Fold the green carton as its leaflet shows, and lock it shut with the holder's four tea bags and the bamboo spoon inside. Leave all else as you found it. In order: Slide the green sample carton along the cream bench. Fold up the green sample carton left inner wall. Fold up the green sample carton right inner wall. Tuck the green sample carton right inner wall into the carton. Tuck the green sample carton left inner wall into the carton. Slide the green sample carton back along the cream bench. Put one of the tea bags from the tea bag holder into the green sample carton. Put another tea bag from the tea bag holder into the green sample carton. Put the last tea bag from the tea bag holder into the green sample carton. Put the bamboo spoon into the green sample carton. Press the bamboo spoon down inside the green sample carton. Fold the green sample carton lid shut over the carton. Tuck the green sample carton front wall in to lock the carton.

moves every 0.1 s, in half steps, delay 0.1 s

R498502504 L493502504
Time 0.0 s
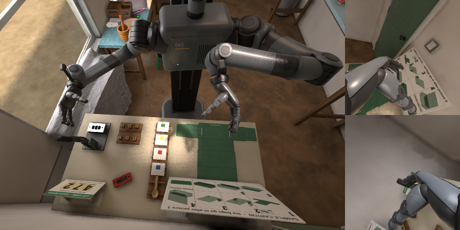C562 R395645334569490428432526431096t517487622i529606624m506607625r482607621e431671452 L539630313455538419411469534096t517513622i529394623m506393625r482393621e616607356

R496500500 L490498499
R496490500500500500500e493478504 L490488499e545484543
R494474501e495462503 L491472501e548468544
R494460501e493452504 L494458501e548458544
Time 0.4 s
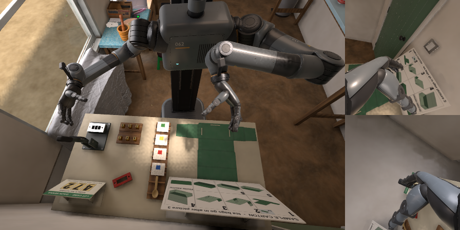C562 R395642334569490428432525431096t517487622i529606623m506607625r482607621e431670453 L539628313455538419411469535096t517513622i529394623m506393625r482393621e616606356

R497452502e489448505 L493450504e548454544
R497456502e490450506 L492454502e548456544
R496464500e491452505 L491462501e548462544
R495468499e493454504 L491466501e549464545
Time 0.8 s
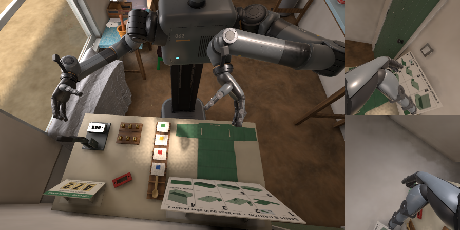C562 R395631335569490428432525431096t517487622i529606623m506607625r482607621e431660453 L539617314455538419411469535096t517513622i529394623m506393625r482393621e616596356

R496466500e493454504 L491464501e549462545
R494466501e493454504 L491464501e549464545
R494466501e493454504 L491462501e549464545
R496468500e495454503 L491464501e550464547
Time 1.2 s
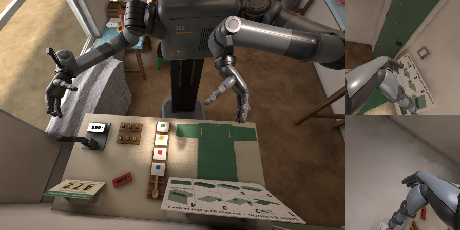C562 R395623334569490428432525431096t517487622i529606623m506607625r482607621e431652453 L539609313455538419411469535096t517513622i529394623m506393625r482393621e615588356

R496478500e499456503 L491474501e551466546
R494492501e499472503
hold
hold
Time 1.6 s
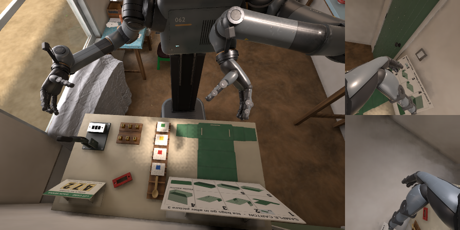C562 R395618334569490428432525431096t517487622i529606623m506607625r482607621e432645452 L539604313455538419411469535096t517513622i529394623m506393625r482393621e615581356

hold
hold
hold
B500500493
R496504500 L492502502 B500500479
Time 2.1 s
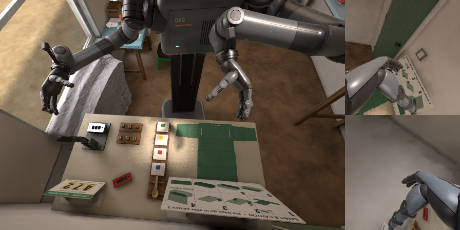C562 R395618335569490428432525431096t517487622i529606623m506607625r482607621e432645452 L539604313455538419411469535096t517513622i529394623m506393625r482393621e615581356

R494504501 L489502502 B500500462
R490506503 B500500449
L485502502 B500500439
B500500431
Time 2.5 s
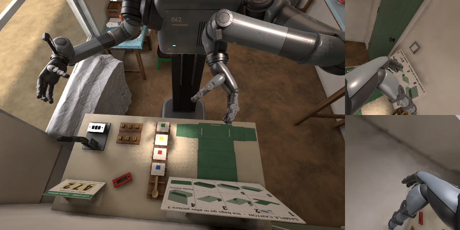C562 R385618349560490421425525439096t517487622i529606623m506607625r482607621e434645460 L525604311446538425416469545096t517513622i529394623m506393625r482393621e607581346

R503502498 B500500423
L524508481 B500500424
L534512472 B500500434
L526508482501500502500 B500500444
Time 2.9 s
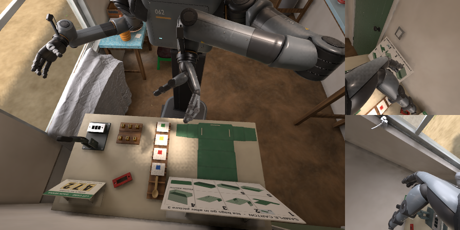C562 R368619380542490410413526457096t517487622i529606623m506607625r482607621e442644477 L497604313432538438427470562096t517513622i529394623m506393625r482393621e595582331

B500500455
R482508513 B500500467
R482510504 L481500507 B500500483
B496500496
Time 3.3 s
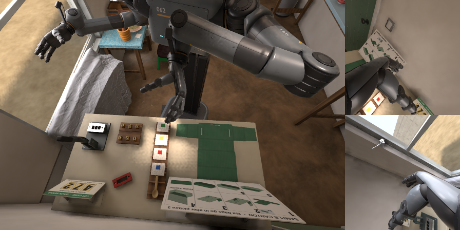C562 R365618399530490405409525468096t517487622i529606623m506607625r482607621e449644486 L485603316424538447436470570096t517513622i529394623m506393625r482393621e580582321

R498504485 L499508487 B486500502
L510502497 B472500501
B458500499
L513492525 B448500498
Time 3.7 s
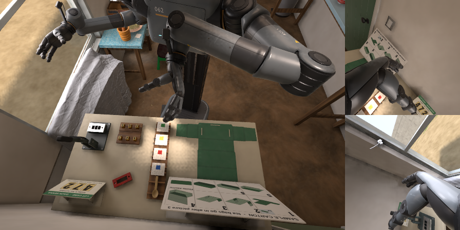C562 R367619402530491405409526468096t517487622i529606623m506607625r482607621e452644492 L486605319424539448436469570096t517513622i529394623m506393625r482393621e583581327

B442500497
B440500497
B442500497
B448500498
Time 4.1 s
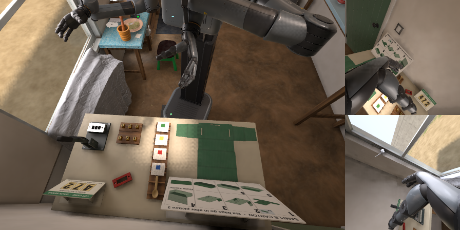C562 R378617433529489405408525469096t517487622i529606623m506607625r482607621e460644515 L498602350424537447436470571096t517513622i529394623m506393625r482393621e592582349

B458500498
B470500499
B483500500
B494500504
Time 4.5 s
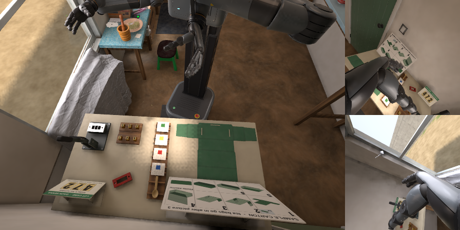C562 R384618445529490405408525469096t517487622i529606623m506607625r482607621e466644532 L503604361424538448437470571096t517513622i529394623m506393625r482393621e599582366

B499500515
B500500532
R499504487 B500500549
L507500500 B500500561
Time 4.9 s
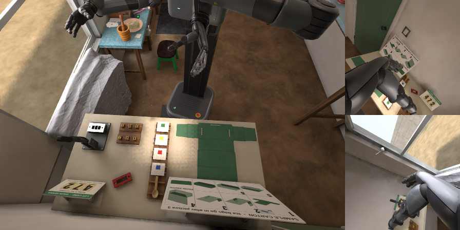C562 R385619436535490407410526464096t517487622i529606623m506607625r482607621e465644531 L509604360427538443432470567096t517513622i529394623m506393625r482393621e604582370

B499500567
R497502502 B499500569
L488502503 B499500567
B499500561
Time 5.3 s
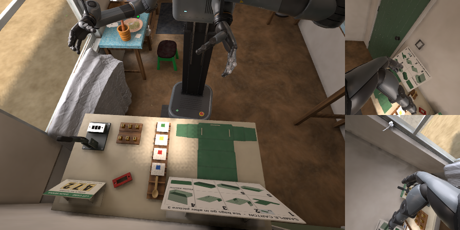C562 R399617407553491416419525447096t517487622i529606623m506607625r482607621e456644517 L536604358440538430420469552096t517513622i529394623m506393625r482393621e623582386

B499500551
R482506513 L479496512 B499500537
B499500521
R480510510 B503500506
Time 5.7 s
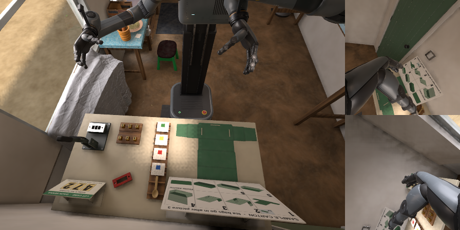C562 R411617389564490424427525436096t517487622i529606623m506607625r482607621e451645504 L553604360450538422414469540096t517513622i529394623m506393625r482393621e631581397

R487508501 L484502496 B513500501
B528500505
R508506479 B542500510
B552500514
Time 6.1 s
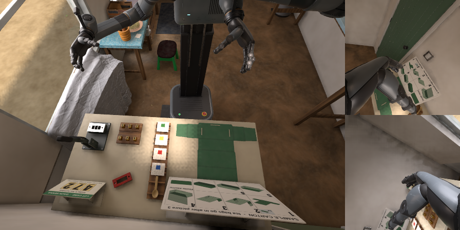C562 R406618384565488425429525435096t517487622i529606623m506607625r482607621e450644497 L548602356451538421413471540096t517513622i529394623m506393625r482393621e633582394

B556501515
B555501516
B551501516
B539500509
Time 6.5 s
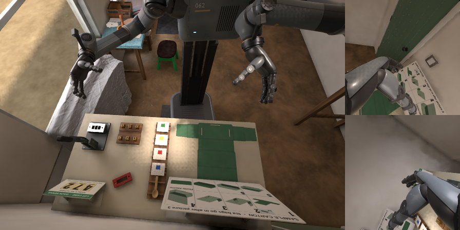C562 R420618347569492428431525432096t517487622i529606623m506607625r482607621e450644472 L564607325455539420412467534096t517513622i529394623m506393625r482393621e640582378

B523500503
hold
hold
hold
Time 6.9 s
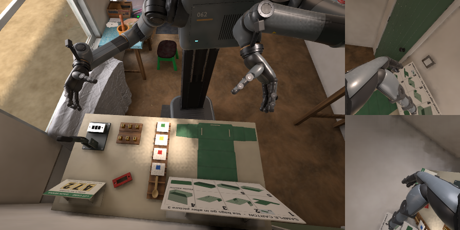C562 R415620340569490428432526431096t517487622i529606623m506607625r482607621e451645458 L558604319456539419411470534096t517513622i529394623m506393625r482393621e637581363

hold
L509514469
hold
hold
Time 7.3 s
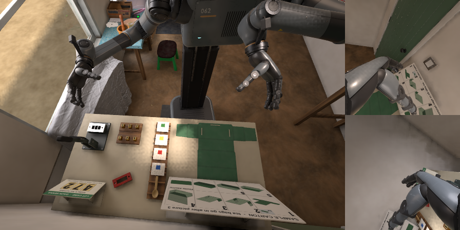C562 R418617341569491428432525431096t517487622i529606623m506607625r482607621e450645458 L562605320456538419411469534096t517513622i529394623m506393625r482393621e637582364

hold
hold
hold
R499504491t515507501i501508496m500512497r499513495 L497506490
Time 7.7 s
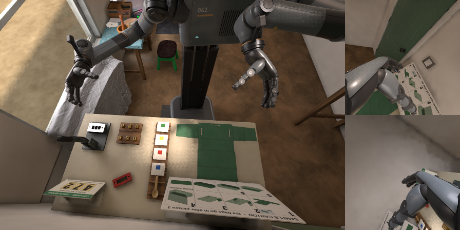C562 R416617343569490428432525431096t517487622i529606623m506607625r482607621e450645458 L560603323456538419411470535096t517513622i529394623m506393625r482393621e637581364

Rt518514502i501506497m500515495r499515494
Rt518528502i501506497m500515495r499514493
Rt516533499i501506497m500510496r499508495
Rt515532496m500507498 L498502501500500500500
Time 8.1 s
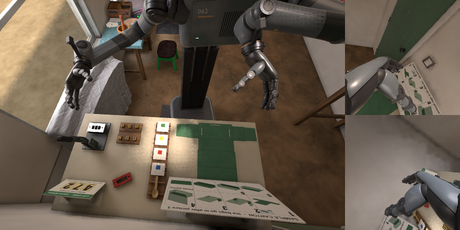C562 R416618342569490428432525431091t537508625i529609622m506623620r480623614e450645458 L559604322456538419411470535096t517513622i529394623m506393625r482393621e637582364

Rt512528494i501506497m500505499r500502499
Rt511520493i501506497m500504499
Rt511512494i501506497m500505499
Rt511506495i501506497
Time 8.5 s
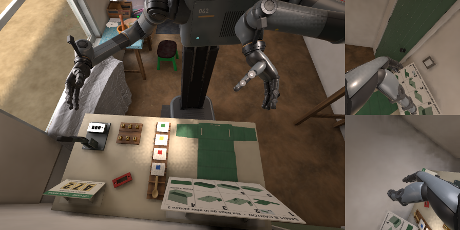C562 R417618342569490428432525431063t554542618i530613621m506631618r480626612e450645458 L560604322456538419411470535096t517513622i529394623m506393625r482393621e637581364

Rt511503495i501506497
Rt510502494i501506496
Rt510502494i501506497
Rt510502493i501506496
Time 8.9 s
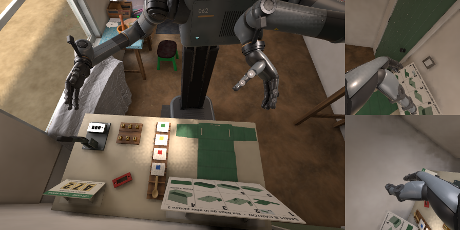C562 R416617342569490428432525431063t568546611i530619617m506634617r480626612e450645458 L560604322456538419411470535096t517513622i529394623m506393625r482393621e637581364

Rt510503493i501506496
R493506500t509503493i501506496
R493508500t509503492i501506495
R493508500t508503492i501505496
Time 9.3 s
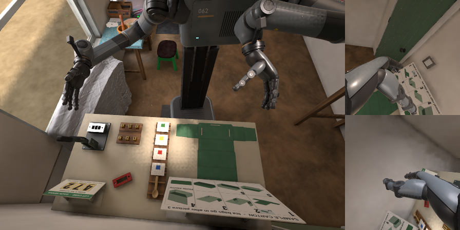C562 R416618342569490428432525431064t580549603i531626613m506634617r480626612e450645458 L560604322456538419411470535096t517513622i529394623m506393625r482393621e637582364

R495508499t508504492i501505496
Rt507504491
R495506499t507504491i501505496
Rt506504490i501505495
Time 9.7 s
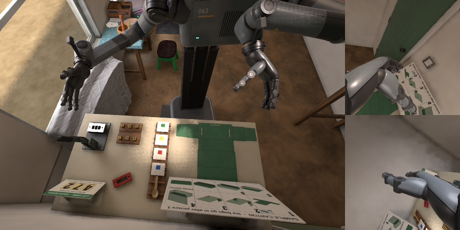C562 R416618342569490428432525431062t591554590i532632608m506634617r480626612e450645458 L560604322456538419411470535096t517513622i529394623m506393625r482393621e637581364

Rt506504490i501505495 Lt500488502i501492497m500486496r499485494
Rt505505490i501505495 Lt498481503i501494497m500485495
Rt504505490i501505495 Lt498465503i501494497m500485495r499486493
Rt504505490i501505495 Lt500465499i501494497m500485493r499486491
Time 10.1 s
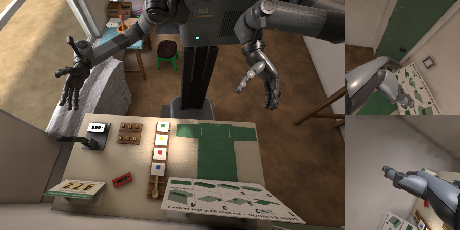C562 R416618342569490428432525431058t599560577i533637604m506634617r480626612e450645458 L560604322456538419411470535096t516498625i529390622m506380621r481379616e637581364

Rt503505490i501505495 Lt503463494m500486492r499487491
Rt502505490i501504495 Lt505466490i501494497m500487492r499487490
Ri500504496 Lt506470488i501494497m500491495r499489489
Ri500501499 Lt505477488i501494497m500494497r499491491
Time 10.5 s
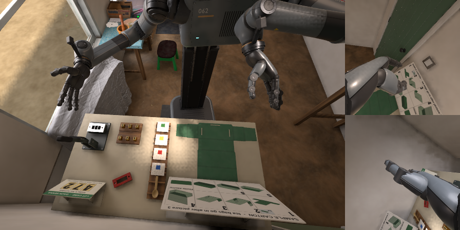C562 R416618342569490428432525431055t602567564i533642597m506634617r480626612e450645458 L560604322456538419411470535061t519452618i530387620m506362611r479363604e637581364

Ri500500499 Li501494497m500495498
Ri500501498 Li501494496m500495497
Ri500503497 Li501494496m500495497
Ri501504495 Li501494496m500495496
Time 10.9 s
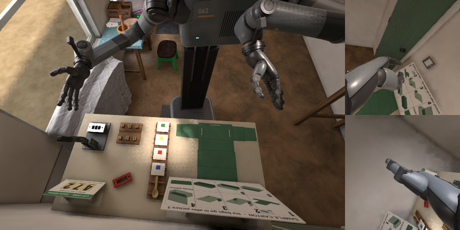C562 R416618342569490428432525431053t602568563i533642598m506634617r480626612e450645458 L560604322456538419411470535050t523434609i531380617m506355608r478356597e637581364

Ri500502497 Li501494496m500495496
Ri500499501 Li501494496m500496496
Ri500498502 Li501494496m500496497
Ri500498502 L491502496i501494496m500498498
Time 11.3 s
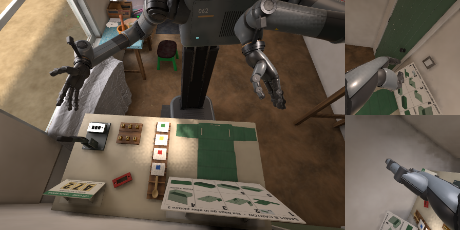C562 R416618342569490428432525431055t602568563i534644595m506634617r480626612e450645458 L560604322456538419411470535055t523434608i531376614m506349603r478356597e637581364

Li501495495
Li501495495
Li501495495
hold
L495504499i501495495
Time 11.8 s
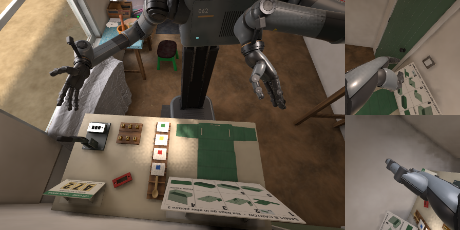C562 R416618342569490428432525431054t602568563i533642597m506634617r480626612e450645458 L559604322456538419411470535059t523434608i532370610m506347601r478356597e636582363

R504510488502500487500 L490520503510498508500i501495495e549490545
R512516474504500472500 L487538513521498520500i501495495e549494550
R519518465503498463500 L484548517529498525500i501495495e556506553
R520518464505498462500 L484552519530496526500i501495495
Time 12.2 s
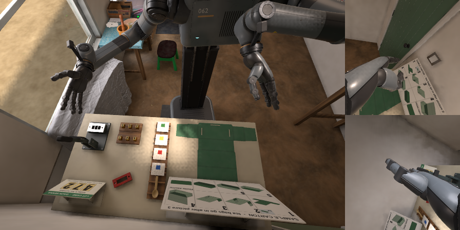C562 R418620338567482428436535431054t603568563i533642597m506634617r480626612e450645457 L558609324453542423414459530060t523434608i532368608m506347601r478356597e637581364

R521518466505498462500 L484550519529496525500i501495495
R521518466505500462500 L483550518529498525500i501495495
R521518466506500464500 L484550517529498525500i501495495
R521518466506500464500 L485550518530498526500i501495495
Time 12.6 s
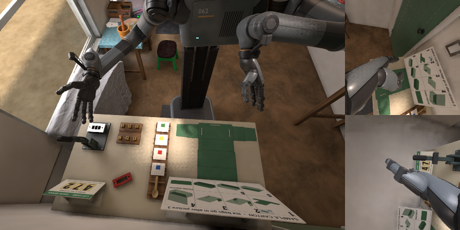C562 R423622331560465428450554432054t602568563i533642597m506634617r480626612e450646455 L555620328446548431423438517061t523434608i532365605m506347601r478356597e639588365

R521520466506500464500 L484548519530498526500i501495495
R521518466504498465500 L485546518529498525500i501495495e560530571
R521518466503498463500 L484544517529496525500i501496495e557530571
R521520466505500462500 L484538517529494525500i500497495e555526572
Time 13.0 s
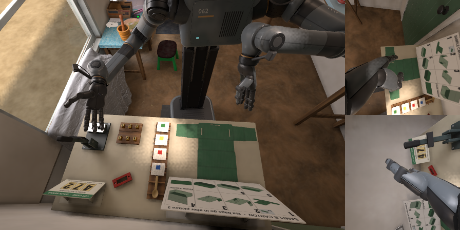C562 R429624324550452428468567433054t602568563i533642597m506634617r480626612e449648453 L553630333438551441436423500064t523434608i533359599m506347601r478356597e643596369

R525522468508500463500 L485532518526490524500i500499498e552516569
R527522472508498463500 L485528518526488524500
R528524473509498464500 L485524518526488524500i500500501
R529524475510498466500 L484520517526486524500
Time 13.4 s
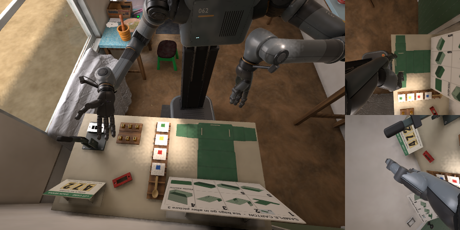C562 R434627317535443426490576436054t602568563i533642597m506634617r480626612e450649450 L551637338433551446452415479065t523434608i533357596m506347601r478356597e646602374

R532526476511498465500 L484518517526486524500
R533528477511498465500 L484518517526486524500i500500499
R534528479511498465500 L485518518526486524500i500499498
R534528479510498463500 L485518518526488524500i500501500
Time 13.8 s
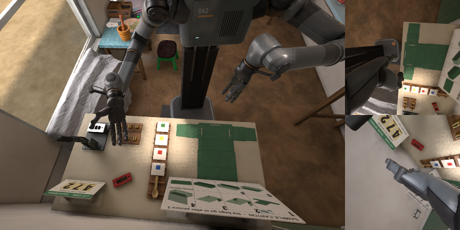C562 R441632312520441422512581442054t602568563i533642597m506634617r480626612e449649449 L548640342430548448471414458065t523434608i533357596m506347601r478356597e648607379

R534526479510500463500 L486518516526488524500i500501501
R534526479511500465500 L486518516527486526500
R534528479511498465500 L487516513526486524500
R532528480510498463500 L490514511525484522500
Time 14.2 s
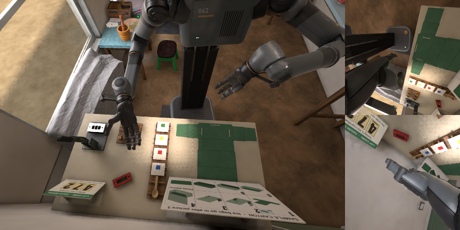C562 R449637307504444417535578448054t602568563i533642597m506634617r480626612e448650447 L547644346426545450492421440065t523434608i533358597m506347601r478356597e650612385

R534528479510498463500 L492512507525482522500
R536526483511498465500 L493510504524482520500
R538528486512498467500 L497508502524480520500
R540528489512498467500 L497508499526478519500
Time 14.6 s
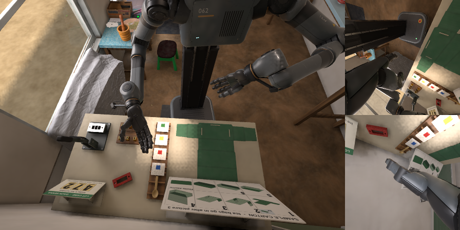C562 R457642304491451413556569455054t602568563i533642597m506634617r480626612e447651444 L546646347426543448513433427065t523434608i533358597m506347601r478356597e652616392

R544530495514498466500 L499508498525480518500
R545530496516500465500 L499506498525480518500
R546532498517500466500 L498506497524478520500
R547530500515500467500 L498506497524480520500
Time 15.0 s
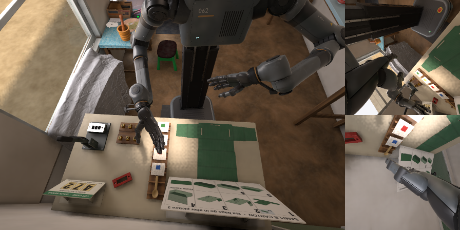C562 R467648302479464409573556461054t602568563i533642597m506634617r480626612e447651442 L547647347429543444534452419065t523434608i533358597m506347601r478356597e654619398

R531522500510500478500 L496504498517486513500
hold
R499506498502498499500
hold
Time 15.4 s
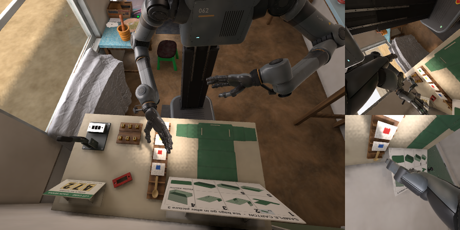C562 R472652302475473407580549465054t602568563i533642597m506634617r480626612e447651441 L548647347430543443544463419065t523434608i533358597m506347601r478356597e655621403

hold
hold
hold
R499504498 L495502499
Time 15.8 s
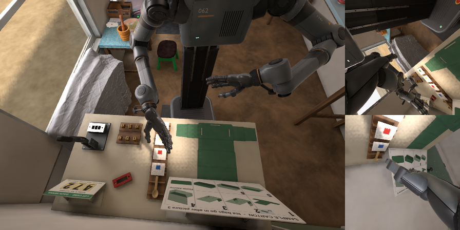C562 R472652302476473407580549465054t602568563i533642597m506634617r480626612e446651441 L548647347430543443544462418065t523434608i533358597m506347601r478356597e655621403

R501504497 L495504499
hold
L495502499
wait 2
R519516500505500485500 L496504498511492507500
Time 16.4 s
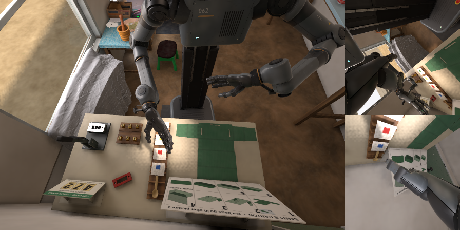C562 R473652302476473407580549465054t602568563i533642597m506634617r480626612e446651441 L548647347430543443544462418065t523434608i533358597m506347601r478356597e655621403

R540526501513500471500 L498506497521482515500
R548528501517500466500 L502508496525478518500
R548530501516500465500 L504510495525478518500
R548532501516500465500 L508512493525478518500
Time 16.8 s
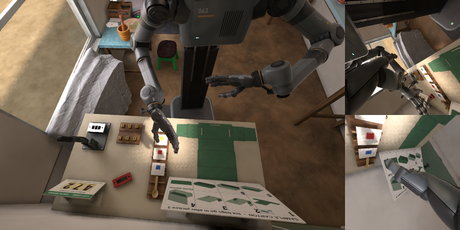C562 R480656302472485405587537468054t603568563i533642597m506634617r480626612e447652440 L549648347432544441555477420065t523434608i533358597m506347601r478356597e655622408

R548530501516500465500 L509514492524476516500
R548530506517500466500 L514516492523476514500
R549530512518500468500 L518518491524476513500
R550528516518502468500 L522520489524474513500
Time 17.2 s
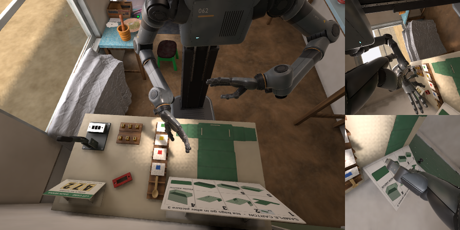C562 R490662303470504405594516471054t603568563i533642597m506634617r480626612e451655438 L553650346437546438570499429065t523434608i533358597m506347601r478356597e656624416

R549526519521504469500e549520503 L522520489524474513500
R550528524521504469500e551518507 L522520489524474513500
R551528525521502469500e552514508 L522522489524476513500
R549528526521504469500e557512510 L522520486524476513500
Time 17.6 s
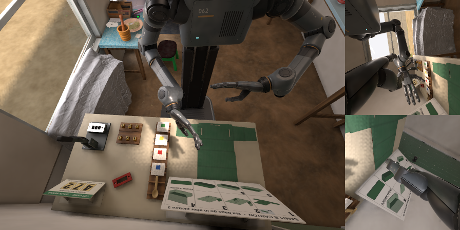C562 R502669307471525407595498470054t603568563i533642597m506634617r480626612e457657440 L559655344444552435581519445065t523434608i533358597m506347601r478356597e656625425

R549528526521504469500e561512512 L521520488524476513500
R549528526521504469500e563512511 L522520489524474513500
R549528526523504469500e564508513 L524522490524474513500
R547528527523504469500 L525522492524476513500
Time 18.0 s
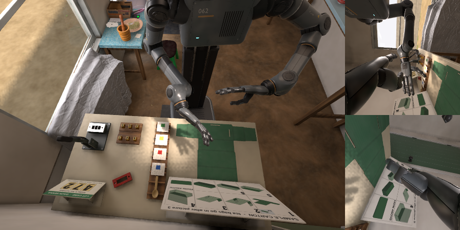C562 R514675313477545414592480465054t603568563i533642597m506634617r480626612e464658443 L566659342450558436587537467065t523434608i533358597m506347601r478356597e655626432

R546528530521504469500 L526526493523476512500
R546528533521504469500 L531530497523474512500
R542526535522506470500 L536530501524472509500
R541524541526508473500 L536534506524472509500
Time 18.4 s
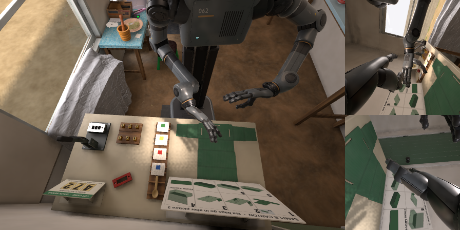C562 R525681320487563423584466458054t603568563i533642597m506634617r480626612e472657447 L574664341456565438586550491065t523434608i533358597m506347601r478356597e653626440

R539522544527510474500 L538536509524472509500
R538524547525510475500e572482534 L541538510523472507500
R536524548525510475500e554482528 L544540511523472507500
R536524551527510474500e543484525 L543540509524472509500
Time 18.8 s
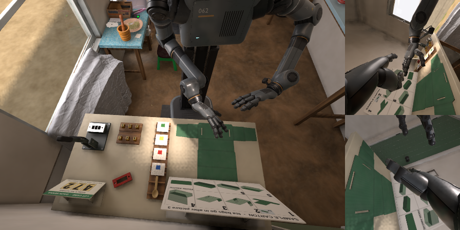C562 R535686330496578437573459445054t603568563i533642597m506634617r480626612e481655454 L584672344464573442581555519065t523434608i533358597m506347601r478356597e651624449

R536524551527510474500e540484523 L541540510524474509500
R536526551527510474500e536484520 L543540509523472507500
R535524549527510474500e533484520 L544540511523472507500
R533524550527510474500e531486516 L544540511524472509500
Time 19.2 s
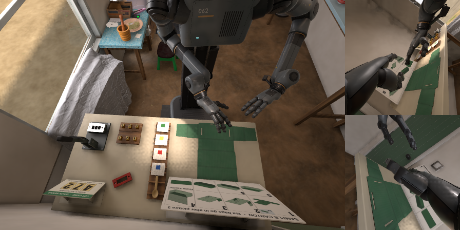C562 R544691342507588454560459431054t603568563i533642597m506634617r480626612e483652459 L594680347470581449571555545065t523434608i533358597m506347601r478356597e649623457

R532524549525510475500e527488514 L544540511524472509500
R519518531515506486500e529492508 L544542511524474509500
L541538510523476507500
R497504499502500499500 L526524505514484503500
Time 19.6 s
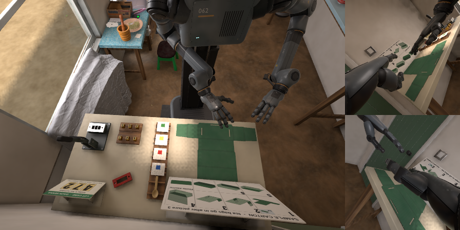C562 R551695352519593467549462421054t603568563i533642597m506634617r480626612e482650462 L605689350473587458555549568065t523434608i533358597m506347601r478356597e648621461

L507510500504494500500
hold
hold
hold
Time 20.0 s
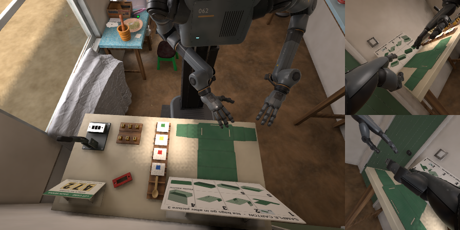C562 R552695352519593468548463421054t603568563i533642597m506634617r480626612e482650461 L609692351475589462549546574065t523434608i533358597m506347601r478356597e648620462

R496504500
R494504501 L495502499
R492506502 L493502497
hold
R496504500
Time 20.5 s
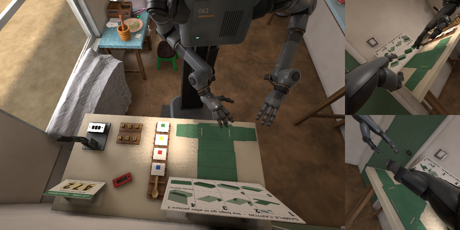C562 R551696352519593468549462421054t603568563i533642597m506634617r480626612e482650462 L609692351475589462549546574065t523434608i533358597m506347601r478356597e648620461

L497502499
hold
Re520504495
R496504500e493514481
Re472522466
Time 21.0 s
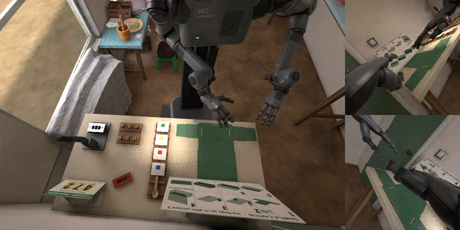C562 R551695352519593468549462421054t603568563i533642597m506634617r480626612e481650461 L609692351475589462549546574065t523434608i533358597m506347601r478356597e648620461

R495506503e464524456
Re460524449
Re458522439
R496504500e457522430
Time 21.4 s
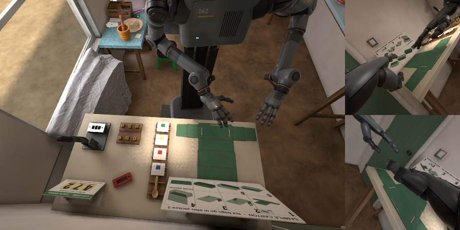C562 R551695352519593467548462421054t603568563i533642597m506634617r480626612e467654453 L609692351475589462549546574065t523434608i533358597m506347601r478356597e648620461

R491520496e472518435 L496502500
R483552484e504516460 L493502504
R481574476502502499500e530516480 L492504507
R481576476 L492504507
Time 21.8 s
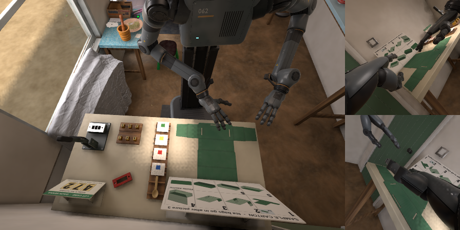C562 R549702350519593467548462421054t603568563i533642597m506634617r480626612e457656442 L608692351475589462549546574065t523434608i533358597m506347601r478356597e648620462

R483568480 L492504507
R486558485 L492504507
R489546490500502500500 L492504507500502500500
R493534497 L492502507
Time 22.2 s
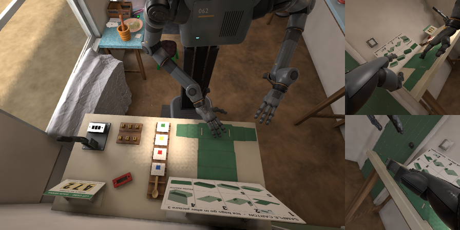C562 R546716346519593468547463420054t603568563i533642597m506634617r480626612e461658441 L607692353475589462549546574065t523434608i533358597m506347601r478356597e647620463

R498526501 L492504507
R498522504m500497501 L492504507
R498518513r500497502 L492504507
R499516526m500493503r501494504 L493504504
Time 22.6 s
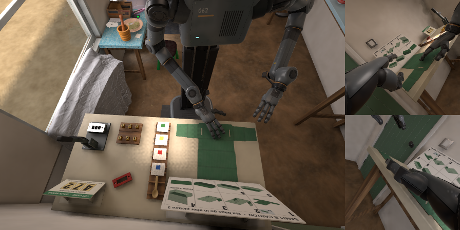C562 R546719346519592466547461421056t603568563i533642597m506638614r480629610e467658444 L607692355475589462550546574065t523434608i533358597m506347601r478356597e646620464

R501514539m500489506r501491506 L493504504
R500512547m500486508r501490507e514492522 L492504507
R500514547r501489507e500494512 L494504509500502500500
R499516548r501488507e497496511 L492504507
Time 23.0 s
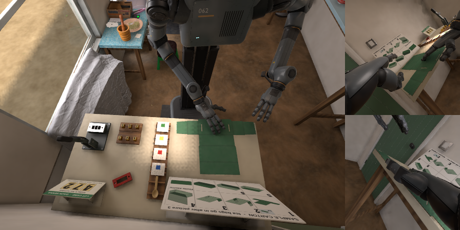C562 R547718354519592466547461421054t603568563i533642597m506635615r480628612e469655451 L606693356474589462550546574065t523434608i533358597m506347601r478356597e645620466

R499518548m500489507r501488506e504494514 L493504504
R498520550m500490507r501489506 L491504505
R497522544r501490505 L494502506
R496522528m500490506r501491504 L495502503
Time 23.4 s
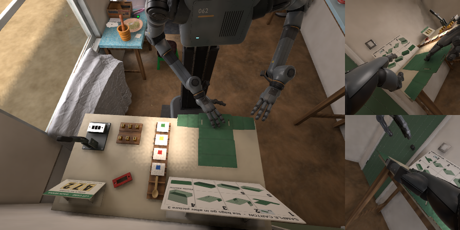C562 R548718362519592466546461421054t603568563i533642597m506634617r480625613e466652455 L605693358474589462550546573065t523434608i533358597m506347601r478356597e644620467

Rm500489506r501493503
Rm500490505r501494503
Rm500491504r500496503
R495514510m500492503r500497502 L506522506498502501500
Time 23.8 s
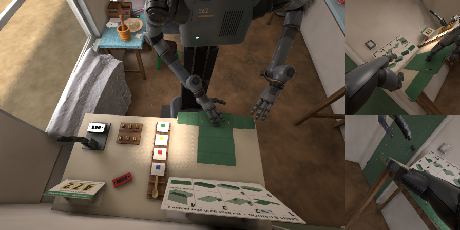C562 R548718364519592465547460421054t603568563i533642597m506634617r480625613e464652455 L605693358474589462550546573065t523434608i533358597m506347601r478356597e644619467

R494492509r500497502 L521558520491504505500
R507480503504494500500m500492504r500498502 L534586529487506510500
R536484497503486501500m500497502r500502499 L532592530486506511500
R552496494501480502500m500505498 L523586519489506509500
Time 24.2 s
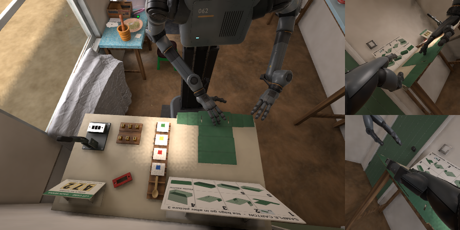C562 R550715364521592468549462422050t603568563i533642597m506626620r480623615e467651459 L610706363468585457550553568065t523434608i533358597m506347601r478356597e638626469

R545512494501480502500m500506497r500502498 L507576503
R529524494500486500500m500505497 L493560488500502500500
R512530497 L484540474502504499500
R503530501 L480520463502506499500
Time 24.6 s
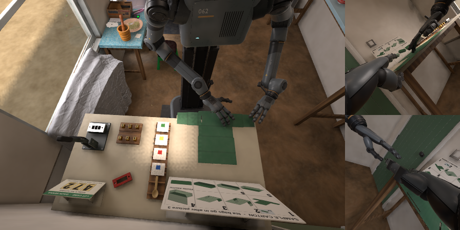C562 R559717363523593471559462428053t603568563i533642597m506633617r480625613e465656449 L611720362464582455550558564065t523434608i533358597m506347601r478356597e633637465

R499530503m500500501e532508495 L477506455502506499500
R497528502503500501500m500497503r500498502e521510485 L480492459502506499500
Rm500492506r501494505 L484472474501506497500
Rm500489507r501492506 L491456489501504497500
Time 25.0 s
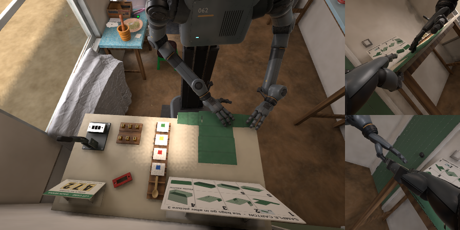C562 R559720363525592469559460430056t603568563i533642597m506639613r480630610e470655451 L607720354463582457553557562065t523434608i533358597m506347601r478356597e635641456

Rm500487508r501489507 L493450497502504499500
Rm500485508r501486508 L488448500503506498500
Rm500485508 L481450500503506498500
Rm500485508 L474454499503506498500t501499500
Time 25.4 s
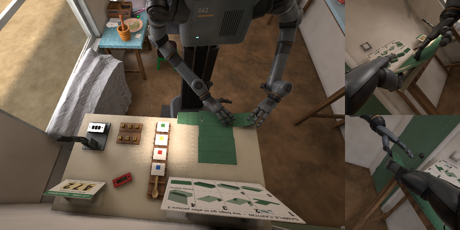C562 R560719363525591468559460430054t603568563i533642597m506635615r480627612e471655452 L606708354463583459557555561065t523434608i533358597m506347601r478356597e640634458

Rr501489506 L469456500503506498500
Rr501491505 L463458501t501499501
Rr501492504 L459464502502506499500t500500502
Rr501493503 L456468501503508498500t500501502
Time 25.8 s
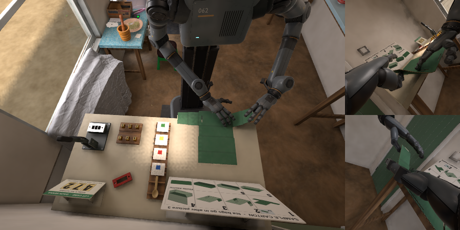C562 R560719363525591468559459430054t603568563i533642597m506634616r480626613e471655452 L599698354463585462559553560065t524434610i533358597m506347601r478356597e645628459

Rr501494503 L453472500503508498500t499502502
Rm500487507 L449480501504508495500t499502501
R495526503r501493504 L444490501504510495500t499501499
Rm500488507 L444502501506512494500t500500497
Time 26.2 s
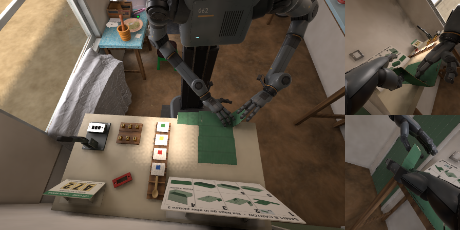C562 R560719363525591468559459430054t603568563i533642596m506634616r480626612e471655452 L589693355463587467565550558067t522436612i533358597m506347601r478356597e649624455

L446516500506514494500t501497495
Rr501492505 L457520498504512495500t502495493
Rm500487507 L477512497t503495494
Rm500486507r501491506 Lt503496498
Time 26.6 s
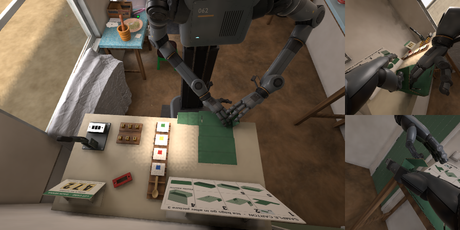C562 R560719363525591468559459430054t603568563i533643596m506635616r480627612e471655452 L580695355464589472571545554063t523432605i533358597m506347601r478356597e653624446

Ri500499501 L496504498t502497500
Ri500500501r501490506 Lt501496500
L491512496502502499500t500497501
Ri500501499m500487507r501491504 L481530495504506495500t498501503
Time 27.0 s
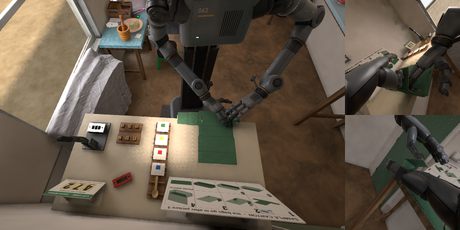C562 R560719362525591468559459430054t603568563i533643597m506634616r480626613e471655452 L579695356464589472571545554059t526428604i533358597m506347601r478356597e653624445

Ri500501498m500488507r501493503 L478536495504508495500t496507506
Ri500503496r501494503 L490520495502506496500t493515509
Ri501504494m500488507 L507496496502504499500t493519510
Rm500488507r501493504 L528474497t495517508
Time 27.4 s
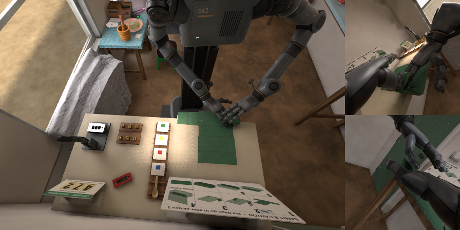C562 R560719362525591468559459430054t603568563i533643597m506635616r480626612e471655452 L577700355465591475575543551067t521436611i533358597m506347601r478356597e653626440

Rm500487507 L545468494502502499500t500509504e514458527
Rr501492505 L558478491502504496500t506495497
Ri500502497m500486508r501491506 L564494489506506494500t509483489
Rr501490506 L565504488506510491500t505486492
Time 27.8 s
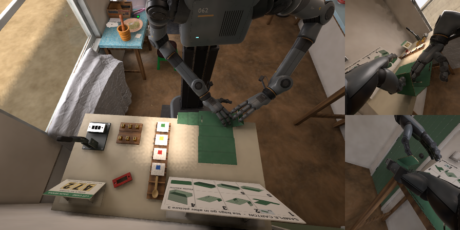C562 R560719363525591468559459430055t603568563i533644595m506635616r480627612e471655452 L589694355466591477576541550075t522444615i533358597m506347601r478356597e657618442

Rm500485508 L554506488505510492500t500493496
Rr501490506e484520454 L525506492
R496528505r501490505e470524439
R493518504r501491504e469520442 L503500510502498496500
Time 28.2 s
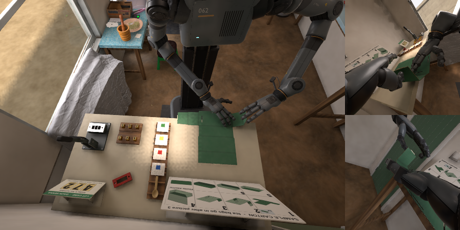C562 R560719362525591468559459430054t603568563i533644596m506634616r480626613e470656451 L598694354468593481580537547064t524433609i533358597m506347601r478356597e659612439

R493500504r501493503e478514452 L517492527502496496500
R485484507 L517486548502494499500
R471476510505504501500m500491504r500499500 L500478561500490500500
R446472514502506499500m500500499r500505498 L467478557500490500500
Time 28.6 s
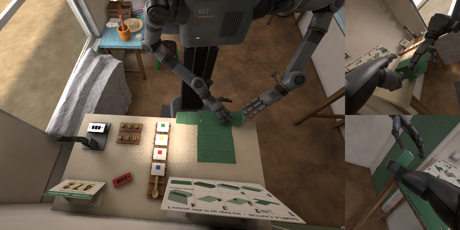C562 R558715363524592470559461429049t603568563i533644596m506624622r481619616e461656445 L602691361470594481579535551065t523434609i533358597m506347601r478356597e660607445

R417474518498510497500m500509495r499506497 L432484539500492500500
R398480520495512496500m500510495 L409500516500494500500
R391484524496514498500m500507497r500502499e472448562 L398516501498494501500
R390486527496514498500e422448510 L394528495498496501500
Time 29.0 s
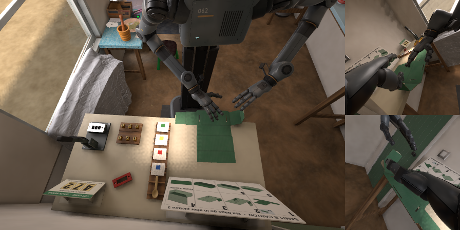C562 R541708367524591467553459426053t603568563i533644596m506631618r480625613e454648457 L587689369471593479575536555065t524434609i533358597m506347601r478356597e658605452

R389484525493512497500e392444472 L390532492499496503500
R386484525492510495500e402434470 L388532489499494503500
R389484525492510495500e429430483 L389530490501494502500
R392482526493512497500e444426489 L413524495501496502500
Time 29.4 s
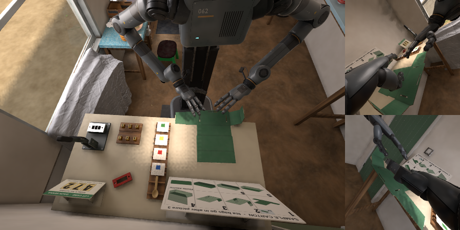C562 R518702372523589460545454424054t603568563i533644596m506633617r480626613e429632451 L565695368471593476572537558065t524434609i533358597m506347601r478356597e655621444

R395480527493512497500e456424494 L456512497
R418484519496508498500
R458496512497504499500
hold
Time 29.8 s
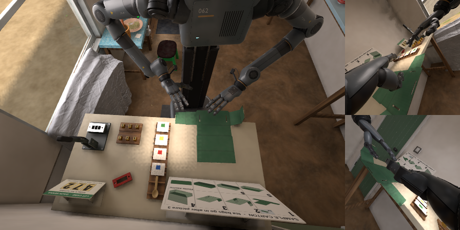C562 R500697376523587456539450423054t603568563i533644596m506633617r480626613e415613443 L558697368471593476572537559064t524434609i533358597m506347601r478356597e652629439

hold
hold
hold
Rt489506508m500510493r499508494
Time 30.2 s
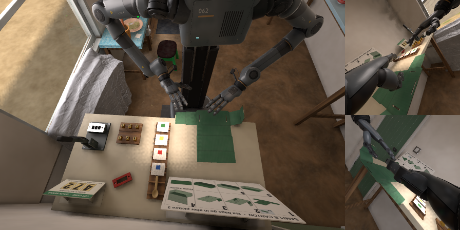C562 R500697376522587455539450423054t603568563i533644596m506633617r480626613e415612443 L558697368471593476572538559064t524434609i533358597m506347601r478356597e652629439

Rt479510512m500513490r499513490
Rt481508511m500513490r499512490
Rt488503508m500508492r499510490
Rt494499507m500506494
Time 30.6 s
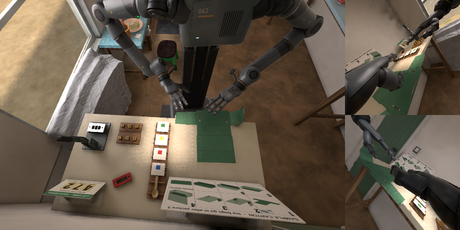C562 R500697376522587455539450423053t583576575i533644596m506648607r479639602e415612443 L558697368471593476572538559064t524434609i533358597m506347601r478356597e652629439

Rt496498507m500504496
Rt496497507
Rt495497506m500501499
Rt495497507
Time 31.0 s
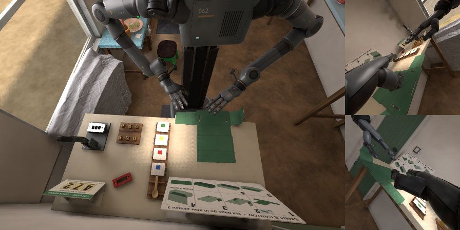C562 R500697376522587455539450423057t578574583i533644596m506652602r478644597e415612443 L558697368471593476572538559064t524434609i533358597m506347601r478356597e652629439

Rt495497506
Rt495497506
Rt494498506
Rt494498505 Lt503514510m500508508r501506507
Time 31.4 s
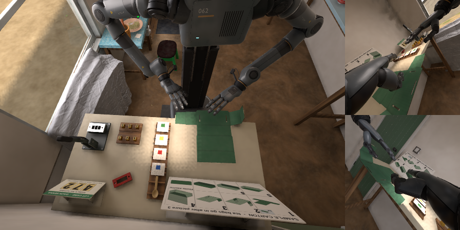C562 R500697376522587455539450423062t571569592i533644595m506653601r478644597e415612443 L558697368471593476572538559064t524434609i533358597m506347601r478356597e652629439

Rt493498505 Lt507522513m500512512r501512511
Rt493498505 Lt508519510m500512511r501512511
Rt493498505 Lt511511504m500509507r501511509
Rt493499504 Lt512504500m500505503r501508506
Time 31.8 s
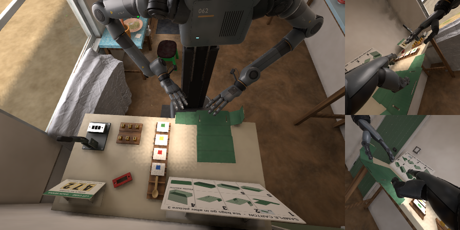C562 R500697376522587455539450423064t562567599i533644595m506653601r478644597e415612443 L558697368471593476572538559078t531454621i533358597m506360613r479368608e652629439

Rt493499504 Lt512501499m500504502
Rt492499504 Lt512500498m500504502r500502501
Rt492499503 Lt512500497m500503501
Rt492499503 Lt512500496
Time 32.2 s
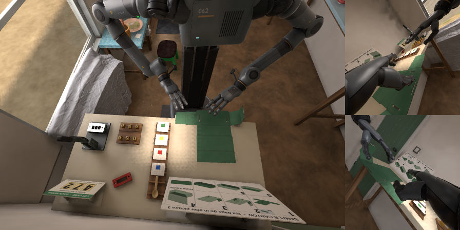C562 R500697376522587455539450423066t552565604i533644595m506653601r478644597e415612443 L558697368471593476572538559078t547456620i533358597m506366617r480374613e652629439

Rt492500503i500502498 Lt511499496
Rt492500502 Lt511499495
Rt491500501i500500499 Lt511499495
Rt491500501i500498502 Lt511498494
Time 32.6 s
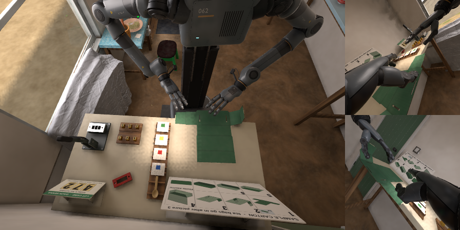C562 R500697376522587455539450423067t542565608i534645594m506653601r478644597e415612443 L558697368471593476572538559076t562455614i533358597m506367617r480374613e652629439

R491512501499500498500t491500501 L490506495t510498494
R478546499495496496500t491501501i500499502 L474534492500496500500t510497494
R466580497489492493500t491501500i500499501 L457562491500494500500t510497493
R468592494490492492500t492501500 L450574491500492500500t509497493
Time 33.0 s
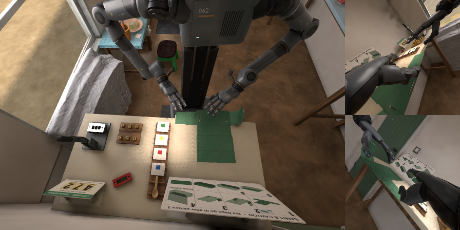C562 R498703375525585453540447425066t530565609i533644596m506653601r478644597e415614441 L555702367471593476571538560073t576452606i533358597m506367617r480374613e649633440

R479586492495494496500 L453572491500492500500t508497492
R493566485497496499500 L469562495502494499500t508497492
R504546476500496500500 L485548498t508497491
R511528460501496502500 L493538497t507496491
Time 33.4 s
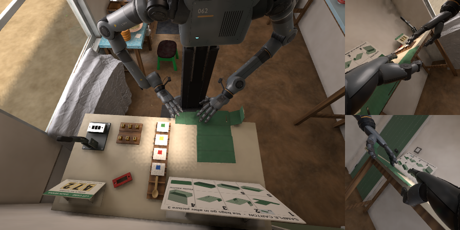C562 R495719373530582450541442430065t523566609i533643596m506653601r478644597e418625434 L547717366473593475568537563069t587448596i533358597m506367617r480374613e635646445

R513512452501494502500 L496534498t507496491
R507494458503494501500 L497528499t506496491
R503480470502496499500e500500504 L497524499t505495490m500507505r501506504
R501466483502496499500 L498520497504500495500t505495490m500511508r501511507
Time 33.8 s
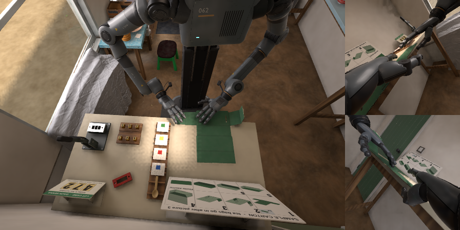C562 R498719364531582452544443431065t523566609i533643596m506653601r478644597e418628428 L547721366471592473567540562067t596443584i533358597m506362613r480369609e628649450

R502456492503496501500 L499518498t504495490m500512508r501514508
R506452494504494502500 Lt504495490m500514509r501514508
R511452495504494502500 Lt503495489m500515508r501514508
R516454495501496502500 Lt502495491m500515508r501514508
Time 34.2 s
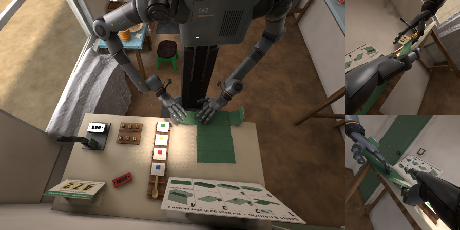C562 R500708363532584455548445431065t523566609i533643596m506653601r478644597e415622428 L546720366470591471567542561059t601436570i533358597m506364615r480372611e625650452

R520458495501496502500t501501499 Lt501497494m500515508r501514507
R527462495503494501500 Lm500515508
R530466496503494501500t501501500e518522541 Lr501513507
R535472495503496501500t500500501e526536554
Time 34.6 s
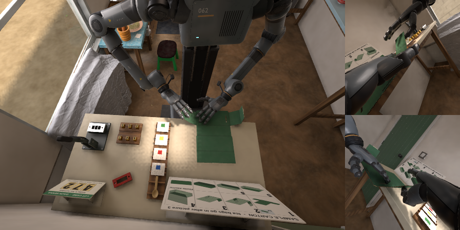C562 R506698362532585458551447432065t524566609i533643596m506653601r478644597e413617428 L546720365470591470567542561054t603432563i533358597m506366616r480374613e625650453

R538476498504496502500t499500502 Lr501512506
R543482497505492504500t498499502 Lr501511506
R545490496505490504500t498499502
R547502497507488503500t499499501 Lr501510506
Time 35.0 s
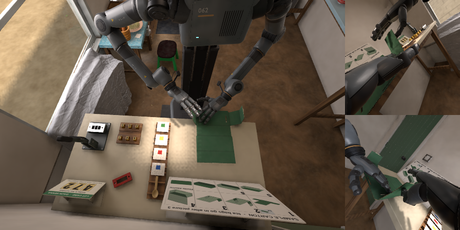C562 R515692362531587462556451433065t522565611i533643596m506653601r478644597e415621434 L546720366470591470567542561054t603432563i533358597m506366616r480374613e625650453

R547512497507486503500t500499499e631604624
R537528499504486502500t502501497e637594606 Li500499500
R528544499505488504500t503501497 Li500499499r501510505
R523540500504488502500t504500498 Lr501508504
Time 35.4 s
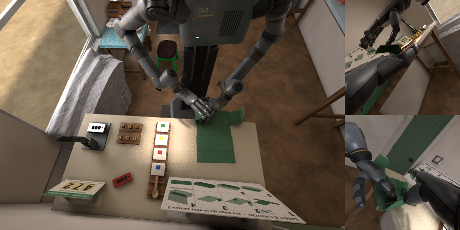C562 R525694361530590468563456436066t522565610i533643596m506653601r478644597e430635448 L546720366470591471567542561054t603432563i533358597m506366616r480374613e625650453

R506532499503492501500 Li500499498r501507503
R488506503500494500500t501500499 Lr501508504
R468484505500496500500t498499499
R452474506505500504500t496500499 Li500500501
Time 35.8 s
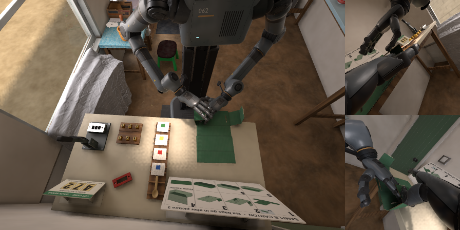C562 R527697361530591472568459439065t526566607i533643596m506653601r478644597e436640449 L546720366470591471567542561055t603432563i533357595m506366616r480374612e625650453

R441472503511502510500t495501498 Lr501509505
R434484503517504516500t497501498 Lr501509506
R429492503521504520500t501500499e540510532 L501520502i500501500r501508506
R432496504521502523500e523512512 L501510502i500499499
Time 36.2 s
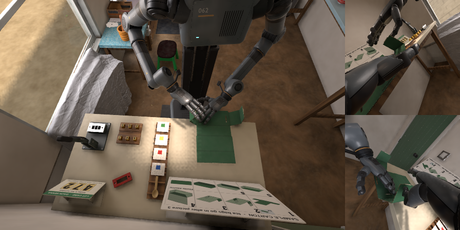C562 R514691362521596480569471434064t521567605i533643596m506653601r478644597e438636458 L546720366470591471567542561055t603432563i533357596m506366616r480374612e625650452

R442496505520496521500t502499500e510512497 L501496502i500498497r501509505
R462490511513482513500 L504482502r501507503
R482484516507470508500t501500500 L512476500m500510504r500502500
R489484521504464507500 L540484492i500497496m500501500r500496497
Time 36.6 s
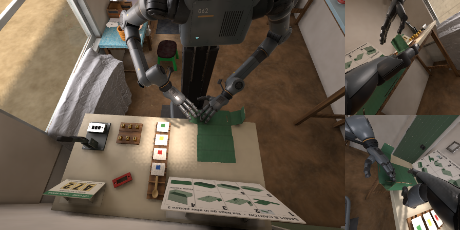C562 R504689363510599492575487435065t523566605i533643596m506653601r478644597e436634457 L547717366472592473568539562050t603432563i533357597m506374621r481380617e631648449

R490482522504462507500 L568494484m500490495r499494497
R489482521506462506500 L577502484m500489495r500496498
R490484518505466504500 L569510486i500499498r500498499
R493492511504480502500 L543522490
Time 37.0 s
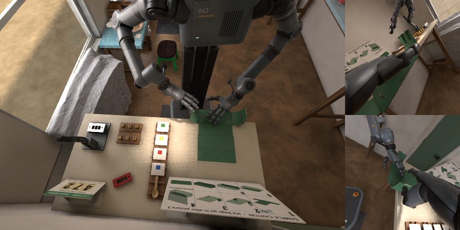C562 R503684368505600497592494460064t524566605i533643596m506653601r478644597e428631451 L562715363473593474568537563054t603432563i534356595m506368618r480375613e639641448

R494500506 L516530495
L501534497i500497496
L498534497m500501500
L497528499m500505502
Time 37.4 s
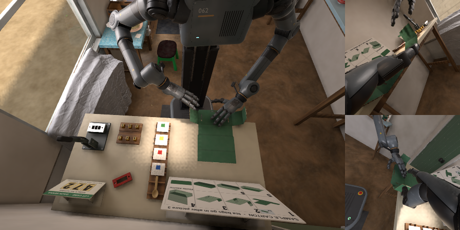C562 R502683370504600499594495465064t524566605i533643596m506653601r478644597e426630449 L566720362472592473568539562056t603432563i533356596m506363614r480371611e638641450

L498522501i500499498m500510506r501507504
Lm500514509r501513508
Lm500514508r501514508
Li500497496m500514508r501514508
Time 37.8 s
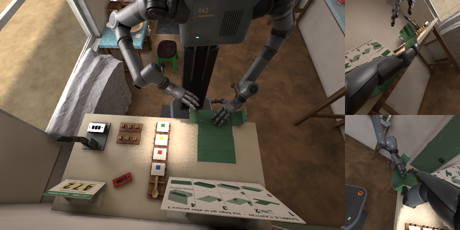C562 R502683370504600499594495465064t524566605i533643596m506653601r478644597e426630449 L566720362470591471567541561056t603432563i533357597m506363614r480371610e634643452

Lm500514508r501514508
R499504498 Li500497497r501513507
R501504497 Lm500512507
Li500501501r501512507
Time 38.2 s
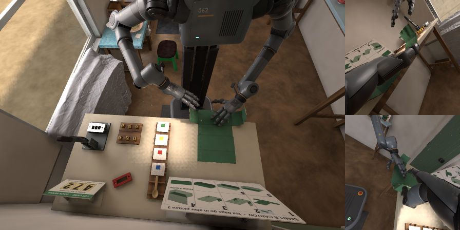C562 R502683369505600499594495465064t524566605i533643596m506653601r478644597e426630448 L565720362470591471567542561056t603432563i534355594m506365615r480373612e634643453

Li500503503m500511507r501511507
Lm500510507r501510506
R495504499 Lr501512507
R495504499500496500500t494455518i496462525m500448525r505446524 Lm500513507r501513507
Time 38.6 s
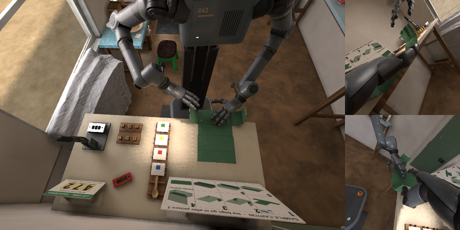C562 R503683369505600498594495465064t524566605i533643596m506653601r478644597e426630448 L566720362470591471567542561055t603432563i533358596m506364615r480373612e634643453

R495504499501494497500t494451519i494447528m500437524 Lm500515508r501514507
R497502499501492497500t495457512i495457519
R497502499501490497500t498476503i497474506m500477501r502483501 Lm500515508
R497502499501490497500i499488501m500489499 Lr501513507
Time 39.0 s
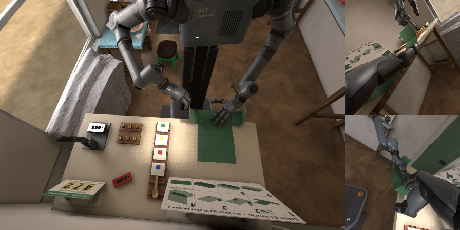C562 R503682369506600498595494469057t518519623i528593624m506592625r483591621e426630447 L565720362470591470567542561054t603432563i533358597m506365616r480374613e634643453

R495502499501490497500m500494499
R495502499499490498500i500498500r500498500
R497504499499490498500
R497504499501490497500
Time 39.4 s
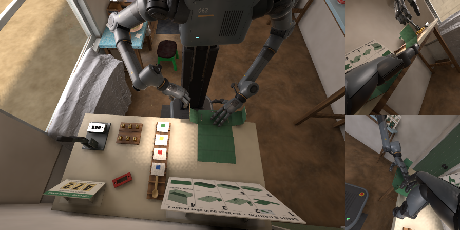C562 R502682369507600498597492476057t517510624i527584625m506584624r484584621e425630446 L565720362470591470567542561054t603432563i533358597m506365616r480374613e634643453

R497502499501492497500
R495506496500492496500
R495510489500490496500 Lr501512506
R495526473500488488500
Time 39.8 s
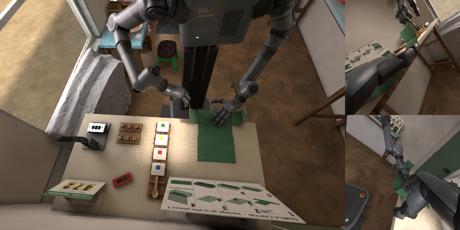C562 R502682369509600498598490482057t517510624i527584625m506584624r484584621e425631444 L565720362470591470567542561054t603432563i533358597m506365616r480374613e634643453

R491548451499486479500
R490548450497488480500
R494528471498492489500
hold
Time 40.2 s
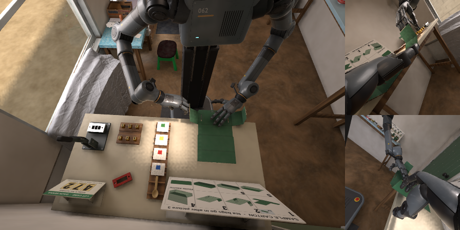C562 R502690360522598498597478492057t517510624i527584625m506584624r484584621e428638438 L565720362470591471567542561054t603432563i533358597m506366616r480374613e634643453

hold
Lr501511506
R506510494501500495500
R519518486501500486500
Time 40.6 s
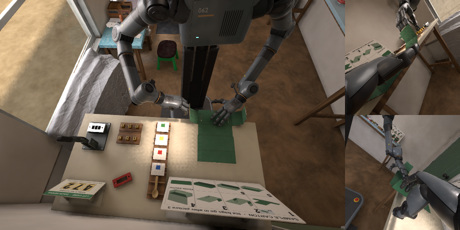C562 R502690360523597498597477493057t517510624i527584625m506584624r484584621e428639437 L565720362470591470567542561054t603432563i533358597m506366616r480374613e634643453

R538518482500500484500
R556508485499500487500 Lr501511506
R564498489498500489500
R564498494499500491500
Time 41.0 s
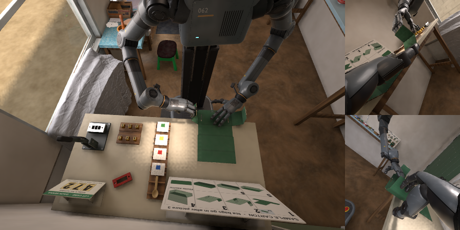C562 R512692358533594498594467493057t517510624i527584625m506584624r484584621e433644434 L565720362470591471567542561054t603432563i533358597m506366616r480374613e634643453

R560502494500500493500 Lr501510506
R551510495500500493500
R541516494500500493500
R536520494500500493500 Lr501511506
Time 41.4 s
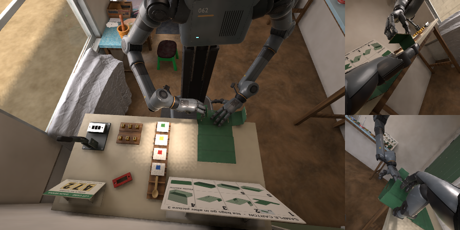C562 R525692357539592497592461493056t517510624i527583625m506584624r484584621e438649431 L565720362470591471567542561054t603432563i533358597m506365616r480374613e634643453

R524518497499500494500
R511512498 Lr501510505
hold
Lr501509505
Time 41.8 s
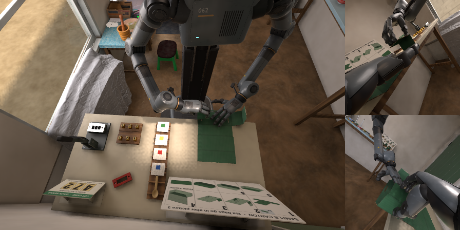C562 R530694356542591497591458493056t517510624i527583625m506584624r484584621e441652430 L565720362470591470567542561054t603432563i533358597m506365616r480374613e634643453

R496506498
R496508498t500504500i500495500m500495500r500495500 Lr501510505
R499512498502498499500
R501514497i500495500m500495500r500495500
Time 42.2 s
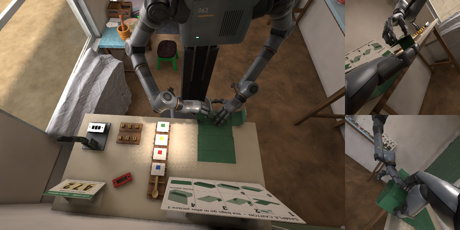C562 R530694356542591496591458493055t517511624i527582625m506583624r484583621e441652430 L565720362470591471567542561054t603432563i533358597m506365616r480374612e634643453

R501516497502500499500t500504500i500497500m500496500r500497500
R499516498m500499500 Lr501510506
R499516498499500498500t500513498i499492499m500497499
R499514498t501522496i499487498m500493499r500499500
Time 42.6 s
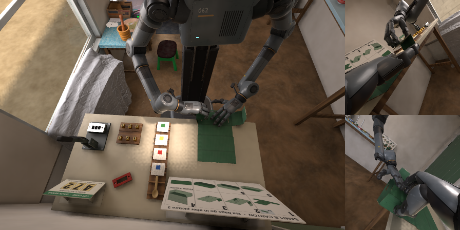C562 R530697356543590497590457493043t517517624i526577625m506577624r485577621e442652430 L565720362470591471567542561054t603432563i533358597m506365616r480374612e634643453

R499510498502500499500t500498500i500501500m500499500
Rt500490501i501506501m500502501
Rt499486502i501508501 Lr501511506
Rt500495500
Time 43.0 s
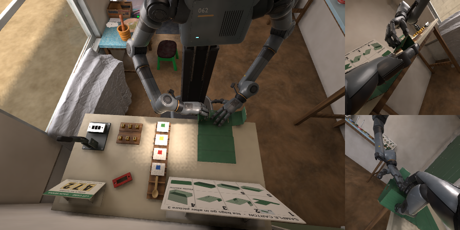C562 R530698356544590497590456493040t517519623i526576625m506576624r485577621e443653430 L565720362470591471567542561054t603432563i533358597m506365616r480374612e634643453

Rt499500500i500501500
Rt500502500i500499500 Lr501512506
Rt500501500
R498506497
hold
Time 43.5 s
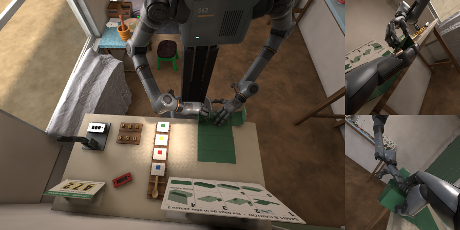C562 R530698356543590497590456493043t517517624i526577625m506576625r485577621e443653430 L565720362470591471567542561054t603432563i533358597m506366616r480374613e634643453

hold
R501504497501500513500t500503500i500497500r500497500
R503504498503500528500t500505500i499495500r500495500 Lr501511506
R503504498502500534500t500505500i499495500r500495500 Lr501510506
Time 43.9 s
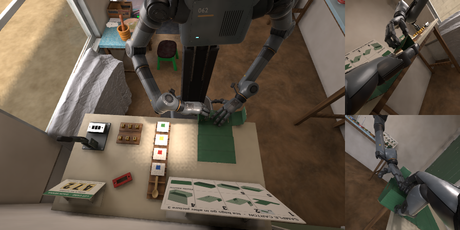C562 R531698356537593497592463493041t517518624i526575625m506577625r485575621e442652429 L565720362470591470567542561054t603432563i533358597m506366616r480374613e634643453

R501506497502500534500t500504500i500500499r500495500e497506445
R501506497504500533500t500504500i500502500r500495500
R501508497503500531500t500504500
R500508496503500528500t501505499i500495500m500498500r500499500 Lr501511506
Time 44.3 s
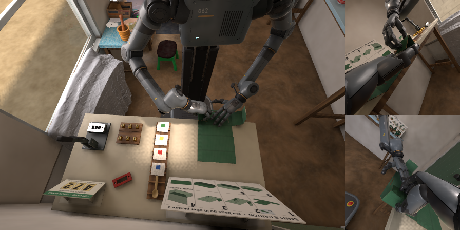C562 R531698356513599499599487492035t517524624i526574625m506577625r485569621e438651420 L566720362470591470567542561054t603432563i533358597m506365616r480374613e634644453

R501510497503500524500t501505499m500497500r500499500
R501512497503498520500i500495499
R500512500502498515500t500505499i500496499m500497499 Lr501510505
R499512498502500511500t500506499i500496500r500499500 Lr501509505
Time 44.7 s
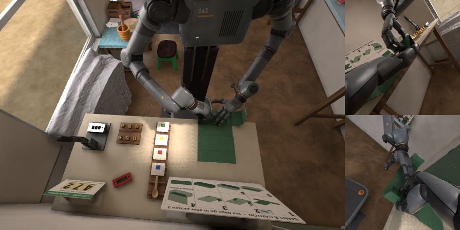C562 R531700356495600500600505492027t517528623i526569624m506574624r486567621e439652412 L566720362470591470567542561054t603432563i533358597m506365616r480374613e634644453

R499512498501500506500t500506499i500496500m500498500 Lr501509504
R499512498t500506499i500496499m500498500r500499500
R499512498501500502500t500507499i500495499m500497500r500498500 Lr501509505
R501514497t501507499i500494499m500497500 Lr501509506
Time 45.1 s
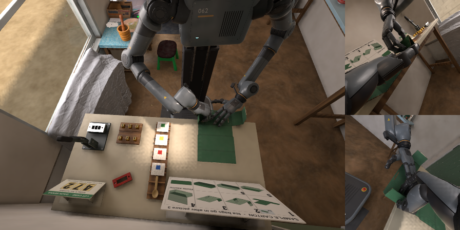C562 R531701356491600501599509492020t517532622i525566624m506571624r486566621e440652410 L565720362470591471567542561054t603432563i533358597m506365616r480374612e634644453

R501512497t501507498i500494499m500497500
R501512497t501510497i500494499m500496499r500498499 Lr501510506
Rt501508498i500496500m500498500
Rt500505499i500498500r500499500 Lr501511506
Rt500502500i500499500m500501501r500501501
Rt500505499m500501500
Rt502516495i500494498m500497499r500498500 Lr501510505
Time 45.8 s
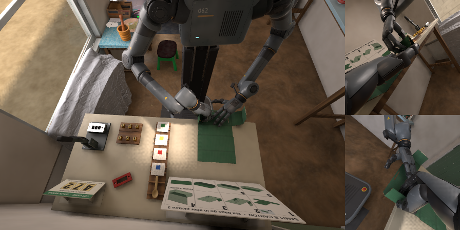C562 R532702356491600501599509492016t517532623i525563624m506567624r486564621e441653410 L565720362470591470567542561054t603432563i533358597m506365616r480374613e634644453

Rt502519493i499492497r500497499
Rt502521493i499491498m500496499r500497499 Lr501509505
Ri499490497m500497499 Lr501510505
Rt503521492m500497499
Rt503522492i499489497
R496510498t503523491m500497499 Lr501510506
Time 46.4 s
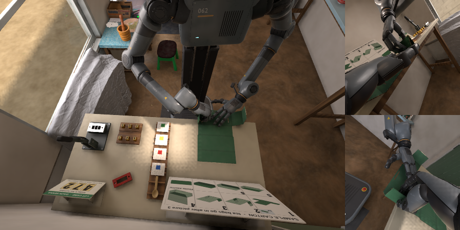C562 R531702356491600501599509492014t517533623i525562624m506564623r486563621e441653410 L565720362470591471567542561054t603432563i533358597m506365616r480374612e634644453

R495510499
R492510498501500497500t503525490i499488496m500496499r500497499
R487510498
R486510499501498497500t504525489i499486495m500495498 Lr501511506
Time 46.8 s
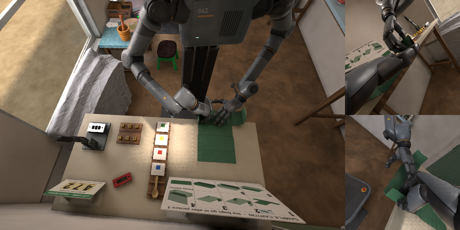C562 R531702356492600501599508492012t516534622i525562624m506564623r486562620e440652411 L565720362470591471567542561054t603432563i533358597m506365616r480374612e634644453

R486508499t504526489i499485495m500494498
R487508498501500497500t504524490i499484495r500497499 Lr501512506
Ri499483494m500494498 L503518505
R495510499t504524489i499482493 L510496513512502493500
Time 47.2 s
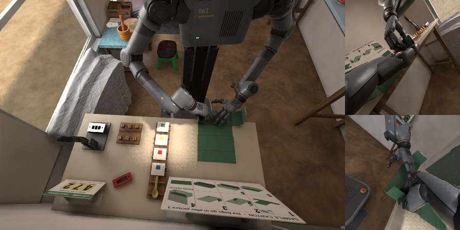C562 R529702356495600500600505492007t517539622i525562624m506563623r486562620e439651412 L566720362470591471567542561054t603432563i533358597m506365616r480374613e634644453

R499510498t504525488i498481492m500493497r500496499 L516470518512506493500r501512506
Rt505527487 L514448515511512491500m500511505r501507504
R499508498 L502432508511518487500m500500499r500496499
L489434502511522487500m500491495r499491496
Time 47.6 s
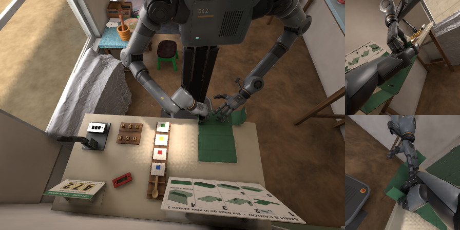C562 R530702356495600500600505492007t516538622i525561624m506562623r486561620e439652412 L569711366473594477573535558047t603432563i533358597m506379623r481384618e646635447

L485440498512522488500m500489495r499492495
L485444495512520488500m500492496
L486452497507518489500r500497498
L484458496506516491500
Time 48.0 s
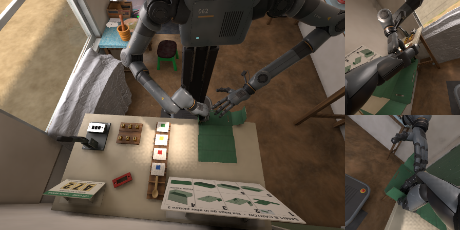C562 R530702356495600501600505492007t516538622i525561624m506562623r486561620e439652412 L569699366479597486583525550053t603432563i533358597m506368618r480376613e661614420

L484458496508514493500
L487458494508514490500
L489470493505510492500
L489486493
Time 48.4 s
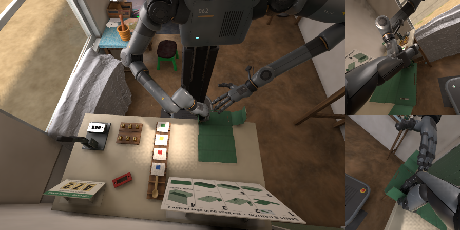C562 R530702356495600500600505492007t516538622i525561624m506562623r486561620e439652412 L569689366487599493590515541054t603432563i533358597m506367617r480374613e661597404

hold
hold
hold
hold
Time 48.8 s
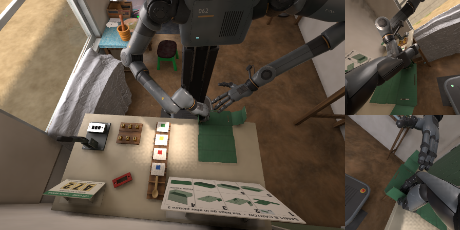C562 R530702356495600500600505492007t516538622i525561624m506562623r486561620e439652412 L569689367487599494590515540054t603432563i533358597m506367617r480374613e661595401

hold
L491498494
L493498492
hold
hold
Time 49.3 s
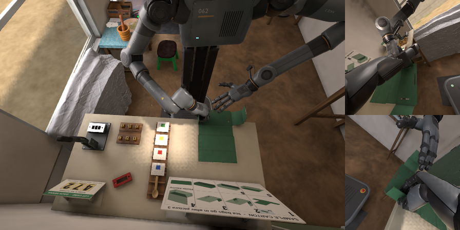C562 R530702356495600500600505492007t516538622i525561624m506562623r486561620e439652412 L569689367487599494590515540054t603432563i533358597m506367617r480374613e661595402

Rt505527487i499483493m500493497r500495498 L494496494501502502500t500502502i500502503m500505502r501505503
L525486499502514499500t497521523i496539526m500532508r502525508
L561478505501528495500t481537541i494555527m500537507r503530508
L572478503501532495500t456544549
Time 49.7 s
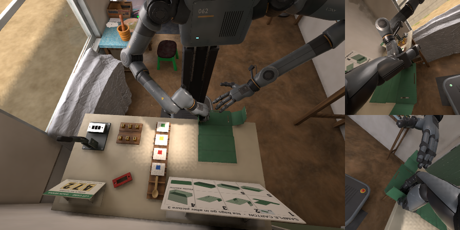C562 R530702356495600501600505492007t517538622i525561624m506562623r486561620e439652412 L573688367487599495592514536049t603438570i532368607m506378621r481383617e662591403

L566484500504526495500t430536537i498524504m500512500r501513501e507456566
L558492495504520495500t433526519m500510500r501512500
L549498489503514498500t458511505m500512500r501511500
L542500484502512499500t483502500i500503500m500501500r500505500
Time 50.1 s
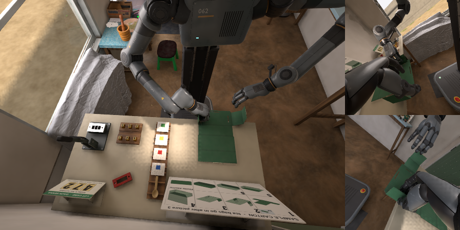C562 R530702356495600501600505492007t517538622i525561624m506562623r486561620e439652412 L588684368490599497598511518060t534488624i527415624m506408624r484410621e662581411

L541502482502512499500t496486499i499509500m500501500r500502500
L539502483502510499500t499500500i500501500m500501500r500501500
L539504483502510499500t500491499i500504500m500507500
L536508478500510500500t499506500i500496500m500504500
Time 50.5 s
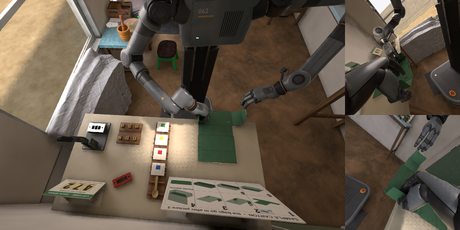C562 R530702356495600501600505492007t517538622i525561624m506562623r486561620e439652412 L598684365489599499599511509051t517484624i526421625m506413624r484416621e662579413

L531516470499512503500
L519536454501514513500i500496500
L507550442501514521500
L500536458500510516500
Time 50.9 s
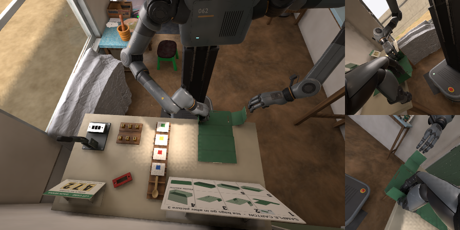C562 R530702356495600500600505492007t517538622i525561624m506562623r486561620e439652412 L605688358484599500599516500055t517489624i527417625m506417624r484416621e662583408

L498516485
hold
hold
Rt505526488m500492497r500496499 L496500500
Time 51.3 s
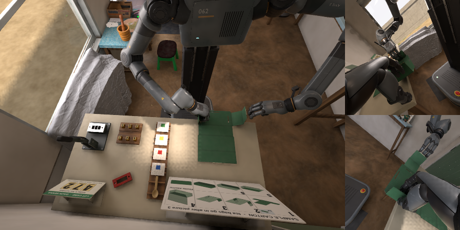C562 R530702356495600501600505492007t517538622i525561624m506562623r486561620e439652412 L605692353477597501597523496056t516490624i527417625m506417624r484416621e661589402

L496502498
hold
L496502500
hold
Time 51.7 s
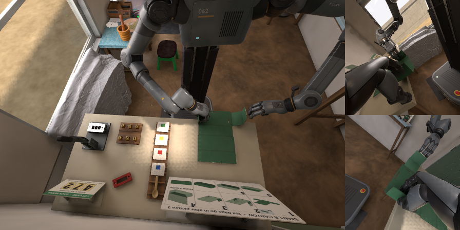C562 R530702356495600500600505492007t517538622i525561624m506562623r486561620e439652412 L605692353477597501597523496056t516490624i527417625m506417624r484416621e661589402

hold
hold
L480508491502502508500
L465514484503502517500
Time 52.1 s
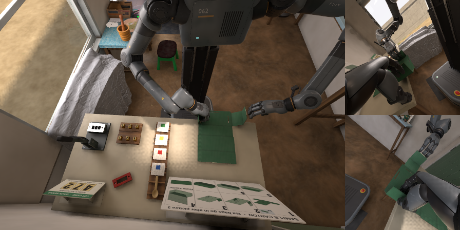C562 R530702356495600500600505492007t517538622i525561624m506562623r486561620e439652412 L605692353477597501597523496056t516490624i527417625m506417624r484416621e661589402

L451508488503502517500
L444500497500500512500
L440496501501500509500
L444496504501500509500
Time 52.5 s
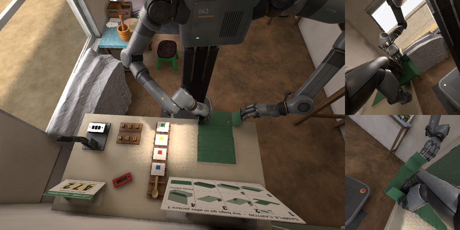C562 R530702356495600501600505492007t517538622i525561624m506562623r486560620e439652412 L594693351466594502594534495056t516490624i527417625m506417624r484416621e660594398

L450502502500500507500
L457508503500500507500
L462512502501500506500
L468512501501500506500
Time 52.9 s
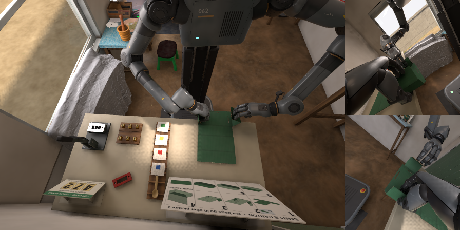C562 R530702356495600500600505492007t517538622i525561624m506562623r486560620e439652412 L584693351460592503592540495056t516490624i527417625m506417624r484416621e659599396

L479508501
hold
hold
L497504499m500499500
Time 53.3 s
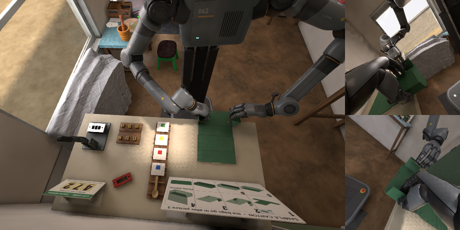C562 R530702356495600500600505492007t517538622i525561624m506562623r486560620e439652412 L581694352458591503591542495056t516490624i527417625m506417624r484416621e658601394

L499506498501500502500t500499500i500501500m500501500r500501500
L506516499501500509500
L515528498500500516500
L520536497500500519500e494536506
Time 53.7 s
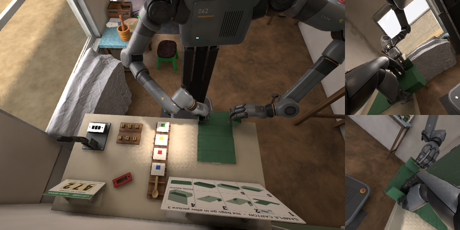C562 R530702356495600500600505492007t517538622i525561624m506562623r486560620e439652412 L582696352455589503589545495056t516489624i527417625m506417624r484417621e658603395

L517536497500500519500m500500501e491534501
L508522498500498512500
hold
L497504499502500499500
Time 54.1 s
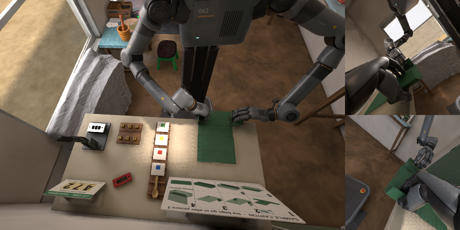C562 R530702356495600500600505492007t517538622i525561624m506562623r486560620e439651412 L585701351444583503583556495055t516489624i527418625m506417625r484417621e656610394

hold
L497502499
Lm500501499
hold
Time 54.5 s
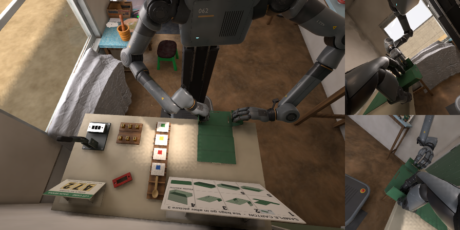C562 R530702356495600500600505492007t517538622i525561624m506562623r486560620e439652412 L585702351444583504583556496055t516489624i527418625m506417625r484417621e656610394

hold
L497502502
hold
Rt505525488i499484494m500492496r500496498
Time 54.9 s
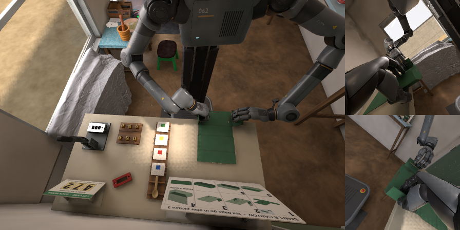C562 R530702356495600500600505492007t517538622i525561624m506562623r486560620e439652412 L585701352444583503583556496055t516489624i527418625m506418624r484417621e656610394

hold
hold
L495502499t500494500i499506500m500505500r501506500
L493502500t500489500i499511500m500511500r501511500
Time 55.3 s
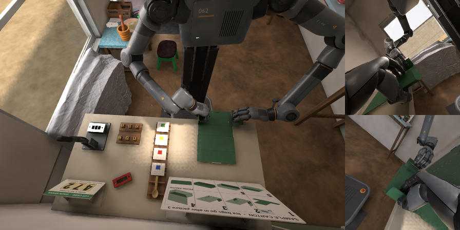C562 R530702356495600500600505492007t517538622i525561624m506562623r486560619e439652412 L585701352444583503583556496054t516489624i527418625m506418624r484417621e656610394

L491502501t500488500i499512500m500512500r501512500
L490502499t500493500i500504500m500507500r500505500
L488502500501500497500t501491498i500505499m500502499r500505500
L486500499500500496500t501492498i500505499m500501499r500504500
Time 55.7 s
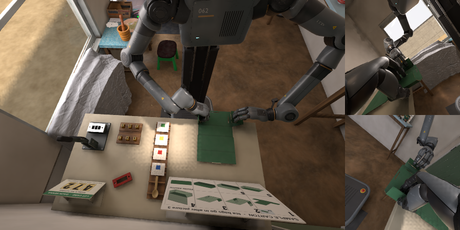C562 R530702356495600500600505492007t517538622i525561624m506562623r486560619e439652412 L584702352445583503583555496032t517477624i526429625m506429624r485429621e656610394

L484498500500500496500t501493498i500506499m500502499r500505500
L484498500500500493500t500494499i500504499m500503500r500504500
L482498501500502484500t500494499i500504499m500503500
L480496503498502473500t501494499i500504499m500503500r500503500
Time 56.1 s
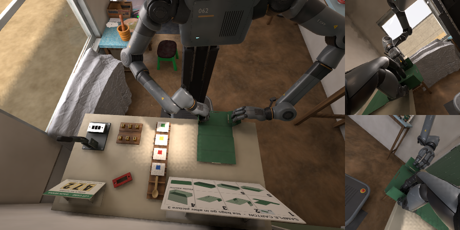C562 R530702356495600500600505492007t517538622i525561624m506562623r486560619e439652412 L581701352449586503586551496020t517470622i525435623m506431624r486434621e656609394

L479496501498500466500t501493499i500505500m500503500
L479496501498500466500t501493499i500505500m500503500r500503500
L480496503500502465500t501491498i500506499m500504500r500503499
L482498501500502465500t501491497i499507498m500504499r500504499
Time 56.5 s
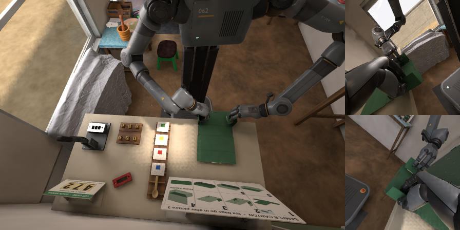C562 R530702356495600500600505492007t517538622i525561624m506562623r486560619e439652412 L578700352471596502596529495012t518465621i525439624m506435624r486437621e656602391

L484502500498500466500t500496499i500504499m500503500r500504500
Rt504526488m500492496r500498499 L484504500498500466500t500500501i500501500m500501500
R496508500 L485504502499502468500t500502501i500499501m500499501
L488506500499500472500t500502501i500497501
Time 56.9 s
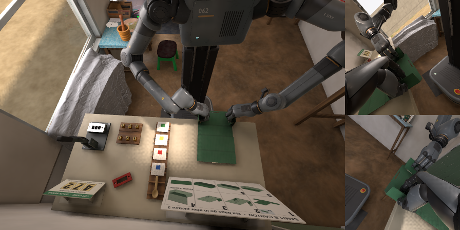C562 R530702356494600500600506492007t517538622i525561624m506562622r486560619e439651412 L577700352496600500600504495009t517465622i525441623m506438623r486441621e652593380

L490510499500500481500i500499501m500500501r500502500
L493510500501500490500r500501500
L496510500501500495500t500501500
L496510500r500501500
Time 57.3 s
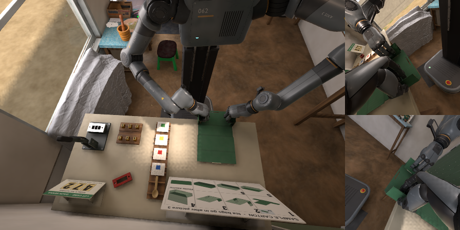C562 R530702356495600500600505492007t517538622i525561624m506562622r486560619e439652412 L576701352508600500600492495012t517468623i525440624m506438624r486442621e644586370

L494512501
L493514500
hold
hold
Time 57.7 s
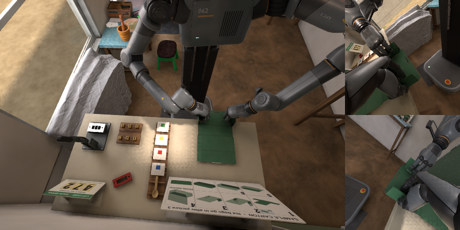C562 R530702356495600500600505492007t517538622i525561624m506562622r486560619e439652412 L576703352509600500599491494014t517469623i525440624m506438624r486442621e643587369

Lt500499500
hold
Lt500496500i500501500m500501500
Lt501485496i499507498m500504499r500502499
Lt503474490i499513495m500507497r500504498
Lt504468486i499517493m500509496r500505498
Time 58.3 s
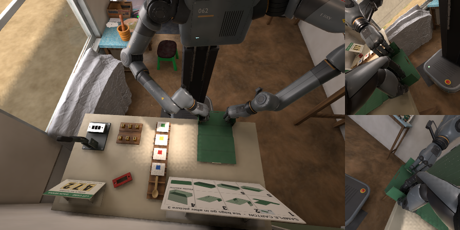C562 R530702356495600500600505492007t517538622i525561624m506562622r486560619e439652412 L576703352509600499599491494010t517467623i525441624m506440624r486442621e643587369

Lt505468486
Lt505467485i499517493m500509496
hold
Rt504525489i499484494m500491496
hold
L497504499
L499504498
L503504498
L508504498501500502500
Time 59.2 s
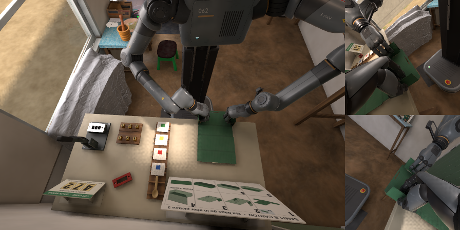C562 R530702356495600500600505492007t517538622i525561624m506562622r486560619e439652412 L576703352509600500599491494009t516466623i525442624m506440624r486442621e643587369

L511504498
L513504499501498502500
L512504497499498503500t505470485i498520491m500511495
L510506497
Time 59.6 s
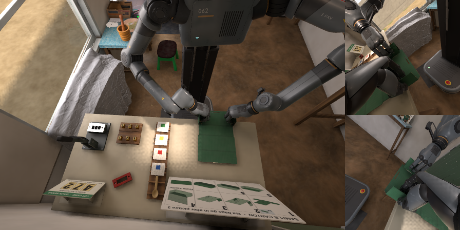C562 R530702356495600500600505492007t517538622i525561624m506562623r486561619e439652412 L577703352506600500600494493008t517464623i525440625m506439625r486441621e645588372

L502506496
L496504498
L496504498
L498504497502498499500
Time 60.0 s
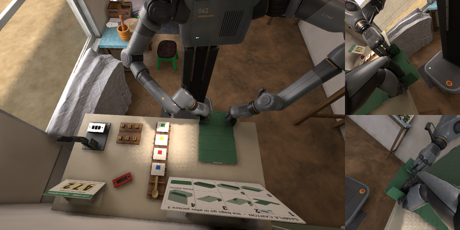C562 R531702356495600500600505492007t517539622i525562624m506563623r486561619e440652412 L578703352505600499600495494008t517464623i525440624m506439625r486440621e646589373

hold
Rt503523489m500489494r500497499
R490510499 L497504495
R489508486505500501500 L497502480505500497500
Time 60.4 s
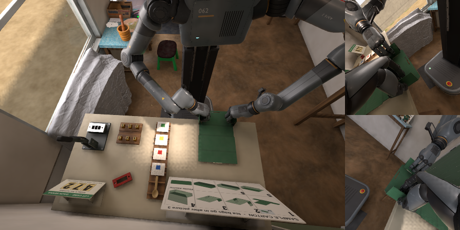C562 R531702356495600500600505492007t517539622i525562624m506563623r486561619e439652412 L577703352505600500600495494008t517464623i525440624m506439624r486441621e646589373

R488504470510500501500 L497502464511500498500
R487504459514502501500 L496502455512500497500
R488502458515502502500 L498500454515500498500
R488500458517500501500 L500498453517500497500
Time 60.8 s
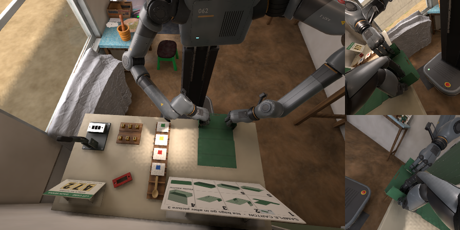C562 R530702350496600508600505492007t517538622i525562624m506563622r486561619e442653407 L577703346506600507600495492008t517464623i525441624m506439624r486441621e643590369

R488500458522500501500 L499498456520500497500
R488500458522502501500 L498500454523500495500
R488498458523502500500 L500500453523498495500
R489498462526502501500 L501500455524498497500
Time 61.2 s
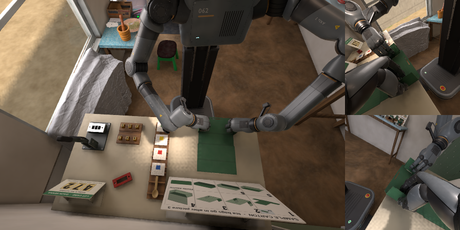C562 R529700342497597522600505492007t517538622i525562624m506563622r486561619e446653397 L576701337507597522599495490008t517465623i525441624m506439624r486441621e636592363

R489498467526500501500 L502500461526500496500
R491498470526500501500 L504502467527500495500
R490498476526500501500 L502502473525498494500
R490500483523500500500 L503504482523498495500
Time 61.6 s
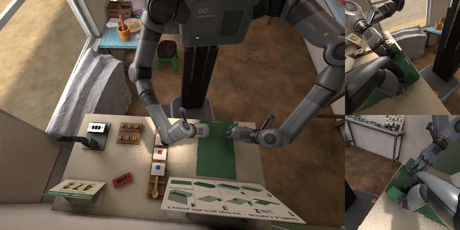C562 R529699335498592540600505492007t517538622i525562624m506563622r486561619e452652387 L575700330508592539599496489008t517464623i525441624m506439624r486441621e628596357

R492502491517500501500 L504506488516498495500
R494504501501500502500 L506508499501498497500
R494506509485500502500 L506510506485498498500
R494508513479500504500 L507510512478500499500
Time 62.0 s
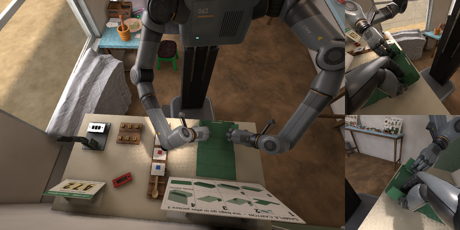C562 R528698334499588547600505492007t517538622i525562624m506563622r486561619e455651383 L575699329508588546599496489008t517465623i525441624m506439624r486441621e623599356

R495508515479500504500 L506510513478500499500
R494506509485500502500 L504510507486498499500
hold
hold
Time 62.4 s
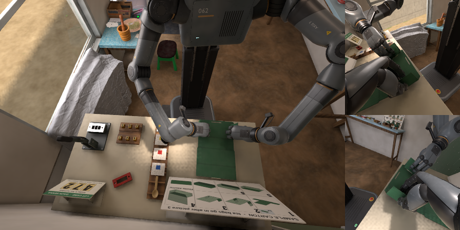C562 R529699336498595532599505491007t517538622i525562624m506562622r486561619e451652389 L575700331508594532599496490008t517464623i525441624m506439624r486441621e629595358

Rt503517493i499486495m500492497r500498500 Lt503477490i499515494m500509496r500505498
Rt501506498i500495499m500497499r500499500 Lt501492498i500505499m500503499r500502499
Rt500499500i500501500m500501500r500501500 Lt500501500i500499500m500499500r500499500
Rt500499500i500501500 Lt500501500i500499500m500498500r500499500
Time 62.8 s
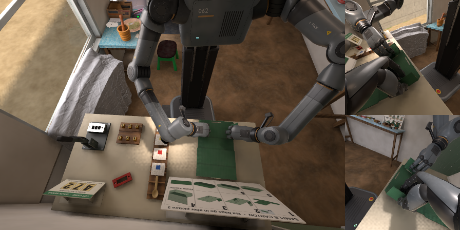C562 R528699336498595533599505491008t517538622i525562625m506563622r486562620e451652389 L575700331508594532599495490010t517465623i525440625m506439625r486440621e629595358

Rt500498500i500501500m500502500r500502500 L503506498t500502500i500499500m500498500r500498500
Rt500498500i500501500m500502500r500502500 Lt500502500i500499500m500498500r500498500
Rt500492500i500505499m500506500r499506500 Lt500506500i500495500m500495500r499494500
Rt500487501i501509499m500511501r499508500 Lt500511500i501489499m500489499r499490500
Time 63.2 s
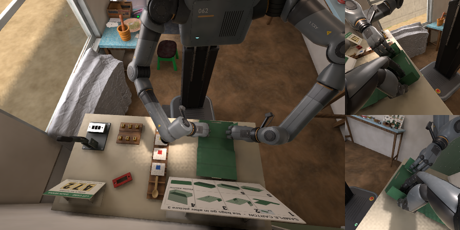C562 R528699336497594533599506491013t517536622i525565625m506566623r486564620e450652389 L576700331508594532599495490014t517467623i525437625m506436625r486437621e629595358

Rt500488501r499509501 Li501488499m500491500r499489500
Ri500503500m500504501r500504501 Lt500506501i501495500m500497500r500495500
Rm500499501
Rm500497501r500499500 Li500502500
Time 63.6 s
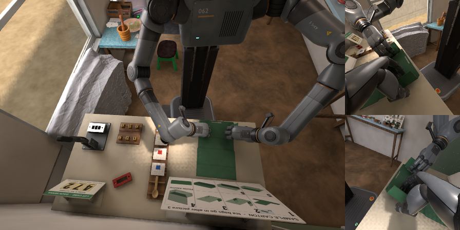C562 R528699336497594533599506491035t517523623i526574624m506576624r485573621e450652389 L576701331508594532599495490035t517478623i526426624m506426624r485426621e630595358

R499498498t500499500 L497496499
R498474489 L497472490i500501500
R497446480 L494446483e521462511
R495436480 L495436477e520456509
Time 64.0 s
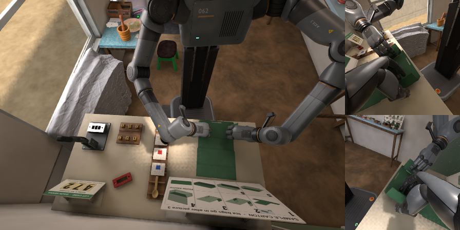C562 R528695334497594533599506491034t517522623i526573624m506573625r485573621e450652388 L576696329508594532599495490034t517478624i526428624m506428624r485427621e630594359

R490442483498500501500 L502440480498500501500
R478462490487502501500 L523456488488498507500
R463482501474506499500e481500526 L543476497478496514500
R454496509467508496500 L559492504472496515500
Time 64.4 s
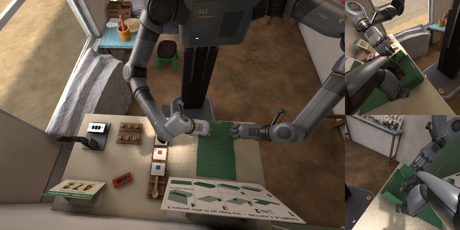C562 R525684331497597526599506490034t517522623i526573624m506573625r485573621e447649385 L579685326504596526600498492034t517478624i526428625m506428624r485427621e633584361

R451502511466506497500 L564500505470496516500
R449506512467506499500 L565510503471496518500
R448508511467508499500 L566524497474494518500
R445510510466508497500 L568542492481494519500
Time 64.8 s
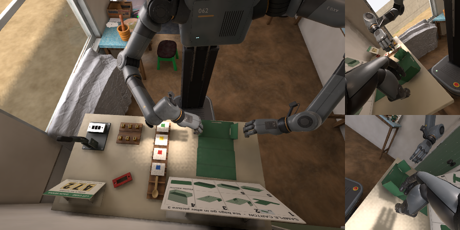C562 R516684332499600503599502484034t517522623i526573624m506573625r485573621e437648400 L592685326493600507600507494034t517478624i526428625m506428624r485427621e648584375

R445512513467506499500 L571554490488494519500
R438520517472504501500 L572564487491494520500
R430528519477502500500 L567564487492494517500
R421536525483502499500 L540542492495496510500
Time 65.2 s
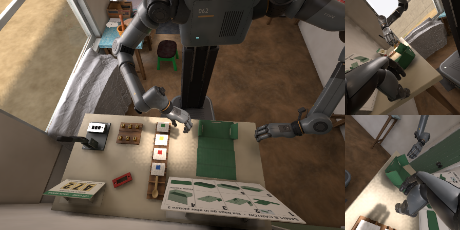C562 R502686335498597477598497480034t517522623i526573624m506573625r485573621e429644419 L609697323477597494597523497034t517478624i526428625m506428624r485427621e653595383

R414542529487500501500
R410546529488500500500e502482564 L496502500
R413546527488500500500
R446530519
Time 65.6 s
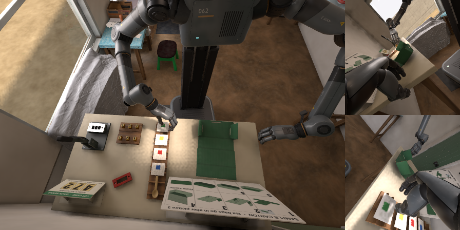C562 R484694340498594466598494479034t517522623i526573624m506573625r485573621e427638436 L613700322474596492597526497034t517478624i526428625m506428624r485427621e653600384

hold
R496506498
hold
hold
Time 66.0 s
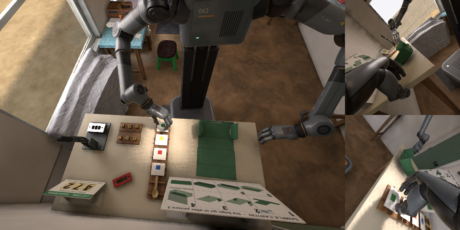C562 R480696341498593464598494479034t517522623i526573624m506573625r485573621e428637441 L613701322474596492597525497034t517478624i526428625m506428624r485427621e653600384

Rt500496501i500505502m500496498r500499500
Rt500486502i501515503m500483487r501488495
Rt500475501i502525501m500473468r502471476
Rt500472498i502525498m500479460r502470457
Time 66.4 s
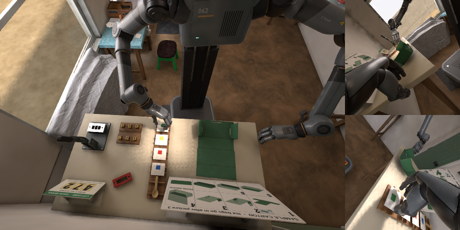C562 R480696342498593464598494479043t516512625i527584627m506560615r486564617e428637441 L613700323475596492597525497034t517478624i526428625m506428624r485427621e653600384

Rt501480496i502516496m500490468r501484460
Rm500497486r500496476
Rt500496499m500499494r500501489
Rm500500497r500500494
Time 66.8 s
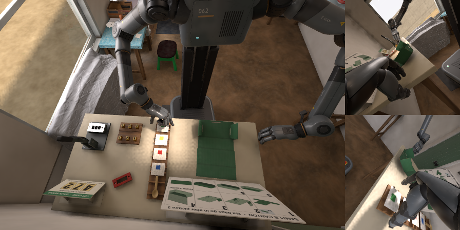C562 R480696342498593464598494479067t517488622i529601625m506543578r487540572e428637441 L613700322475596492597525497034t517478624i526428625m506428624r485427621e653600384

Lt505495500i500495500m500495500r499494500
Lt516482499i501485501m500488501r499485501
Lt516481498i501485500m500485502r499485501
Lt514484496i501485499m500485501r499485500
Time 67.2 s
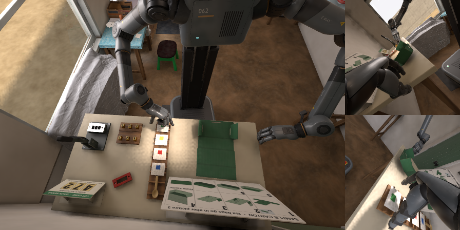C562 R480696342498593465598494479068t517487622i529601625m506544575r487540567e428637441 L613701322475596492597525497033t528468624i527418625m506419625r484416622e653600384

Lt513492496i501485498m500485500r499485498
Lt512496497i501485497m500484499r499485498
Lt512498497i502485496m500484498r499485497
Lt512499497i502485495m500484497r499485496
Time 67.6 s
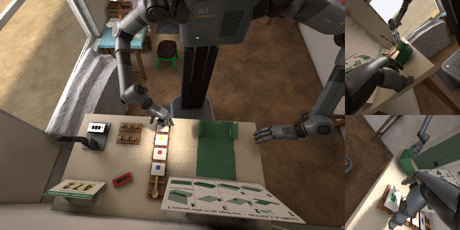C562 R480696342498593464598494479068t517487622i529601625m506544575r487540567e428637441 L613700322475596492597525497041t544457619i529399623m506399626r482397620e653600384

Lt512499497i502486495m500485496r499485494
Lt511499496i502486493m500485495r499486493
Lt511499495i501486492m500485494r499486492
Lt511498495i501487492m500485493r499487492
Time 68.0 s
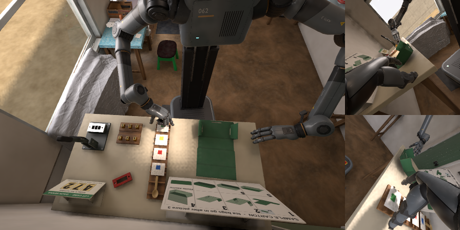C562 R480696342498593464598494479068t517487622i529601625m506544575r487540567e428637441 L613700322475596492597525497060t560455615i531380615m506379620r480378613e653600384

Lt511498494i501487491m500486492r499488491
Rt500501501i500501500 Lt510498494i501490491m500488493r499491493
R498516497t500506502i500495500 Lt510498493i501493493m500492495r499494495
R500530493500498500500t500512502i499490500 Lt509497493i501494494m500494497r500496497
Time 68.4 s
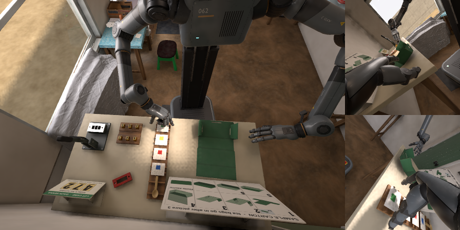C562 R480696341498593464598494479068t517488622i529601625m506544575r487540567e428637441 L613700322475596492597525497074t574453607i532364604m506361611r479363603e653600384

R499536491t500514501i499489499 Lt509497492i501494493m500495497r500497498
R499536491t500510500i499490500 Lt508497492m500495497r500497498
R498528492t500509499i499490500 Lt508496492i500496496m500495497r500497498
R498518497t500505500i500495500 Lt508496492m500496497r500497497
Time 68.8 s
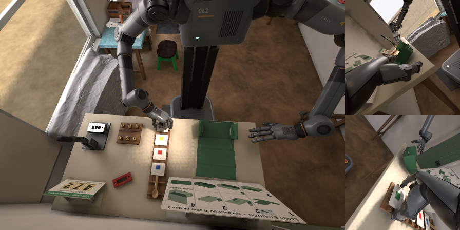C562 R480703340498593464598494480045t517503624i527587625m506544575r487540567e430640439 L613701322475596492597525497076t585449597i533359599m506354607r478359600e653600384

R497512499t500505500i500496500 Lt507496491m500496496
Rt500505500 Lt506496491i500501501m500496496
Rt500503500 Lt506496490r500499499
Rt500503500 Lt505495490
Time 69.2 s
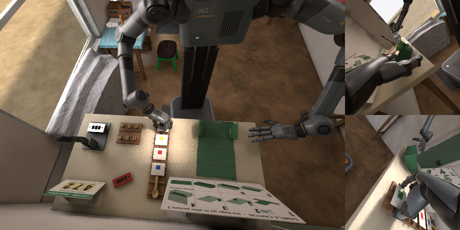C562 R480704339498593464598495480038t517508624i527582625m506544575r487540567e431641438 L613700322475596492597525497075t594444586i533356595m506348602r478356597e653600384

R497504499500498500500t499500500i500498500 Lt505495490
Rt500503500i500496500m500500497r500500498 Lt504495490
Rr500500497 Lt503495490
Ri500496500m500500497r500500497 Lt503495489
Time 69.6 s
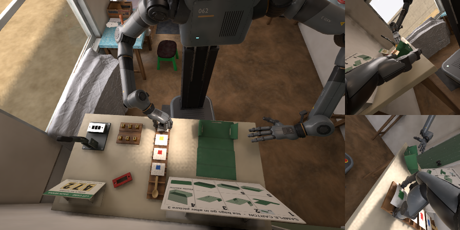C562 R481704339498593464598495481037t517508624i527581625m506544573r487540566e431641438 L613701322475596492597525497068t601437573i533357596m506347601r478356597e653600384

R496502500m500500497r500500497 Lt502496492
R496498500m500500497
R502480503r500501498
R510460508t500504500i500496499
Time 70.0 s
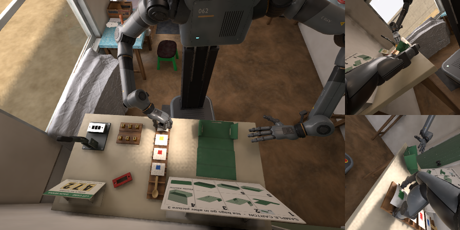C562 R480704339498593464598495481037t517509624i527581625m506544570r487540563e430641438 L613701322475596492597525497064t603433563i533357596m506347601r478356597e653600384

R532452506503500501500t500505500i500497499
R556454499504500500500t500503500i500498500
R575458492504500500500m500500501r500500501
R584462488506500499500i500499500
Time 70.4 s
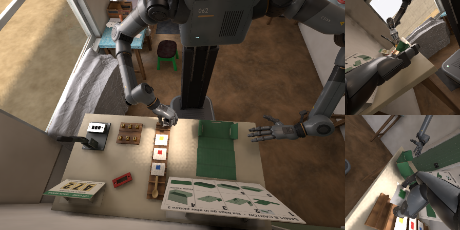C562 R490692340498594466598495480030t517513624i526576625m506544569r487541562e428638437 L613700323475596492597525497064t603432563i533357596m506347601r478356597e653600384

R590466487506500499500t500501500m500500502r500500502e529546433
R594472489504500500500i500499500e542554427
R597480490504500500500m500500502e551554422
R597486490505500497500r500500501e561554419
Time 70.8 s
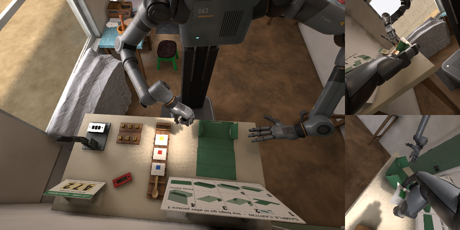C562 R511685337497595469598496479029t517513624i526575625m506544571r487541564e431645426 L613701322475596492597525497064t603432563i533357596m506347601r478356597e653600384

R598492492505500497500i500499500
R599502494504500500500m500500501
R590510494504500500500r500500501
R579516494
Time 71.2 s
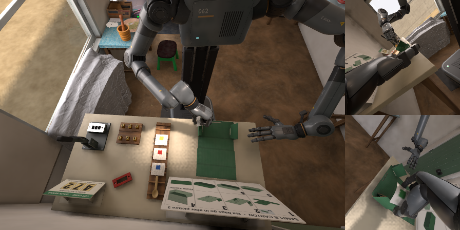C562 R533684336498596472598496478029t517513624i526575625m506544573r487541564e443654413 L613700322475596492597525497064t603432563i533357596m506347601r478356597e653600384

R561526496503500498500
R543538497
R524548497
R508556498
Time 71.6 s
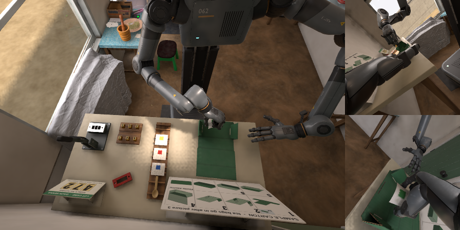C562 R546690335498597475597496478029t517513624i526575625m506544573r487541565e453658407 L613701322475596492597525497064t603432563i533357596m506347601r478356597e653600384

R499562498
R497564499
R497544499
hold
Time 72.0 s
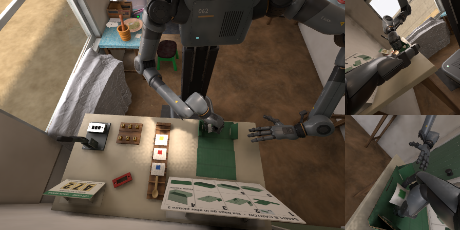C562 R546702334498597475597496478029t517513624i526575625m506544573r487541565e455659408 L613700322475596492597525497064t603432563i533357596m506347601r478356597e653600384

Rm500500501
hold
hold
R496504500
hold
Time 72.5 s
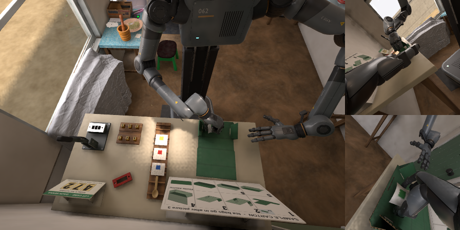C562 R547703334498597474597496478029t517513624i526575625m506543574r487541565e455659408 L613700322475596492597525497064t603432563i533357596m506347601r478356597e653600384

R495504503
hold
hold
hold
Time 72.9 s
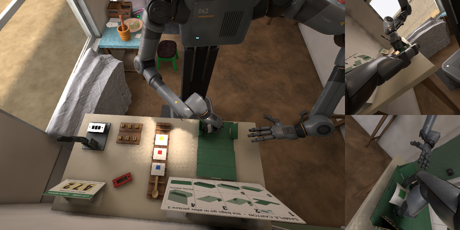C562 R546703335498597474597496478029t517513624i526575625m506544574r487541565e455659409 L613701322475596492597525497064t603432563i533357596m506347601r478356597e653600384

Ri500501500
Rt500495501i501507501r500499501
Rt499488500i501516500m500500501
Rt500485500i502518500r500500501
Rt500489499r500500501
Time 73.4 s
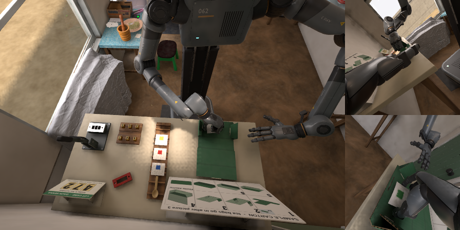C562 R546703335498597474597496478043t517505624i527587625m506543574r487540566e455659409 L613701322475596492597525497064t603432563i533357596m506347601r478356597e653600384

hold
R497490499
R498460501e519502477
R497436499
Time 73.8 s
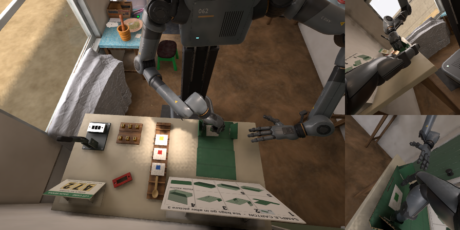C562 R546701335498597475597496478055t517497623i528595625m506543575r487540567e455659409 L613701322475596492597525497064t603432563i533357596m506347601r478356597e653600384

R492428498
R480436498500500500500
R456454497498500501500
R431476495497500499500
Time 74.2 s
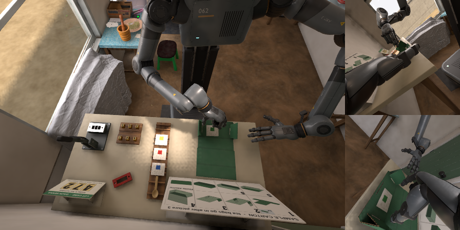C562 R544686335498596474597496478055t517497623i528595625m506543575r487540567e453658406 L613701322474596492597525497064t603432563i533357596m506347601r478356597e653600384

R411494493497500499500
R402504492497500499500
R399508491497500499500
R399508491496500500500
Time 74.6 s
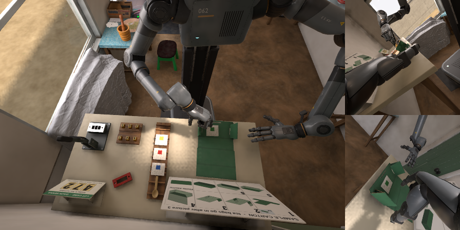C562 R528683333498596471597495478055t517497623i528595625m506543575r487540567e442653413 L613700322474596492597525497064t603432563i533357596m506347601r478356597e653600384

R400512490
R401518488497500502500
R405526486496500500500
R408532483496498500500
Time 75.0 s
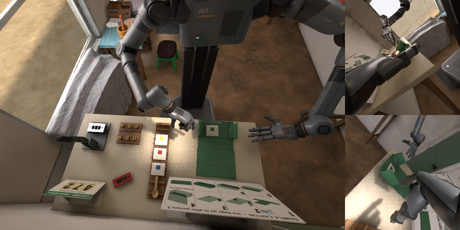C562 R507684331498595468597495478055t517497623i528595625m506543575r487540567e433647421 L613701322474596492597525497064t603432563i533357596m506347601r478356597e653600384

R410540480494498501500
R413546476494498501500
R415550477494498501500
R426544479494498501500
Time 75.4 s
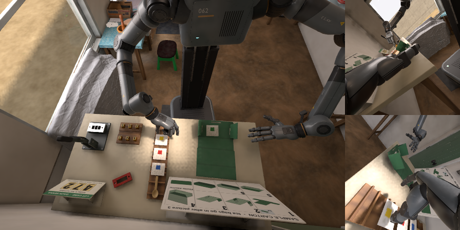C562 R485693326498593464598494480055t517497623i528595625m506543575r487540567e430644426 L613700322474596492597525497064t603432563i533357596m506347601r478356597e653600384

R460528489
R488510496
hold
hold
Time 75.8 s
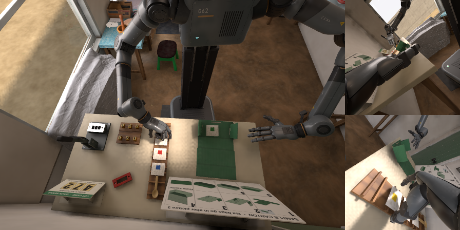C562 R478697323498592462598494481055t517497623i528595625m506543575r487540567e431644426 L613700322475596492597525497064t603432563i533357596m506347601r478356597e653600384

hold
R497518495t500503500i500499500
R498532489t500508500i499494500
R502538487t500513500i499489500
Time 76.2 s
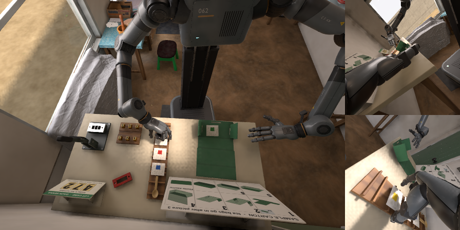C562 R478698323498592461598494481054t517498623i528595625m506543575r487540567e431645426 L613700322475596492597525497064t603432563i533357596m506347601r478356597e653600384

R502536487t500506500i499489500
R499522491t500505500i500496500
R498510497t500504500i500496500
Rm500500499r500500499
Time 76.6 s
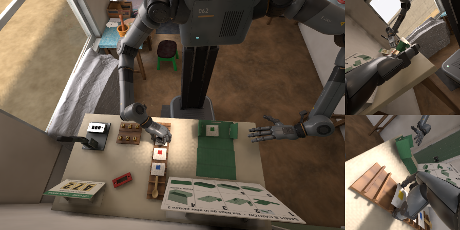C562 R479704321498592462598494481039t517508623i527584625m506543575r487540567e433647423 L613701322475596492597525497064t603432563i533357596m506347601r478356597e653600384

Rm500500497r500500497
Rt500504500i500497500
Rm500500497r500500497
Rm500500497
R497502499r500501498
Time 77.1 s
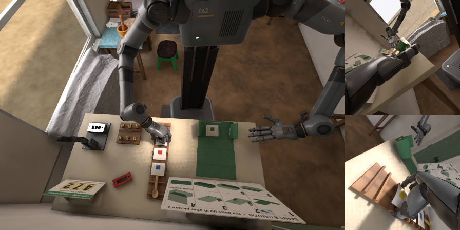C562 R479704321498592462598494480037t517509624i527583625m506544572r487540564e433647423 L613700322475596492597525497064t603432563i533357596m506347601r478356597e653600384

R500484504
R508462509
R528452516t500505500i500497500
R547456520503500501500t500504500i500497500m500500499
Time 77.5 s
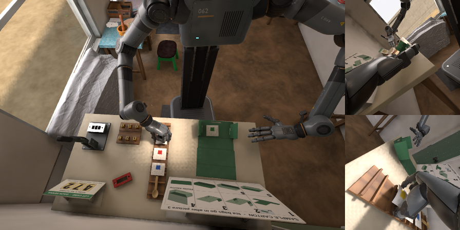C562 R479701321498592461598494480035t517510623i527581625m506544570r487541562e432645424 L612701322475596492597525497064t603432563i533357596m506347601r478356597e653600384

R570458523506500499500
R586462525506500499500m500500501
R592466524506500499500t500502500i500498500r500500501
R595472522506500499500m500500502
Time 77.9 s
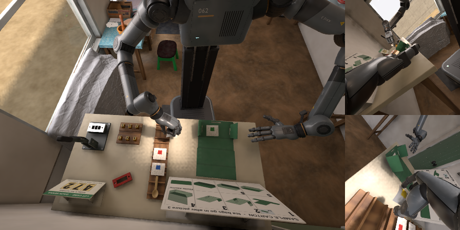C562 R495690327498593464598495480029t517515623i526578625m506544569r487541562e430644423 L613700322475596492597525497064t603432563i533357596m506347601r478356597e653600384

R599478520506500499500m500500502r500499502
R598484518506500499500
R601492516506500499500t500502500i500499500m500500502r500500502
R602498513506500499500
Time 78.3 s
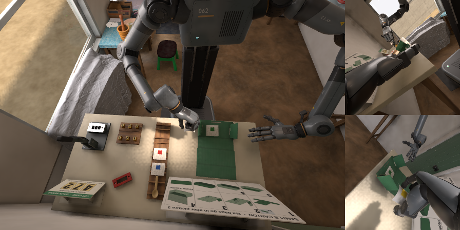C562 R517684331498595468598495479028t517516624i526577625m506543572r487540564e435649416 L613700322475596492597525497064t603432563i533357596m506347601r478356597e653600384

R596506512506500499500
R586512511506500499500i500499500
R568524508
R550534505i500499500
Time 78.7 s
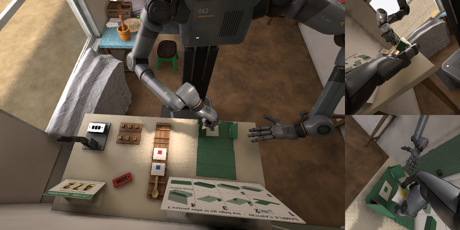C562 R536685334498596472597496478026t517517624i526576625m506543573r487541565e447656408 L613701322475596492597525497064t603432563i533357596m506347601r478356597e653600384

R530548503502500499500m500500501
R513556502i500499500
R503562501
R497560499
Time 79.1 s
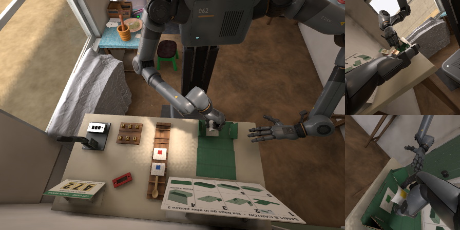C562 R546694335497596474597496478026t517517624i526576625m506543574r487541565e453658407 L613700322475596492597525497064t603432563i533357596m506347601r478356597e653600384

R497540499t500501500i500499500
hold
R496504500
Rt500502500r500500501
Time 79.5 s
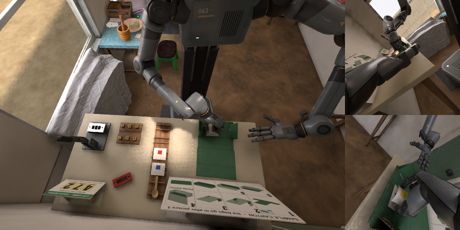C562 R547702334498596473597496478025t517517624i526575625m506543574r487541565e454659408 L613701322475596492597525497064t603432563i533357596m506347601r478356597e653600384

hold
Rt499500500
Rt499493501i500507501
Rt500484500i502516500m500500501r500499501
Rt500481499i502518499
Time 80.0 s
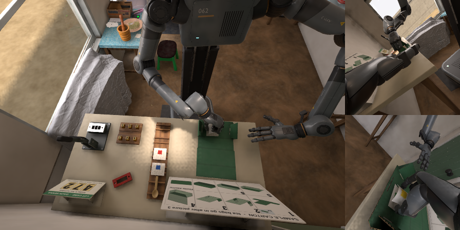C562 R546702334498596473597496478024t517518624i526575625m506543574r487541566e454659408 L613701322475596492597525497064t603432563i533357596m506347601r478356597e653600384

Rt500487499
hold
hold
Rt500499500
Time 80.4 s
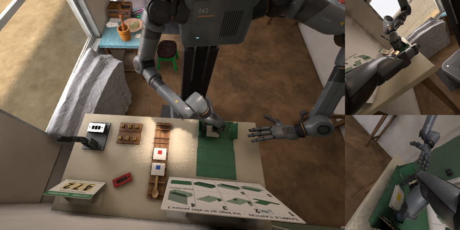C562 R546702334498596473597496478054t517498623i528594625m506543575r487540567e454659408 L613701322475596492597525497064t603432563i533357596m506347601r478356597e653600384

R497490499
R498456501
R496430500
R486428497
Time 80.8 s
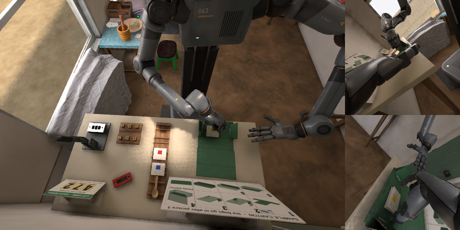C562 R547695335498596473597496478055t516497623i528594625m506543575r487540567e454659408 L613701322475596492597525497064t603432563i533357596m506347601r478356597e653600384

R467444492e501498471
R441466484497500499500
R417486478
R403500475496500500500
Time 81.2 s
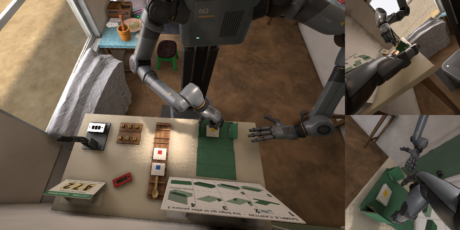C562 R538684332498596472597496478055t516498623i528594625m506543575r487540567e449657407 L613701322474596492597525497064t603432563i533357596m506347601r478356597e653600384

R397506474496500500500
R397508474496500500500
R400510470496500500500
R403514468496500500500
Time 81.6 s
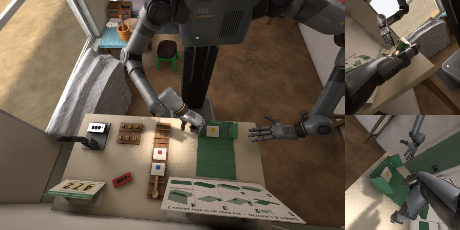C562 R516684326498595468597495478055t516497623i528594625m506543575r487540567e438651412 L613700322474596492597525497064t603432563i533357596m506347601r478356597e653600384

R405520464496500500500
R408528460496498500500
R412534455494498501500
R416538450494498501500
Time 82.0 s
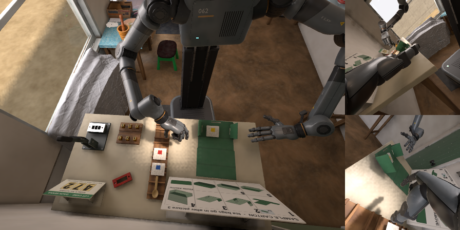C562 R499687319498594465598494479055t516497623i528594625m506543575r487540567e433647415 L613700322474596492597525497064t603432563i533357596m506347601r478356597e653600384

R418542447494498501500
R420546446491498501500
R432540454
R462524476497500502500
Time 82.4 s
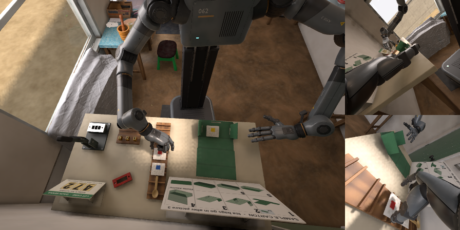C562 R479696307498591460598493481055t516497623i528594625m506543575r487540567e434647412 L613701322475596492597525497064t603432563i533357596m506347601r478356597e653600384

R488508491
hold
hold
hold
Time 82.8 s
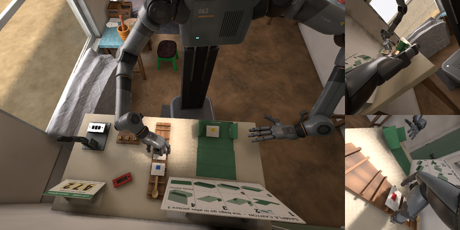C562 R477697305498591459598494481055t516497623i528594625m506543575r487540567e434648410 L613700322474596492597525497064t603432563i533357596m506347601r478356597e653600384

R497518495t501503500i500497500
R498532489t500508500i499492500
R502536487t500513500i499487500
R502534487t500505500i500495500m500500499r500500499
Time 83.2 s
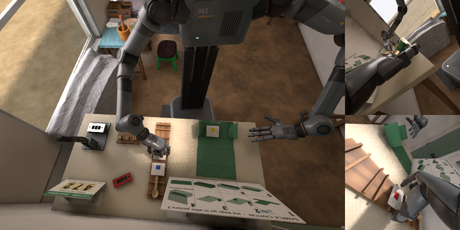C562 R477701303498591459598494481046t517503623i527589625m506543575r487540567e435648409 L613700322475596492597525497064t603432563i533357596m506347601r478356597e653600384

R499524491t500501500i500498500m500501500r500501500
Rt500500501i500499500
Rt500505500i500495500m500500499r500500499
Rm500500497r500500497
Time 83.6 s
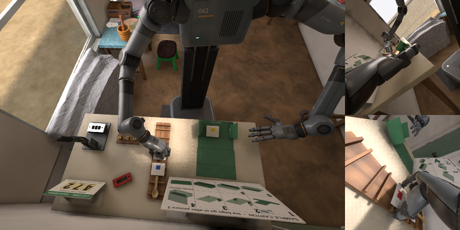C562 R478704302497591459598494481041t517507624i527584625m506544574r487541567e437650407 L613700323475596492597525497064t603432563i533357596m506347601r478356597e653600384

hold
Rm500500497r500500497
Rt499504500i500496500m500500497
R496504498
R498490501
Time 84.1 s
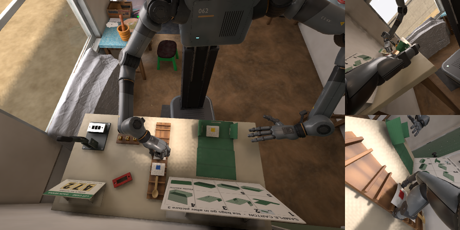C562 R478704302497591459598494481038t518509623i527583625m506544570r487540563e437650407 L613700323474596492597525497064t603432563i533357596m506347601r478356597e653600384

R501472506
R515458517502500499500
R533456527t500504500i500497500r500501499
R553462540504500500500t500503500i500497500e494496513
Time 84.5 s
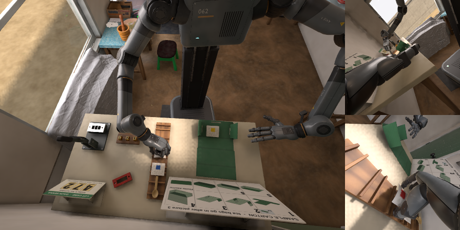C562 R479698304497591459598494480034t517511623i527580625m506544569r487540562e435648409 L612701322475596492597525497064t603432563i533357596m506347601r478356597e653600384

R570466549506500499500
R578470551506500499500m500500501r500500501
R580472550506500499500t500502500
R581476549508500498500t500501500i500499500m500500502r500499502
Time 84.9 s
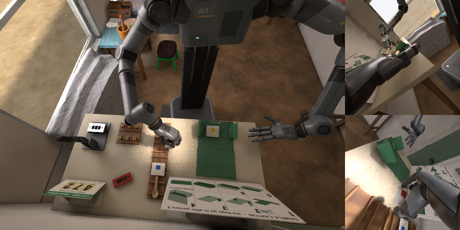C562 R494690314497592462598495480030t517514624i526577625m506544569r487541562e433647413 L613700322474596492597525497064t603432563i533357596m506347601r478356597e653600384

R584480545508500498500m500500502
R587484539506500499500t500501500i500499500r500500502
R590490536506500499500m500500502
R594496534506500499500r500500501
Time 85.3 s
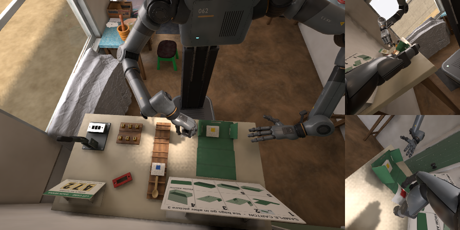C562 R513685324498594466598495479029t517514624i526577625m506544571r487541564e436649413 L613700322475596492597525497064t603432563i533357596m506347601r478356597e653600384

R593500530506500499500i500499500
R591504527506500499500
R585510523506500499500r500500501
R568522519506500499500
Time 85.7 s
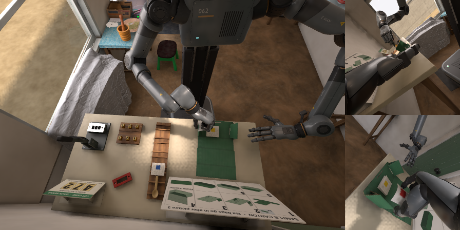C562 R534684331498595470597495478028t517515624i526576625m506544573r487541565e445655408 L613700322475596492597525497064t603432563i533357596m506347601r478356597e653600384

R548534513m500500501
R529544508502498499500
R512554504
R503560501
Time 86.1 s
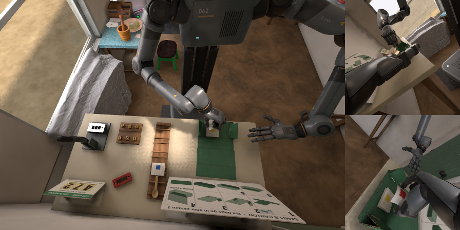C562 R546690334498596473597496478028t517515624i526576625m506544574r487541566e453658406 L613701322475596492597525497064t603432563i533357596m506347601r478356597e653600384

R497560499
R497538499
hold
R496504500
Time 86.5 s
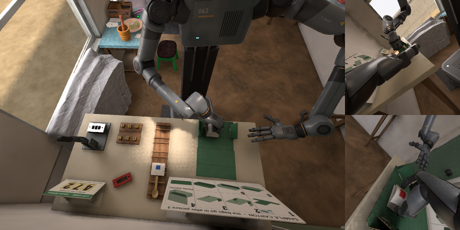C562 R547701334498596473597496478028t517515624i526576625m506544574r487541566e454659407 L613701322475596492597525497064t603432563i533357596m506347601r478356597e653600384

hold
hold
hold
Rt500499500i500501500
Rt500493501i501508501
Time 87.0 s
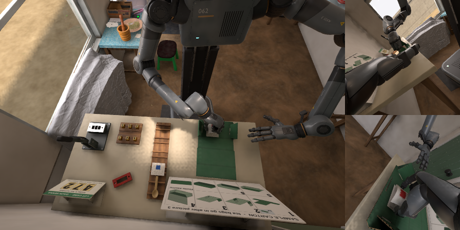C562 R546701334498596473597496478028t517515624i526576625m506544574r487541566e454659408 L613701322475596492597525497064t603432563i533357596m506347601r478356597e653600384

Rt500486500i502516500m500500501r500500501
Rt500485500i502516500
hold
hold
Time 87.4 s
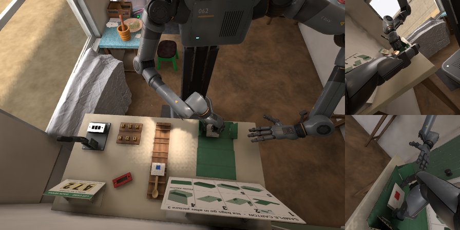C562 R546701334498596473597496478048t517502624i528591625m506544574r487541566e454659408 L613701322475596492597525497064t603432563i533357596m506347601r478356597e653600384

hold
hold
R498484501
R501450502
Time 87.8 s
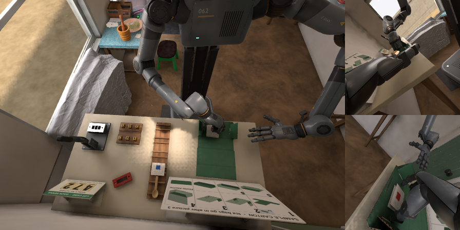C562 R546701334498596473597496478055t517497624i528595625m506544575r487541566e454659408 L613701322475596492597525497064t603432563i533357596m506347601r478356597e653600384

R495432499e517502471
R482434494
R460452484500500500500
R437474473497500499500
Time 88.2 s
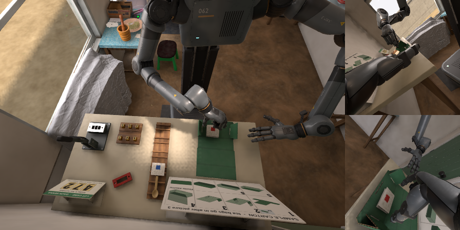C562 R545686333499596473597495478055t517497624i528595625m506544575r487541566e452658405 L613701322474596492597525497064t603432563i533357596m506347601r478356597e653600384

R418492466496500500500
R406502461496500500500
R404506458496500500500
R404508458496500500500
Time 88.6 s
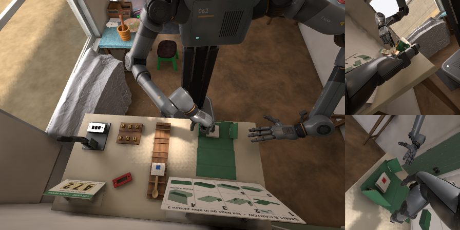C562 R527684326498595469597495478055t517497624i528595625m506544575r487541566e444654407 L613700322474596492597525497064t603432563i533357596m506347601r478356597e653600384

R406508457496500500500
R407510456496500500500
R412516451494500501500
R416520446494500501500
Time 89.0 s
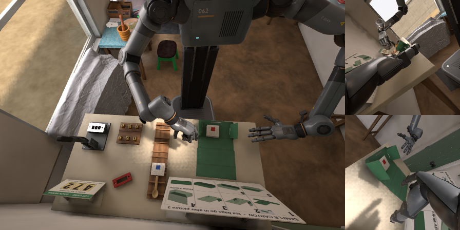C562 R507685316498594466597494478055t517497624i528595625m506544575r487541566e437650409 L613700322474596492597525497064t603432563i533357596m506347601r478356597e653600384

R421524443494500501500
R425530438494498501500
R429534433494498501500
R431536429494498501500
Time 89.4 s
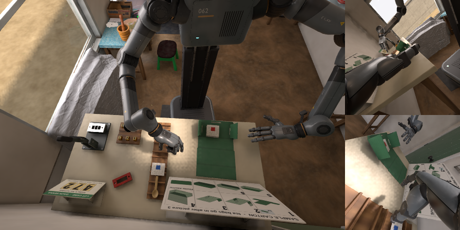C562 R491689303498592461598494479055t517497624i528595625m506544575r487541566e436648406 L613700322475596492597525497064t603432563i533357596m506347601r478356597e653600384

R433538428492498502500
R433538428491498501500
R446530446
R473516474
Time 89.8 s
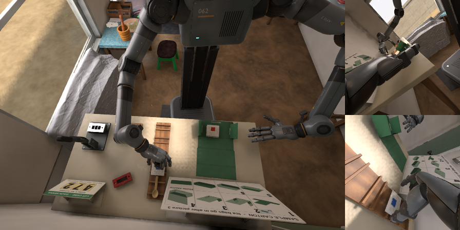C562 R477697288499590457598492481055t517497624i528595625m506544575r487541566e439648396 L613701322475596492597525497064t603432563i533357596m506347601r478356597e653600384

R491506494
hold
hold
R499518494499502503500t500504500i500496500
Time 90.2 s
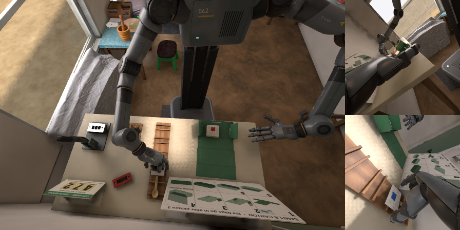C562 R475697286498590456598493481055t517497624i528595625m506544575r487541566e440648393 L613700322475596492597525497064t603432563i533357596m506347601r478356597e653600384

R500532488t500510500i499490500
R503536486t500511500i499489500
R502532487t500506500i500497500
R500520493498500501500i500497500m500500499r500500499
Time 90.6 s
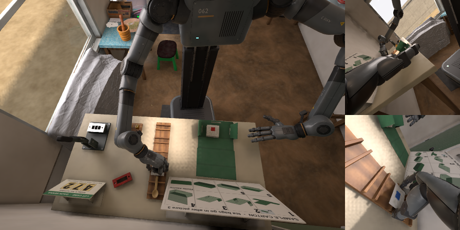C562 R476703284497590456598494480041t517507624i527585625m506544575r487541566e442649391 L613701322475596492597525497064t603432563i533357596m506347601r478356597e653600384

Rt500503500i500497500m500500497r500500497
R497508495
Rm500500497r500500497
Rt499503500i500497500m500500497
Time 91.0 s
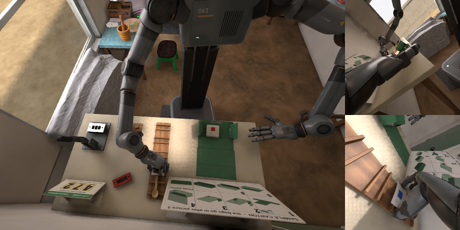C562 R476704284497589455598494480039t518508624i527583625m506544572r487541564e443649391 L613700323475596492597525497064t603432563i533357596m506347601r478356597e653600384

Rr500500498
Rt499503500
R497502495t499503500
R501482502
R507460512
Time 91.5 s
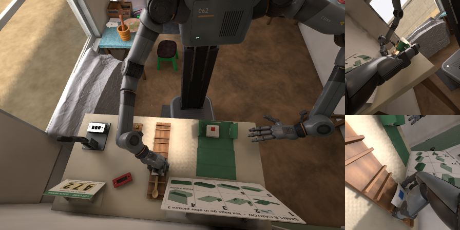C562 R476704284496590456598494480038t518508624i527582625m506544569r487541561e443649391 L613700323475596492597525497064t603432563i533357596m506347601r478356597e653600384

R526452531502500499500t499504500i500498500
R542460549504500500500t500504500i500497500e483500534
R557468563506500499500
R566472570506500499500t500503500i500497500
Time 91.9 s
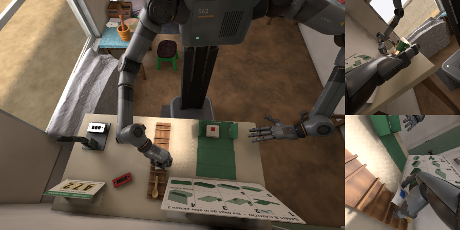C562 R482694290496590457598495480034t517512624i527580625m506544569r487541561e439648397 L613701322474596492597525497064t603432563i533357596m506347601r478356597e653600384

R570474572508500498500
R570474570508500498500t500502500r500500501
R572476568506500499500i500498500m500500501
R576480566506500499500t500502500m500500502r500500502
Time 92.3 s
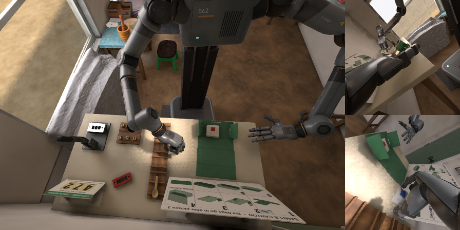C562 R496688304496592460598495479030t517514624i526578625m506544569r487541561e436648405 L613701322474596492597525497064t603432563i533357596m506347601r478356597e653600384

R582486562509500499500
R585490556509500499500i500499500m500500502r500500502
R588496549508500498500t500502500i500498500
R591500545508500498500
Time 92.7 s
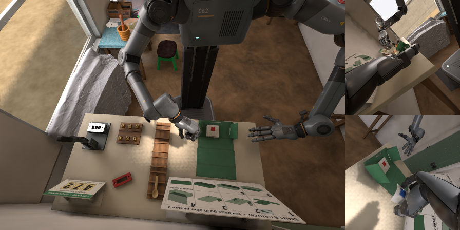C562 R516684320496594465598496478028t517515624i526576625m506544571r487541564e437650408 L613700322475596492597525497064t603432563i533357596m506347601r478356597e653600384

R594502543506500499500m500500501r500500501
R590506541506500499500t500502500i500499500
R576516533506500499500i500498500
R559528527506500499500m500500501
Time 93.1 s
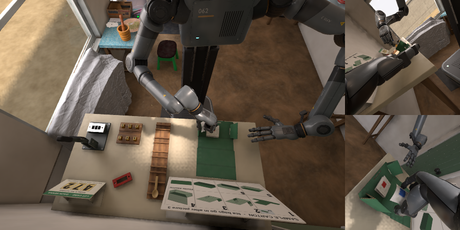C562 R537684329497595470597496477026t517517624i526575625m506544573r487541565e447655405 L613700322475596492597525497064t603432563i533357596m506347601r478356597e653600384

R536542518t500502500
R520552509i500499500
R505560504i500498500
R497560499t500502500
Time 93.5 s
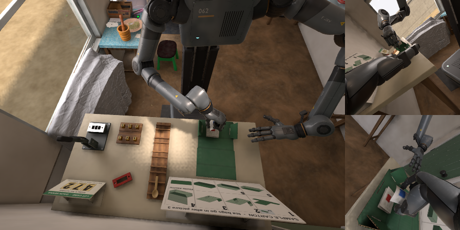C562 R547692334497596473597497477023t517518624i526573625m506544574r487541565e453658405 L613701322475596492597525497064t603432563i533357596m506347601r478356597e653600384

R497540499
R497516499t500502499i500498499
hold
Rt500502500i500499500
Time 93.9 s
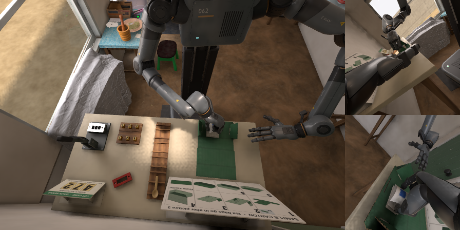C562 R547700334497596473597496477021t517520624i526571625m506544574r487541565e454659407 L613701322475596492597525497064t603432563i533357596m506347601r478356597e653600384

R496504500t500501500
Rt500496501i501505501r500500501
Rt499487501i501514501m500500501
Rt500482500i502519500r500500501
Rt500485499m500500501
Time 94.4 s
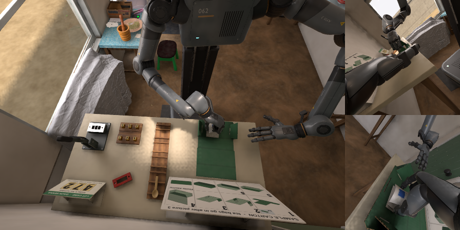C562 R547700334497596472597496477033t517512625i527581626m506544574r487541566e454659407 L613701322475596492597525497064t603432563i533357596m506347601r478356597e653600384

hold
hold
hold
R497498499
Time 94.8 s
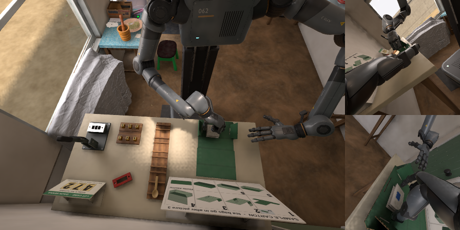C562 R547700334497596472597496477050t517501623i528591625m506544575r487541566e454659407 L613701322475596492597525497064t603432563i533357596m506347601r478356597e653600384

R498474501
R499446503
R500430504
R500430504
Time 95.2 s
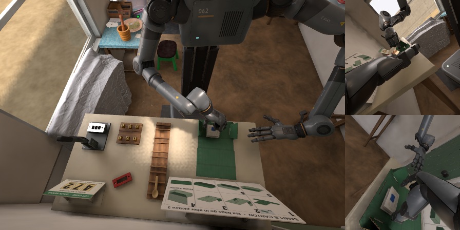C562 R547692334497596472597496477050t517501623i528591625m506544575r487541566e454658406 L613701322475596492597525497064t603432563i533357596m506347601r478356597e653600384

R499458503
R497488499
hold
hold
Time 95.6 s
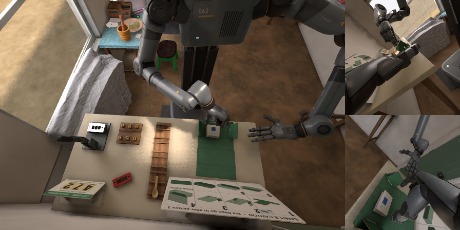C562 R548683335497596472597496477050t517501623i528591625m506544575r487541566e454658404 L613701322474596492597525497064t603432563i533357596m506347601r478356597e653600384

R459504476498500501500t500504500i500499499e498496478
R421504452496500500500t500509500i499493499
R405506443t500513500i499488500
R403508444497500499500t500512500i499486500
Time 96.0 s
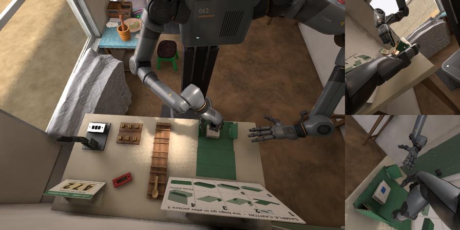C562 R538683328497595470597496477042t517507623i527586624m506544575r487541566e450656404 L613701322474596492597525497064t603432563i533357596m506347601r478356597e653600384

R406508445496500500500t500511500i499489500
R408506446496500500500t500503500i500497500
R410508445496500500500t501513498i499487497m500500498r500500498
R411508442496500500500t500499500i500498500m500500501r500500501
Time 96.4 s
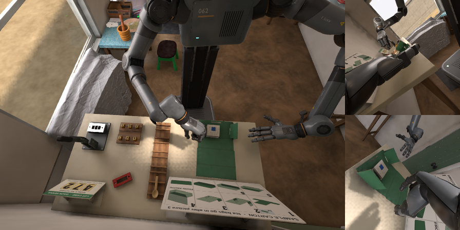C562 R518684316497595468597495477025t517518623i526574625m506544575r487541566e441652404 L613700322474596492597525497064t603432563i533357596m506347601r478356597e653600384

R415512437494500501500t500499500i500500501m500500501r500500501
R419514432494500501500t499497501i500504502m500500501
R426516428494502501500
R431520425494504501500t500501500
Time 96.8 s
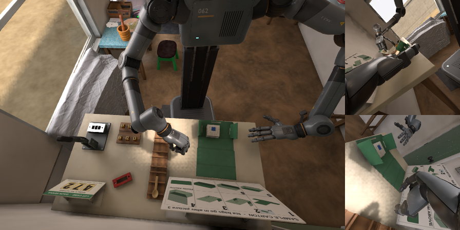C562 R502685304497593464597495477022t517519623i526572625m506544575r487541567e438649401 L612700322475596492597525497064t603432563i533357596m506347601r478356597e653600384

R435524420494506501500
R440528417494506501500
R441528414494506501500
R441528414494504501500
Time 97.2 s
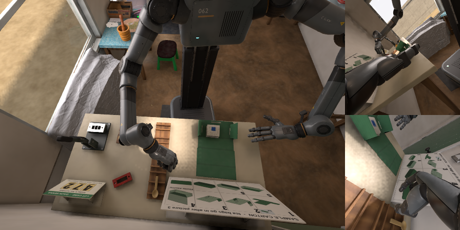C562 R486690284495591460596494474021t517520623i526572625m506544575r487541567e441648392 L613700322475596492597525497064t603432563i533357596m506347601r478356597e653600384

R441528414495504503500
R447526420495506503500
R466516448
R484508482
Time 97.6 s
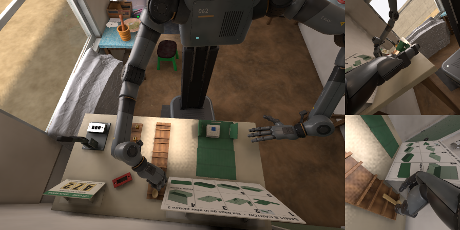C562 R475695267493590457595494471021t517520623i526572625m506544575r487541567e447644378 L613701322475596492597525497064t603432563i533357596m506347601r478356597e653600384

hold
hold
R498518492
R500534484500502500500
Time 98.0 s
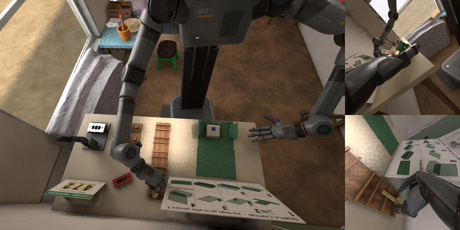C562 R474695266492590457595494470021t517520623i526572625m506544575r487541567e447643376 L613700323475596492597525497064t603432563i533357596m506347601r478356597e653600384

R501540483
R498536485
R497530490499500498500
R495524496
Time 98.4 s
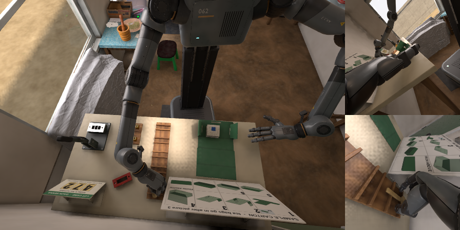C562 R475702264492590457595494470021t517520623i526572625m506544575r487541567e452643373 L613701322475596492597525497064t603432563i533357596m506347601r478356597e653600384

R496524498
R496526498
R493528497i500502500
hold
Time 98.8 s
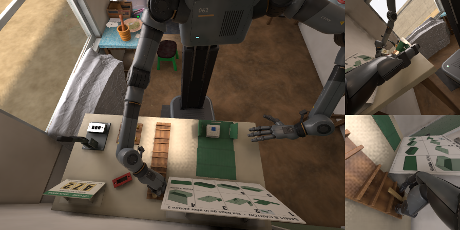C562 R476704263493589455595492470020t517520623i526570625m506544575r487541567e454643371 L613700323474596492597525497064t603432563i533357596m506347601r478356597e653600384

Ri500503500
Ri500503500
Ri500504501
Rt501499501e494498501
Rt501500501i500503501e483490499
Rt501504500i500498500m500500498r500500498e477484497
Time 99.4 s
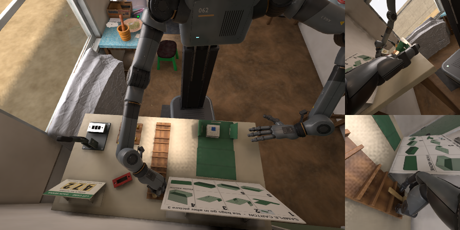C562 R475704263493589455595492470020t516521623i526571624m506544575r487541567e453643371 L613700323474596492597525497064t603432563i533357596m506347601r478356597e653600384

Rt501503500m500500497r500500497e476482496
Rt501502500m500500497r500500497e477480493
R492528498t501501500i500499500e479478492
Rt501500500e480476491
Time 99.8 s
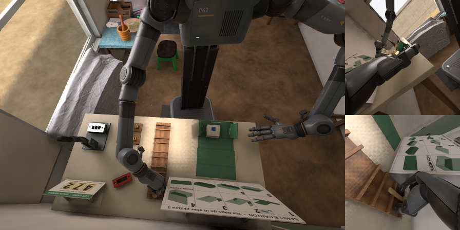C562 R476704263493589455595492470019t516522624i526571624m506544572r487541564e447638370 L613700323474596492597525497064t603432563i533357596m506347601r478356597e653600384

Ri500500501e482476490
R489528497504500502500m500500501r500500501e483474487
Re484470486
Ri500501500e486470485
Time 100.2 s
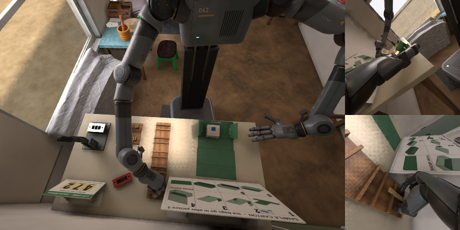C562 R476704263493589455595492470019t516521624i526570625m506544572r487541564e443634368 L613700323474596492597525497064t603432563i533357596m506347601r478356597e653600384

Rr500500501e487470487
Rm500500501e489468486
R490528499e491468485
Re491468485
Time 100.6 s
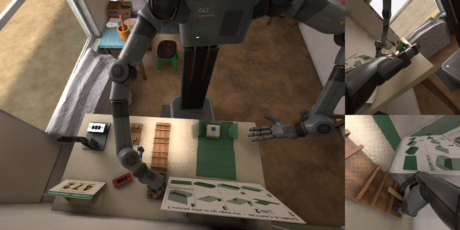C562 R476704263494589456595492470019t516522623i526571624m506544573r487541565e441628366 L613700323474596492597525497064t603432563i533357596m506347601r478356597e653600384

Re492468484
R490524499t501502500i500498500e494466483
R490512499t501503500i500496500m500500499r500500499e491462485
R490498499502502503500t501503500m500500497r500500498e483462492
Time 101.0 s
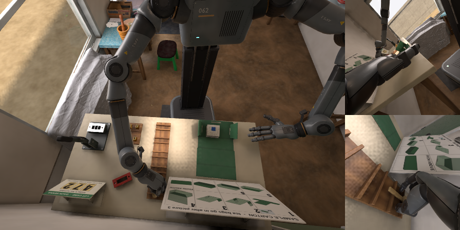C562 R476704263494589456595492470018t516523623i526572624m506544573r487541565e439623364 L613700323474596492597525497064t603432563i533357596m506347601r478356597e653600384

R493494500r500500497
Rt500502500i500498500m500500497
Rt500502500i500498500
R499504498t500503500i500498500m500500505r500500505
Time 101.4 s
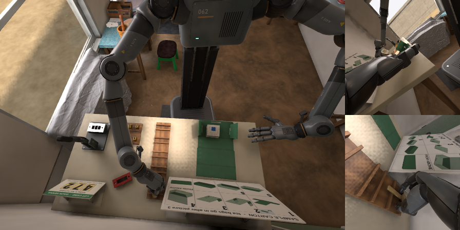C562 R475702264492590456595494469013t517526623i525568624m506544570r487541562e436620364 L612700322475596492597525497064t603432563i533357596m506347601r478356597e653600384

Rt500504500i500497500
hold
Rt500503500i500497500r500500501
Rt500503500i500497500
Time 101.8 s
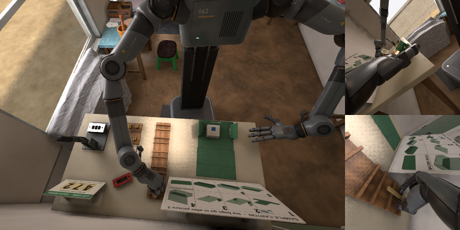C562 R475702264492590456595494469008t517529623i525565624m506544575r487541567e436620364 L613700322474596492597525497064t603432563i533357596m506347601r478356597e653600384

Rt500503500
R497504499t500503500i500497500 L498500501
Rt500504500
Ri500497500
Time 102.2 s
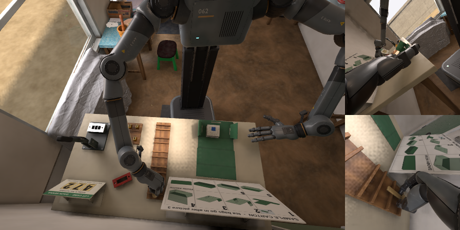C562 R475702264492590456595494469003t517533623i525561624m506544575r487541567e436620364 L613700322474596492597525497064t603432563i533357596m506347601r478356597e653600384

Rt500504500i500497500
R498506497t499500500i500501500
R500506496t500503499i500498499m500500498r500500498
R502506496m500500497r500500497
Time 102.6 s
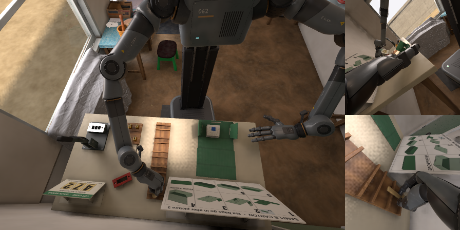C562 R475702264492590456595494469000t517536624i525560625m506544575r487541567e436620364 L613700322474596492597525497064t603432563i533357596m506347601r478356597e653600384

Ri500496499m500500497r500500497
Rm500500497r500500497
Rm500500497
R498506497t501503499r500501498
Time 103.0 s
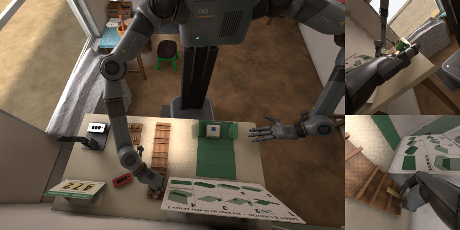C562 R475702264492590456595494469000t517536623i525559624m506544571r487541563e436620364 L613700322475596492597525497064t603432563i533357596m506347601r478356597e653600384

hold
hold
hold
hold
R497500499
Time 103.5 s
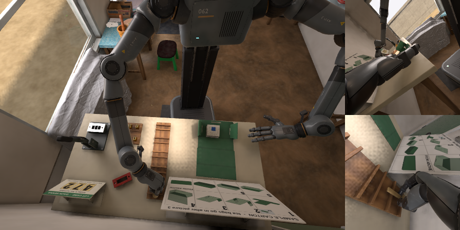C562 R475702264492590456595494469000t517536623i525559624m506544569r487542562e436620364 L613700322475596492597525497064t603432563i533357596m506347601r478356597e653600384

R497494499
R500482504
R506470513502500499500
R518470529503512498500 L497500502
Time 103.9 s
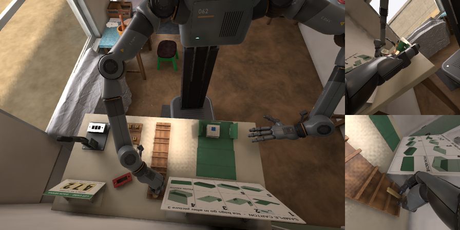C562 R475700264492590456595494469000t517536623i525559624m506544569r487542562e434618364 L613700322475596492597525497064t603432563i533357596m506347601r478356597e653600384

R533476546503526498500
R545484562505534497500
R549486569504536495500
R550486570504536495500
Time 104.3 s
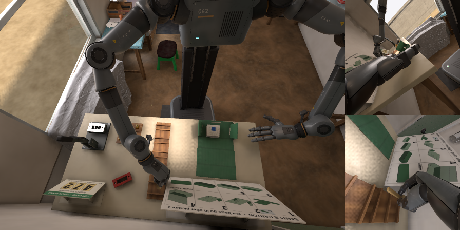C562 R483693274486591460588494454000t517536623i525559624m506544569r487542562e427606367 L613700323474596492597525497064t603432563i533357596m506347601r478356597e653600384

R547486570504534495500
R546486568505536497500
R550486570507536496500
R553486571508536498500
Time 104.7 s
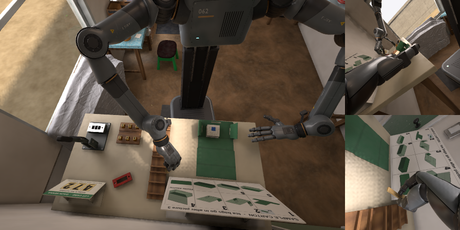C562 R494688289479592467573492432000t517536623i525559624m506544569r487542562e427590364 L613700322474596492597525497064t603432563i533357596m506347601r478356597e653600384

R553486568506534499500
R556490564505534497500
R558494561505536497500
R565496557502536496500
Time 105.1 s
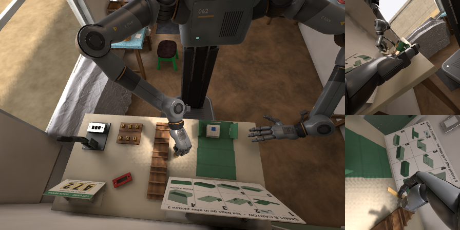C562 R505685305475594477552494415000t517536623i525559624m506544569r487542562e431587360 L613700323475596492597525497064t603432563i533357596m506347601r478356597e653600384

R567496553502534496500e585536439
R570500549501536495500e594538438
R570504546501536495500
R572504545501534495500
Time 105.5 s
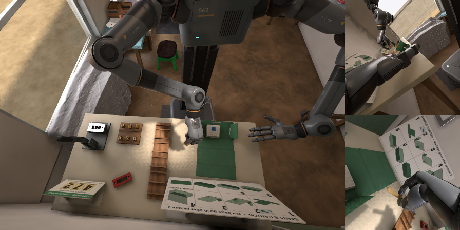C562 R519683317474595487526494404000t517536623i525559624m506544569r487542562e442593351 L613700322475596492597525497064t603432563i533357596m506347601r478356597e653600384

R571504543503534493500
R567506541503536493500e612558469
R563508539501534495500e615554477
R553518533500528496500
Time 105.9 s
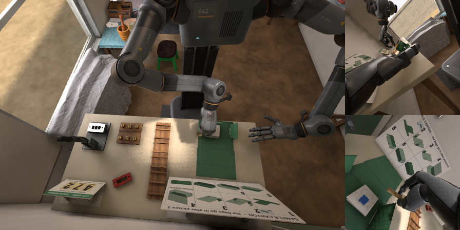C562 R535684327476597496499495400000t517536623i525559624m506544569r487542562e457604345 L613700322475596492597525497064t603432563i533357596m506347601r478356597e653600384

R539530525500522496500
R523542514501512497500
R510552505
R500558500e554530504
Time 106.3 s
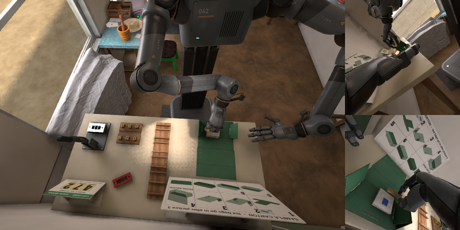C562 R545690333478598500483496402000t517536623i525559624m506544569r487542562e469614345 L613700323475596492597525497064t603432563i533357596m506347601r478356597e653600384

R497558499e548528506
R496538498e543522505
R496516498e536512501
hold
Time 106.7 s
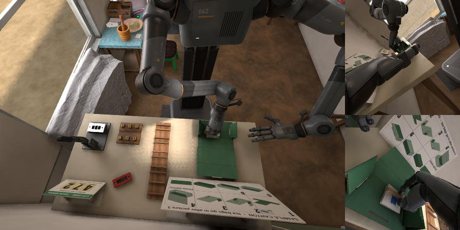C562 R545700333478598500483496402000t517536623i525559624m506544569r487542562e472619346 L613700322475596492597525497064t603432563i533357596m506347601r478356597e653600384

hold
hold
hold
hold
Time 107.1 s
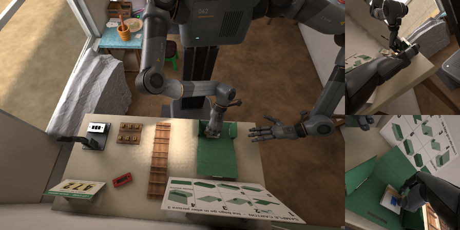C562 R545701333478598500483496402000t517536623i525559624m506544569r487542562e472618346 L613700322475596492597525497064t603432563i533357596m506347601r478356597e653600384

R497500499
hold
hold
hold
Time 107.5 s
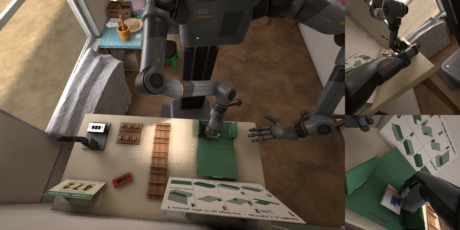C562 R545700333478598500483496402000t517536623i525559624m506544569r487542562e472618346 L613700323475596492597525497064t603432563i533357596m506347601r478356597e653600384

Rt500502500i500498500
Rt500497500i500502500m500500502r500499502
Rt500491500i501507500m500500504r500499504
Rt500489500i501508500m500500505r500499505
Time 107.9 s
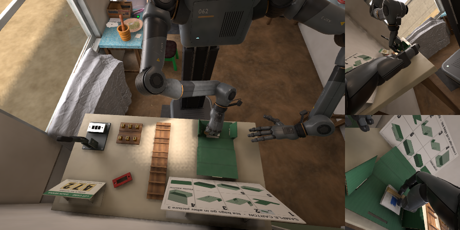C562 R545700333478598500483496402001t517535623i525561625m506544571r487541563e472618346 L613700322474596492597525497064t603432563i533357596m506347601r478356597e653600384

hold
hold
Ri500501500
hold
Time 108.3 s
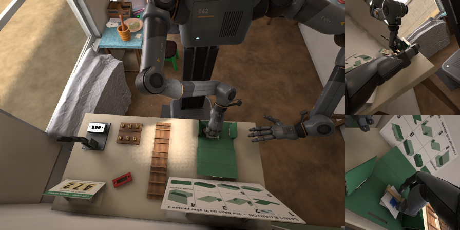C562 R545700333478598500483496402014t517525623i525568625m506544575r487540567e472618346 L613700322475596492597525497064t603432563i533357596m506347601r478356597e653600384

R497492499
R500472500
R504460502497500499500
R511462510493496497500
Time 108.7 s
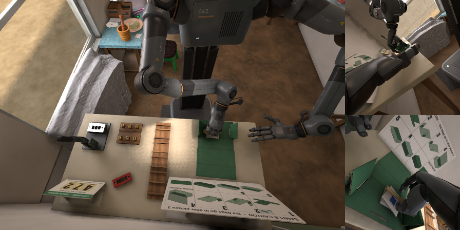C562 R546696333478598500483496402014t517525623i525568625m506544575r487540567e472617346 L613700322474596492597525497064t603432563i533357596m506347601r478356597e653600384

R518476517487492494500
R525492525479486492500e559506497
R529502532476482491500
R531504532475480490500
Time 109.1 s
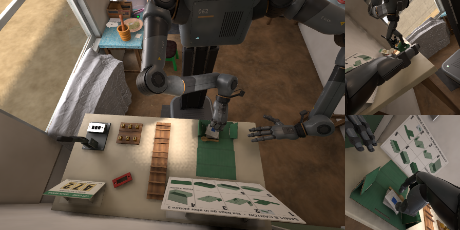C562 R551691338484598487490485402014t517525623i525568625m506544575r487540567e474616345 L613700323475596492597525497064t603432563i533357596m506347601r478356597e653600384

R532506534476480487500
R531508535476482487500
R530508533474482488500
R530508533474480488500
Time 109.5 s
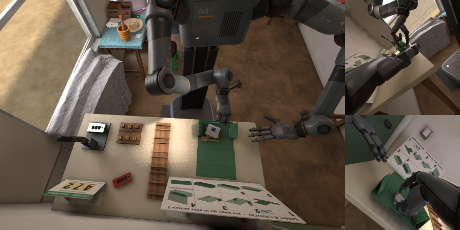C562 R559692345495594467502467406014t517525623i525568625m506544575r487540567e481619346 L613700323475596492597525497064t603432563i533357596m506347601r478356597e653600384

R524506528480484491500
R511504514490492495500
hold
hold
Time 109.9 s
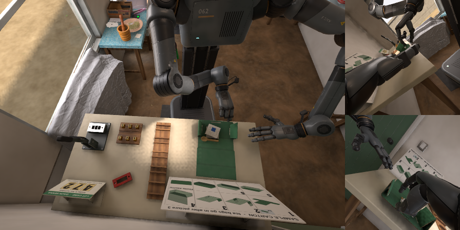C562 R564692349504590456508456411014t517525623i525568625m506544575r487540567e488622348 L613700323474596492597525497064t603432563i533357596m506347601r478356597e653600384

hold
Rt500496501i500505501m500500503
Rt500486502i502517502m500503519
Rt500473501i502525502m500524541
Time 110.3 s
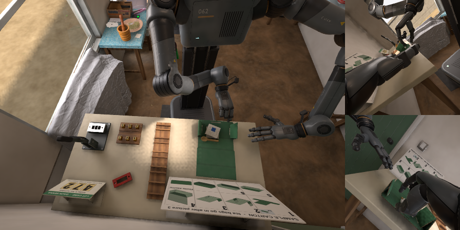C562 R564692349504590456508456411018t517522624i526572625m506544577r487540567e488622348 L613700322475596492597525497064t603432563i533357596m506347601r478356597e653600384

Rt500469498i503530497m500547542
Rt500477496m500557526
Ri501510497m500534508
Rm500519501
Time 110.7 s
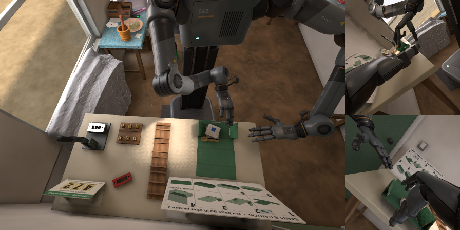C562 R564692349504590456508456411091t516490623i529601625m506596625r487540567e488622348 L613700322475596492597525497064t603432563i533357596m506347601r478356597e653600384

Rm500507500
hold
hold
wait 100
R496532498496500500500e518544526
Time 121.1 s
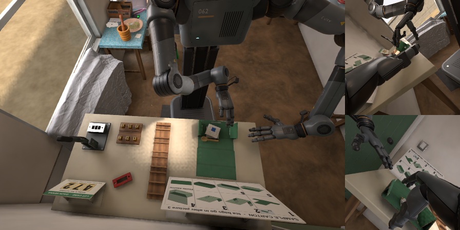C562 R564692349504590456508456411096t516487622i529606623m506606625r487540567e488622348 L613700323475596492597525497064t603432563i533357596m506347601r478356597e653600384

R497562495490502499500e514574546 L493500500499500498500
R495572496487502498500e515580556 L480492498501502490500
R496570498489500497500e515572559 L464484494504504479500
R496560498492500498500e516560553 L448478492504506472500
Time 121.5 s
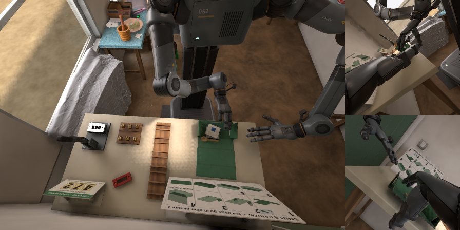C562 R564704348503586450507450414096t516487622i529606623m506607625r487540567e486633354 L611699322479598493598521497064t603432563i533357597m506347601r478356597e653598384

R496548498495500499500e518548545 L438474491505508466500
R496538498e517536536 L435474490507508465500
R495530499e519526528 L433476489507506465500
R496526500e520522525 L429488492503508466500
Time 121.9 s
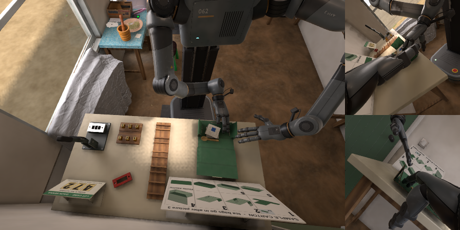C562 R563714347503585447506447415096t516487622i529606623m506607625r487540567e484643363 L599694320503600497600497492064t603432563i533357597m506347601r478356597e648589375

R498522501e522520524 L426500494500510465500
R496518500m500499500 L422514498498510466500e438482449
Rm500497501 L423520497497510469500e441498456
Ri500497501 L450516498497506480500e472502482
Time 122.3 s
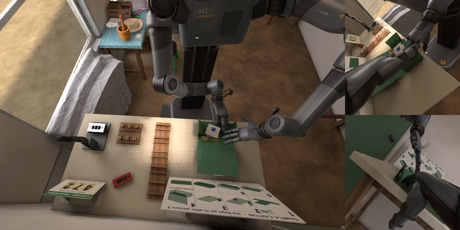C562 R563716347504584446506446416096t516487622i529608623m506610624r487541566e483645366 L583694319528596495595471486064t603432563i533357597m506347601r478356597e632580360

Rm500496501 Le510508505
Ri500496501
Rm500495501r500499501
Ri499495502r500498501
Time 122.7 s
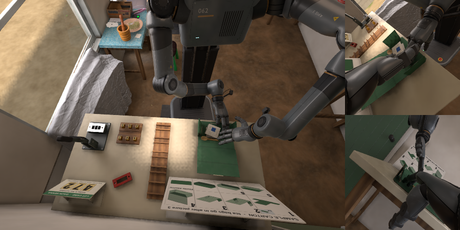C562 R563716347503584446506445416096t516487622i529608622m506609624r487541566e484645366 L580695319534594494593466485064t603432563i533357597m506347601r478356597e625580356

Rm500494501
Ri499494502 L496504498
Rm500494502 L496504498
hold
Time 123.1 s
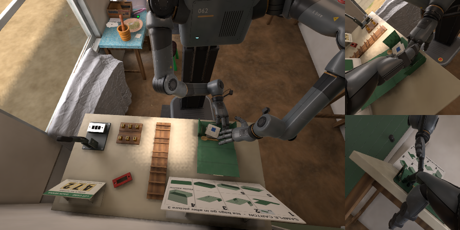C562 R563716347504584446506446416096t516487622i529608623m506608624r487540566e483645366 L580695319534594494593466485064t603432563i533357597m506347601r478356597e625581356

Ri499494502m500494502
hold
Rm500493502
Ri499493502
hold
L498502497502500499500
Ri499492502m500493502r500500501
Ri499491503
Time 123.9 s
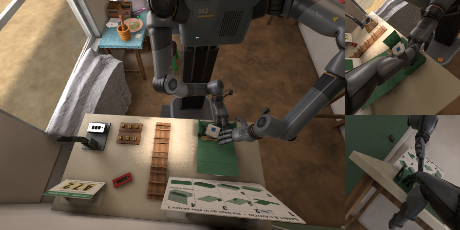C562 R563715347504584445506445417096t516487622i529607623m506608624r487540566e483645366 L580695318534594494593466485064t603432563i533357597m506347601r478356597e625581356

Ri499490503
Ri499489503m500492501
Ri499488503
Ri499487503
Ri499486503
Ri499485504 L497502499
Rm500493502
Rr500501502
hold
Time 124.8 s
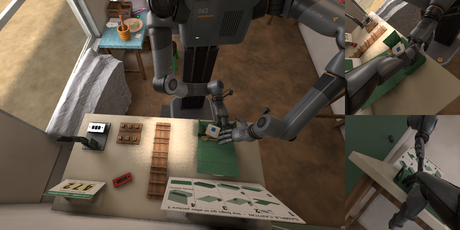C562 R563715347504583445506445417096t516487622i529605624m506607625r487540567e484645366 L580695318534594494593466485064t603432563i533357597m506347601r478356597e625581356

hold
hold
hold
Rr500499500
hold
hold
Rm500494501r500500499
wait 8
Rm500495500
hold
hold
Rm500495501
hold
hold
hold
Rr500499500
Rm500495502
L496504498500502500500
L494508490500512500500
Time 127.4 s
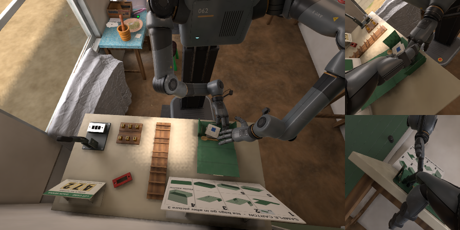C562 R564715347504583445506444417096t516487622i529605624m506607624r487540567e484645366 L580695318534594494593466485064t603432563i533357597m506347601r478356597e625581356

L491512482500524500500
L489516478500528500500
L491518482500526500500
Rm500495501 L493516488500516500500
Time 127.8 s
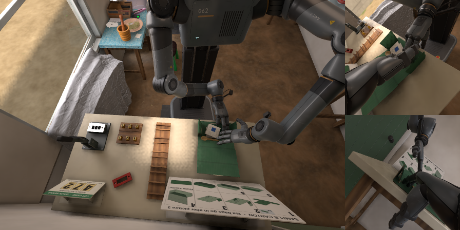C562 R564715347504583445506444417096t516487622i529605624m506607625r487540567e484645366 L578697316533594489589465471064t603432563i533357597m506347601r478356597e623584354

L497516495500506500500
L498514497
L502510496
Rr500501500 L511506495
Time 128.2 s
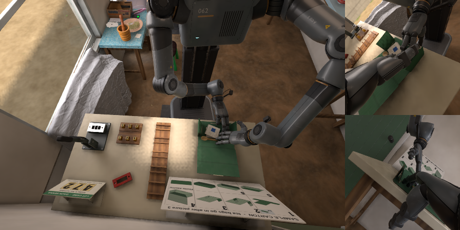C562 R564715347504583445506444417096t516487622i529605624m506607625r487540567e484645366 L578699314532594487587465465064t603432563i533357597m506347601r478356597e621587353

L522504494
L527504495
L525502494
L518488496
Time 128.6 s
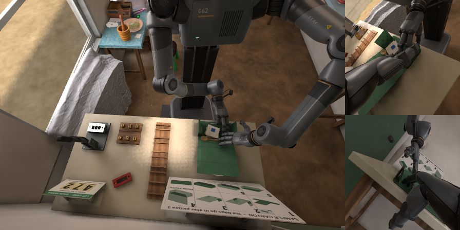C562 R563715347504583445506444417096t516487622i529605624m506607625r487541566e484645366 L581700313532594486587465465064t603432563i533357597m506347601r478356597e624588355

L510472497501498502500
Rr500499501 L509466499503490505500
L515470502503480510500
L523476503504474514500
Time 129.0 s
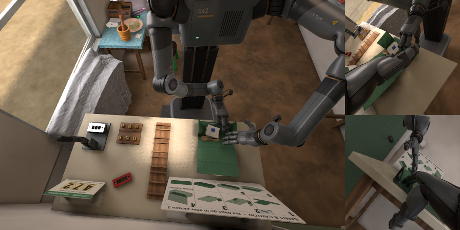C562 R563715347504583444505444417096t516487622i529605624m506607625r487541567e484645366 L586694313530595488589467467064t603432563i533357597m506347601r478356597e628584357

Rm500495500 L526482501505470516500
L527492498503470520500
L528504492500474523500
L531518486497478525500
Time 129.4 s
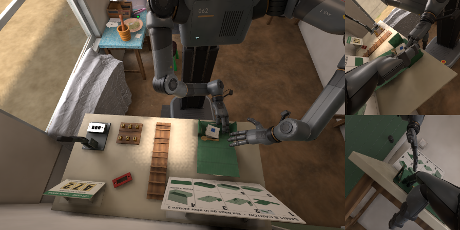C562 R563715347504583445506444417096t516487622i529605624m506607624r487540567e484645366 L591690314520598496597480486064t603432563i533357597m506347601r478356597e638584364

L532528483495480526500
Rm500496501 L532534480494480529500
L532534480493480530500
L532534480492480529500
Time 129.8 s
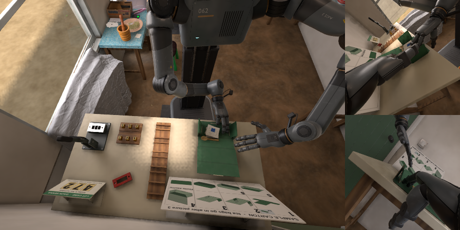C562 R563715347504583445506445417096t516487622i529605624m506607624r487540567e483645366 L598695311500600494600500502064t603432563i533357597m506347601r478356597e646594373

L531536481493480527500
Rm500496502 L524544474494478525500
L512554467495476519500
L497568457496474509500
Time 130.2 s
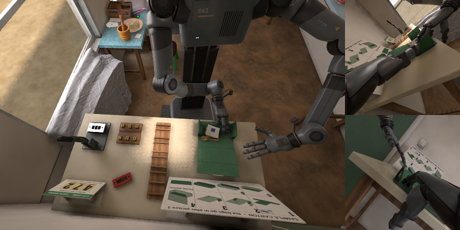C562 R564715347504583445506445417096t516487622i529605624m506607624r487540567e483645366 L605702306481597488596521517064t603432563i533357597m506347601r478356597e649607379

Rm500495501 L484574451498472504500
L484552465500480500500
Rr500501500 L490520487499492498500
hold
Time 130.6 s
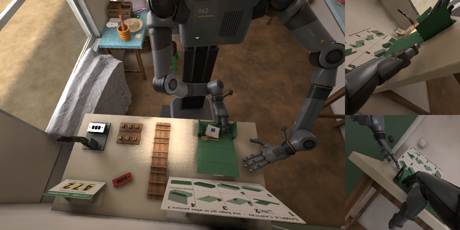C562 R563715347504583445506445417096t516487622i529605624m506607625r487540567e484645366 L604715298478596483590526534064t603432563i533357597m506347601r478356597e642620378

L496502500
hold
hold
Rr500499500
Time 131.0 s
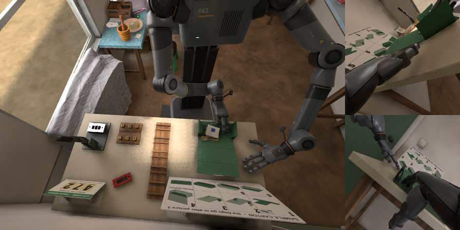C562 R564715347504583444506444417096t516487622i529605624m506607625r487541567e484645366 L604715297479596482590526534064t603432563i533357597m506347601r478356597e642620378

hold
hold
hold
hold
hold
hold
Rm500495500
hold
hold
hold
Rm500495501
hold
hold
hold
Rm500496502r500500501
hold
hold
Rm500495501
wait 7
Rr500499500
hold
hold
hold
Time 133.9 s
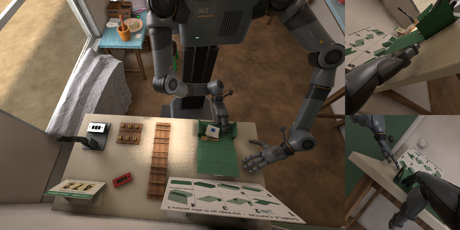C562 R564715347504583445506445417096t516487622i529605624m506607625r487540567e484645366 L604715297479596482590526534064t603432563i533357597m506347601r478356597e642620378

hold
hold
hold
Rr500501500
Rm500495500
hold
hold
Rm500495501r500499500
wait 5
Rm500495502
L503488510500506500500
L513456532500518500500
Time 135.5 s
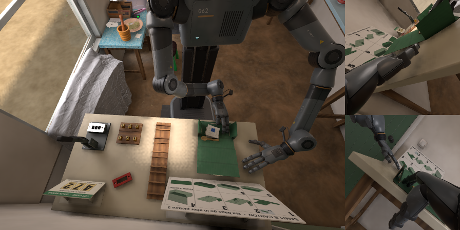C562 R564715347504583445506445417096t516487622i529605624m506607625r487540567e484645366 L604715298479596482591526533064t603432563i533357597m506347601r478356597e642620378

Rm500495501 L515436544502524496500
Rr500500501 L504438542504526491500
L486452532507524484500e518440499
L472462524507522477500e506442482
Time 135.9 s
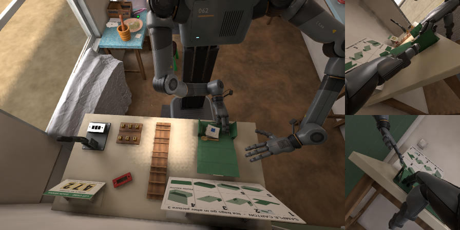C562 R564715347504583444506444417096t516487622i529605624m506607625r487540567e484645366 L606703306481597486596521518064t603432563i533357597m506347601r478356597e649609381

L467468518509522473500
L464472517508520471500
L464472517508520471500
L463472516508520471500
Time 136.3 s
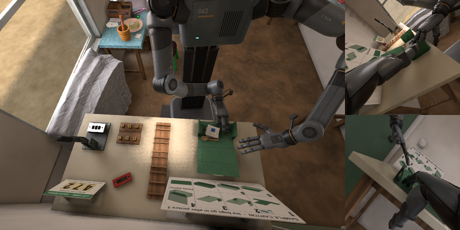C562 R564715347504583445506444417096t516487622i529605624m506607625r487540567e484645366 L600695311499600493600501504064t603432563i533357597m506347601r478356597e648595375

L462476514508520471500
L459486513507520473500
L452498510504522476500
L446512507502524480500
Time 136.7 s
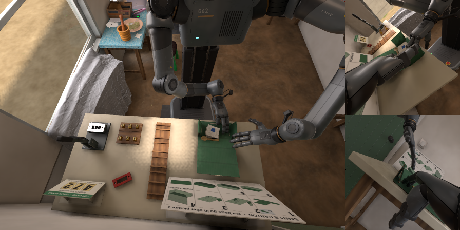C562 R564715347504583445506444417096t516487622i529605624m506607625r487540567e484645366 L592691314519598495597480488064t603432563i533357597m506347601r478356597e640585366

L443524502499526482500
L443532499497526483500
L451532500497522488500
L467526499499512494500
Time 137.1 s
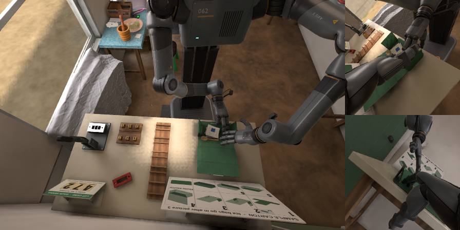C562 R564715347504583445506444417096t516487622i529605624m506607625r487540567e484645366 L581695315531595490590467471064t603432563i533357597m506347601r478356597e627584356

L484524500499504498500
L495522499
L497516499
L498510497
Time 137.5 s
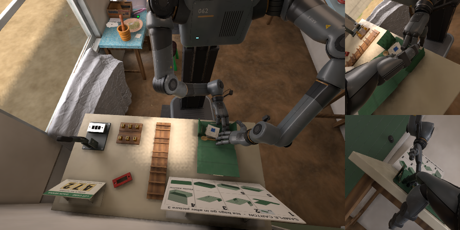C562 R564715347504583445506444417096t516487622i529605624m506607625r487540567e484645366 L578699315532594488588465468064t603432563i533357597m506347601r478356597e621587354

hold
hold
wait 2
L499504498m500500501
Lm500501502
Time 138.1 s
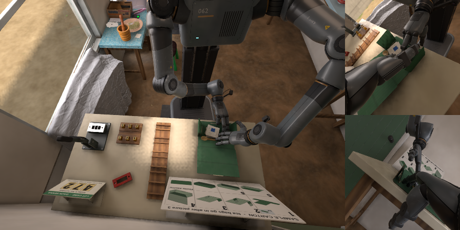C562 R564715347504583445506444417096t516487622i529605624m506607625r487540567e484645366 L578700315532594488588466468064t603432563i533357597m506347601r478356597e622588354

L499504498
hold
Lm500499498
Rm500495500r500501500 Lm500496494
Lm500496494
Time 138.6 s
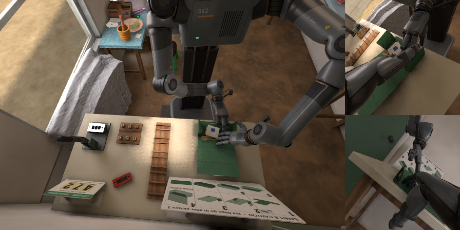C562 R564715347504583445506444417096t516487622i529605624m506607625r487540567e484645366 L578700315532594488588466468064t603432563i533357597m506347602r478356597e622588354

Lm500499499
Rm500495501r500499500 Lm500503503
Lm500503505
hold
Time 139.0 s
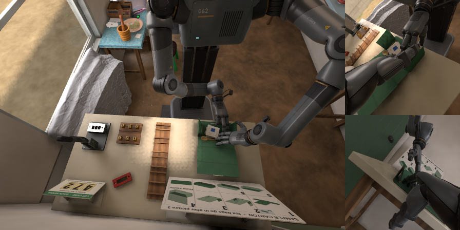C562 R564715347504583445506444417096t516487622i529605624m506607624r487541567e484645366 L578700315532594488588466468065t603432563i533357597m506345599r478356597e622588354

hold
Lm500498498
Rm500495502 Lm500496494
Lm500496494
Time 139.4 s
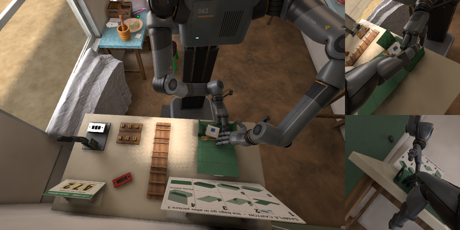C562 R564715347504583445506445417096t516487622i529605624m506607624r487540567e483645366 L578700315532594488588466468064t603432563i533357597m506346601r478356597e622588354

Lm500501501
Rm500495501 Lm500504505
hold
hold
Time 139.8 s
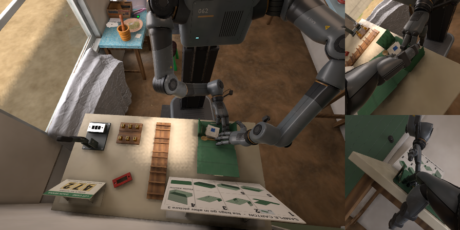C562 R564715347504583445506444417096t516487622i529605624m506607625r487540567e484645366 L578700315532594488588466468065t603432563i533357597m506345599r478356597e622588354

hold
Lm500502502
Rr500500501 Lm500501501
hold
Lm500500501
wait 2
Lm500500499
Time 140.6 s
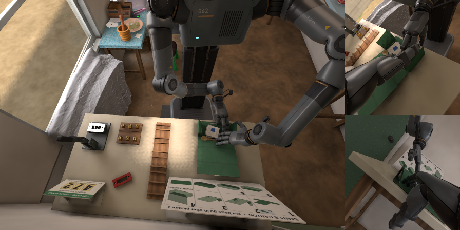C562 R564715347504583445506444417096t516487622i529605624m506607625r487540567e484645366 L578700315532594488588466468064t603432563i533357597m506347601r478356597e622588354

Lm500496494
hold
hold
Lm500495494
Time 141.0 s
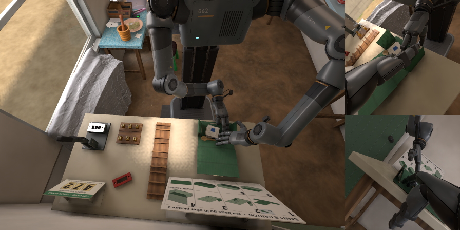C562 R564715347504583445506444417096t516487622i529605624m506607625r487540567e484645366 L578700315532594488588466468064t603432563i533357597m506346600r478356597e622588354

Lm500497496
Lm500500499
Lm500504504
Lm500504505
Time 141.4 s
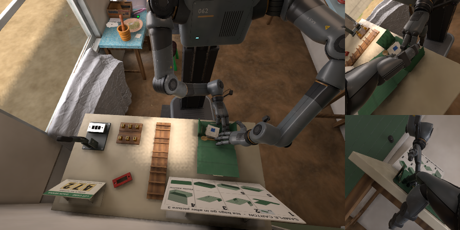C562 R564715347504583445506444417096t516487622i529605624m506607625r487540567e484645366 L578700315532594488588466468065t603432563i533357597m506344598r478356597e622588354

Lm500502503
hold
Lm500501501
Rr500499500
Lm500502502
hold
L499506498m500501501
L499510498
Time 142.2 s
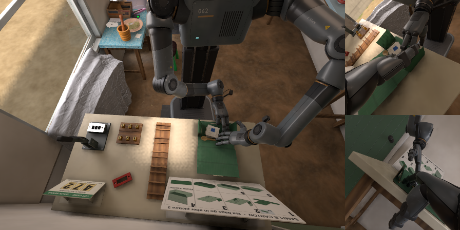C562 R564715347504583445506444417096t516487622i529605624m506607625r487540567e484645366 L578700315532594488588466468064t603432563i533357597m506348602r478356597e622588354

hold
Lm500500501
Rr500501500
hold
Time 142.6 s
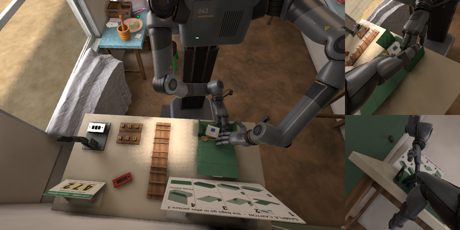C562 R564715347504583445506445417096t516487622i529605624m506607625r487540567e483645366 L578701315532594488588466468064t603432563i533357597m506347601r478356597e622588354

L496504498m500500499
Lm500496494
L501504497
Rr500499500 L510504497
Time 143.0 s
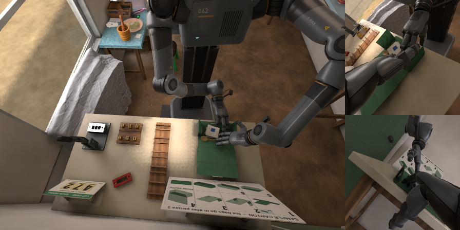C562 R564715347504583445506444417096t516487622i529605624m506607625r487541566e484645366 L578701315531594488589466468064t603432563i533357597m506346601r478356597e622588354

Rm500495500 L517504494m500495494
L520504495m500495494
L520504495
Rr500500501 L520502495m500503504
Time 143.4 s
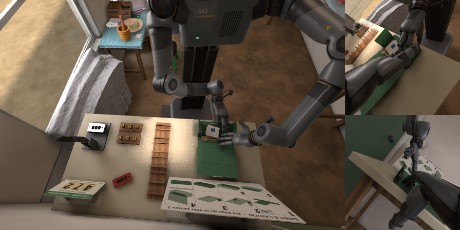C562 R564715347504583445506444417096t516487622i529605624m506607624r487540566e484645366 L582701314532594488588466468067t603432563i533357597m506341594r478356597e624588355

Rm500496501 L516502495
L508504498m500502502
hold
hold
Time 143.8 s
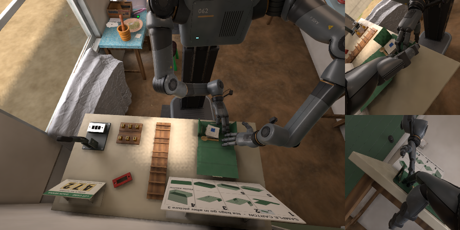C562 R564715347504583445506445417096t516487622i529605624m506607624r487540567e483645366 L586701313532594488588466468064t603432563i533357597m506347601r478356597e626589356

Rm500495502 L496502498m500497496
hold
hold
hold
hold
hold
hold
hold
hold
Rm500495501
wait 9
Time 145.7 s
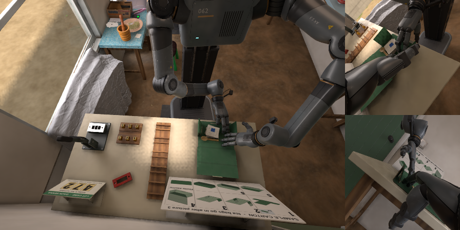C562 R564715347504583445506444417096t516487622i529605624m506607624r487540567e484645366 L585701313532594488588466468065t603432563i533357597m506345600r478356597e626588356

hold
hold
Rm500495500
hold
hold
Rm500495501
hold
hold
hold
Lm500499499
hold
Rm500495502
hold
Rr500499500
Lm500501501
hold
Lm500501501
Lm500502502
hold
Rm500495501r500501500
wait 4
Rr500499500
hold
hold
Rm500495500
hold
hold
Rm500495501
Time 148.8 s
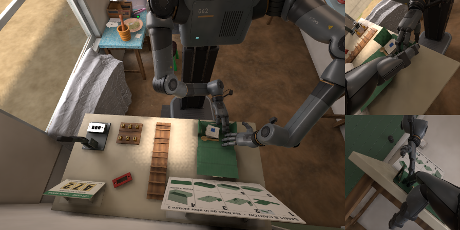C562 R564715347504583445506444417096t516487622i529605624m506607625r487540567e484645366 L585701313532594488588466468064t603432563i533357597m506347602r478356597e626588356

hold
hold
Rr500500501
hold
hold
Rm500495502
hold
hold
hold
hold
hold
Rm500495501
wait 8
Rr500501500
Rm500495500
hold
hold
Rm500495501
Rr500499501
hold
hold
hold
hold
Rm500495502 L495480503500496496500
L486456508498492492500
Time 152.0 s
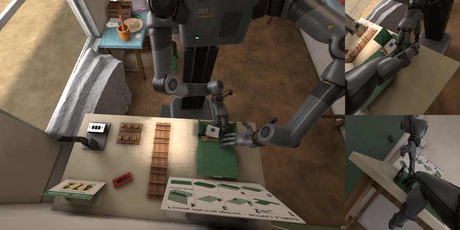C562 R564715347504583445506445417096t516487622i529605624m506607624r487540567e483645366 L585701314533594488588465468064t603432563i533357597m506348602r478356597e626588356

L469438514495486484500e511442510
L459436520495482477500e502444508
L468458513497486483500e509462511
hold
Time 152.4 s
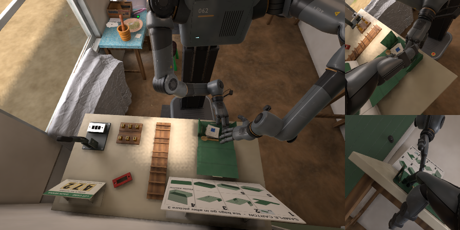C562 R564715347504583445506444417096t516487622i529605624m506607625r487540567e484645366 L580687317545589488586454479064t603432563i533357597m506347602r478356597e622576355

L499502498
Rr500499500
Rm500495501
hold
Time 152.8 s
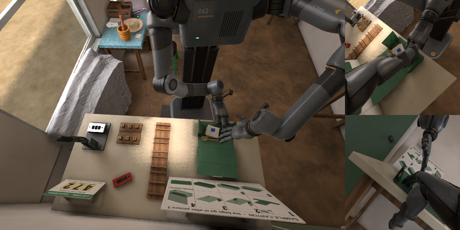C562 R564715347504583445506444417096t516487622i529605624m506607625r487540567e483645366 L579687318546588489586453480064t603432563i533357597m506347602r478356597e621574355

Rr500500499 Li499507508
Li499505506
Li499505506
Li499512510
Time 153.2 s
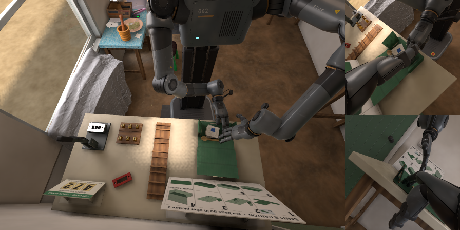C562 R564715347504583445506444417096t516487622i529605624m506607625r487540566e484645366 L579686318546588489586453480061t603432563i533362602m506347602r478356597e621575355

Rm500495500 Li499512510
Li499513510
Li498513508
Rm500495501r500500501 Li498514508
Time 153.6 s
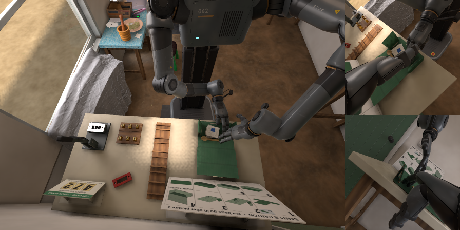C562 R564715347504583445506444417096t516487622i529605624m506607624r487540566e484645366 L579687318546588489586453480054t603432563i531376614m506347602r478356597e621575355

Li498514507
Li498515506
Li498515505
Li498515504
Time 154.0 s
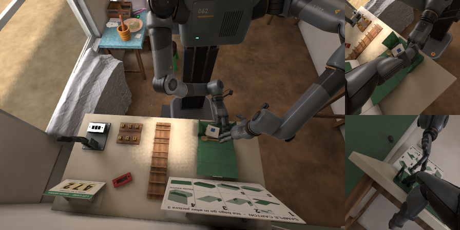C562 R564715347504583445506444417096t516487622i529605624m506607624r487540566e483645366 L579686318546588489586453480046t603432563i529393623m506347602r478356597e621575355

Li498515503
L495504499i498515502
Rm500495502 L462506502501498497500i499516501
L419508509500496496500i499516500
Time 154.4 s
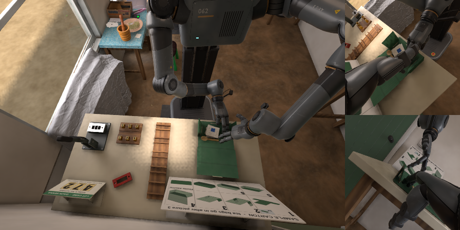C562 R564715347504583445506444417096t516487622i529605624m506607624r487540566e484645366 L578687318546588489586453481034t603432563i527416628m506347602r478356597e621575355

Rr500500501 L400512512499496494500i499515499
L406516511i499515498
L425524508499498498500i499515497
L445532505i499515496
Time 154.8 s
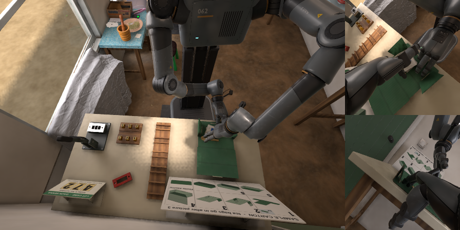C562 R563715347504583445506444417096t516487622i529605624m506607625r487540567e484645366 L558689320549587490585450483024t603432563i525436626m506347602r478356597e606576349

Rm500495501 L468526501i499514495
L487512498i499512495
L496506498i499509496
Li500506496
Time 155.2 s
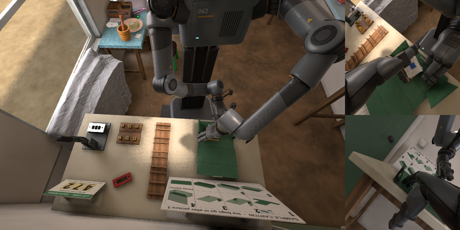C562 R564715347504583445506444417096t516487622i529605624m506607625r487540567e484645366 L553692321549587490585450484015t603432563i524454620m506347602r478356597e599579347

hold
Li500503497
Li500503497
Li500503497
Li500502497
Li500502497
Rm500495500 Li500502497
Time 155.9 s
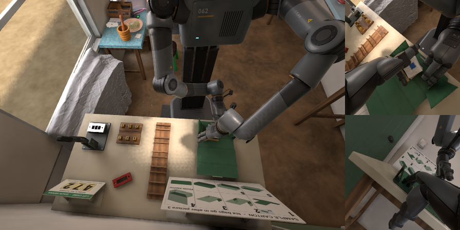C562 R564715347504583445506444417096t516487622i529605624m506607625r487540567e484645366 L553693321549587490585450484011t603432563i523462612m506347602r478356597e599579347

Li500502497
Li500502497
Rm500495501 L498512497i500502497
L498522497i500502496
L499524498i500502496
L502516496i500502496
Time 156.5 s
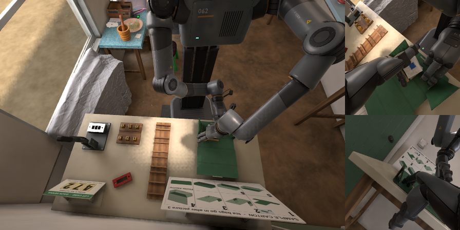C562 R564715347504583445506445417096t516487622i529605624m506607624r487540567e483645366 L553695321549587490585450483009t603432563i523465607m506347602r478356597e599581347

L510510497i500501496
L517506494i500501496
L522504494i500501496
Rm500495502 L523504495i500501496
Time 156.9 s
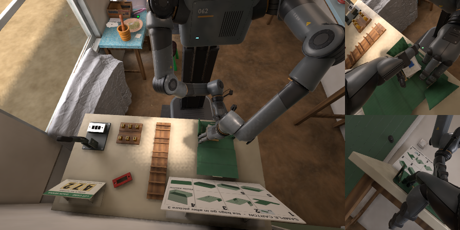C562 R564715347504583445506445417096t516487622i529605624m506607624r487540567e484645366 L554696321549587490585450484009t603432563i523467602m506347602r478356597e600582347

L523504495i500501496
L520502495i500501496
L514490496i500501496
L509476495i500500496
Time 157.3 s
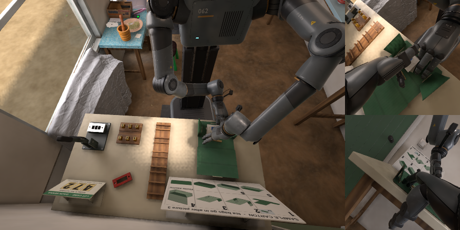C562 R564715347504583445506444417096t516487622i529605624m506607625r487540567e483645366 L560696321549587490585450484008t603432563i523469596m506347602r478356597e604581348

L522468494501496506500i500500496
Rm500495501 L541468491503494512500i500500496
L569476486504490518500i500500496
L588484484504486526500i500500496
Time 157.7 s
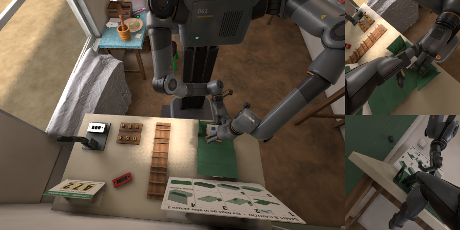C562 R563715347504583445506444417096t516487622i529605624m506607625r487540567e484645366 L566689320545589491588454485008t603432563i523469591m506347602r478356597e613577351

L587496482503484531500i500500496
L579506480500484531500i500499496
L568520477497484530500i500499496
L557530475494484532500i500499496
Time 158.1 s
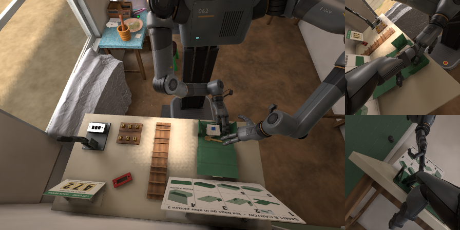C562 R564715347504583445506444417096t516487622i529605624m506607625r487540567e483645366 L584688317526597496596474494008t603432563i523469585m506347602r478356597e636582363

L552536473494484532500i500499496
L552536473494484532500i500499496
Rm500495500 L550536474492484533500i500499496
Rr500500499 L548538475492482533500i500499497
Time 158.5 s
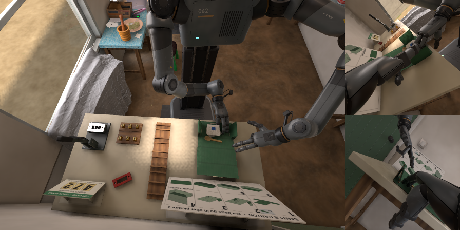C562 R564715347504583445506444417096t516487622i529605624m506607625r487540567e483645366 L596694312503600494600498506009t603432563i523467580m506347602r478356597e647595374

L549538477492482533500
Rm500495501 L548536478493484530500
L530524484495490519500
Rr500500501
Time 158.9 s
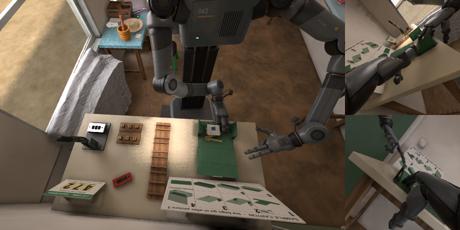C562 R564715347504583445506444417096t516487622i529605624m506607624r487540566e483645366 L605700307482598488597520517009t603432563i524466577m506347602r478356597e650609383

hold
hold
hold
L497504499500500500500
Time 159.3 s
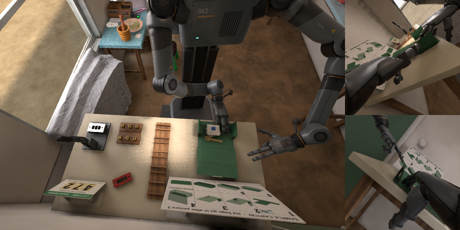C562 R564715347504583445506444417096t516487622i529605624m506607624r487540566e484645366 L608702306477596486595526519009t603432563i524466577m506347602r478356597e650611383

Rm500495502r500499501
hold
L497502499
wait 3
Li500501505
Rm500495501 Li500499506
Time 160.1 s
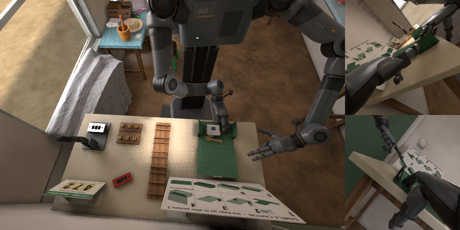C562 R564715347504583445506444417096t516487622i529605624m506607625r487540567e483645366 L608702306477596486595526519009t603432563i524466577m506347602r478356597e650611383

Li500496510
Rr500501500 Li500495510
Li500494509
Li500493509
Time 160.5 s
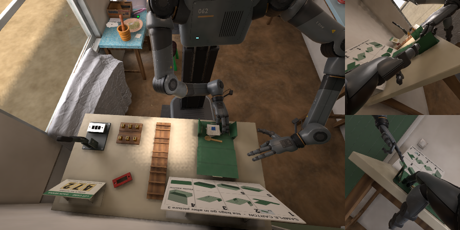C562 R564715347504583445506444417096t516487622i529605624m506607625r487540567e483645366 L608702306477596486595526519011t603432563i524463589m506347602r478356597e650611383

Li500493509
Li501492509
Rm500495500 Li501491508
Rr500499500 Li501491508
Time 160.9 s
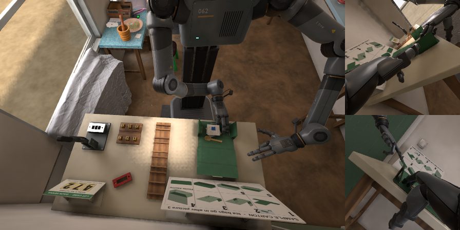C562 R564715347504583444506444417096t516487622i529605624m506607625r487541567e484645366 L608702306477596486595526519016t603432563i524453601m506347602r478356597e650611383

Li501490507
Rm500495501 Li501489506
Li501489506
Li501488505
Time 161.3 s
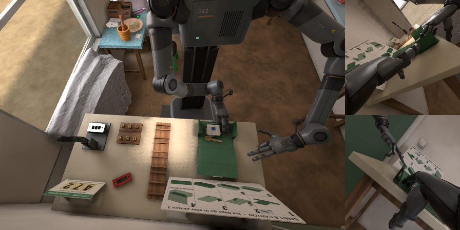C562 R564715347504583445506444417096t516487622i529605624m506607624r487540567e483645366 L608702306477596486595526519022t603432563i525440610m506347602r478356597e650611383

L498502501i501488504
Li501487504
Li501487503
Rr500500501 Li501487502
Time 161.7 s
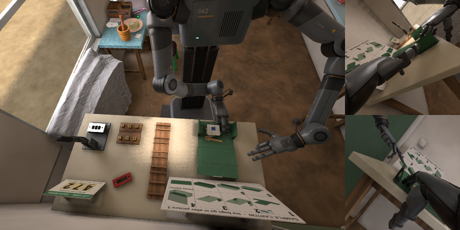C562 R564715347504583445506445417096t516487622i529605624m506607624r487540567e483645366 L608702306477596486595526519030t603432563i526424617m506347602r478356597e650611383

Rm500495502 L497502499i501486501
Li501486500
Li501486499
L492518491500496500500i501486498
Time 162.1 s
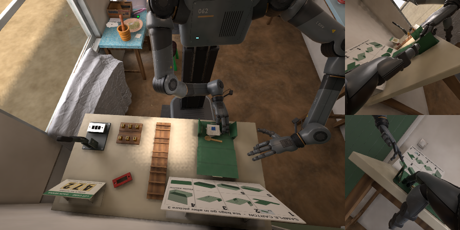C562 R564715347504583445506444417096t516487622i529605624m506607625r487540567e483645366 L608702306477596486595526519039t603432563i528406618m506347602r478356597e650611383

L486536481502490499500i501486497
Rm500495501 L483546475502486499500i501486496
L483548473500486500500i501486495
L483548473500486500500i501487494
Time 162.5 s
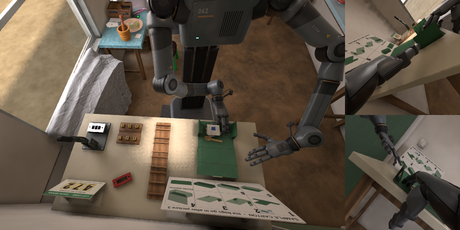C562 R564715347504583445506444417096t516487622i529605624m506607625r487540567e483645366 L606709302478596485593526527049t603432563i530387614m506347602r478356597e647616382

L483546473500486500500i501487493
L488532484i501489493
Rr500500499 L494514494499496498500i501492495
Li501493495
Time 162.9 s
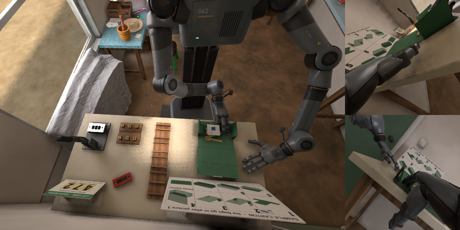C562 R564715347504583445506444417096t516487622i529605624m506607625r487540567e484645366 L603717297478596483590526533057t603432563i532371605m506347602r478356597e640624379

hold
hold
Rr500500501 Li500498500
Rm500495500
Li500498500
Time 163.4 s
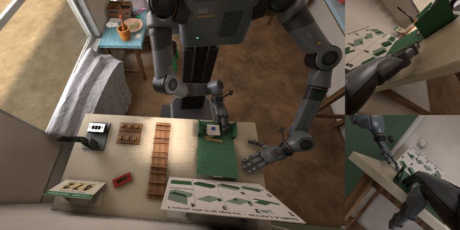C562 R564715347504583444506444417096t516487622i529605624m506607625r487540566e484645366 L603717297479596482590526534060t603432563i533364601m506347602r478356597e641624379

Li500496498
Rm500495501 Li501496497
Li500496496
hold
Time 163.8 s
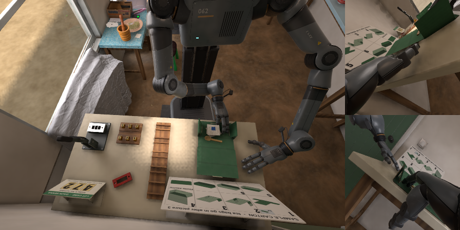C562 R564715347504583445506444417096t516487622i529605624m506607624r487540566e484645366 L603717297479596482590526534062t603432563i533360599m506347602r478356597e641624379

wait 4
Rm500495502
hold
Rr500499501
hold
hold
Rr500500501
hold
hold
L482506494
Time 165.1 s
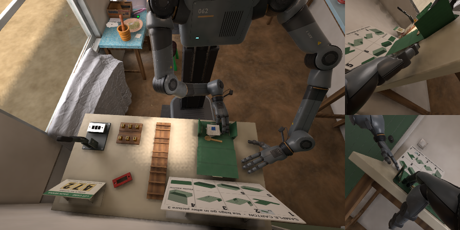C562 R564715347504583445506444417096t516487622i529605624m506607625r487540567e484645366 L603717297479596482590526534063t603432563i533357597m506347602r478356597e641624379

Rm500495501 L465510489
L454510490502502499500
L450504495
L454488498500502500500
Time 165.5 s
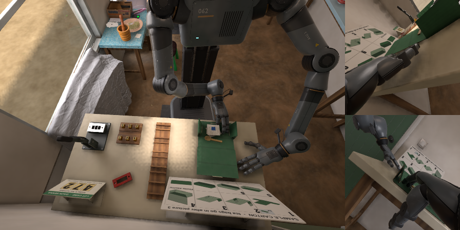C562 R564715347504583445506445417096t516487622i529605624m506607625r487540567e484645366 L597718296479596483591526534063t603432563i533357597m506347602r478356597e638625377

Rr500501500 L460470499500504500500
Rm500495500 L469448500500508500500i500498498
L478434502500514500500i500497496
Rm500496501 L485426507500522500500i501496495
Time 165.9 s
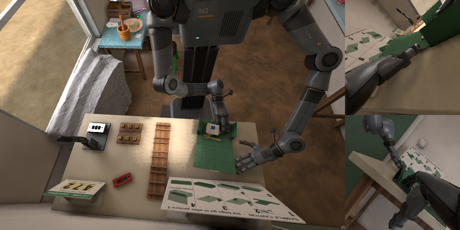C562 R563715347504583444505444417096t516487622i529605624m506606624r487541566e484646366 L590712296479596483592525531063t603432563i533359599m506347602r478356597e639621376

L489424513501526502500i501496495
Rm500497501 L492428526503528501500i501496494e525446503
Rm500497501r500499502 L498436539502530499500i501496494
L501448551500526500500
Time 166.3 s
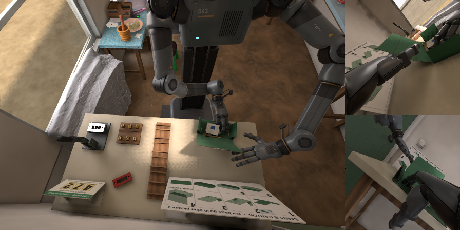C562 R563715347504583444505444417096t516487622i529605624m506606624r487541566e484646366 L587695299476596487596525514065t603432563i534355594m506347602r478356597e644609374

L502460562501522502500i500501501
L505470570503516501500i499506507
Rm500498501 L504480568503510501500i499509511
L501494544501506502500i499508509
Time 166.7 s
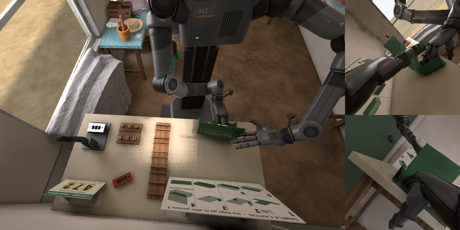C562 R563715347504583445505445417096t516487622i529605624m506606624r487540567e484646366 L588685312475596491597525498064t603432563i534356594m506347602r478356597e650600379

Li499506507
R497518499r500500501 L499504498i500500501
Rm500498501 Li501494494
Li501493492
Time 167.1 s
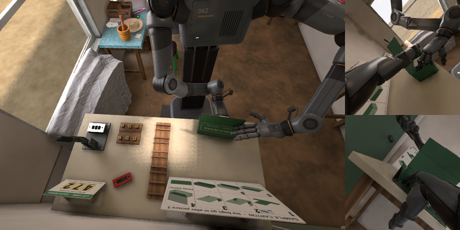C562 R563715347504583445505445417096t516487622i529605624m506606624r487540567e484646366 L588684318474596492596526496061t603432563i533363603m506347602r478356597e653598383

hold
L500504496i501496495
L500506496i501496495
Rm500499501 Li501496495
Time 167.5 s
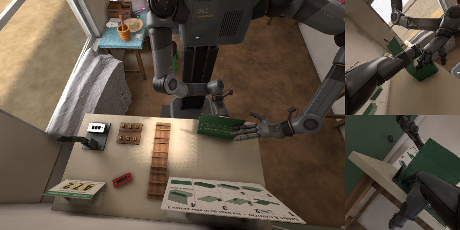C562 R563715347504583445505445417096t516487622i529605624m506606625r487540567e484646366 L588684318474596492596526496064t603432563i533356596m506347602r478356597e653598383

L499504498i501496494
Li501496494
Li501496494
Li500497495
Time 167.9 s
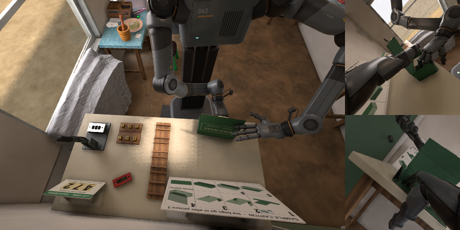C562 R563715347504583445505445417096t516487622i529605624m506607625r487540567e484646366 L589684318474596492596526496066t603432563i534352589m506347602r478356597e653599383

Li500499498
Li500501502
Li500502503
Li500502503
Li500504505
Li499505507
Li499506507
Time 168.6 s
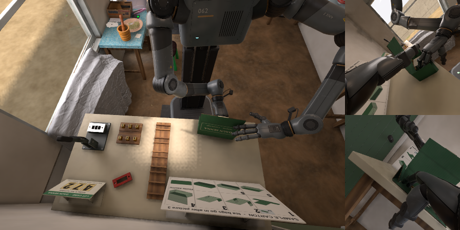C562 R563715347504583445505445417096t516487622i529605624m506607625r487540567e484646366 L589684318474596492596526496065t603432563i534355593m506347602r478356597e653599383

Li499505506
Li500502502
Rr500501501 Li500499499
Li500496495
Li501496495
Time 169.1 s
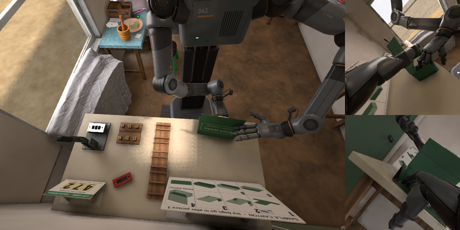C562 R563715347504583445505445417096t516487622i529605624m506607625r487540567e484646366 L589684318474596492596526496063t603432563i533359599m506347602r478356597e653599383

Rr500500501 Li501496494
Rm500499500 Li500497495
Li500499498
Li500502503
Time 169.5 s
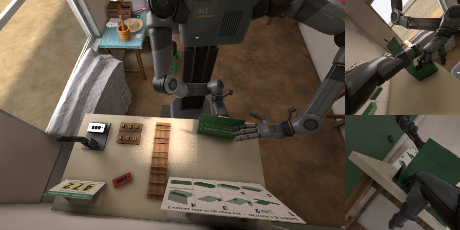C562 R563715347504583445505444417096t516487622i529605624m506607625r487541566e484646366 L589684318474596492596526496065t603432563i534354592m506347602r478356597e653599383

Rr500499502 Li499505508
hold
Li499508509
Li499504504
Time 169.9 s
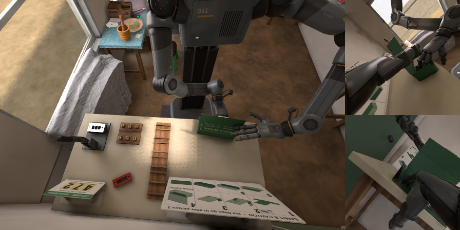C562 R563715347504583445505445417096t516487622i529605624m506607624r487540567e484646366 L589684318474596492596526496063t603432563i533359598m506347602r478356597e653599383

Li500498498
Li501496495
Li501496495
Li501496495
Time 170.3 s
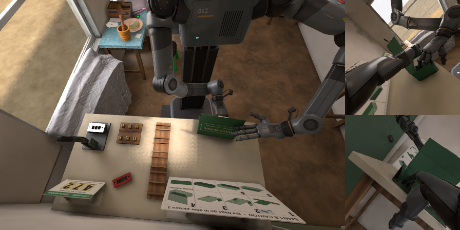C562 R563715347504583445505445417096t516487622i529605624m506607624r487540567e484646366 L589684318474596492596526496063t603432563i533359599m506347602r478356597e653599383

Rr500500501
hold
Li501496495
Li501496494
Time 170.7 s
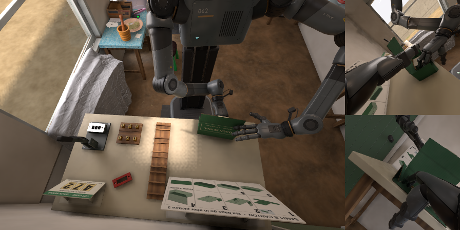C562 R563715347504583445505445417096t516487622i529605624m506607624r487540567e484646366 L589684318474596492596526496065t603432563i534355594m506347602r478356597e653599383

Li501496494
Li501496494
Rm500498501 Li500498497
Li500501501
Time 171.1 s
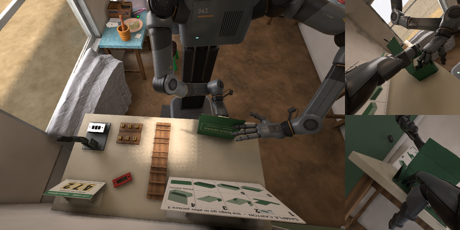C562 R563715347504583445505445417096t516487622i529605624m506607624r487540567e484646366 L589684318474596492596526496067t603432563i534350587m506347602r478356597e653599383

Li500503505
Li499507509
Li499510512
Li499510512
Li499510510
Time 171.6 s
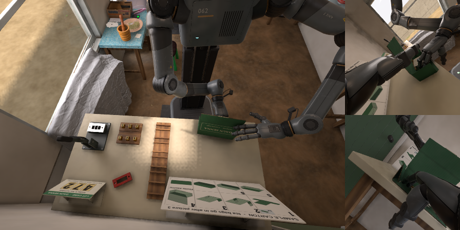C562 R563715347504583445505445417096t516487622i529605624m506607625r487540567e484646366 L589684318474596492596526496063t603432563i533357597m506347602r478356597e653599383

Rm500499501 Li499505505
Li501496495
hold
Li501493493
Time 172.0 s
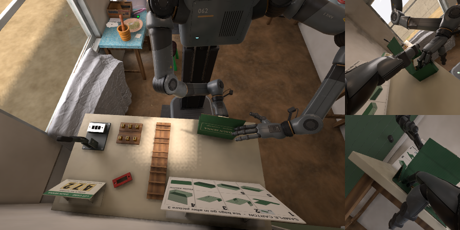C562 R563715347504583445505445417096t516487622i529605624m506607625r487540567e484646366 L589684318474596492596526496060t603432563i532365605m506347602r478356597e653599383

Li501492491
Li501494492
Rm500498500
Li501496494
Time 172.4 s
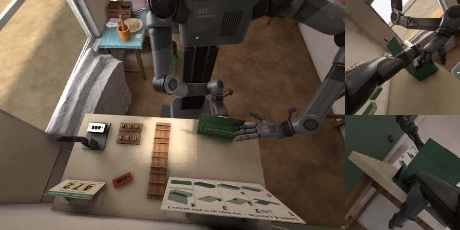C562 R563715347504583445505445417096t516487622i529605624m506607625r487540567e484646366 L589684318474596492596526496065t603432563i534354593m506347602r478356597e653599383

hold
hold
Li500498497
Li500500501
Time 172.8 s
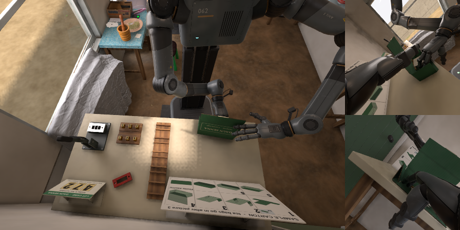C562 R563715347504583445505445417096t516487622i529605624m506607624r487540566e484646366 L589684318474596492596526496067t603432563i534351588m506347602r478356597e653599383

Li500503504
Li499506508
Li499510512
Li499510512
Li499510510
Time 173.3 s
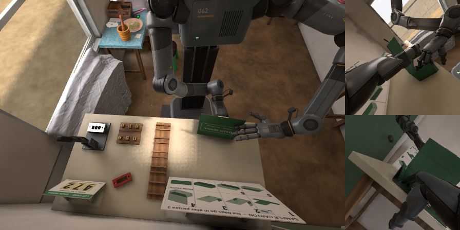C562 R563715347504583445505445417096t516487622i529605624m506607624r487540566e484646366 L589684318474596492596526496063t603432563i533359598m506347602r478356597e653599383

Li499505505
Rr500500502 Li500498497
Li501491491
Li501490489
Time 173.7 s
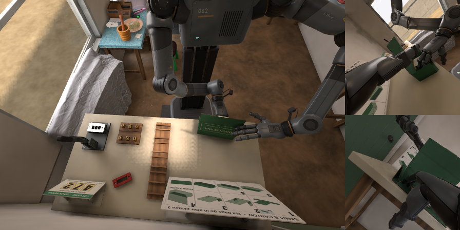C562 R563715347504583445505445417096t516487622i529605624m506607624r487540566e484646366 L589684318474596492596526496061t603432563i533363602m506347602r478356597e653599383

Li501490488
Li501493491
Li500497495
hold
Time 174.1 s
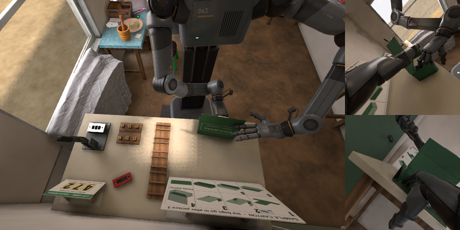C562 R563715347504583445505445417096t516487622i529605624m506607624r487540567e484646366 L589684318474596492596526496067t603432563i534351589m506347602r478356597e653599383

Rm500498501
Li500498496
Li501496494
hold
Li500497495
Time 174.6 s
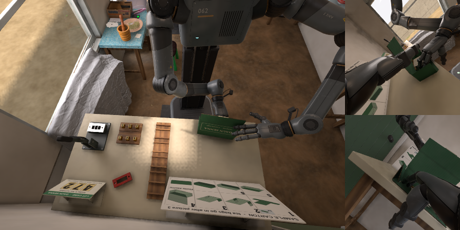C562 R563715347504583445505445417096t516487622i529605624m506607625r487540567e484646366 L589684318474596492596526496066t603432563i534352590m506347602r478356597e653599383

Li500501500
Li500503505
Li499504506
hold
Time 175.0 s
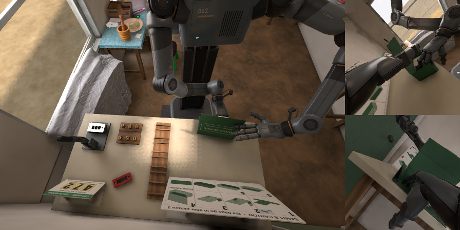C562 R563715347504583445505445417096t516487622i529605624m506607625r487540567e484646366 L589684318474596492596526496066t603432563i534352590m506347602r478356597e653599383

Li500503504
Li500504504
hold
Li500503504
Li500503503
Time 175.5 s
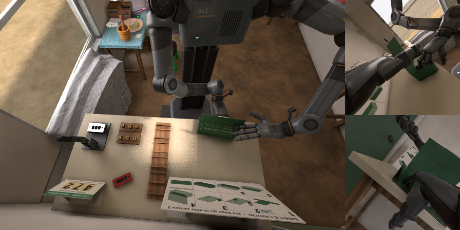C562 R563715347504583445505445417096t516487622i529605624m506607625r487540567e484646366 L589684318474596492596526496063t603432563i533358597m506347602r478356597e653599383

Li500502503
Li500500499
Li500497496
Li501496495
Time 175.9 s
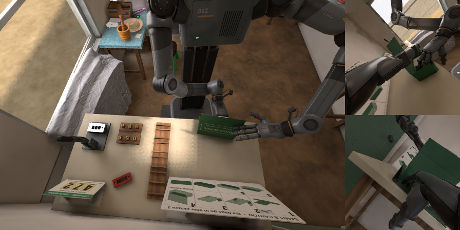C562 R563715347504583445505445417096t516487622i529605624m506607625r487540567e484646366 L589684318474596492596526496063t603432563i533358598m506347602r478356597e653599383

hold
hold
Rr500500501 Li501496495
Li501496494
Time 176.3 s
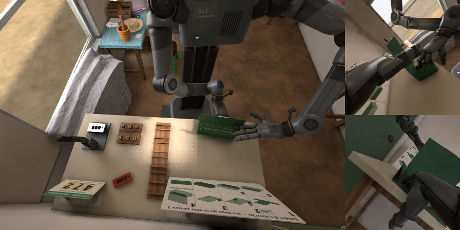C562 R563715347504583445505445417096t516487622i529605624m506607625r487540567e484646366 L589684318474596492596526496065t603432563i534355594m506347602r478356597e653599383

Li501496494
L496504500502504499500i501496494
L489510509502516499500
L484518519500526500500i500500499
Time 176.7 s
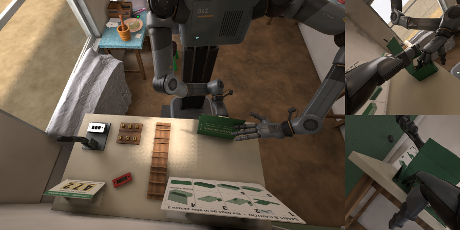C562 R563715347504583445505445417096t516487622i529605624m506607625r487540567e484646366 L589684318474596492596526496067t603432563i534351589m506347602r478356597e652599382

L489528528500518500500i500503504
L497536534500506500500i499504507
L505540535
L505542527
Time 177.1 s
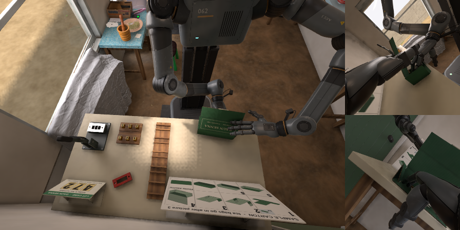C562 R563715347504583445505445417096t516487622i529605624m506607625r487540566e484646366 L586689324473596496595526484066t603432563i534353592m506347602r478356597e651601381

L501540518i500503504
R497516499 L501534509i499504505
R497504499e512510512 L499522503i499505506
R499492505e503516520 L500512500i499505506
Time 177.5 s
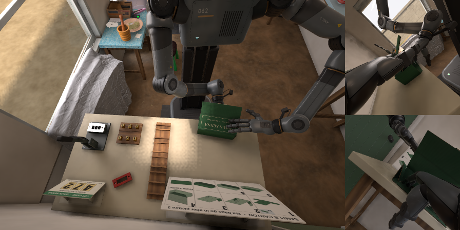C562 R563715347504583445505445417096t516487622i529605624m506607625r487540567e484646366 L587697329472596496595527483065t603432563i534354593m506347602r478356597e652605383

R504486526505502501500m500498500e510524531 Li499506507
R508488551503504501500m500501499e521536550 Li499507507
R511494575502508499500i500495500r500500499e529550578
R508498591502508499500i500500499m500502500e530554596 Li500504503
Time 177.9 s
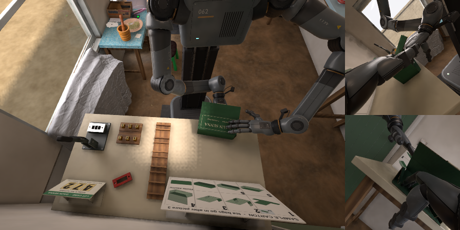C562 R564713350503585447505447416096t516487622i528595627m506605625r487540568e480650372 L588698329473596496595526483063t603432563i533358597m506347602r478356597e652605383

R495500592503498501500e513544586 L498508501i500499500
R481500584503484501500i501509499e487528564 L498512501i500497497
R467496576504472500500i501510499e468514536 L497518502i501496496
R461488566504470500500i501510498e462502511 L495522503i500496495
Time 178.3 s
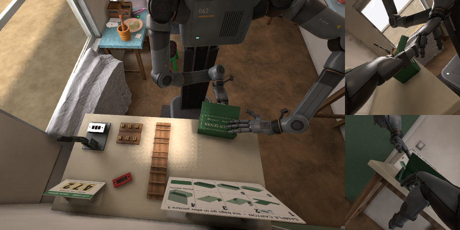C562 R564712371503586448506448415096t516487621i528596626m506607625r487540567e476659387 L588699329473596496595526484063t603432563i533358597m506347602r478356597e652606383

R465462547508478502500e467500511 L496524505
R476434526513490502500i500504499e477500512 L498522504i500499498
R484416512514496503500e486504520 L498520504i500498497
R486418504511500503500e498508524 L499518503i500497496
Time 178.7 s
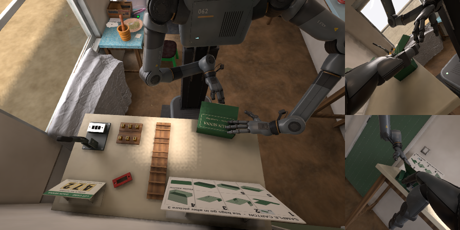C562 R558703382510589455520454414096t516487621i529606624m506607625r487540567e463657389 L588703330472596496595526483066t603432563i534353591m506347602r478356597e651608383

R488452500507500500500e514512519 L498512501i500496494
R492486498503500501500e528512511 Li500499498
Re536514506 Li500503505m500504505
Li499504506m500506507
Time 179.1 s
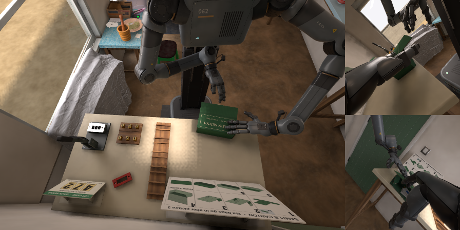C562 R556691383509592461521460411096t516487622i529605624m506607625r487540567e458657392 L588705330472596496595527484068t603432563i534350586m506345599r478356597e650609383

Li500504505m500508509
Rt501497499i501505498m500501499r500500501 Li499504505m500508509
Rt500490496i501513494m500507496r500499511 Li499506507m500508508
Rt500483491i502520488m500514491r499522539 Li500503504
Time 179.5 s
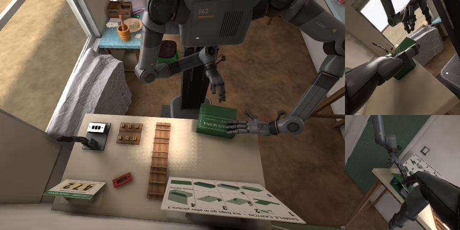C562 R556691383509591461521460411096t517487621i529605624m506607625r487540567e458657391 L588705331472596496595527483064t603432563i534355594m506348602r478356597e651609383

Rt500481488i502519486m500515489r495566544 Li500501501m500504504
Rt501487490i502514489m500515488r493584522 Li500499499m500502502
R497504499i501509491m500511491r494561499 Lm500500499
Rt499486491i500504495m500507495 Lm500498498
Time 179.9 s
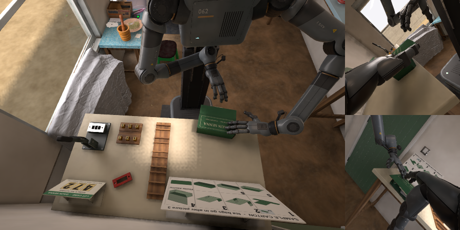C562 R556691383509591460521459411096t518476616i531625613m506622614r484582615e458657391 L588705331472596496595527483062t603432563i533358598m506349604r478356597e651609383

Rr499512494 Lm500498498
Rt500497496 Lm500498498
Lm500499499
Li500501501m500501501
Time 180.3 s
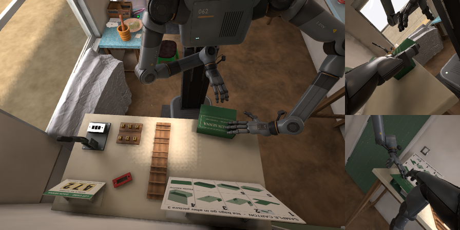C562 R556691383509591461521459411096t517464608i532630606m506631608r480629605e458657391 L588705330473596496595526483065t603432563i533357596m506346600r478356597e651609383

R496504498t500501501i500498502m500498502r500497502
R484500470503508501500t500505503i499495505m500495505r501494505
R470494432505518501500i499494505m500495505 Li500502501m500501501
R463490412507524500500t500504503i499494505m500494505r501495504e512498488
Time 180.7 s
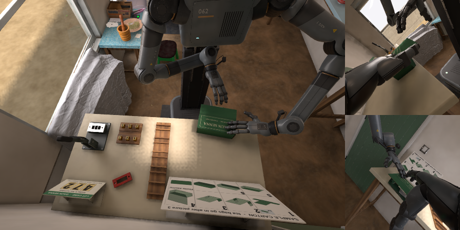C562 R555691381508592461519460410096t517465608i532628608m506629610r480628607e457656391 L588705331473596496595526483064t603432563i533357596m506347601r478356597e651609383

R464490410507524500500t499503505i500498502m500498501e518500484 Li500502502m500501502
R469488411510526501500t499504503i500497502m500498501e528506488 Lm500501502
R475486412513528499500t499500500i500498501e540510489 Li499504506
R481482415515528498500t500500501e551514488 Lm500499499
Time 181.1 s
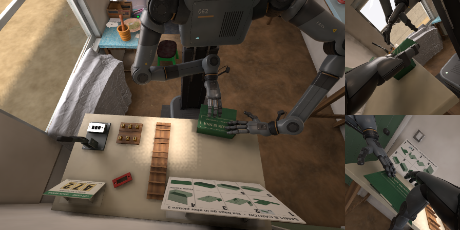C562 R548687359500595468500468405096t517470613i531622613m506624614r480623611e453654389 L588705330473596496595526483064t603432563i533358596m506347602r478356597e650609383

R485484418515528498500t500500501e562516483 Lm500496494
R488502435512522500500 Li500502502
R492524453507516500500t500497498 Li500501501m500497496
R493542474503508501500 Li500499498
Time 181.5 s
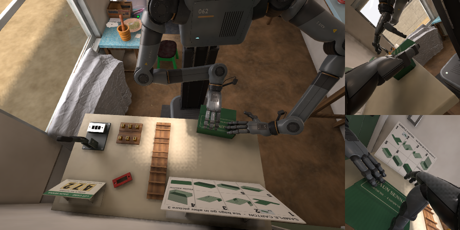C562 R545686344496598479482478404096t517471614i531621613m506623614r480623611e457654387 L588705330472596496595526483064t603432563i533358598m506345600r478356597e650609383

R495552491 Li500497495m500499498
R496554498 Li500497494m500501501
R497548499 Li500498497m500503503
R496546500e535508493 Li500500502m500505506
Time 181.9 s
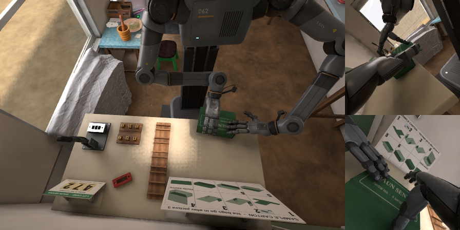C562 R545694342495598480480479404096t516469613i531621613m506623614r480623611e458655389 L588705331473596496595526483066t603432563i534356593m506344597r478356597e650609383

R495546499t500502501 Li500502504m500508509
R495534496 Lm500509510
Li500500499m500508509
Rt501503502 Li501496494m500506506
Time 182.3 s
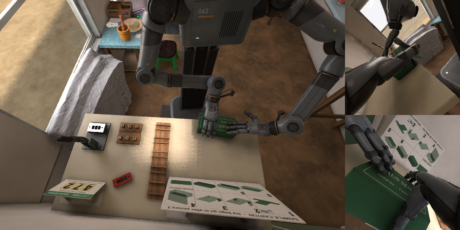C562 R545703342495598480480479404096t516469613i531621613m506623614r480623611e458656389 L588705330472596496595526483062t603432563i533358598m506349604r478356597e650609383

Li501496494m500504503
Rt501502501i500499501m500498501r500499501 L498506501i501496494m500501500
Rt500501500i499493505m500493505r501493505 L499504503m500499498
Ri499488508m500488508r501488508 L500500504i500497497m500497497
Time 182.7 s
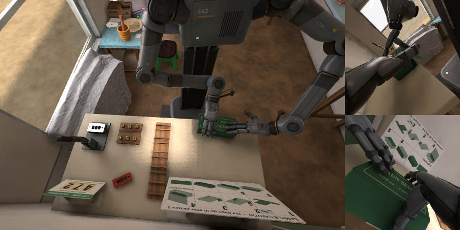C562 R545703342495598480480479404096t517469613i531621614m506622615r480622612e458656389 L588705330472596496595527483063t603432563i533356596m506349603r478356597e650609383

Rt500501501i499488508m500488508r501488508 L500498507m500497497
R496504498500498500500i499494504m500488506r501488505 L500496507i500500499m500499499
Rt500501501i500500499m500488503r501488503 L500496507i500503503
R496508500500498500500i500500499m500488501r501489501 L499496505
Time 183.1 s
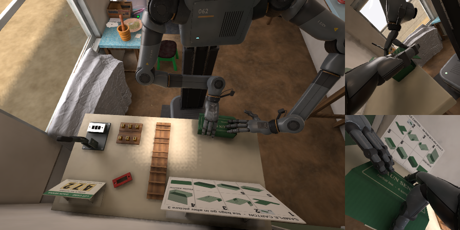C562 R545702341496598479481479404096t517468612i530615620m506607624r482606620e458656389 L589704332473596496595526483065t603432563i534355594m506347600r478356597e651608384

Ri500500499m500488500r500500501 L498496504m500500501
R497510502502498499500i500500499m500494500 L498496504
R497510502t500511506i499486506m500499500r500498501 L498496504
R496508500t499524511i498479507m500496500r500497501 L498496501
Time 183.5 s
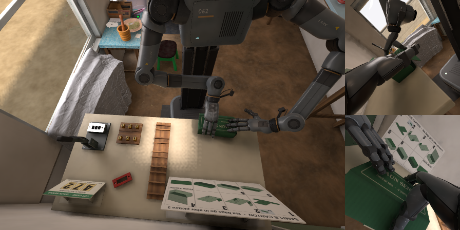C562 R545702341496598479481478404096t517468612i530614620m506598625r482605621e457655389 L589703333473596496595526483064t603432563i533357596m506346601r478356597e652607385

Rt499533512i498475507m500492500r500496501 L498496501m500500499
R496512500t500526509i499482504r500497500 L498498501
R496514500t501523506i499481504m500494500r500498500 L497498499m500501500
R496512500t501522505i499479504m500495500r500498500 L496496498m500500501
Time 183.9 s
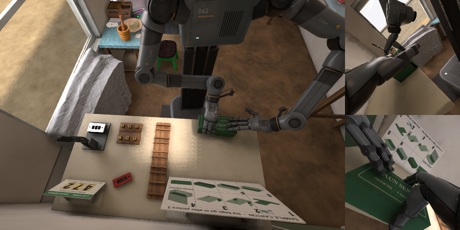C562 R545701341497597478481478404096t516484621i529603624m506592625r483599622e457655389 L589701333473596496595526483064t603432563i533357596m506347601r478356597e653606386

R495510499i499479504r500498500
R496506500t501524505i499479504 L497502499
R496504500 Lm500500499
R496500500i499480503m500495500r500497500 Lm500498498
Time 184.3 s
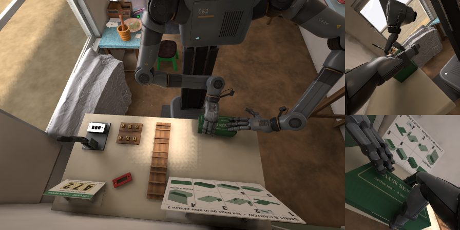C562 R545701340496598478481478404090t516489622i529601625m506591625r483597622e457655389 L589701333473596496595526483064t603432563i533357596m506347602r478356597e653606386

R496500500 Lm500497496
R496498498
Rt501519504i499481503r500497500
hold
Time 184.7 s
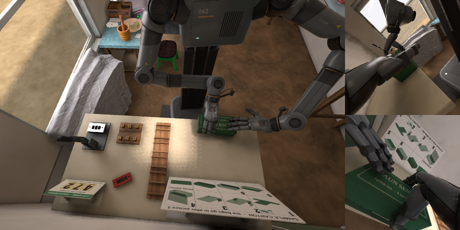C562 R544700340496598479482479404090t515489622i528600625m506590625r483595622e457655388 L589701333473596496595526483064t603432563i533357596m506346600r478356597e653606386

R497502499i499481503
R496502498t502518504i499481503r500497500
Ri500481503m499496500
Ri500482503m499496500r500499500
Rt502518504i500482503m499496500r499502500
Rt502517504i500482503m499496500r499501500
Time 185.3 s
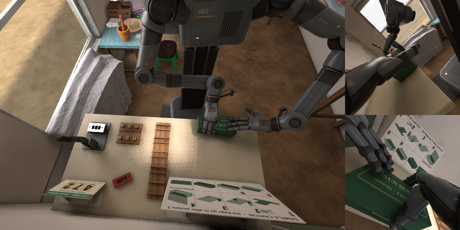C562 R544700340496598479482479404090t515488622i528600625m506590625r483592622e457655388 L589701333473596496595526483064t603432563i533357596m506346600r478356597e653606386

Rt502518504i500482503m499497500r500498500
Rt502517504i500482503m499497500
Ri500482503m499496500 L496500500
Ri500483503m499496500r500501500 L494500501
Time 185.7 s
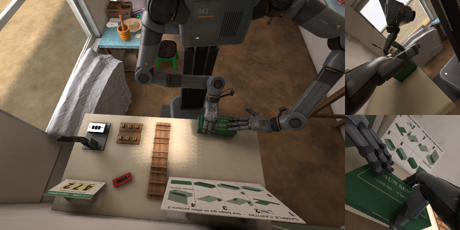C562 R544700340496598479482479404090t515488621i528600625m506590626r483593622e457655388 L589701333473596496595526483064t603432563i533357596m506346600r478356597e653606386

Rt502517504i500483503m499496500
Rt502516504i500483503m499497500 L497500502
Ri500483503m499497501r500498500
Ri500483503m499497501r500497500
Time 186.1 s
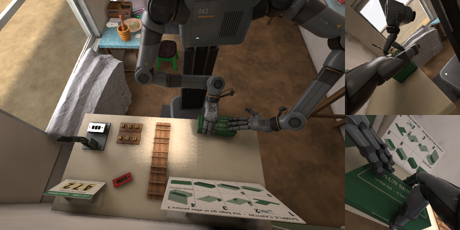C562 R544700340496598479482479404091t516487621i528600625m506590626r483593622e457655388 L588701334473596496595526483064t603432563i533357596m506345600r478356597e653606386

Ri500483503m499496500r500498500
Ri500484503m499496500r500502500
Rt501517504i501484503m499496500
R496502498496498500500i501484503m499496500r500499500 L498502501500498500500
R496502493494494501500i501484503m499496500r500497500 L498502501500496500500
R495502491492494502500i501485503m499496500r500497500 L498502501500494500500
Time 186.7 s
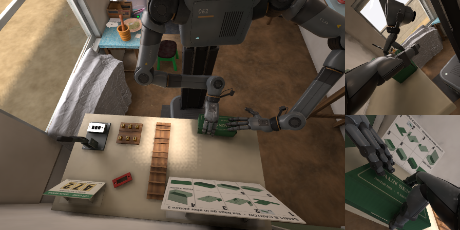C562 R544700340496598478482478404091t516487621i528599626m506590627r483594622e457655388 L588701334473596495595526484064t603432563i533357596m506345600r478356597e653606386

R495504491491494501500i501485503m499496500r500501500 L497504502500494500500
R496504493493494500500i501485503m499496500r499502500 L497504502499494498500
R495504496494494501500i501486503m499496500r500501500 L497504502499494498500
R495506496496498500500i501485503m499497500r500497500 L497506499
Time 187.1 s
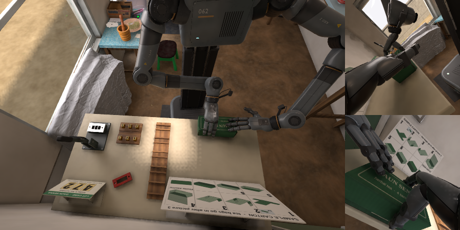C562 R544700338496596473487473405090t516487621i528599626m506590627r483593622e455654387 L589701334473596494596526488064t603432563i533357596m506345600r478356597e654606388

R496508498497500499500t500516504i501485503m499497500 L497508499
R497508499497500499500i501485503m499497500r500499500 L496510500
R497508499i501486503m499497500r499504499 L497512502
R497510499i501486503m499497500 L498512501
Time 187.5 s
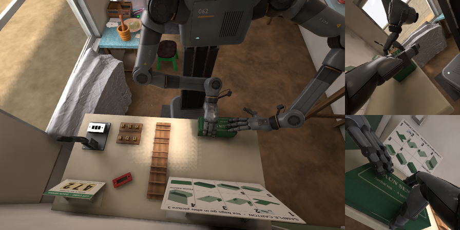C562 R544700337496595470488469406090t515487621i528599626m506589627r483592622e455653387 L589702334474596493596526489065t603432563i533357596m506345600r478356597e654606388

R496510500498500501500i501485503m498498500r500501500 L498512501
Ri501485503m498498500r500498500 L497512499
Ri501485503m498497500r500497500 L497512499
Ri501485503m498497500r500499500
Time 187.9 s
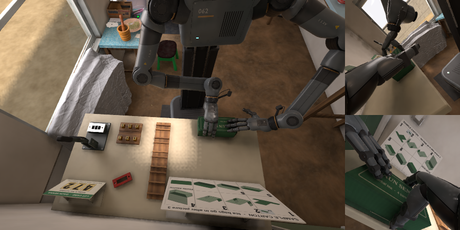C562 R544700337496595469488469406090t515488621i528599626m506590627r483594621e455654387 L589704334474596493596526489065t603432563i533357596m506345600r478356597e653608388

Ri501485503m498497500r500502500 L497506499502500499500i500501502m500496495
Ri501485503m498497500 Li500503505m500496494
Ri501485503m498497500
Ri501485503m498497500r500498500 Li499506507m500503504
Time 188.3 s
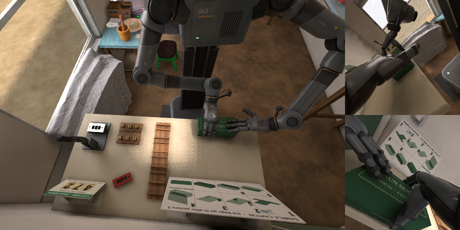C562 R544701337496595470488469406090t515488621i528599626m506590627r483595621e455654387 L589705334473596494596526490067t603432563i533356595m506342595r478356597e653609387

Rt502516504i501485503m498497500 Li500500499m500505507
Ri502485503m498497500r500499500 Li501496494m500505506
Ri502485502m498497499r500502500
Ri502485502m498497499 Lm500502502
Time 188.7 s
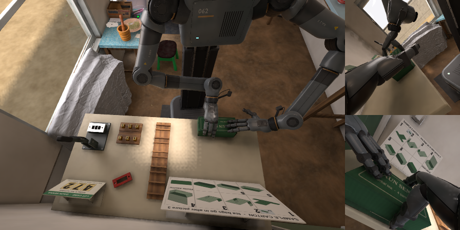C562 R544701337496595470488470406090t515488622i528599626m506590627r483594621e455654387 L589705334472596494596527490065t603432563i533357596m506346600r478356597e653609388

Ri502485503m498497500 Li501496494m500503503
Ri502484503m498498500r500498500 Lm500504505
Rt501512503i501489502m499498500 Li501496494m500506507
Rt500504501i501497501m500499500r500499500 Li500498498m500506508
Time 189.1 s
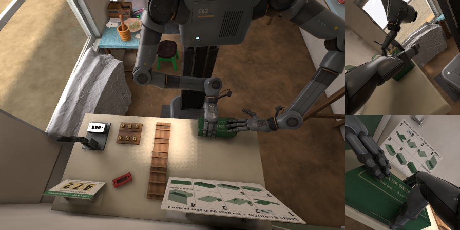C562 R544701337496595470488469406090t515487621i528600626m506590627r483595621e455654387 L589705334473596494596527490066t603432563i534354593m506346600r478356597e653609387

Rt500499500i500501500m500501500r500502500 Li500500501m500507508
Rt500499500i500502500r500503500 L498504501i500502503m500508508
Rt500498500i500502500m500502500r500504500 Li500503504m500503503
Rt500499500i500502500m500502500r500504500 Li500501501m500502501
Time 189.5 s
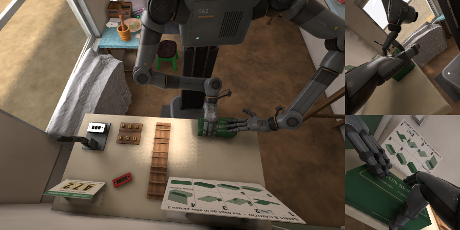C562 R544701338496595469488469406095t515485621i529602625m506591627r483596621e455654387 L588705334472596494596527490065t603432563i534355593m506348603r478356597e653609388

Rt501497499i501505498m500508499r499507500 Li500501501m500501500
Rt502494497i501512493m500518497r499512498 Li500502502m500501500
Rt502494497i501511494m500517496r499511498 Lm500501501
Rt502496497i501505497 Lm500501502
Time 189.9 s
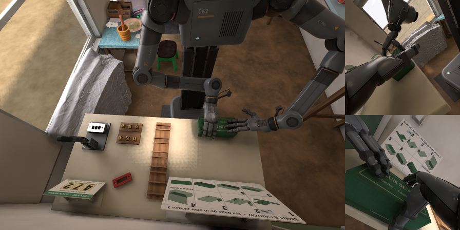C562 R544701338496595469488469406096t516480619i530611620m506605625r482607620e455654387 L589705334473596494596526490064t603432563i533356595m506347600r478356597e653608388

Rt502500498i500499501 Li500502502m500504505
Rt500503500i500496502 Li500503503m500505506
Rt500503502i500497502 Li500504504m500505506
Rt499503502
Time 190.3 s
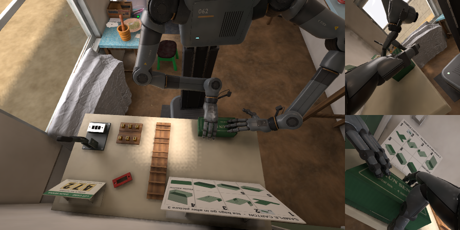C562 R544701337496595469488469406096t517480617i530612620m506611623r482611619e455654387 L589705334473596494596527490063t603432563i533358596m506348602r478356597e653608388

Lm500503504
Rt500502501 Li500502504m500502503
Li500503504m500501501
R497498499t500497499i500503498m500503498r500504497 Li500502503m500498497
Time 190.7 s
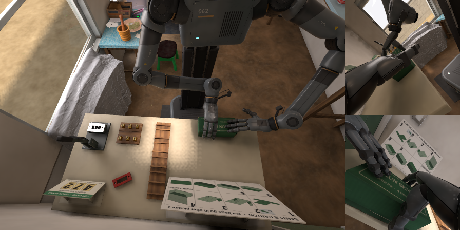C562 R544701337496595469488469406096t517483619i530611621m506612623r482611619e455654387 L589705334472596494596527490063t603432563i533358597m506348603r478356597e653608388

R497472499t500495497i500504497m500505497r499505496e530504484 Li500502502m500495494
R495446499e527500479 Li500501501
R488436500r500502499 L496500500i500497496m500495494
R478442502500498500500 L496490500i500497495m500497496
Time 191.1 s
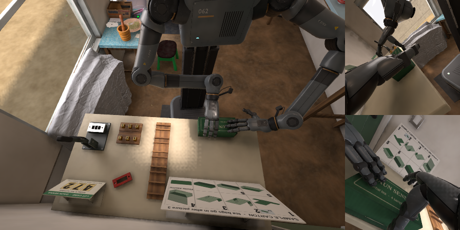C562 R544693337496595469488469406096t517479617i530614618m506616620r481616616e454652385 L589705334473596494596527490065t603432563i533357597m506345599r478356597e653608388

R459452509500488500500t500499500 L496474500i500496494m500501500
R437464512498478501500 L497458499i500501500m500503503
R421472516497474499500e427450500 L504442502i500502503m500504504e521454523
R410478517497472499500e415434507 L515434510500496500500i500503504m500502503
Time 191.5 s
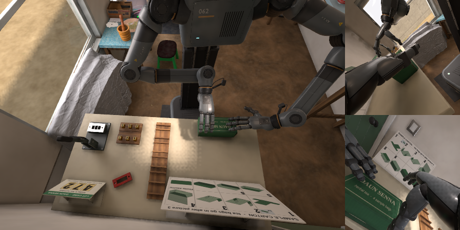C562 R535682340499595468500468405096t517478617i530615618m506616620r481616616e443647386 L589698334473596494596526490066t603432563i534355593m506345599r478356597e655605389

R406480519497472499500e415420519 L541444522500484500500
R413484518497474499500e427414523 L568460538502472499500
R445490513497484499500 L585470547502466499500
L582478546500468500500
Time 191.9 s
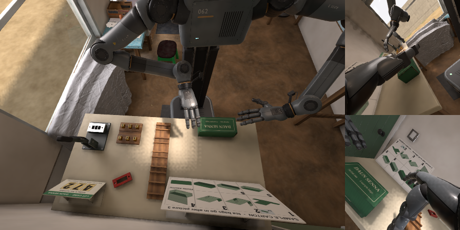C562 R517677344506594466519466408096t517478617i530615618m506616620r481616616e419623393 L600686340475596490597525504064t603432563i533357596m506347601r478356597e661592400

L552490527500480500500
R494504494 L516500507
hold
L495502499
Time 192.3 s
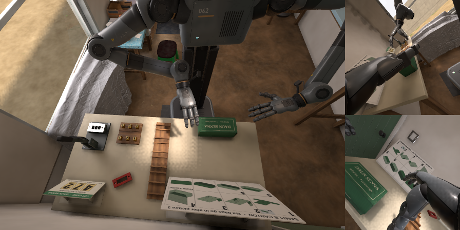C562 R517677344506594466519466408096t517478617i530615618m506616620r481616616e417620394 L610684345476596486595526516064t603432563i533357596m506347601r478356597e663584412

hold
hold
hold
R496504500 L497502499
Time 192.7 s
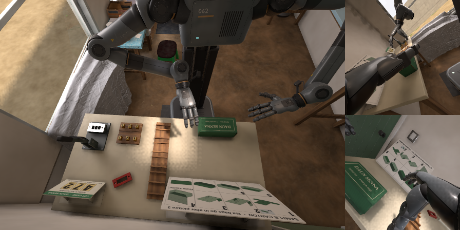C562 R516677344506594466519466408096t517478617i530615618m506616620r481616616e416620394 L610684345476596487595526516064t603432563i533357596m506347601r478356597e663584412

R495504499
R495504499
hold
hold
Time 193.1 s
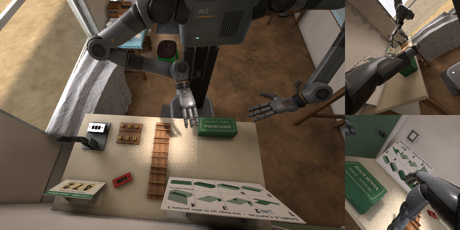C562 R516677344506594466519466408096t517478617i530615618m506616620r481616616e416620394 L610684345476596487595525516064t603432563i533357596m506347601r478356597e663584412

hold
hold
L496502500
hold
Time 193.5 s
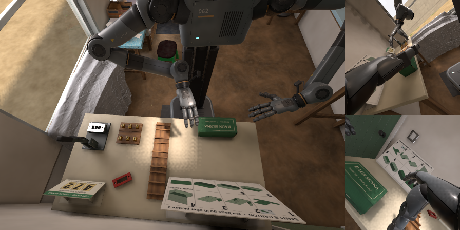C562 R516677344506594466519466408096t517478617i530615618m506616620r481616616e417620394 L610684345476596487595525516064t603432563i533357596m506347601r478356597e663584412

hold
hold
hold
hold
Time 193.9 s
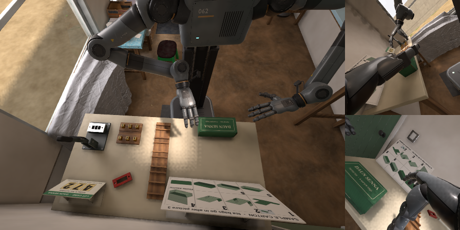C562 R516677344506594466519466408096t517478617i530615618m506616620r481616616e417620394 L610684345476596487595525516064t603432563i533357596m506347601r478356597e663584412

done
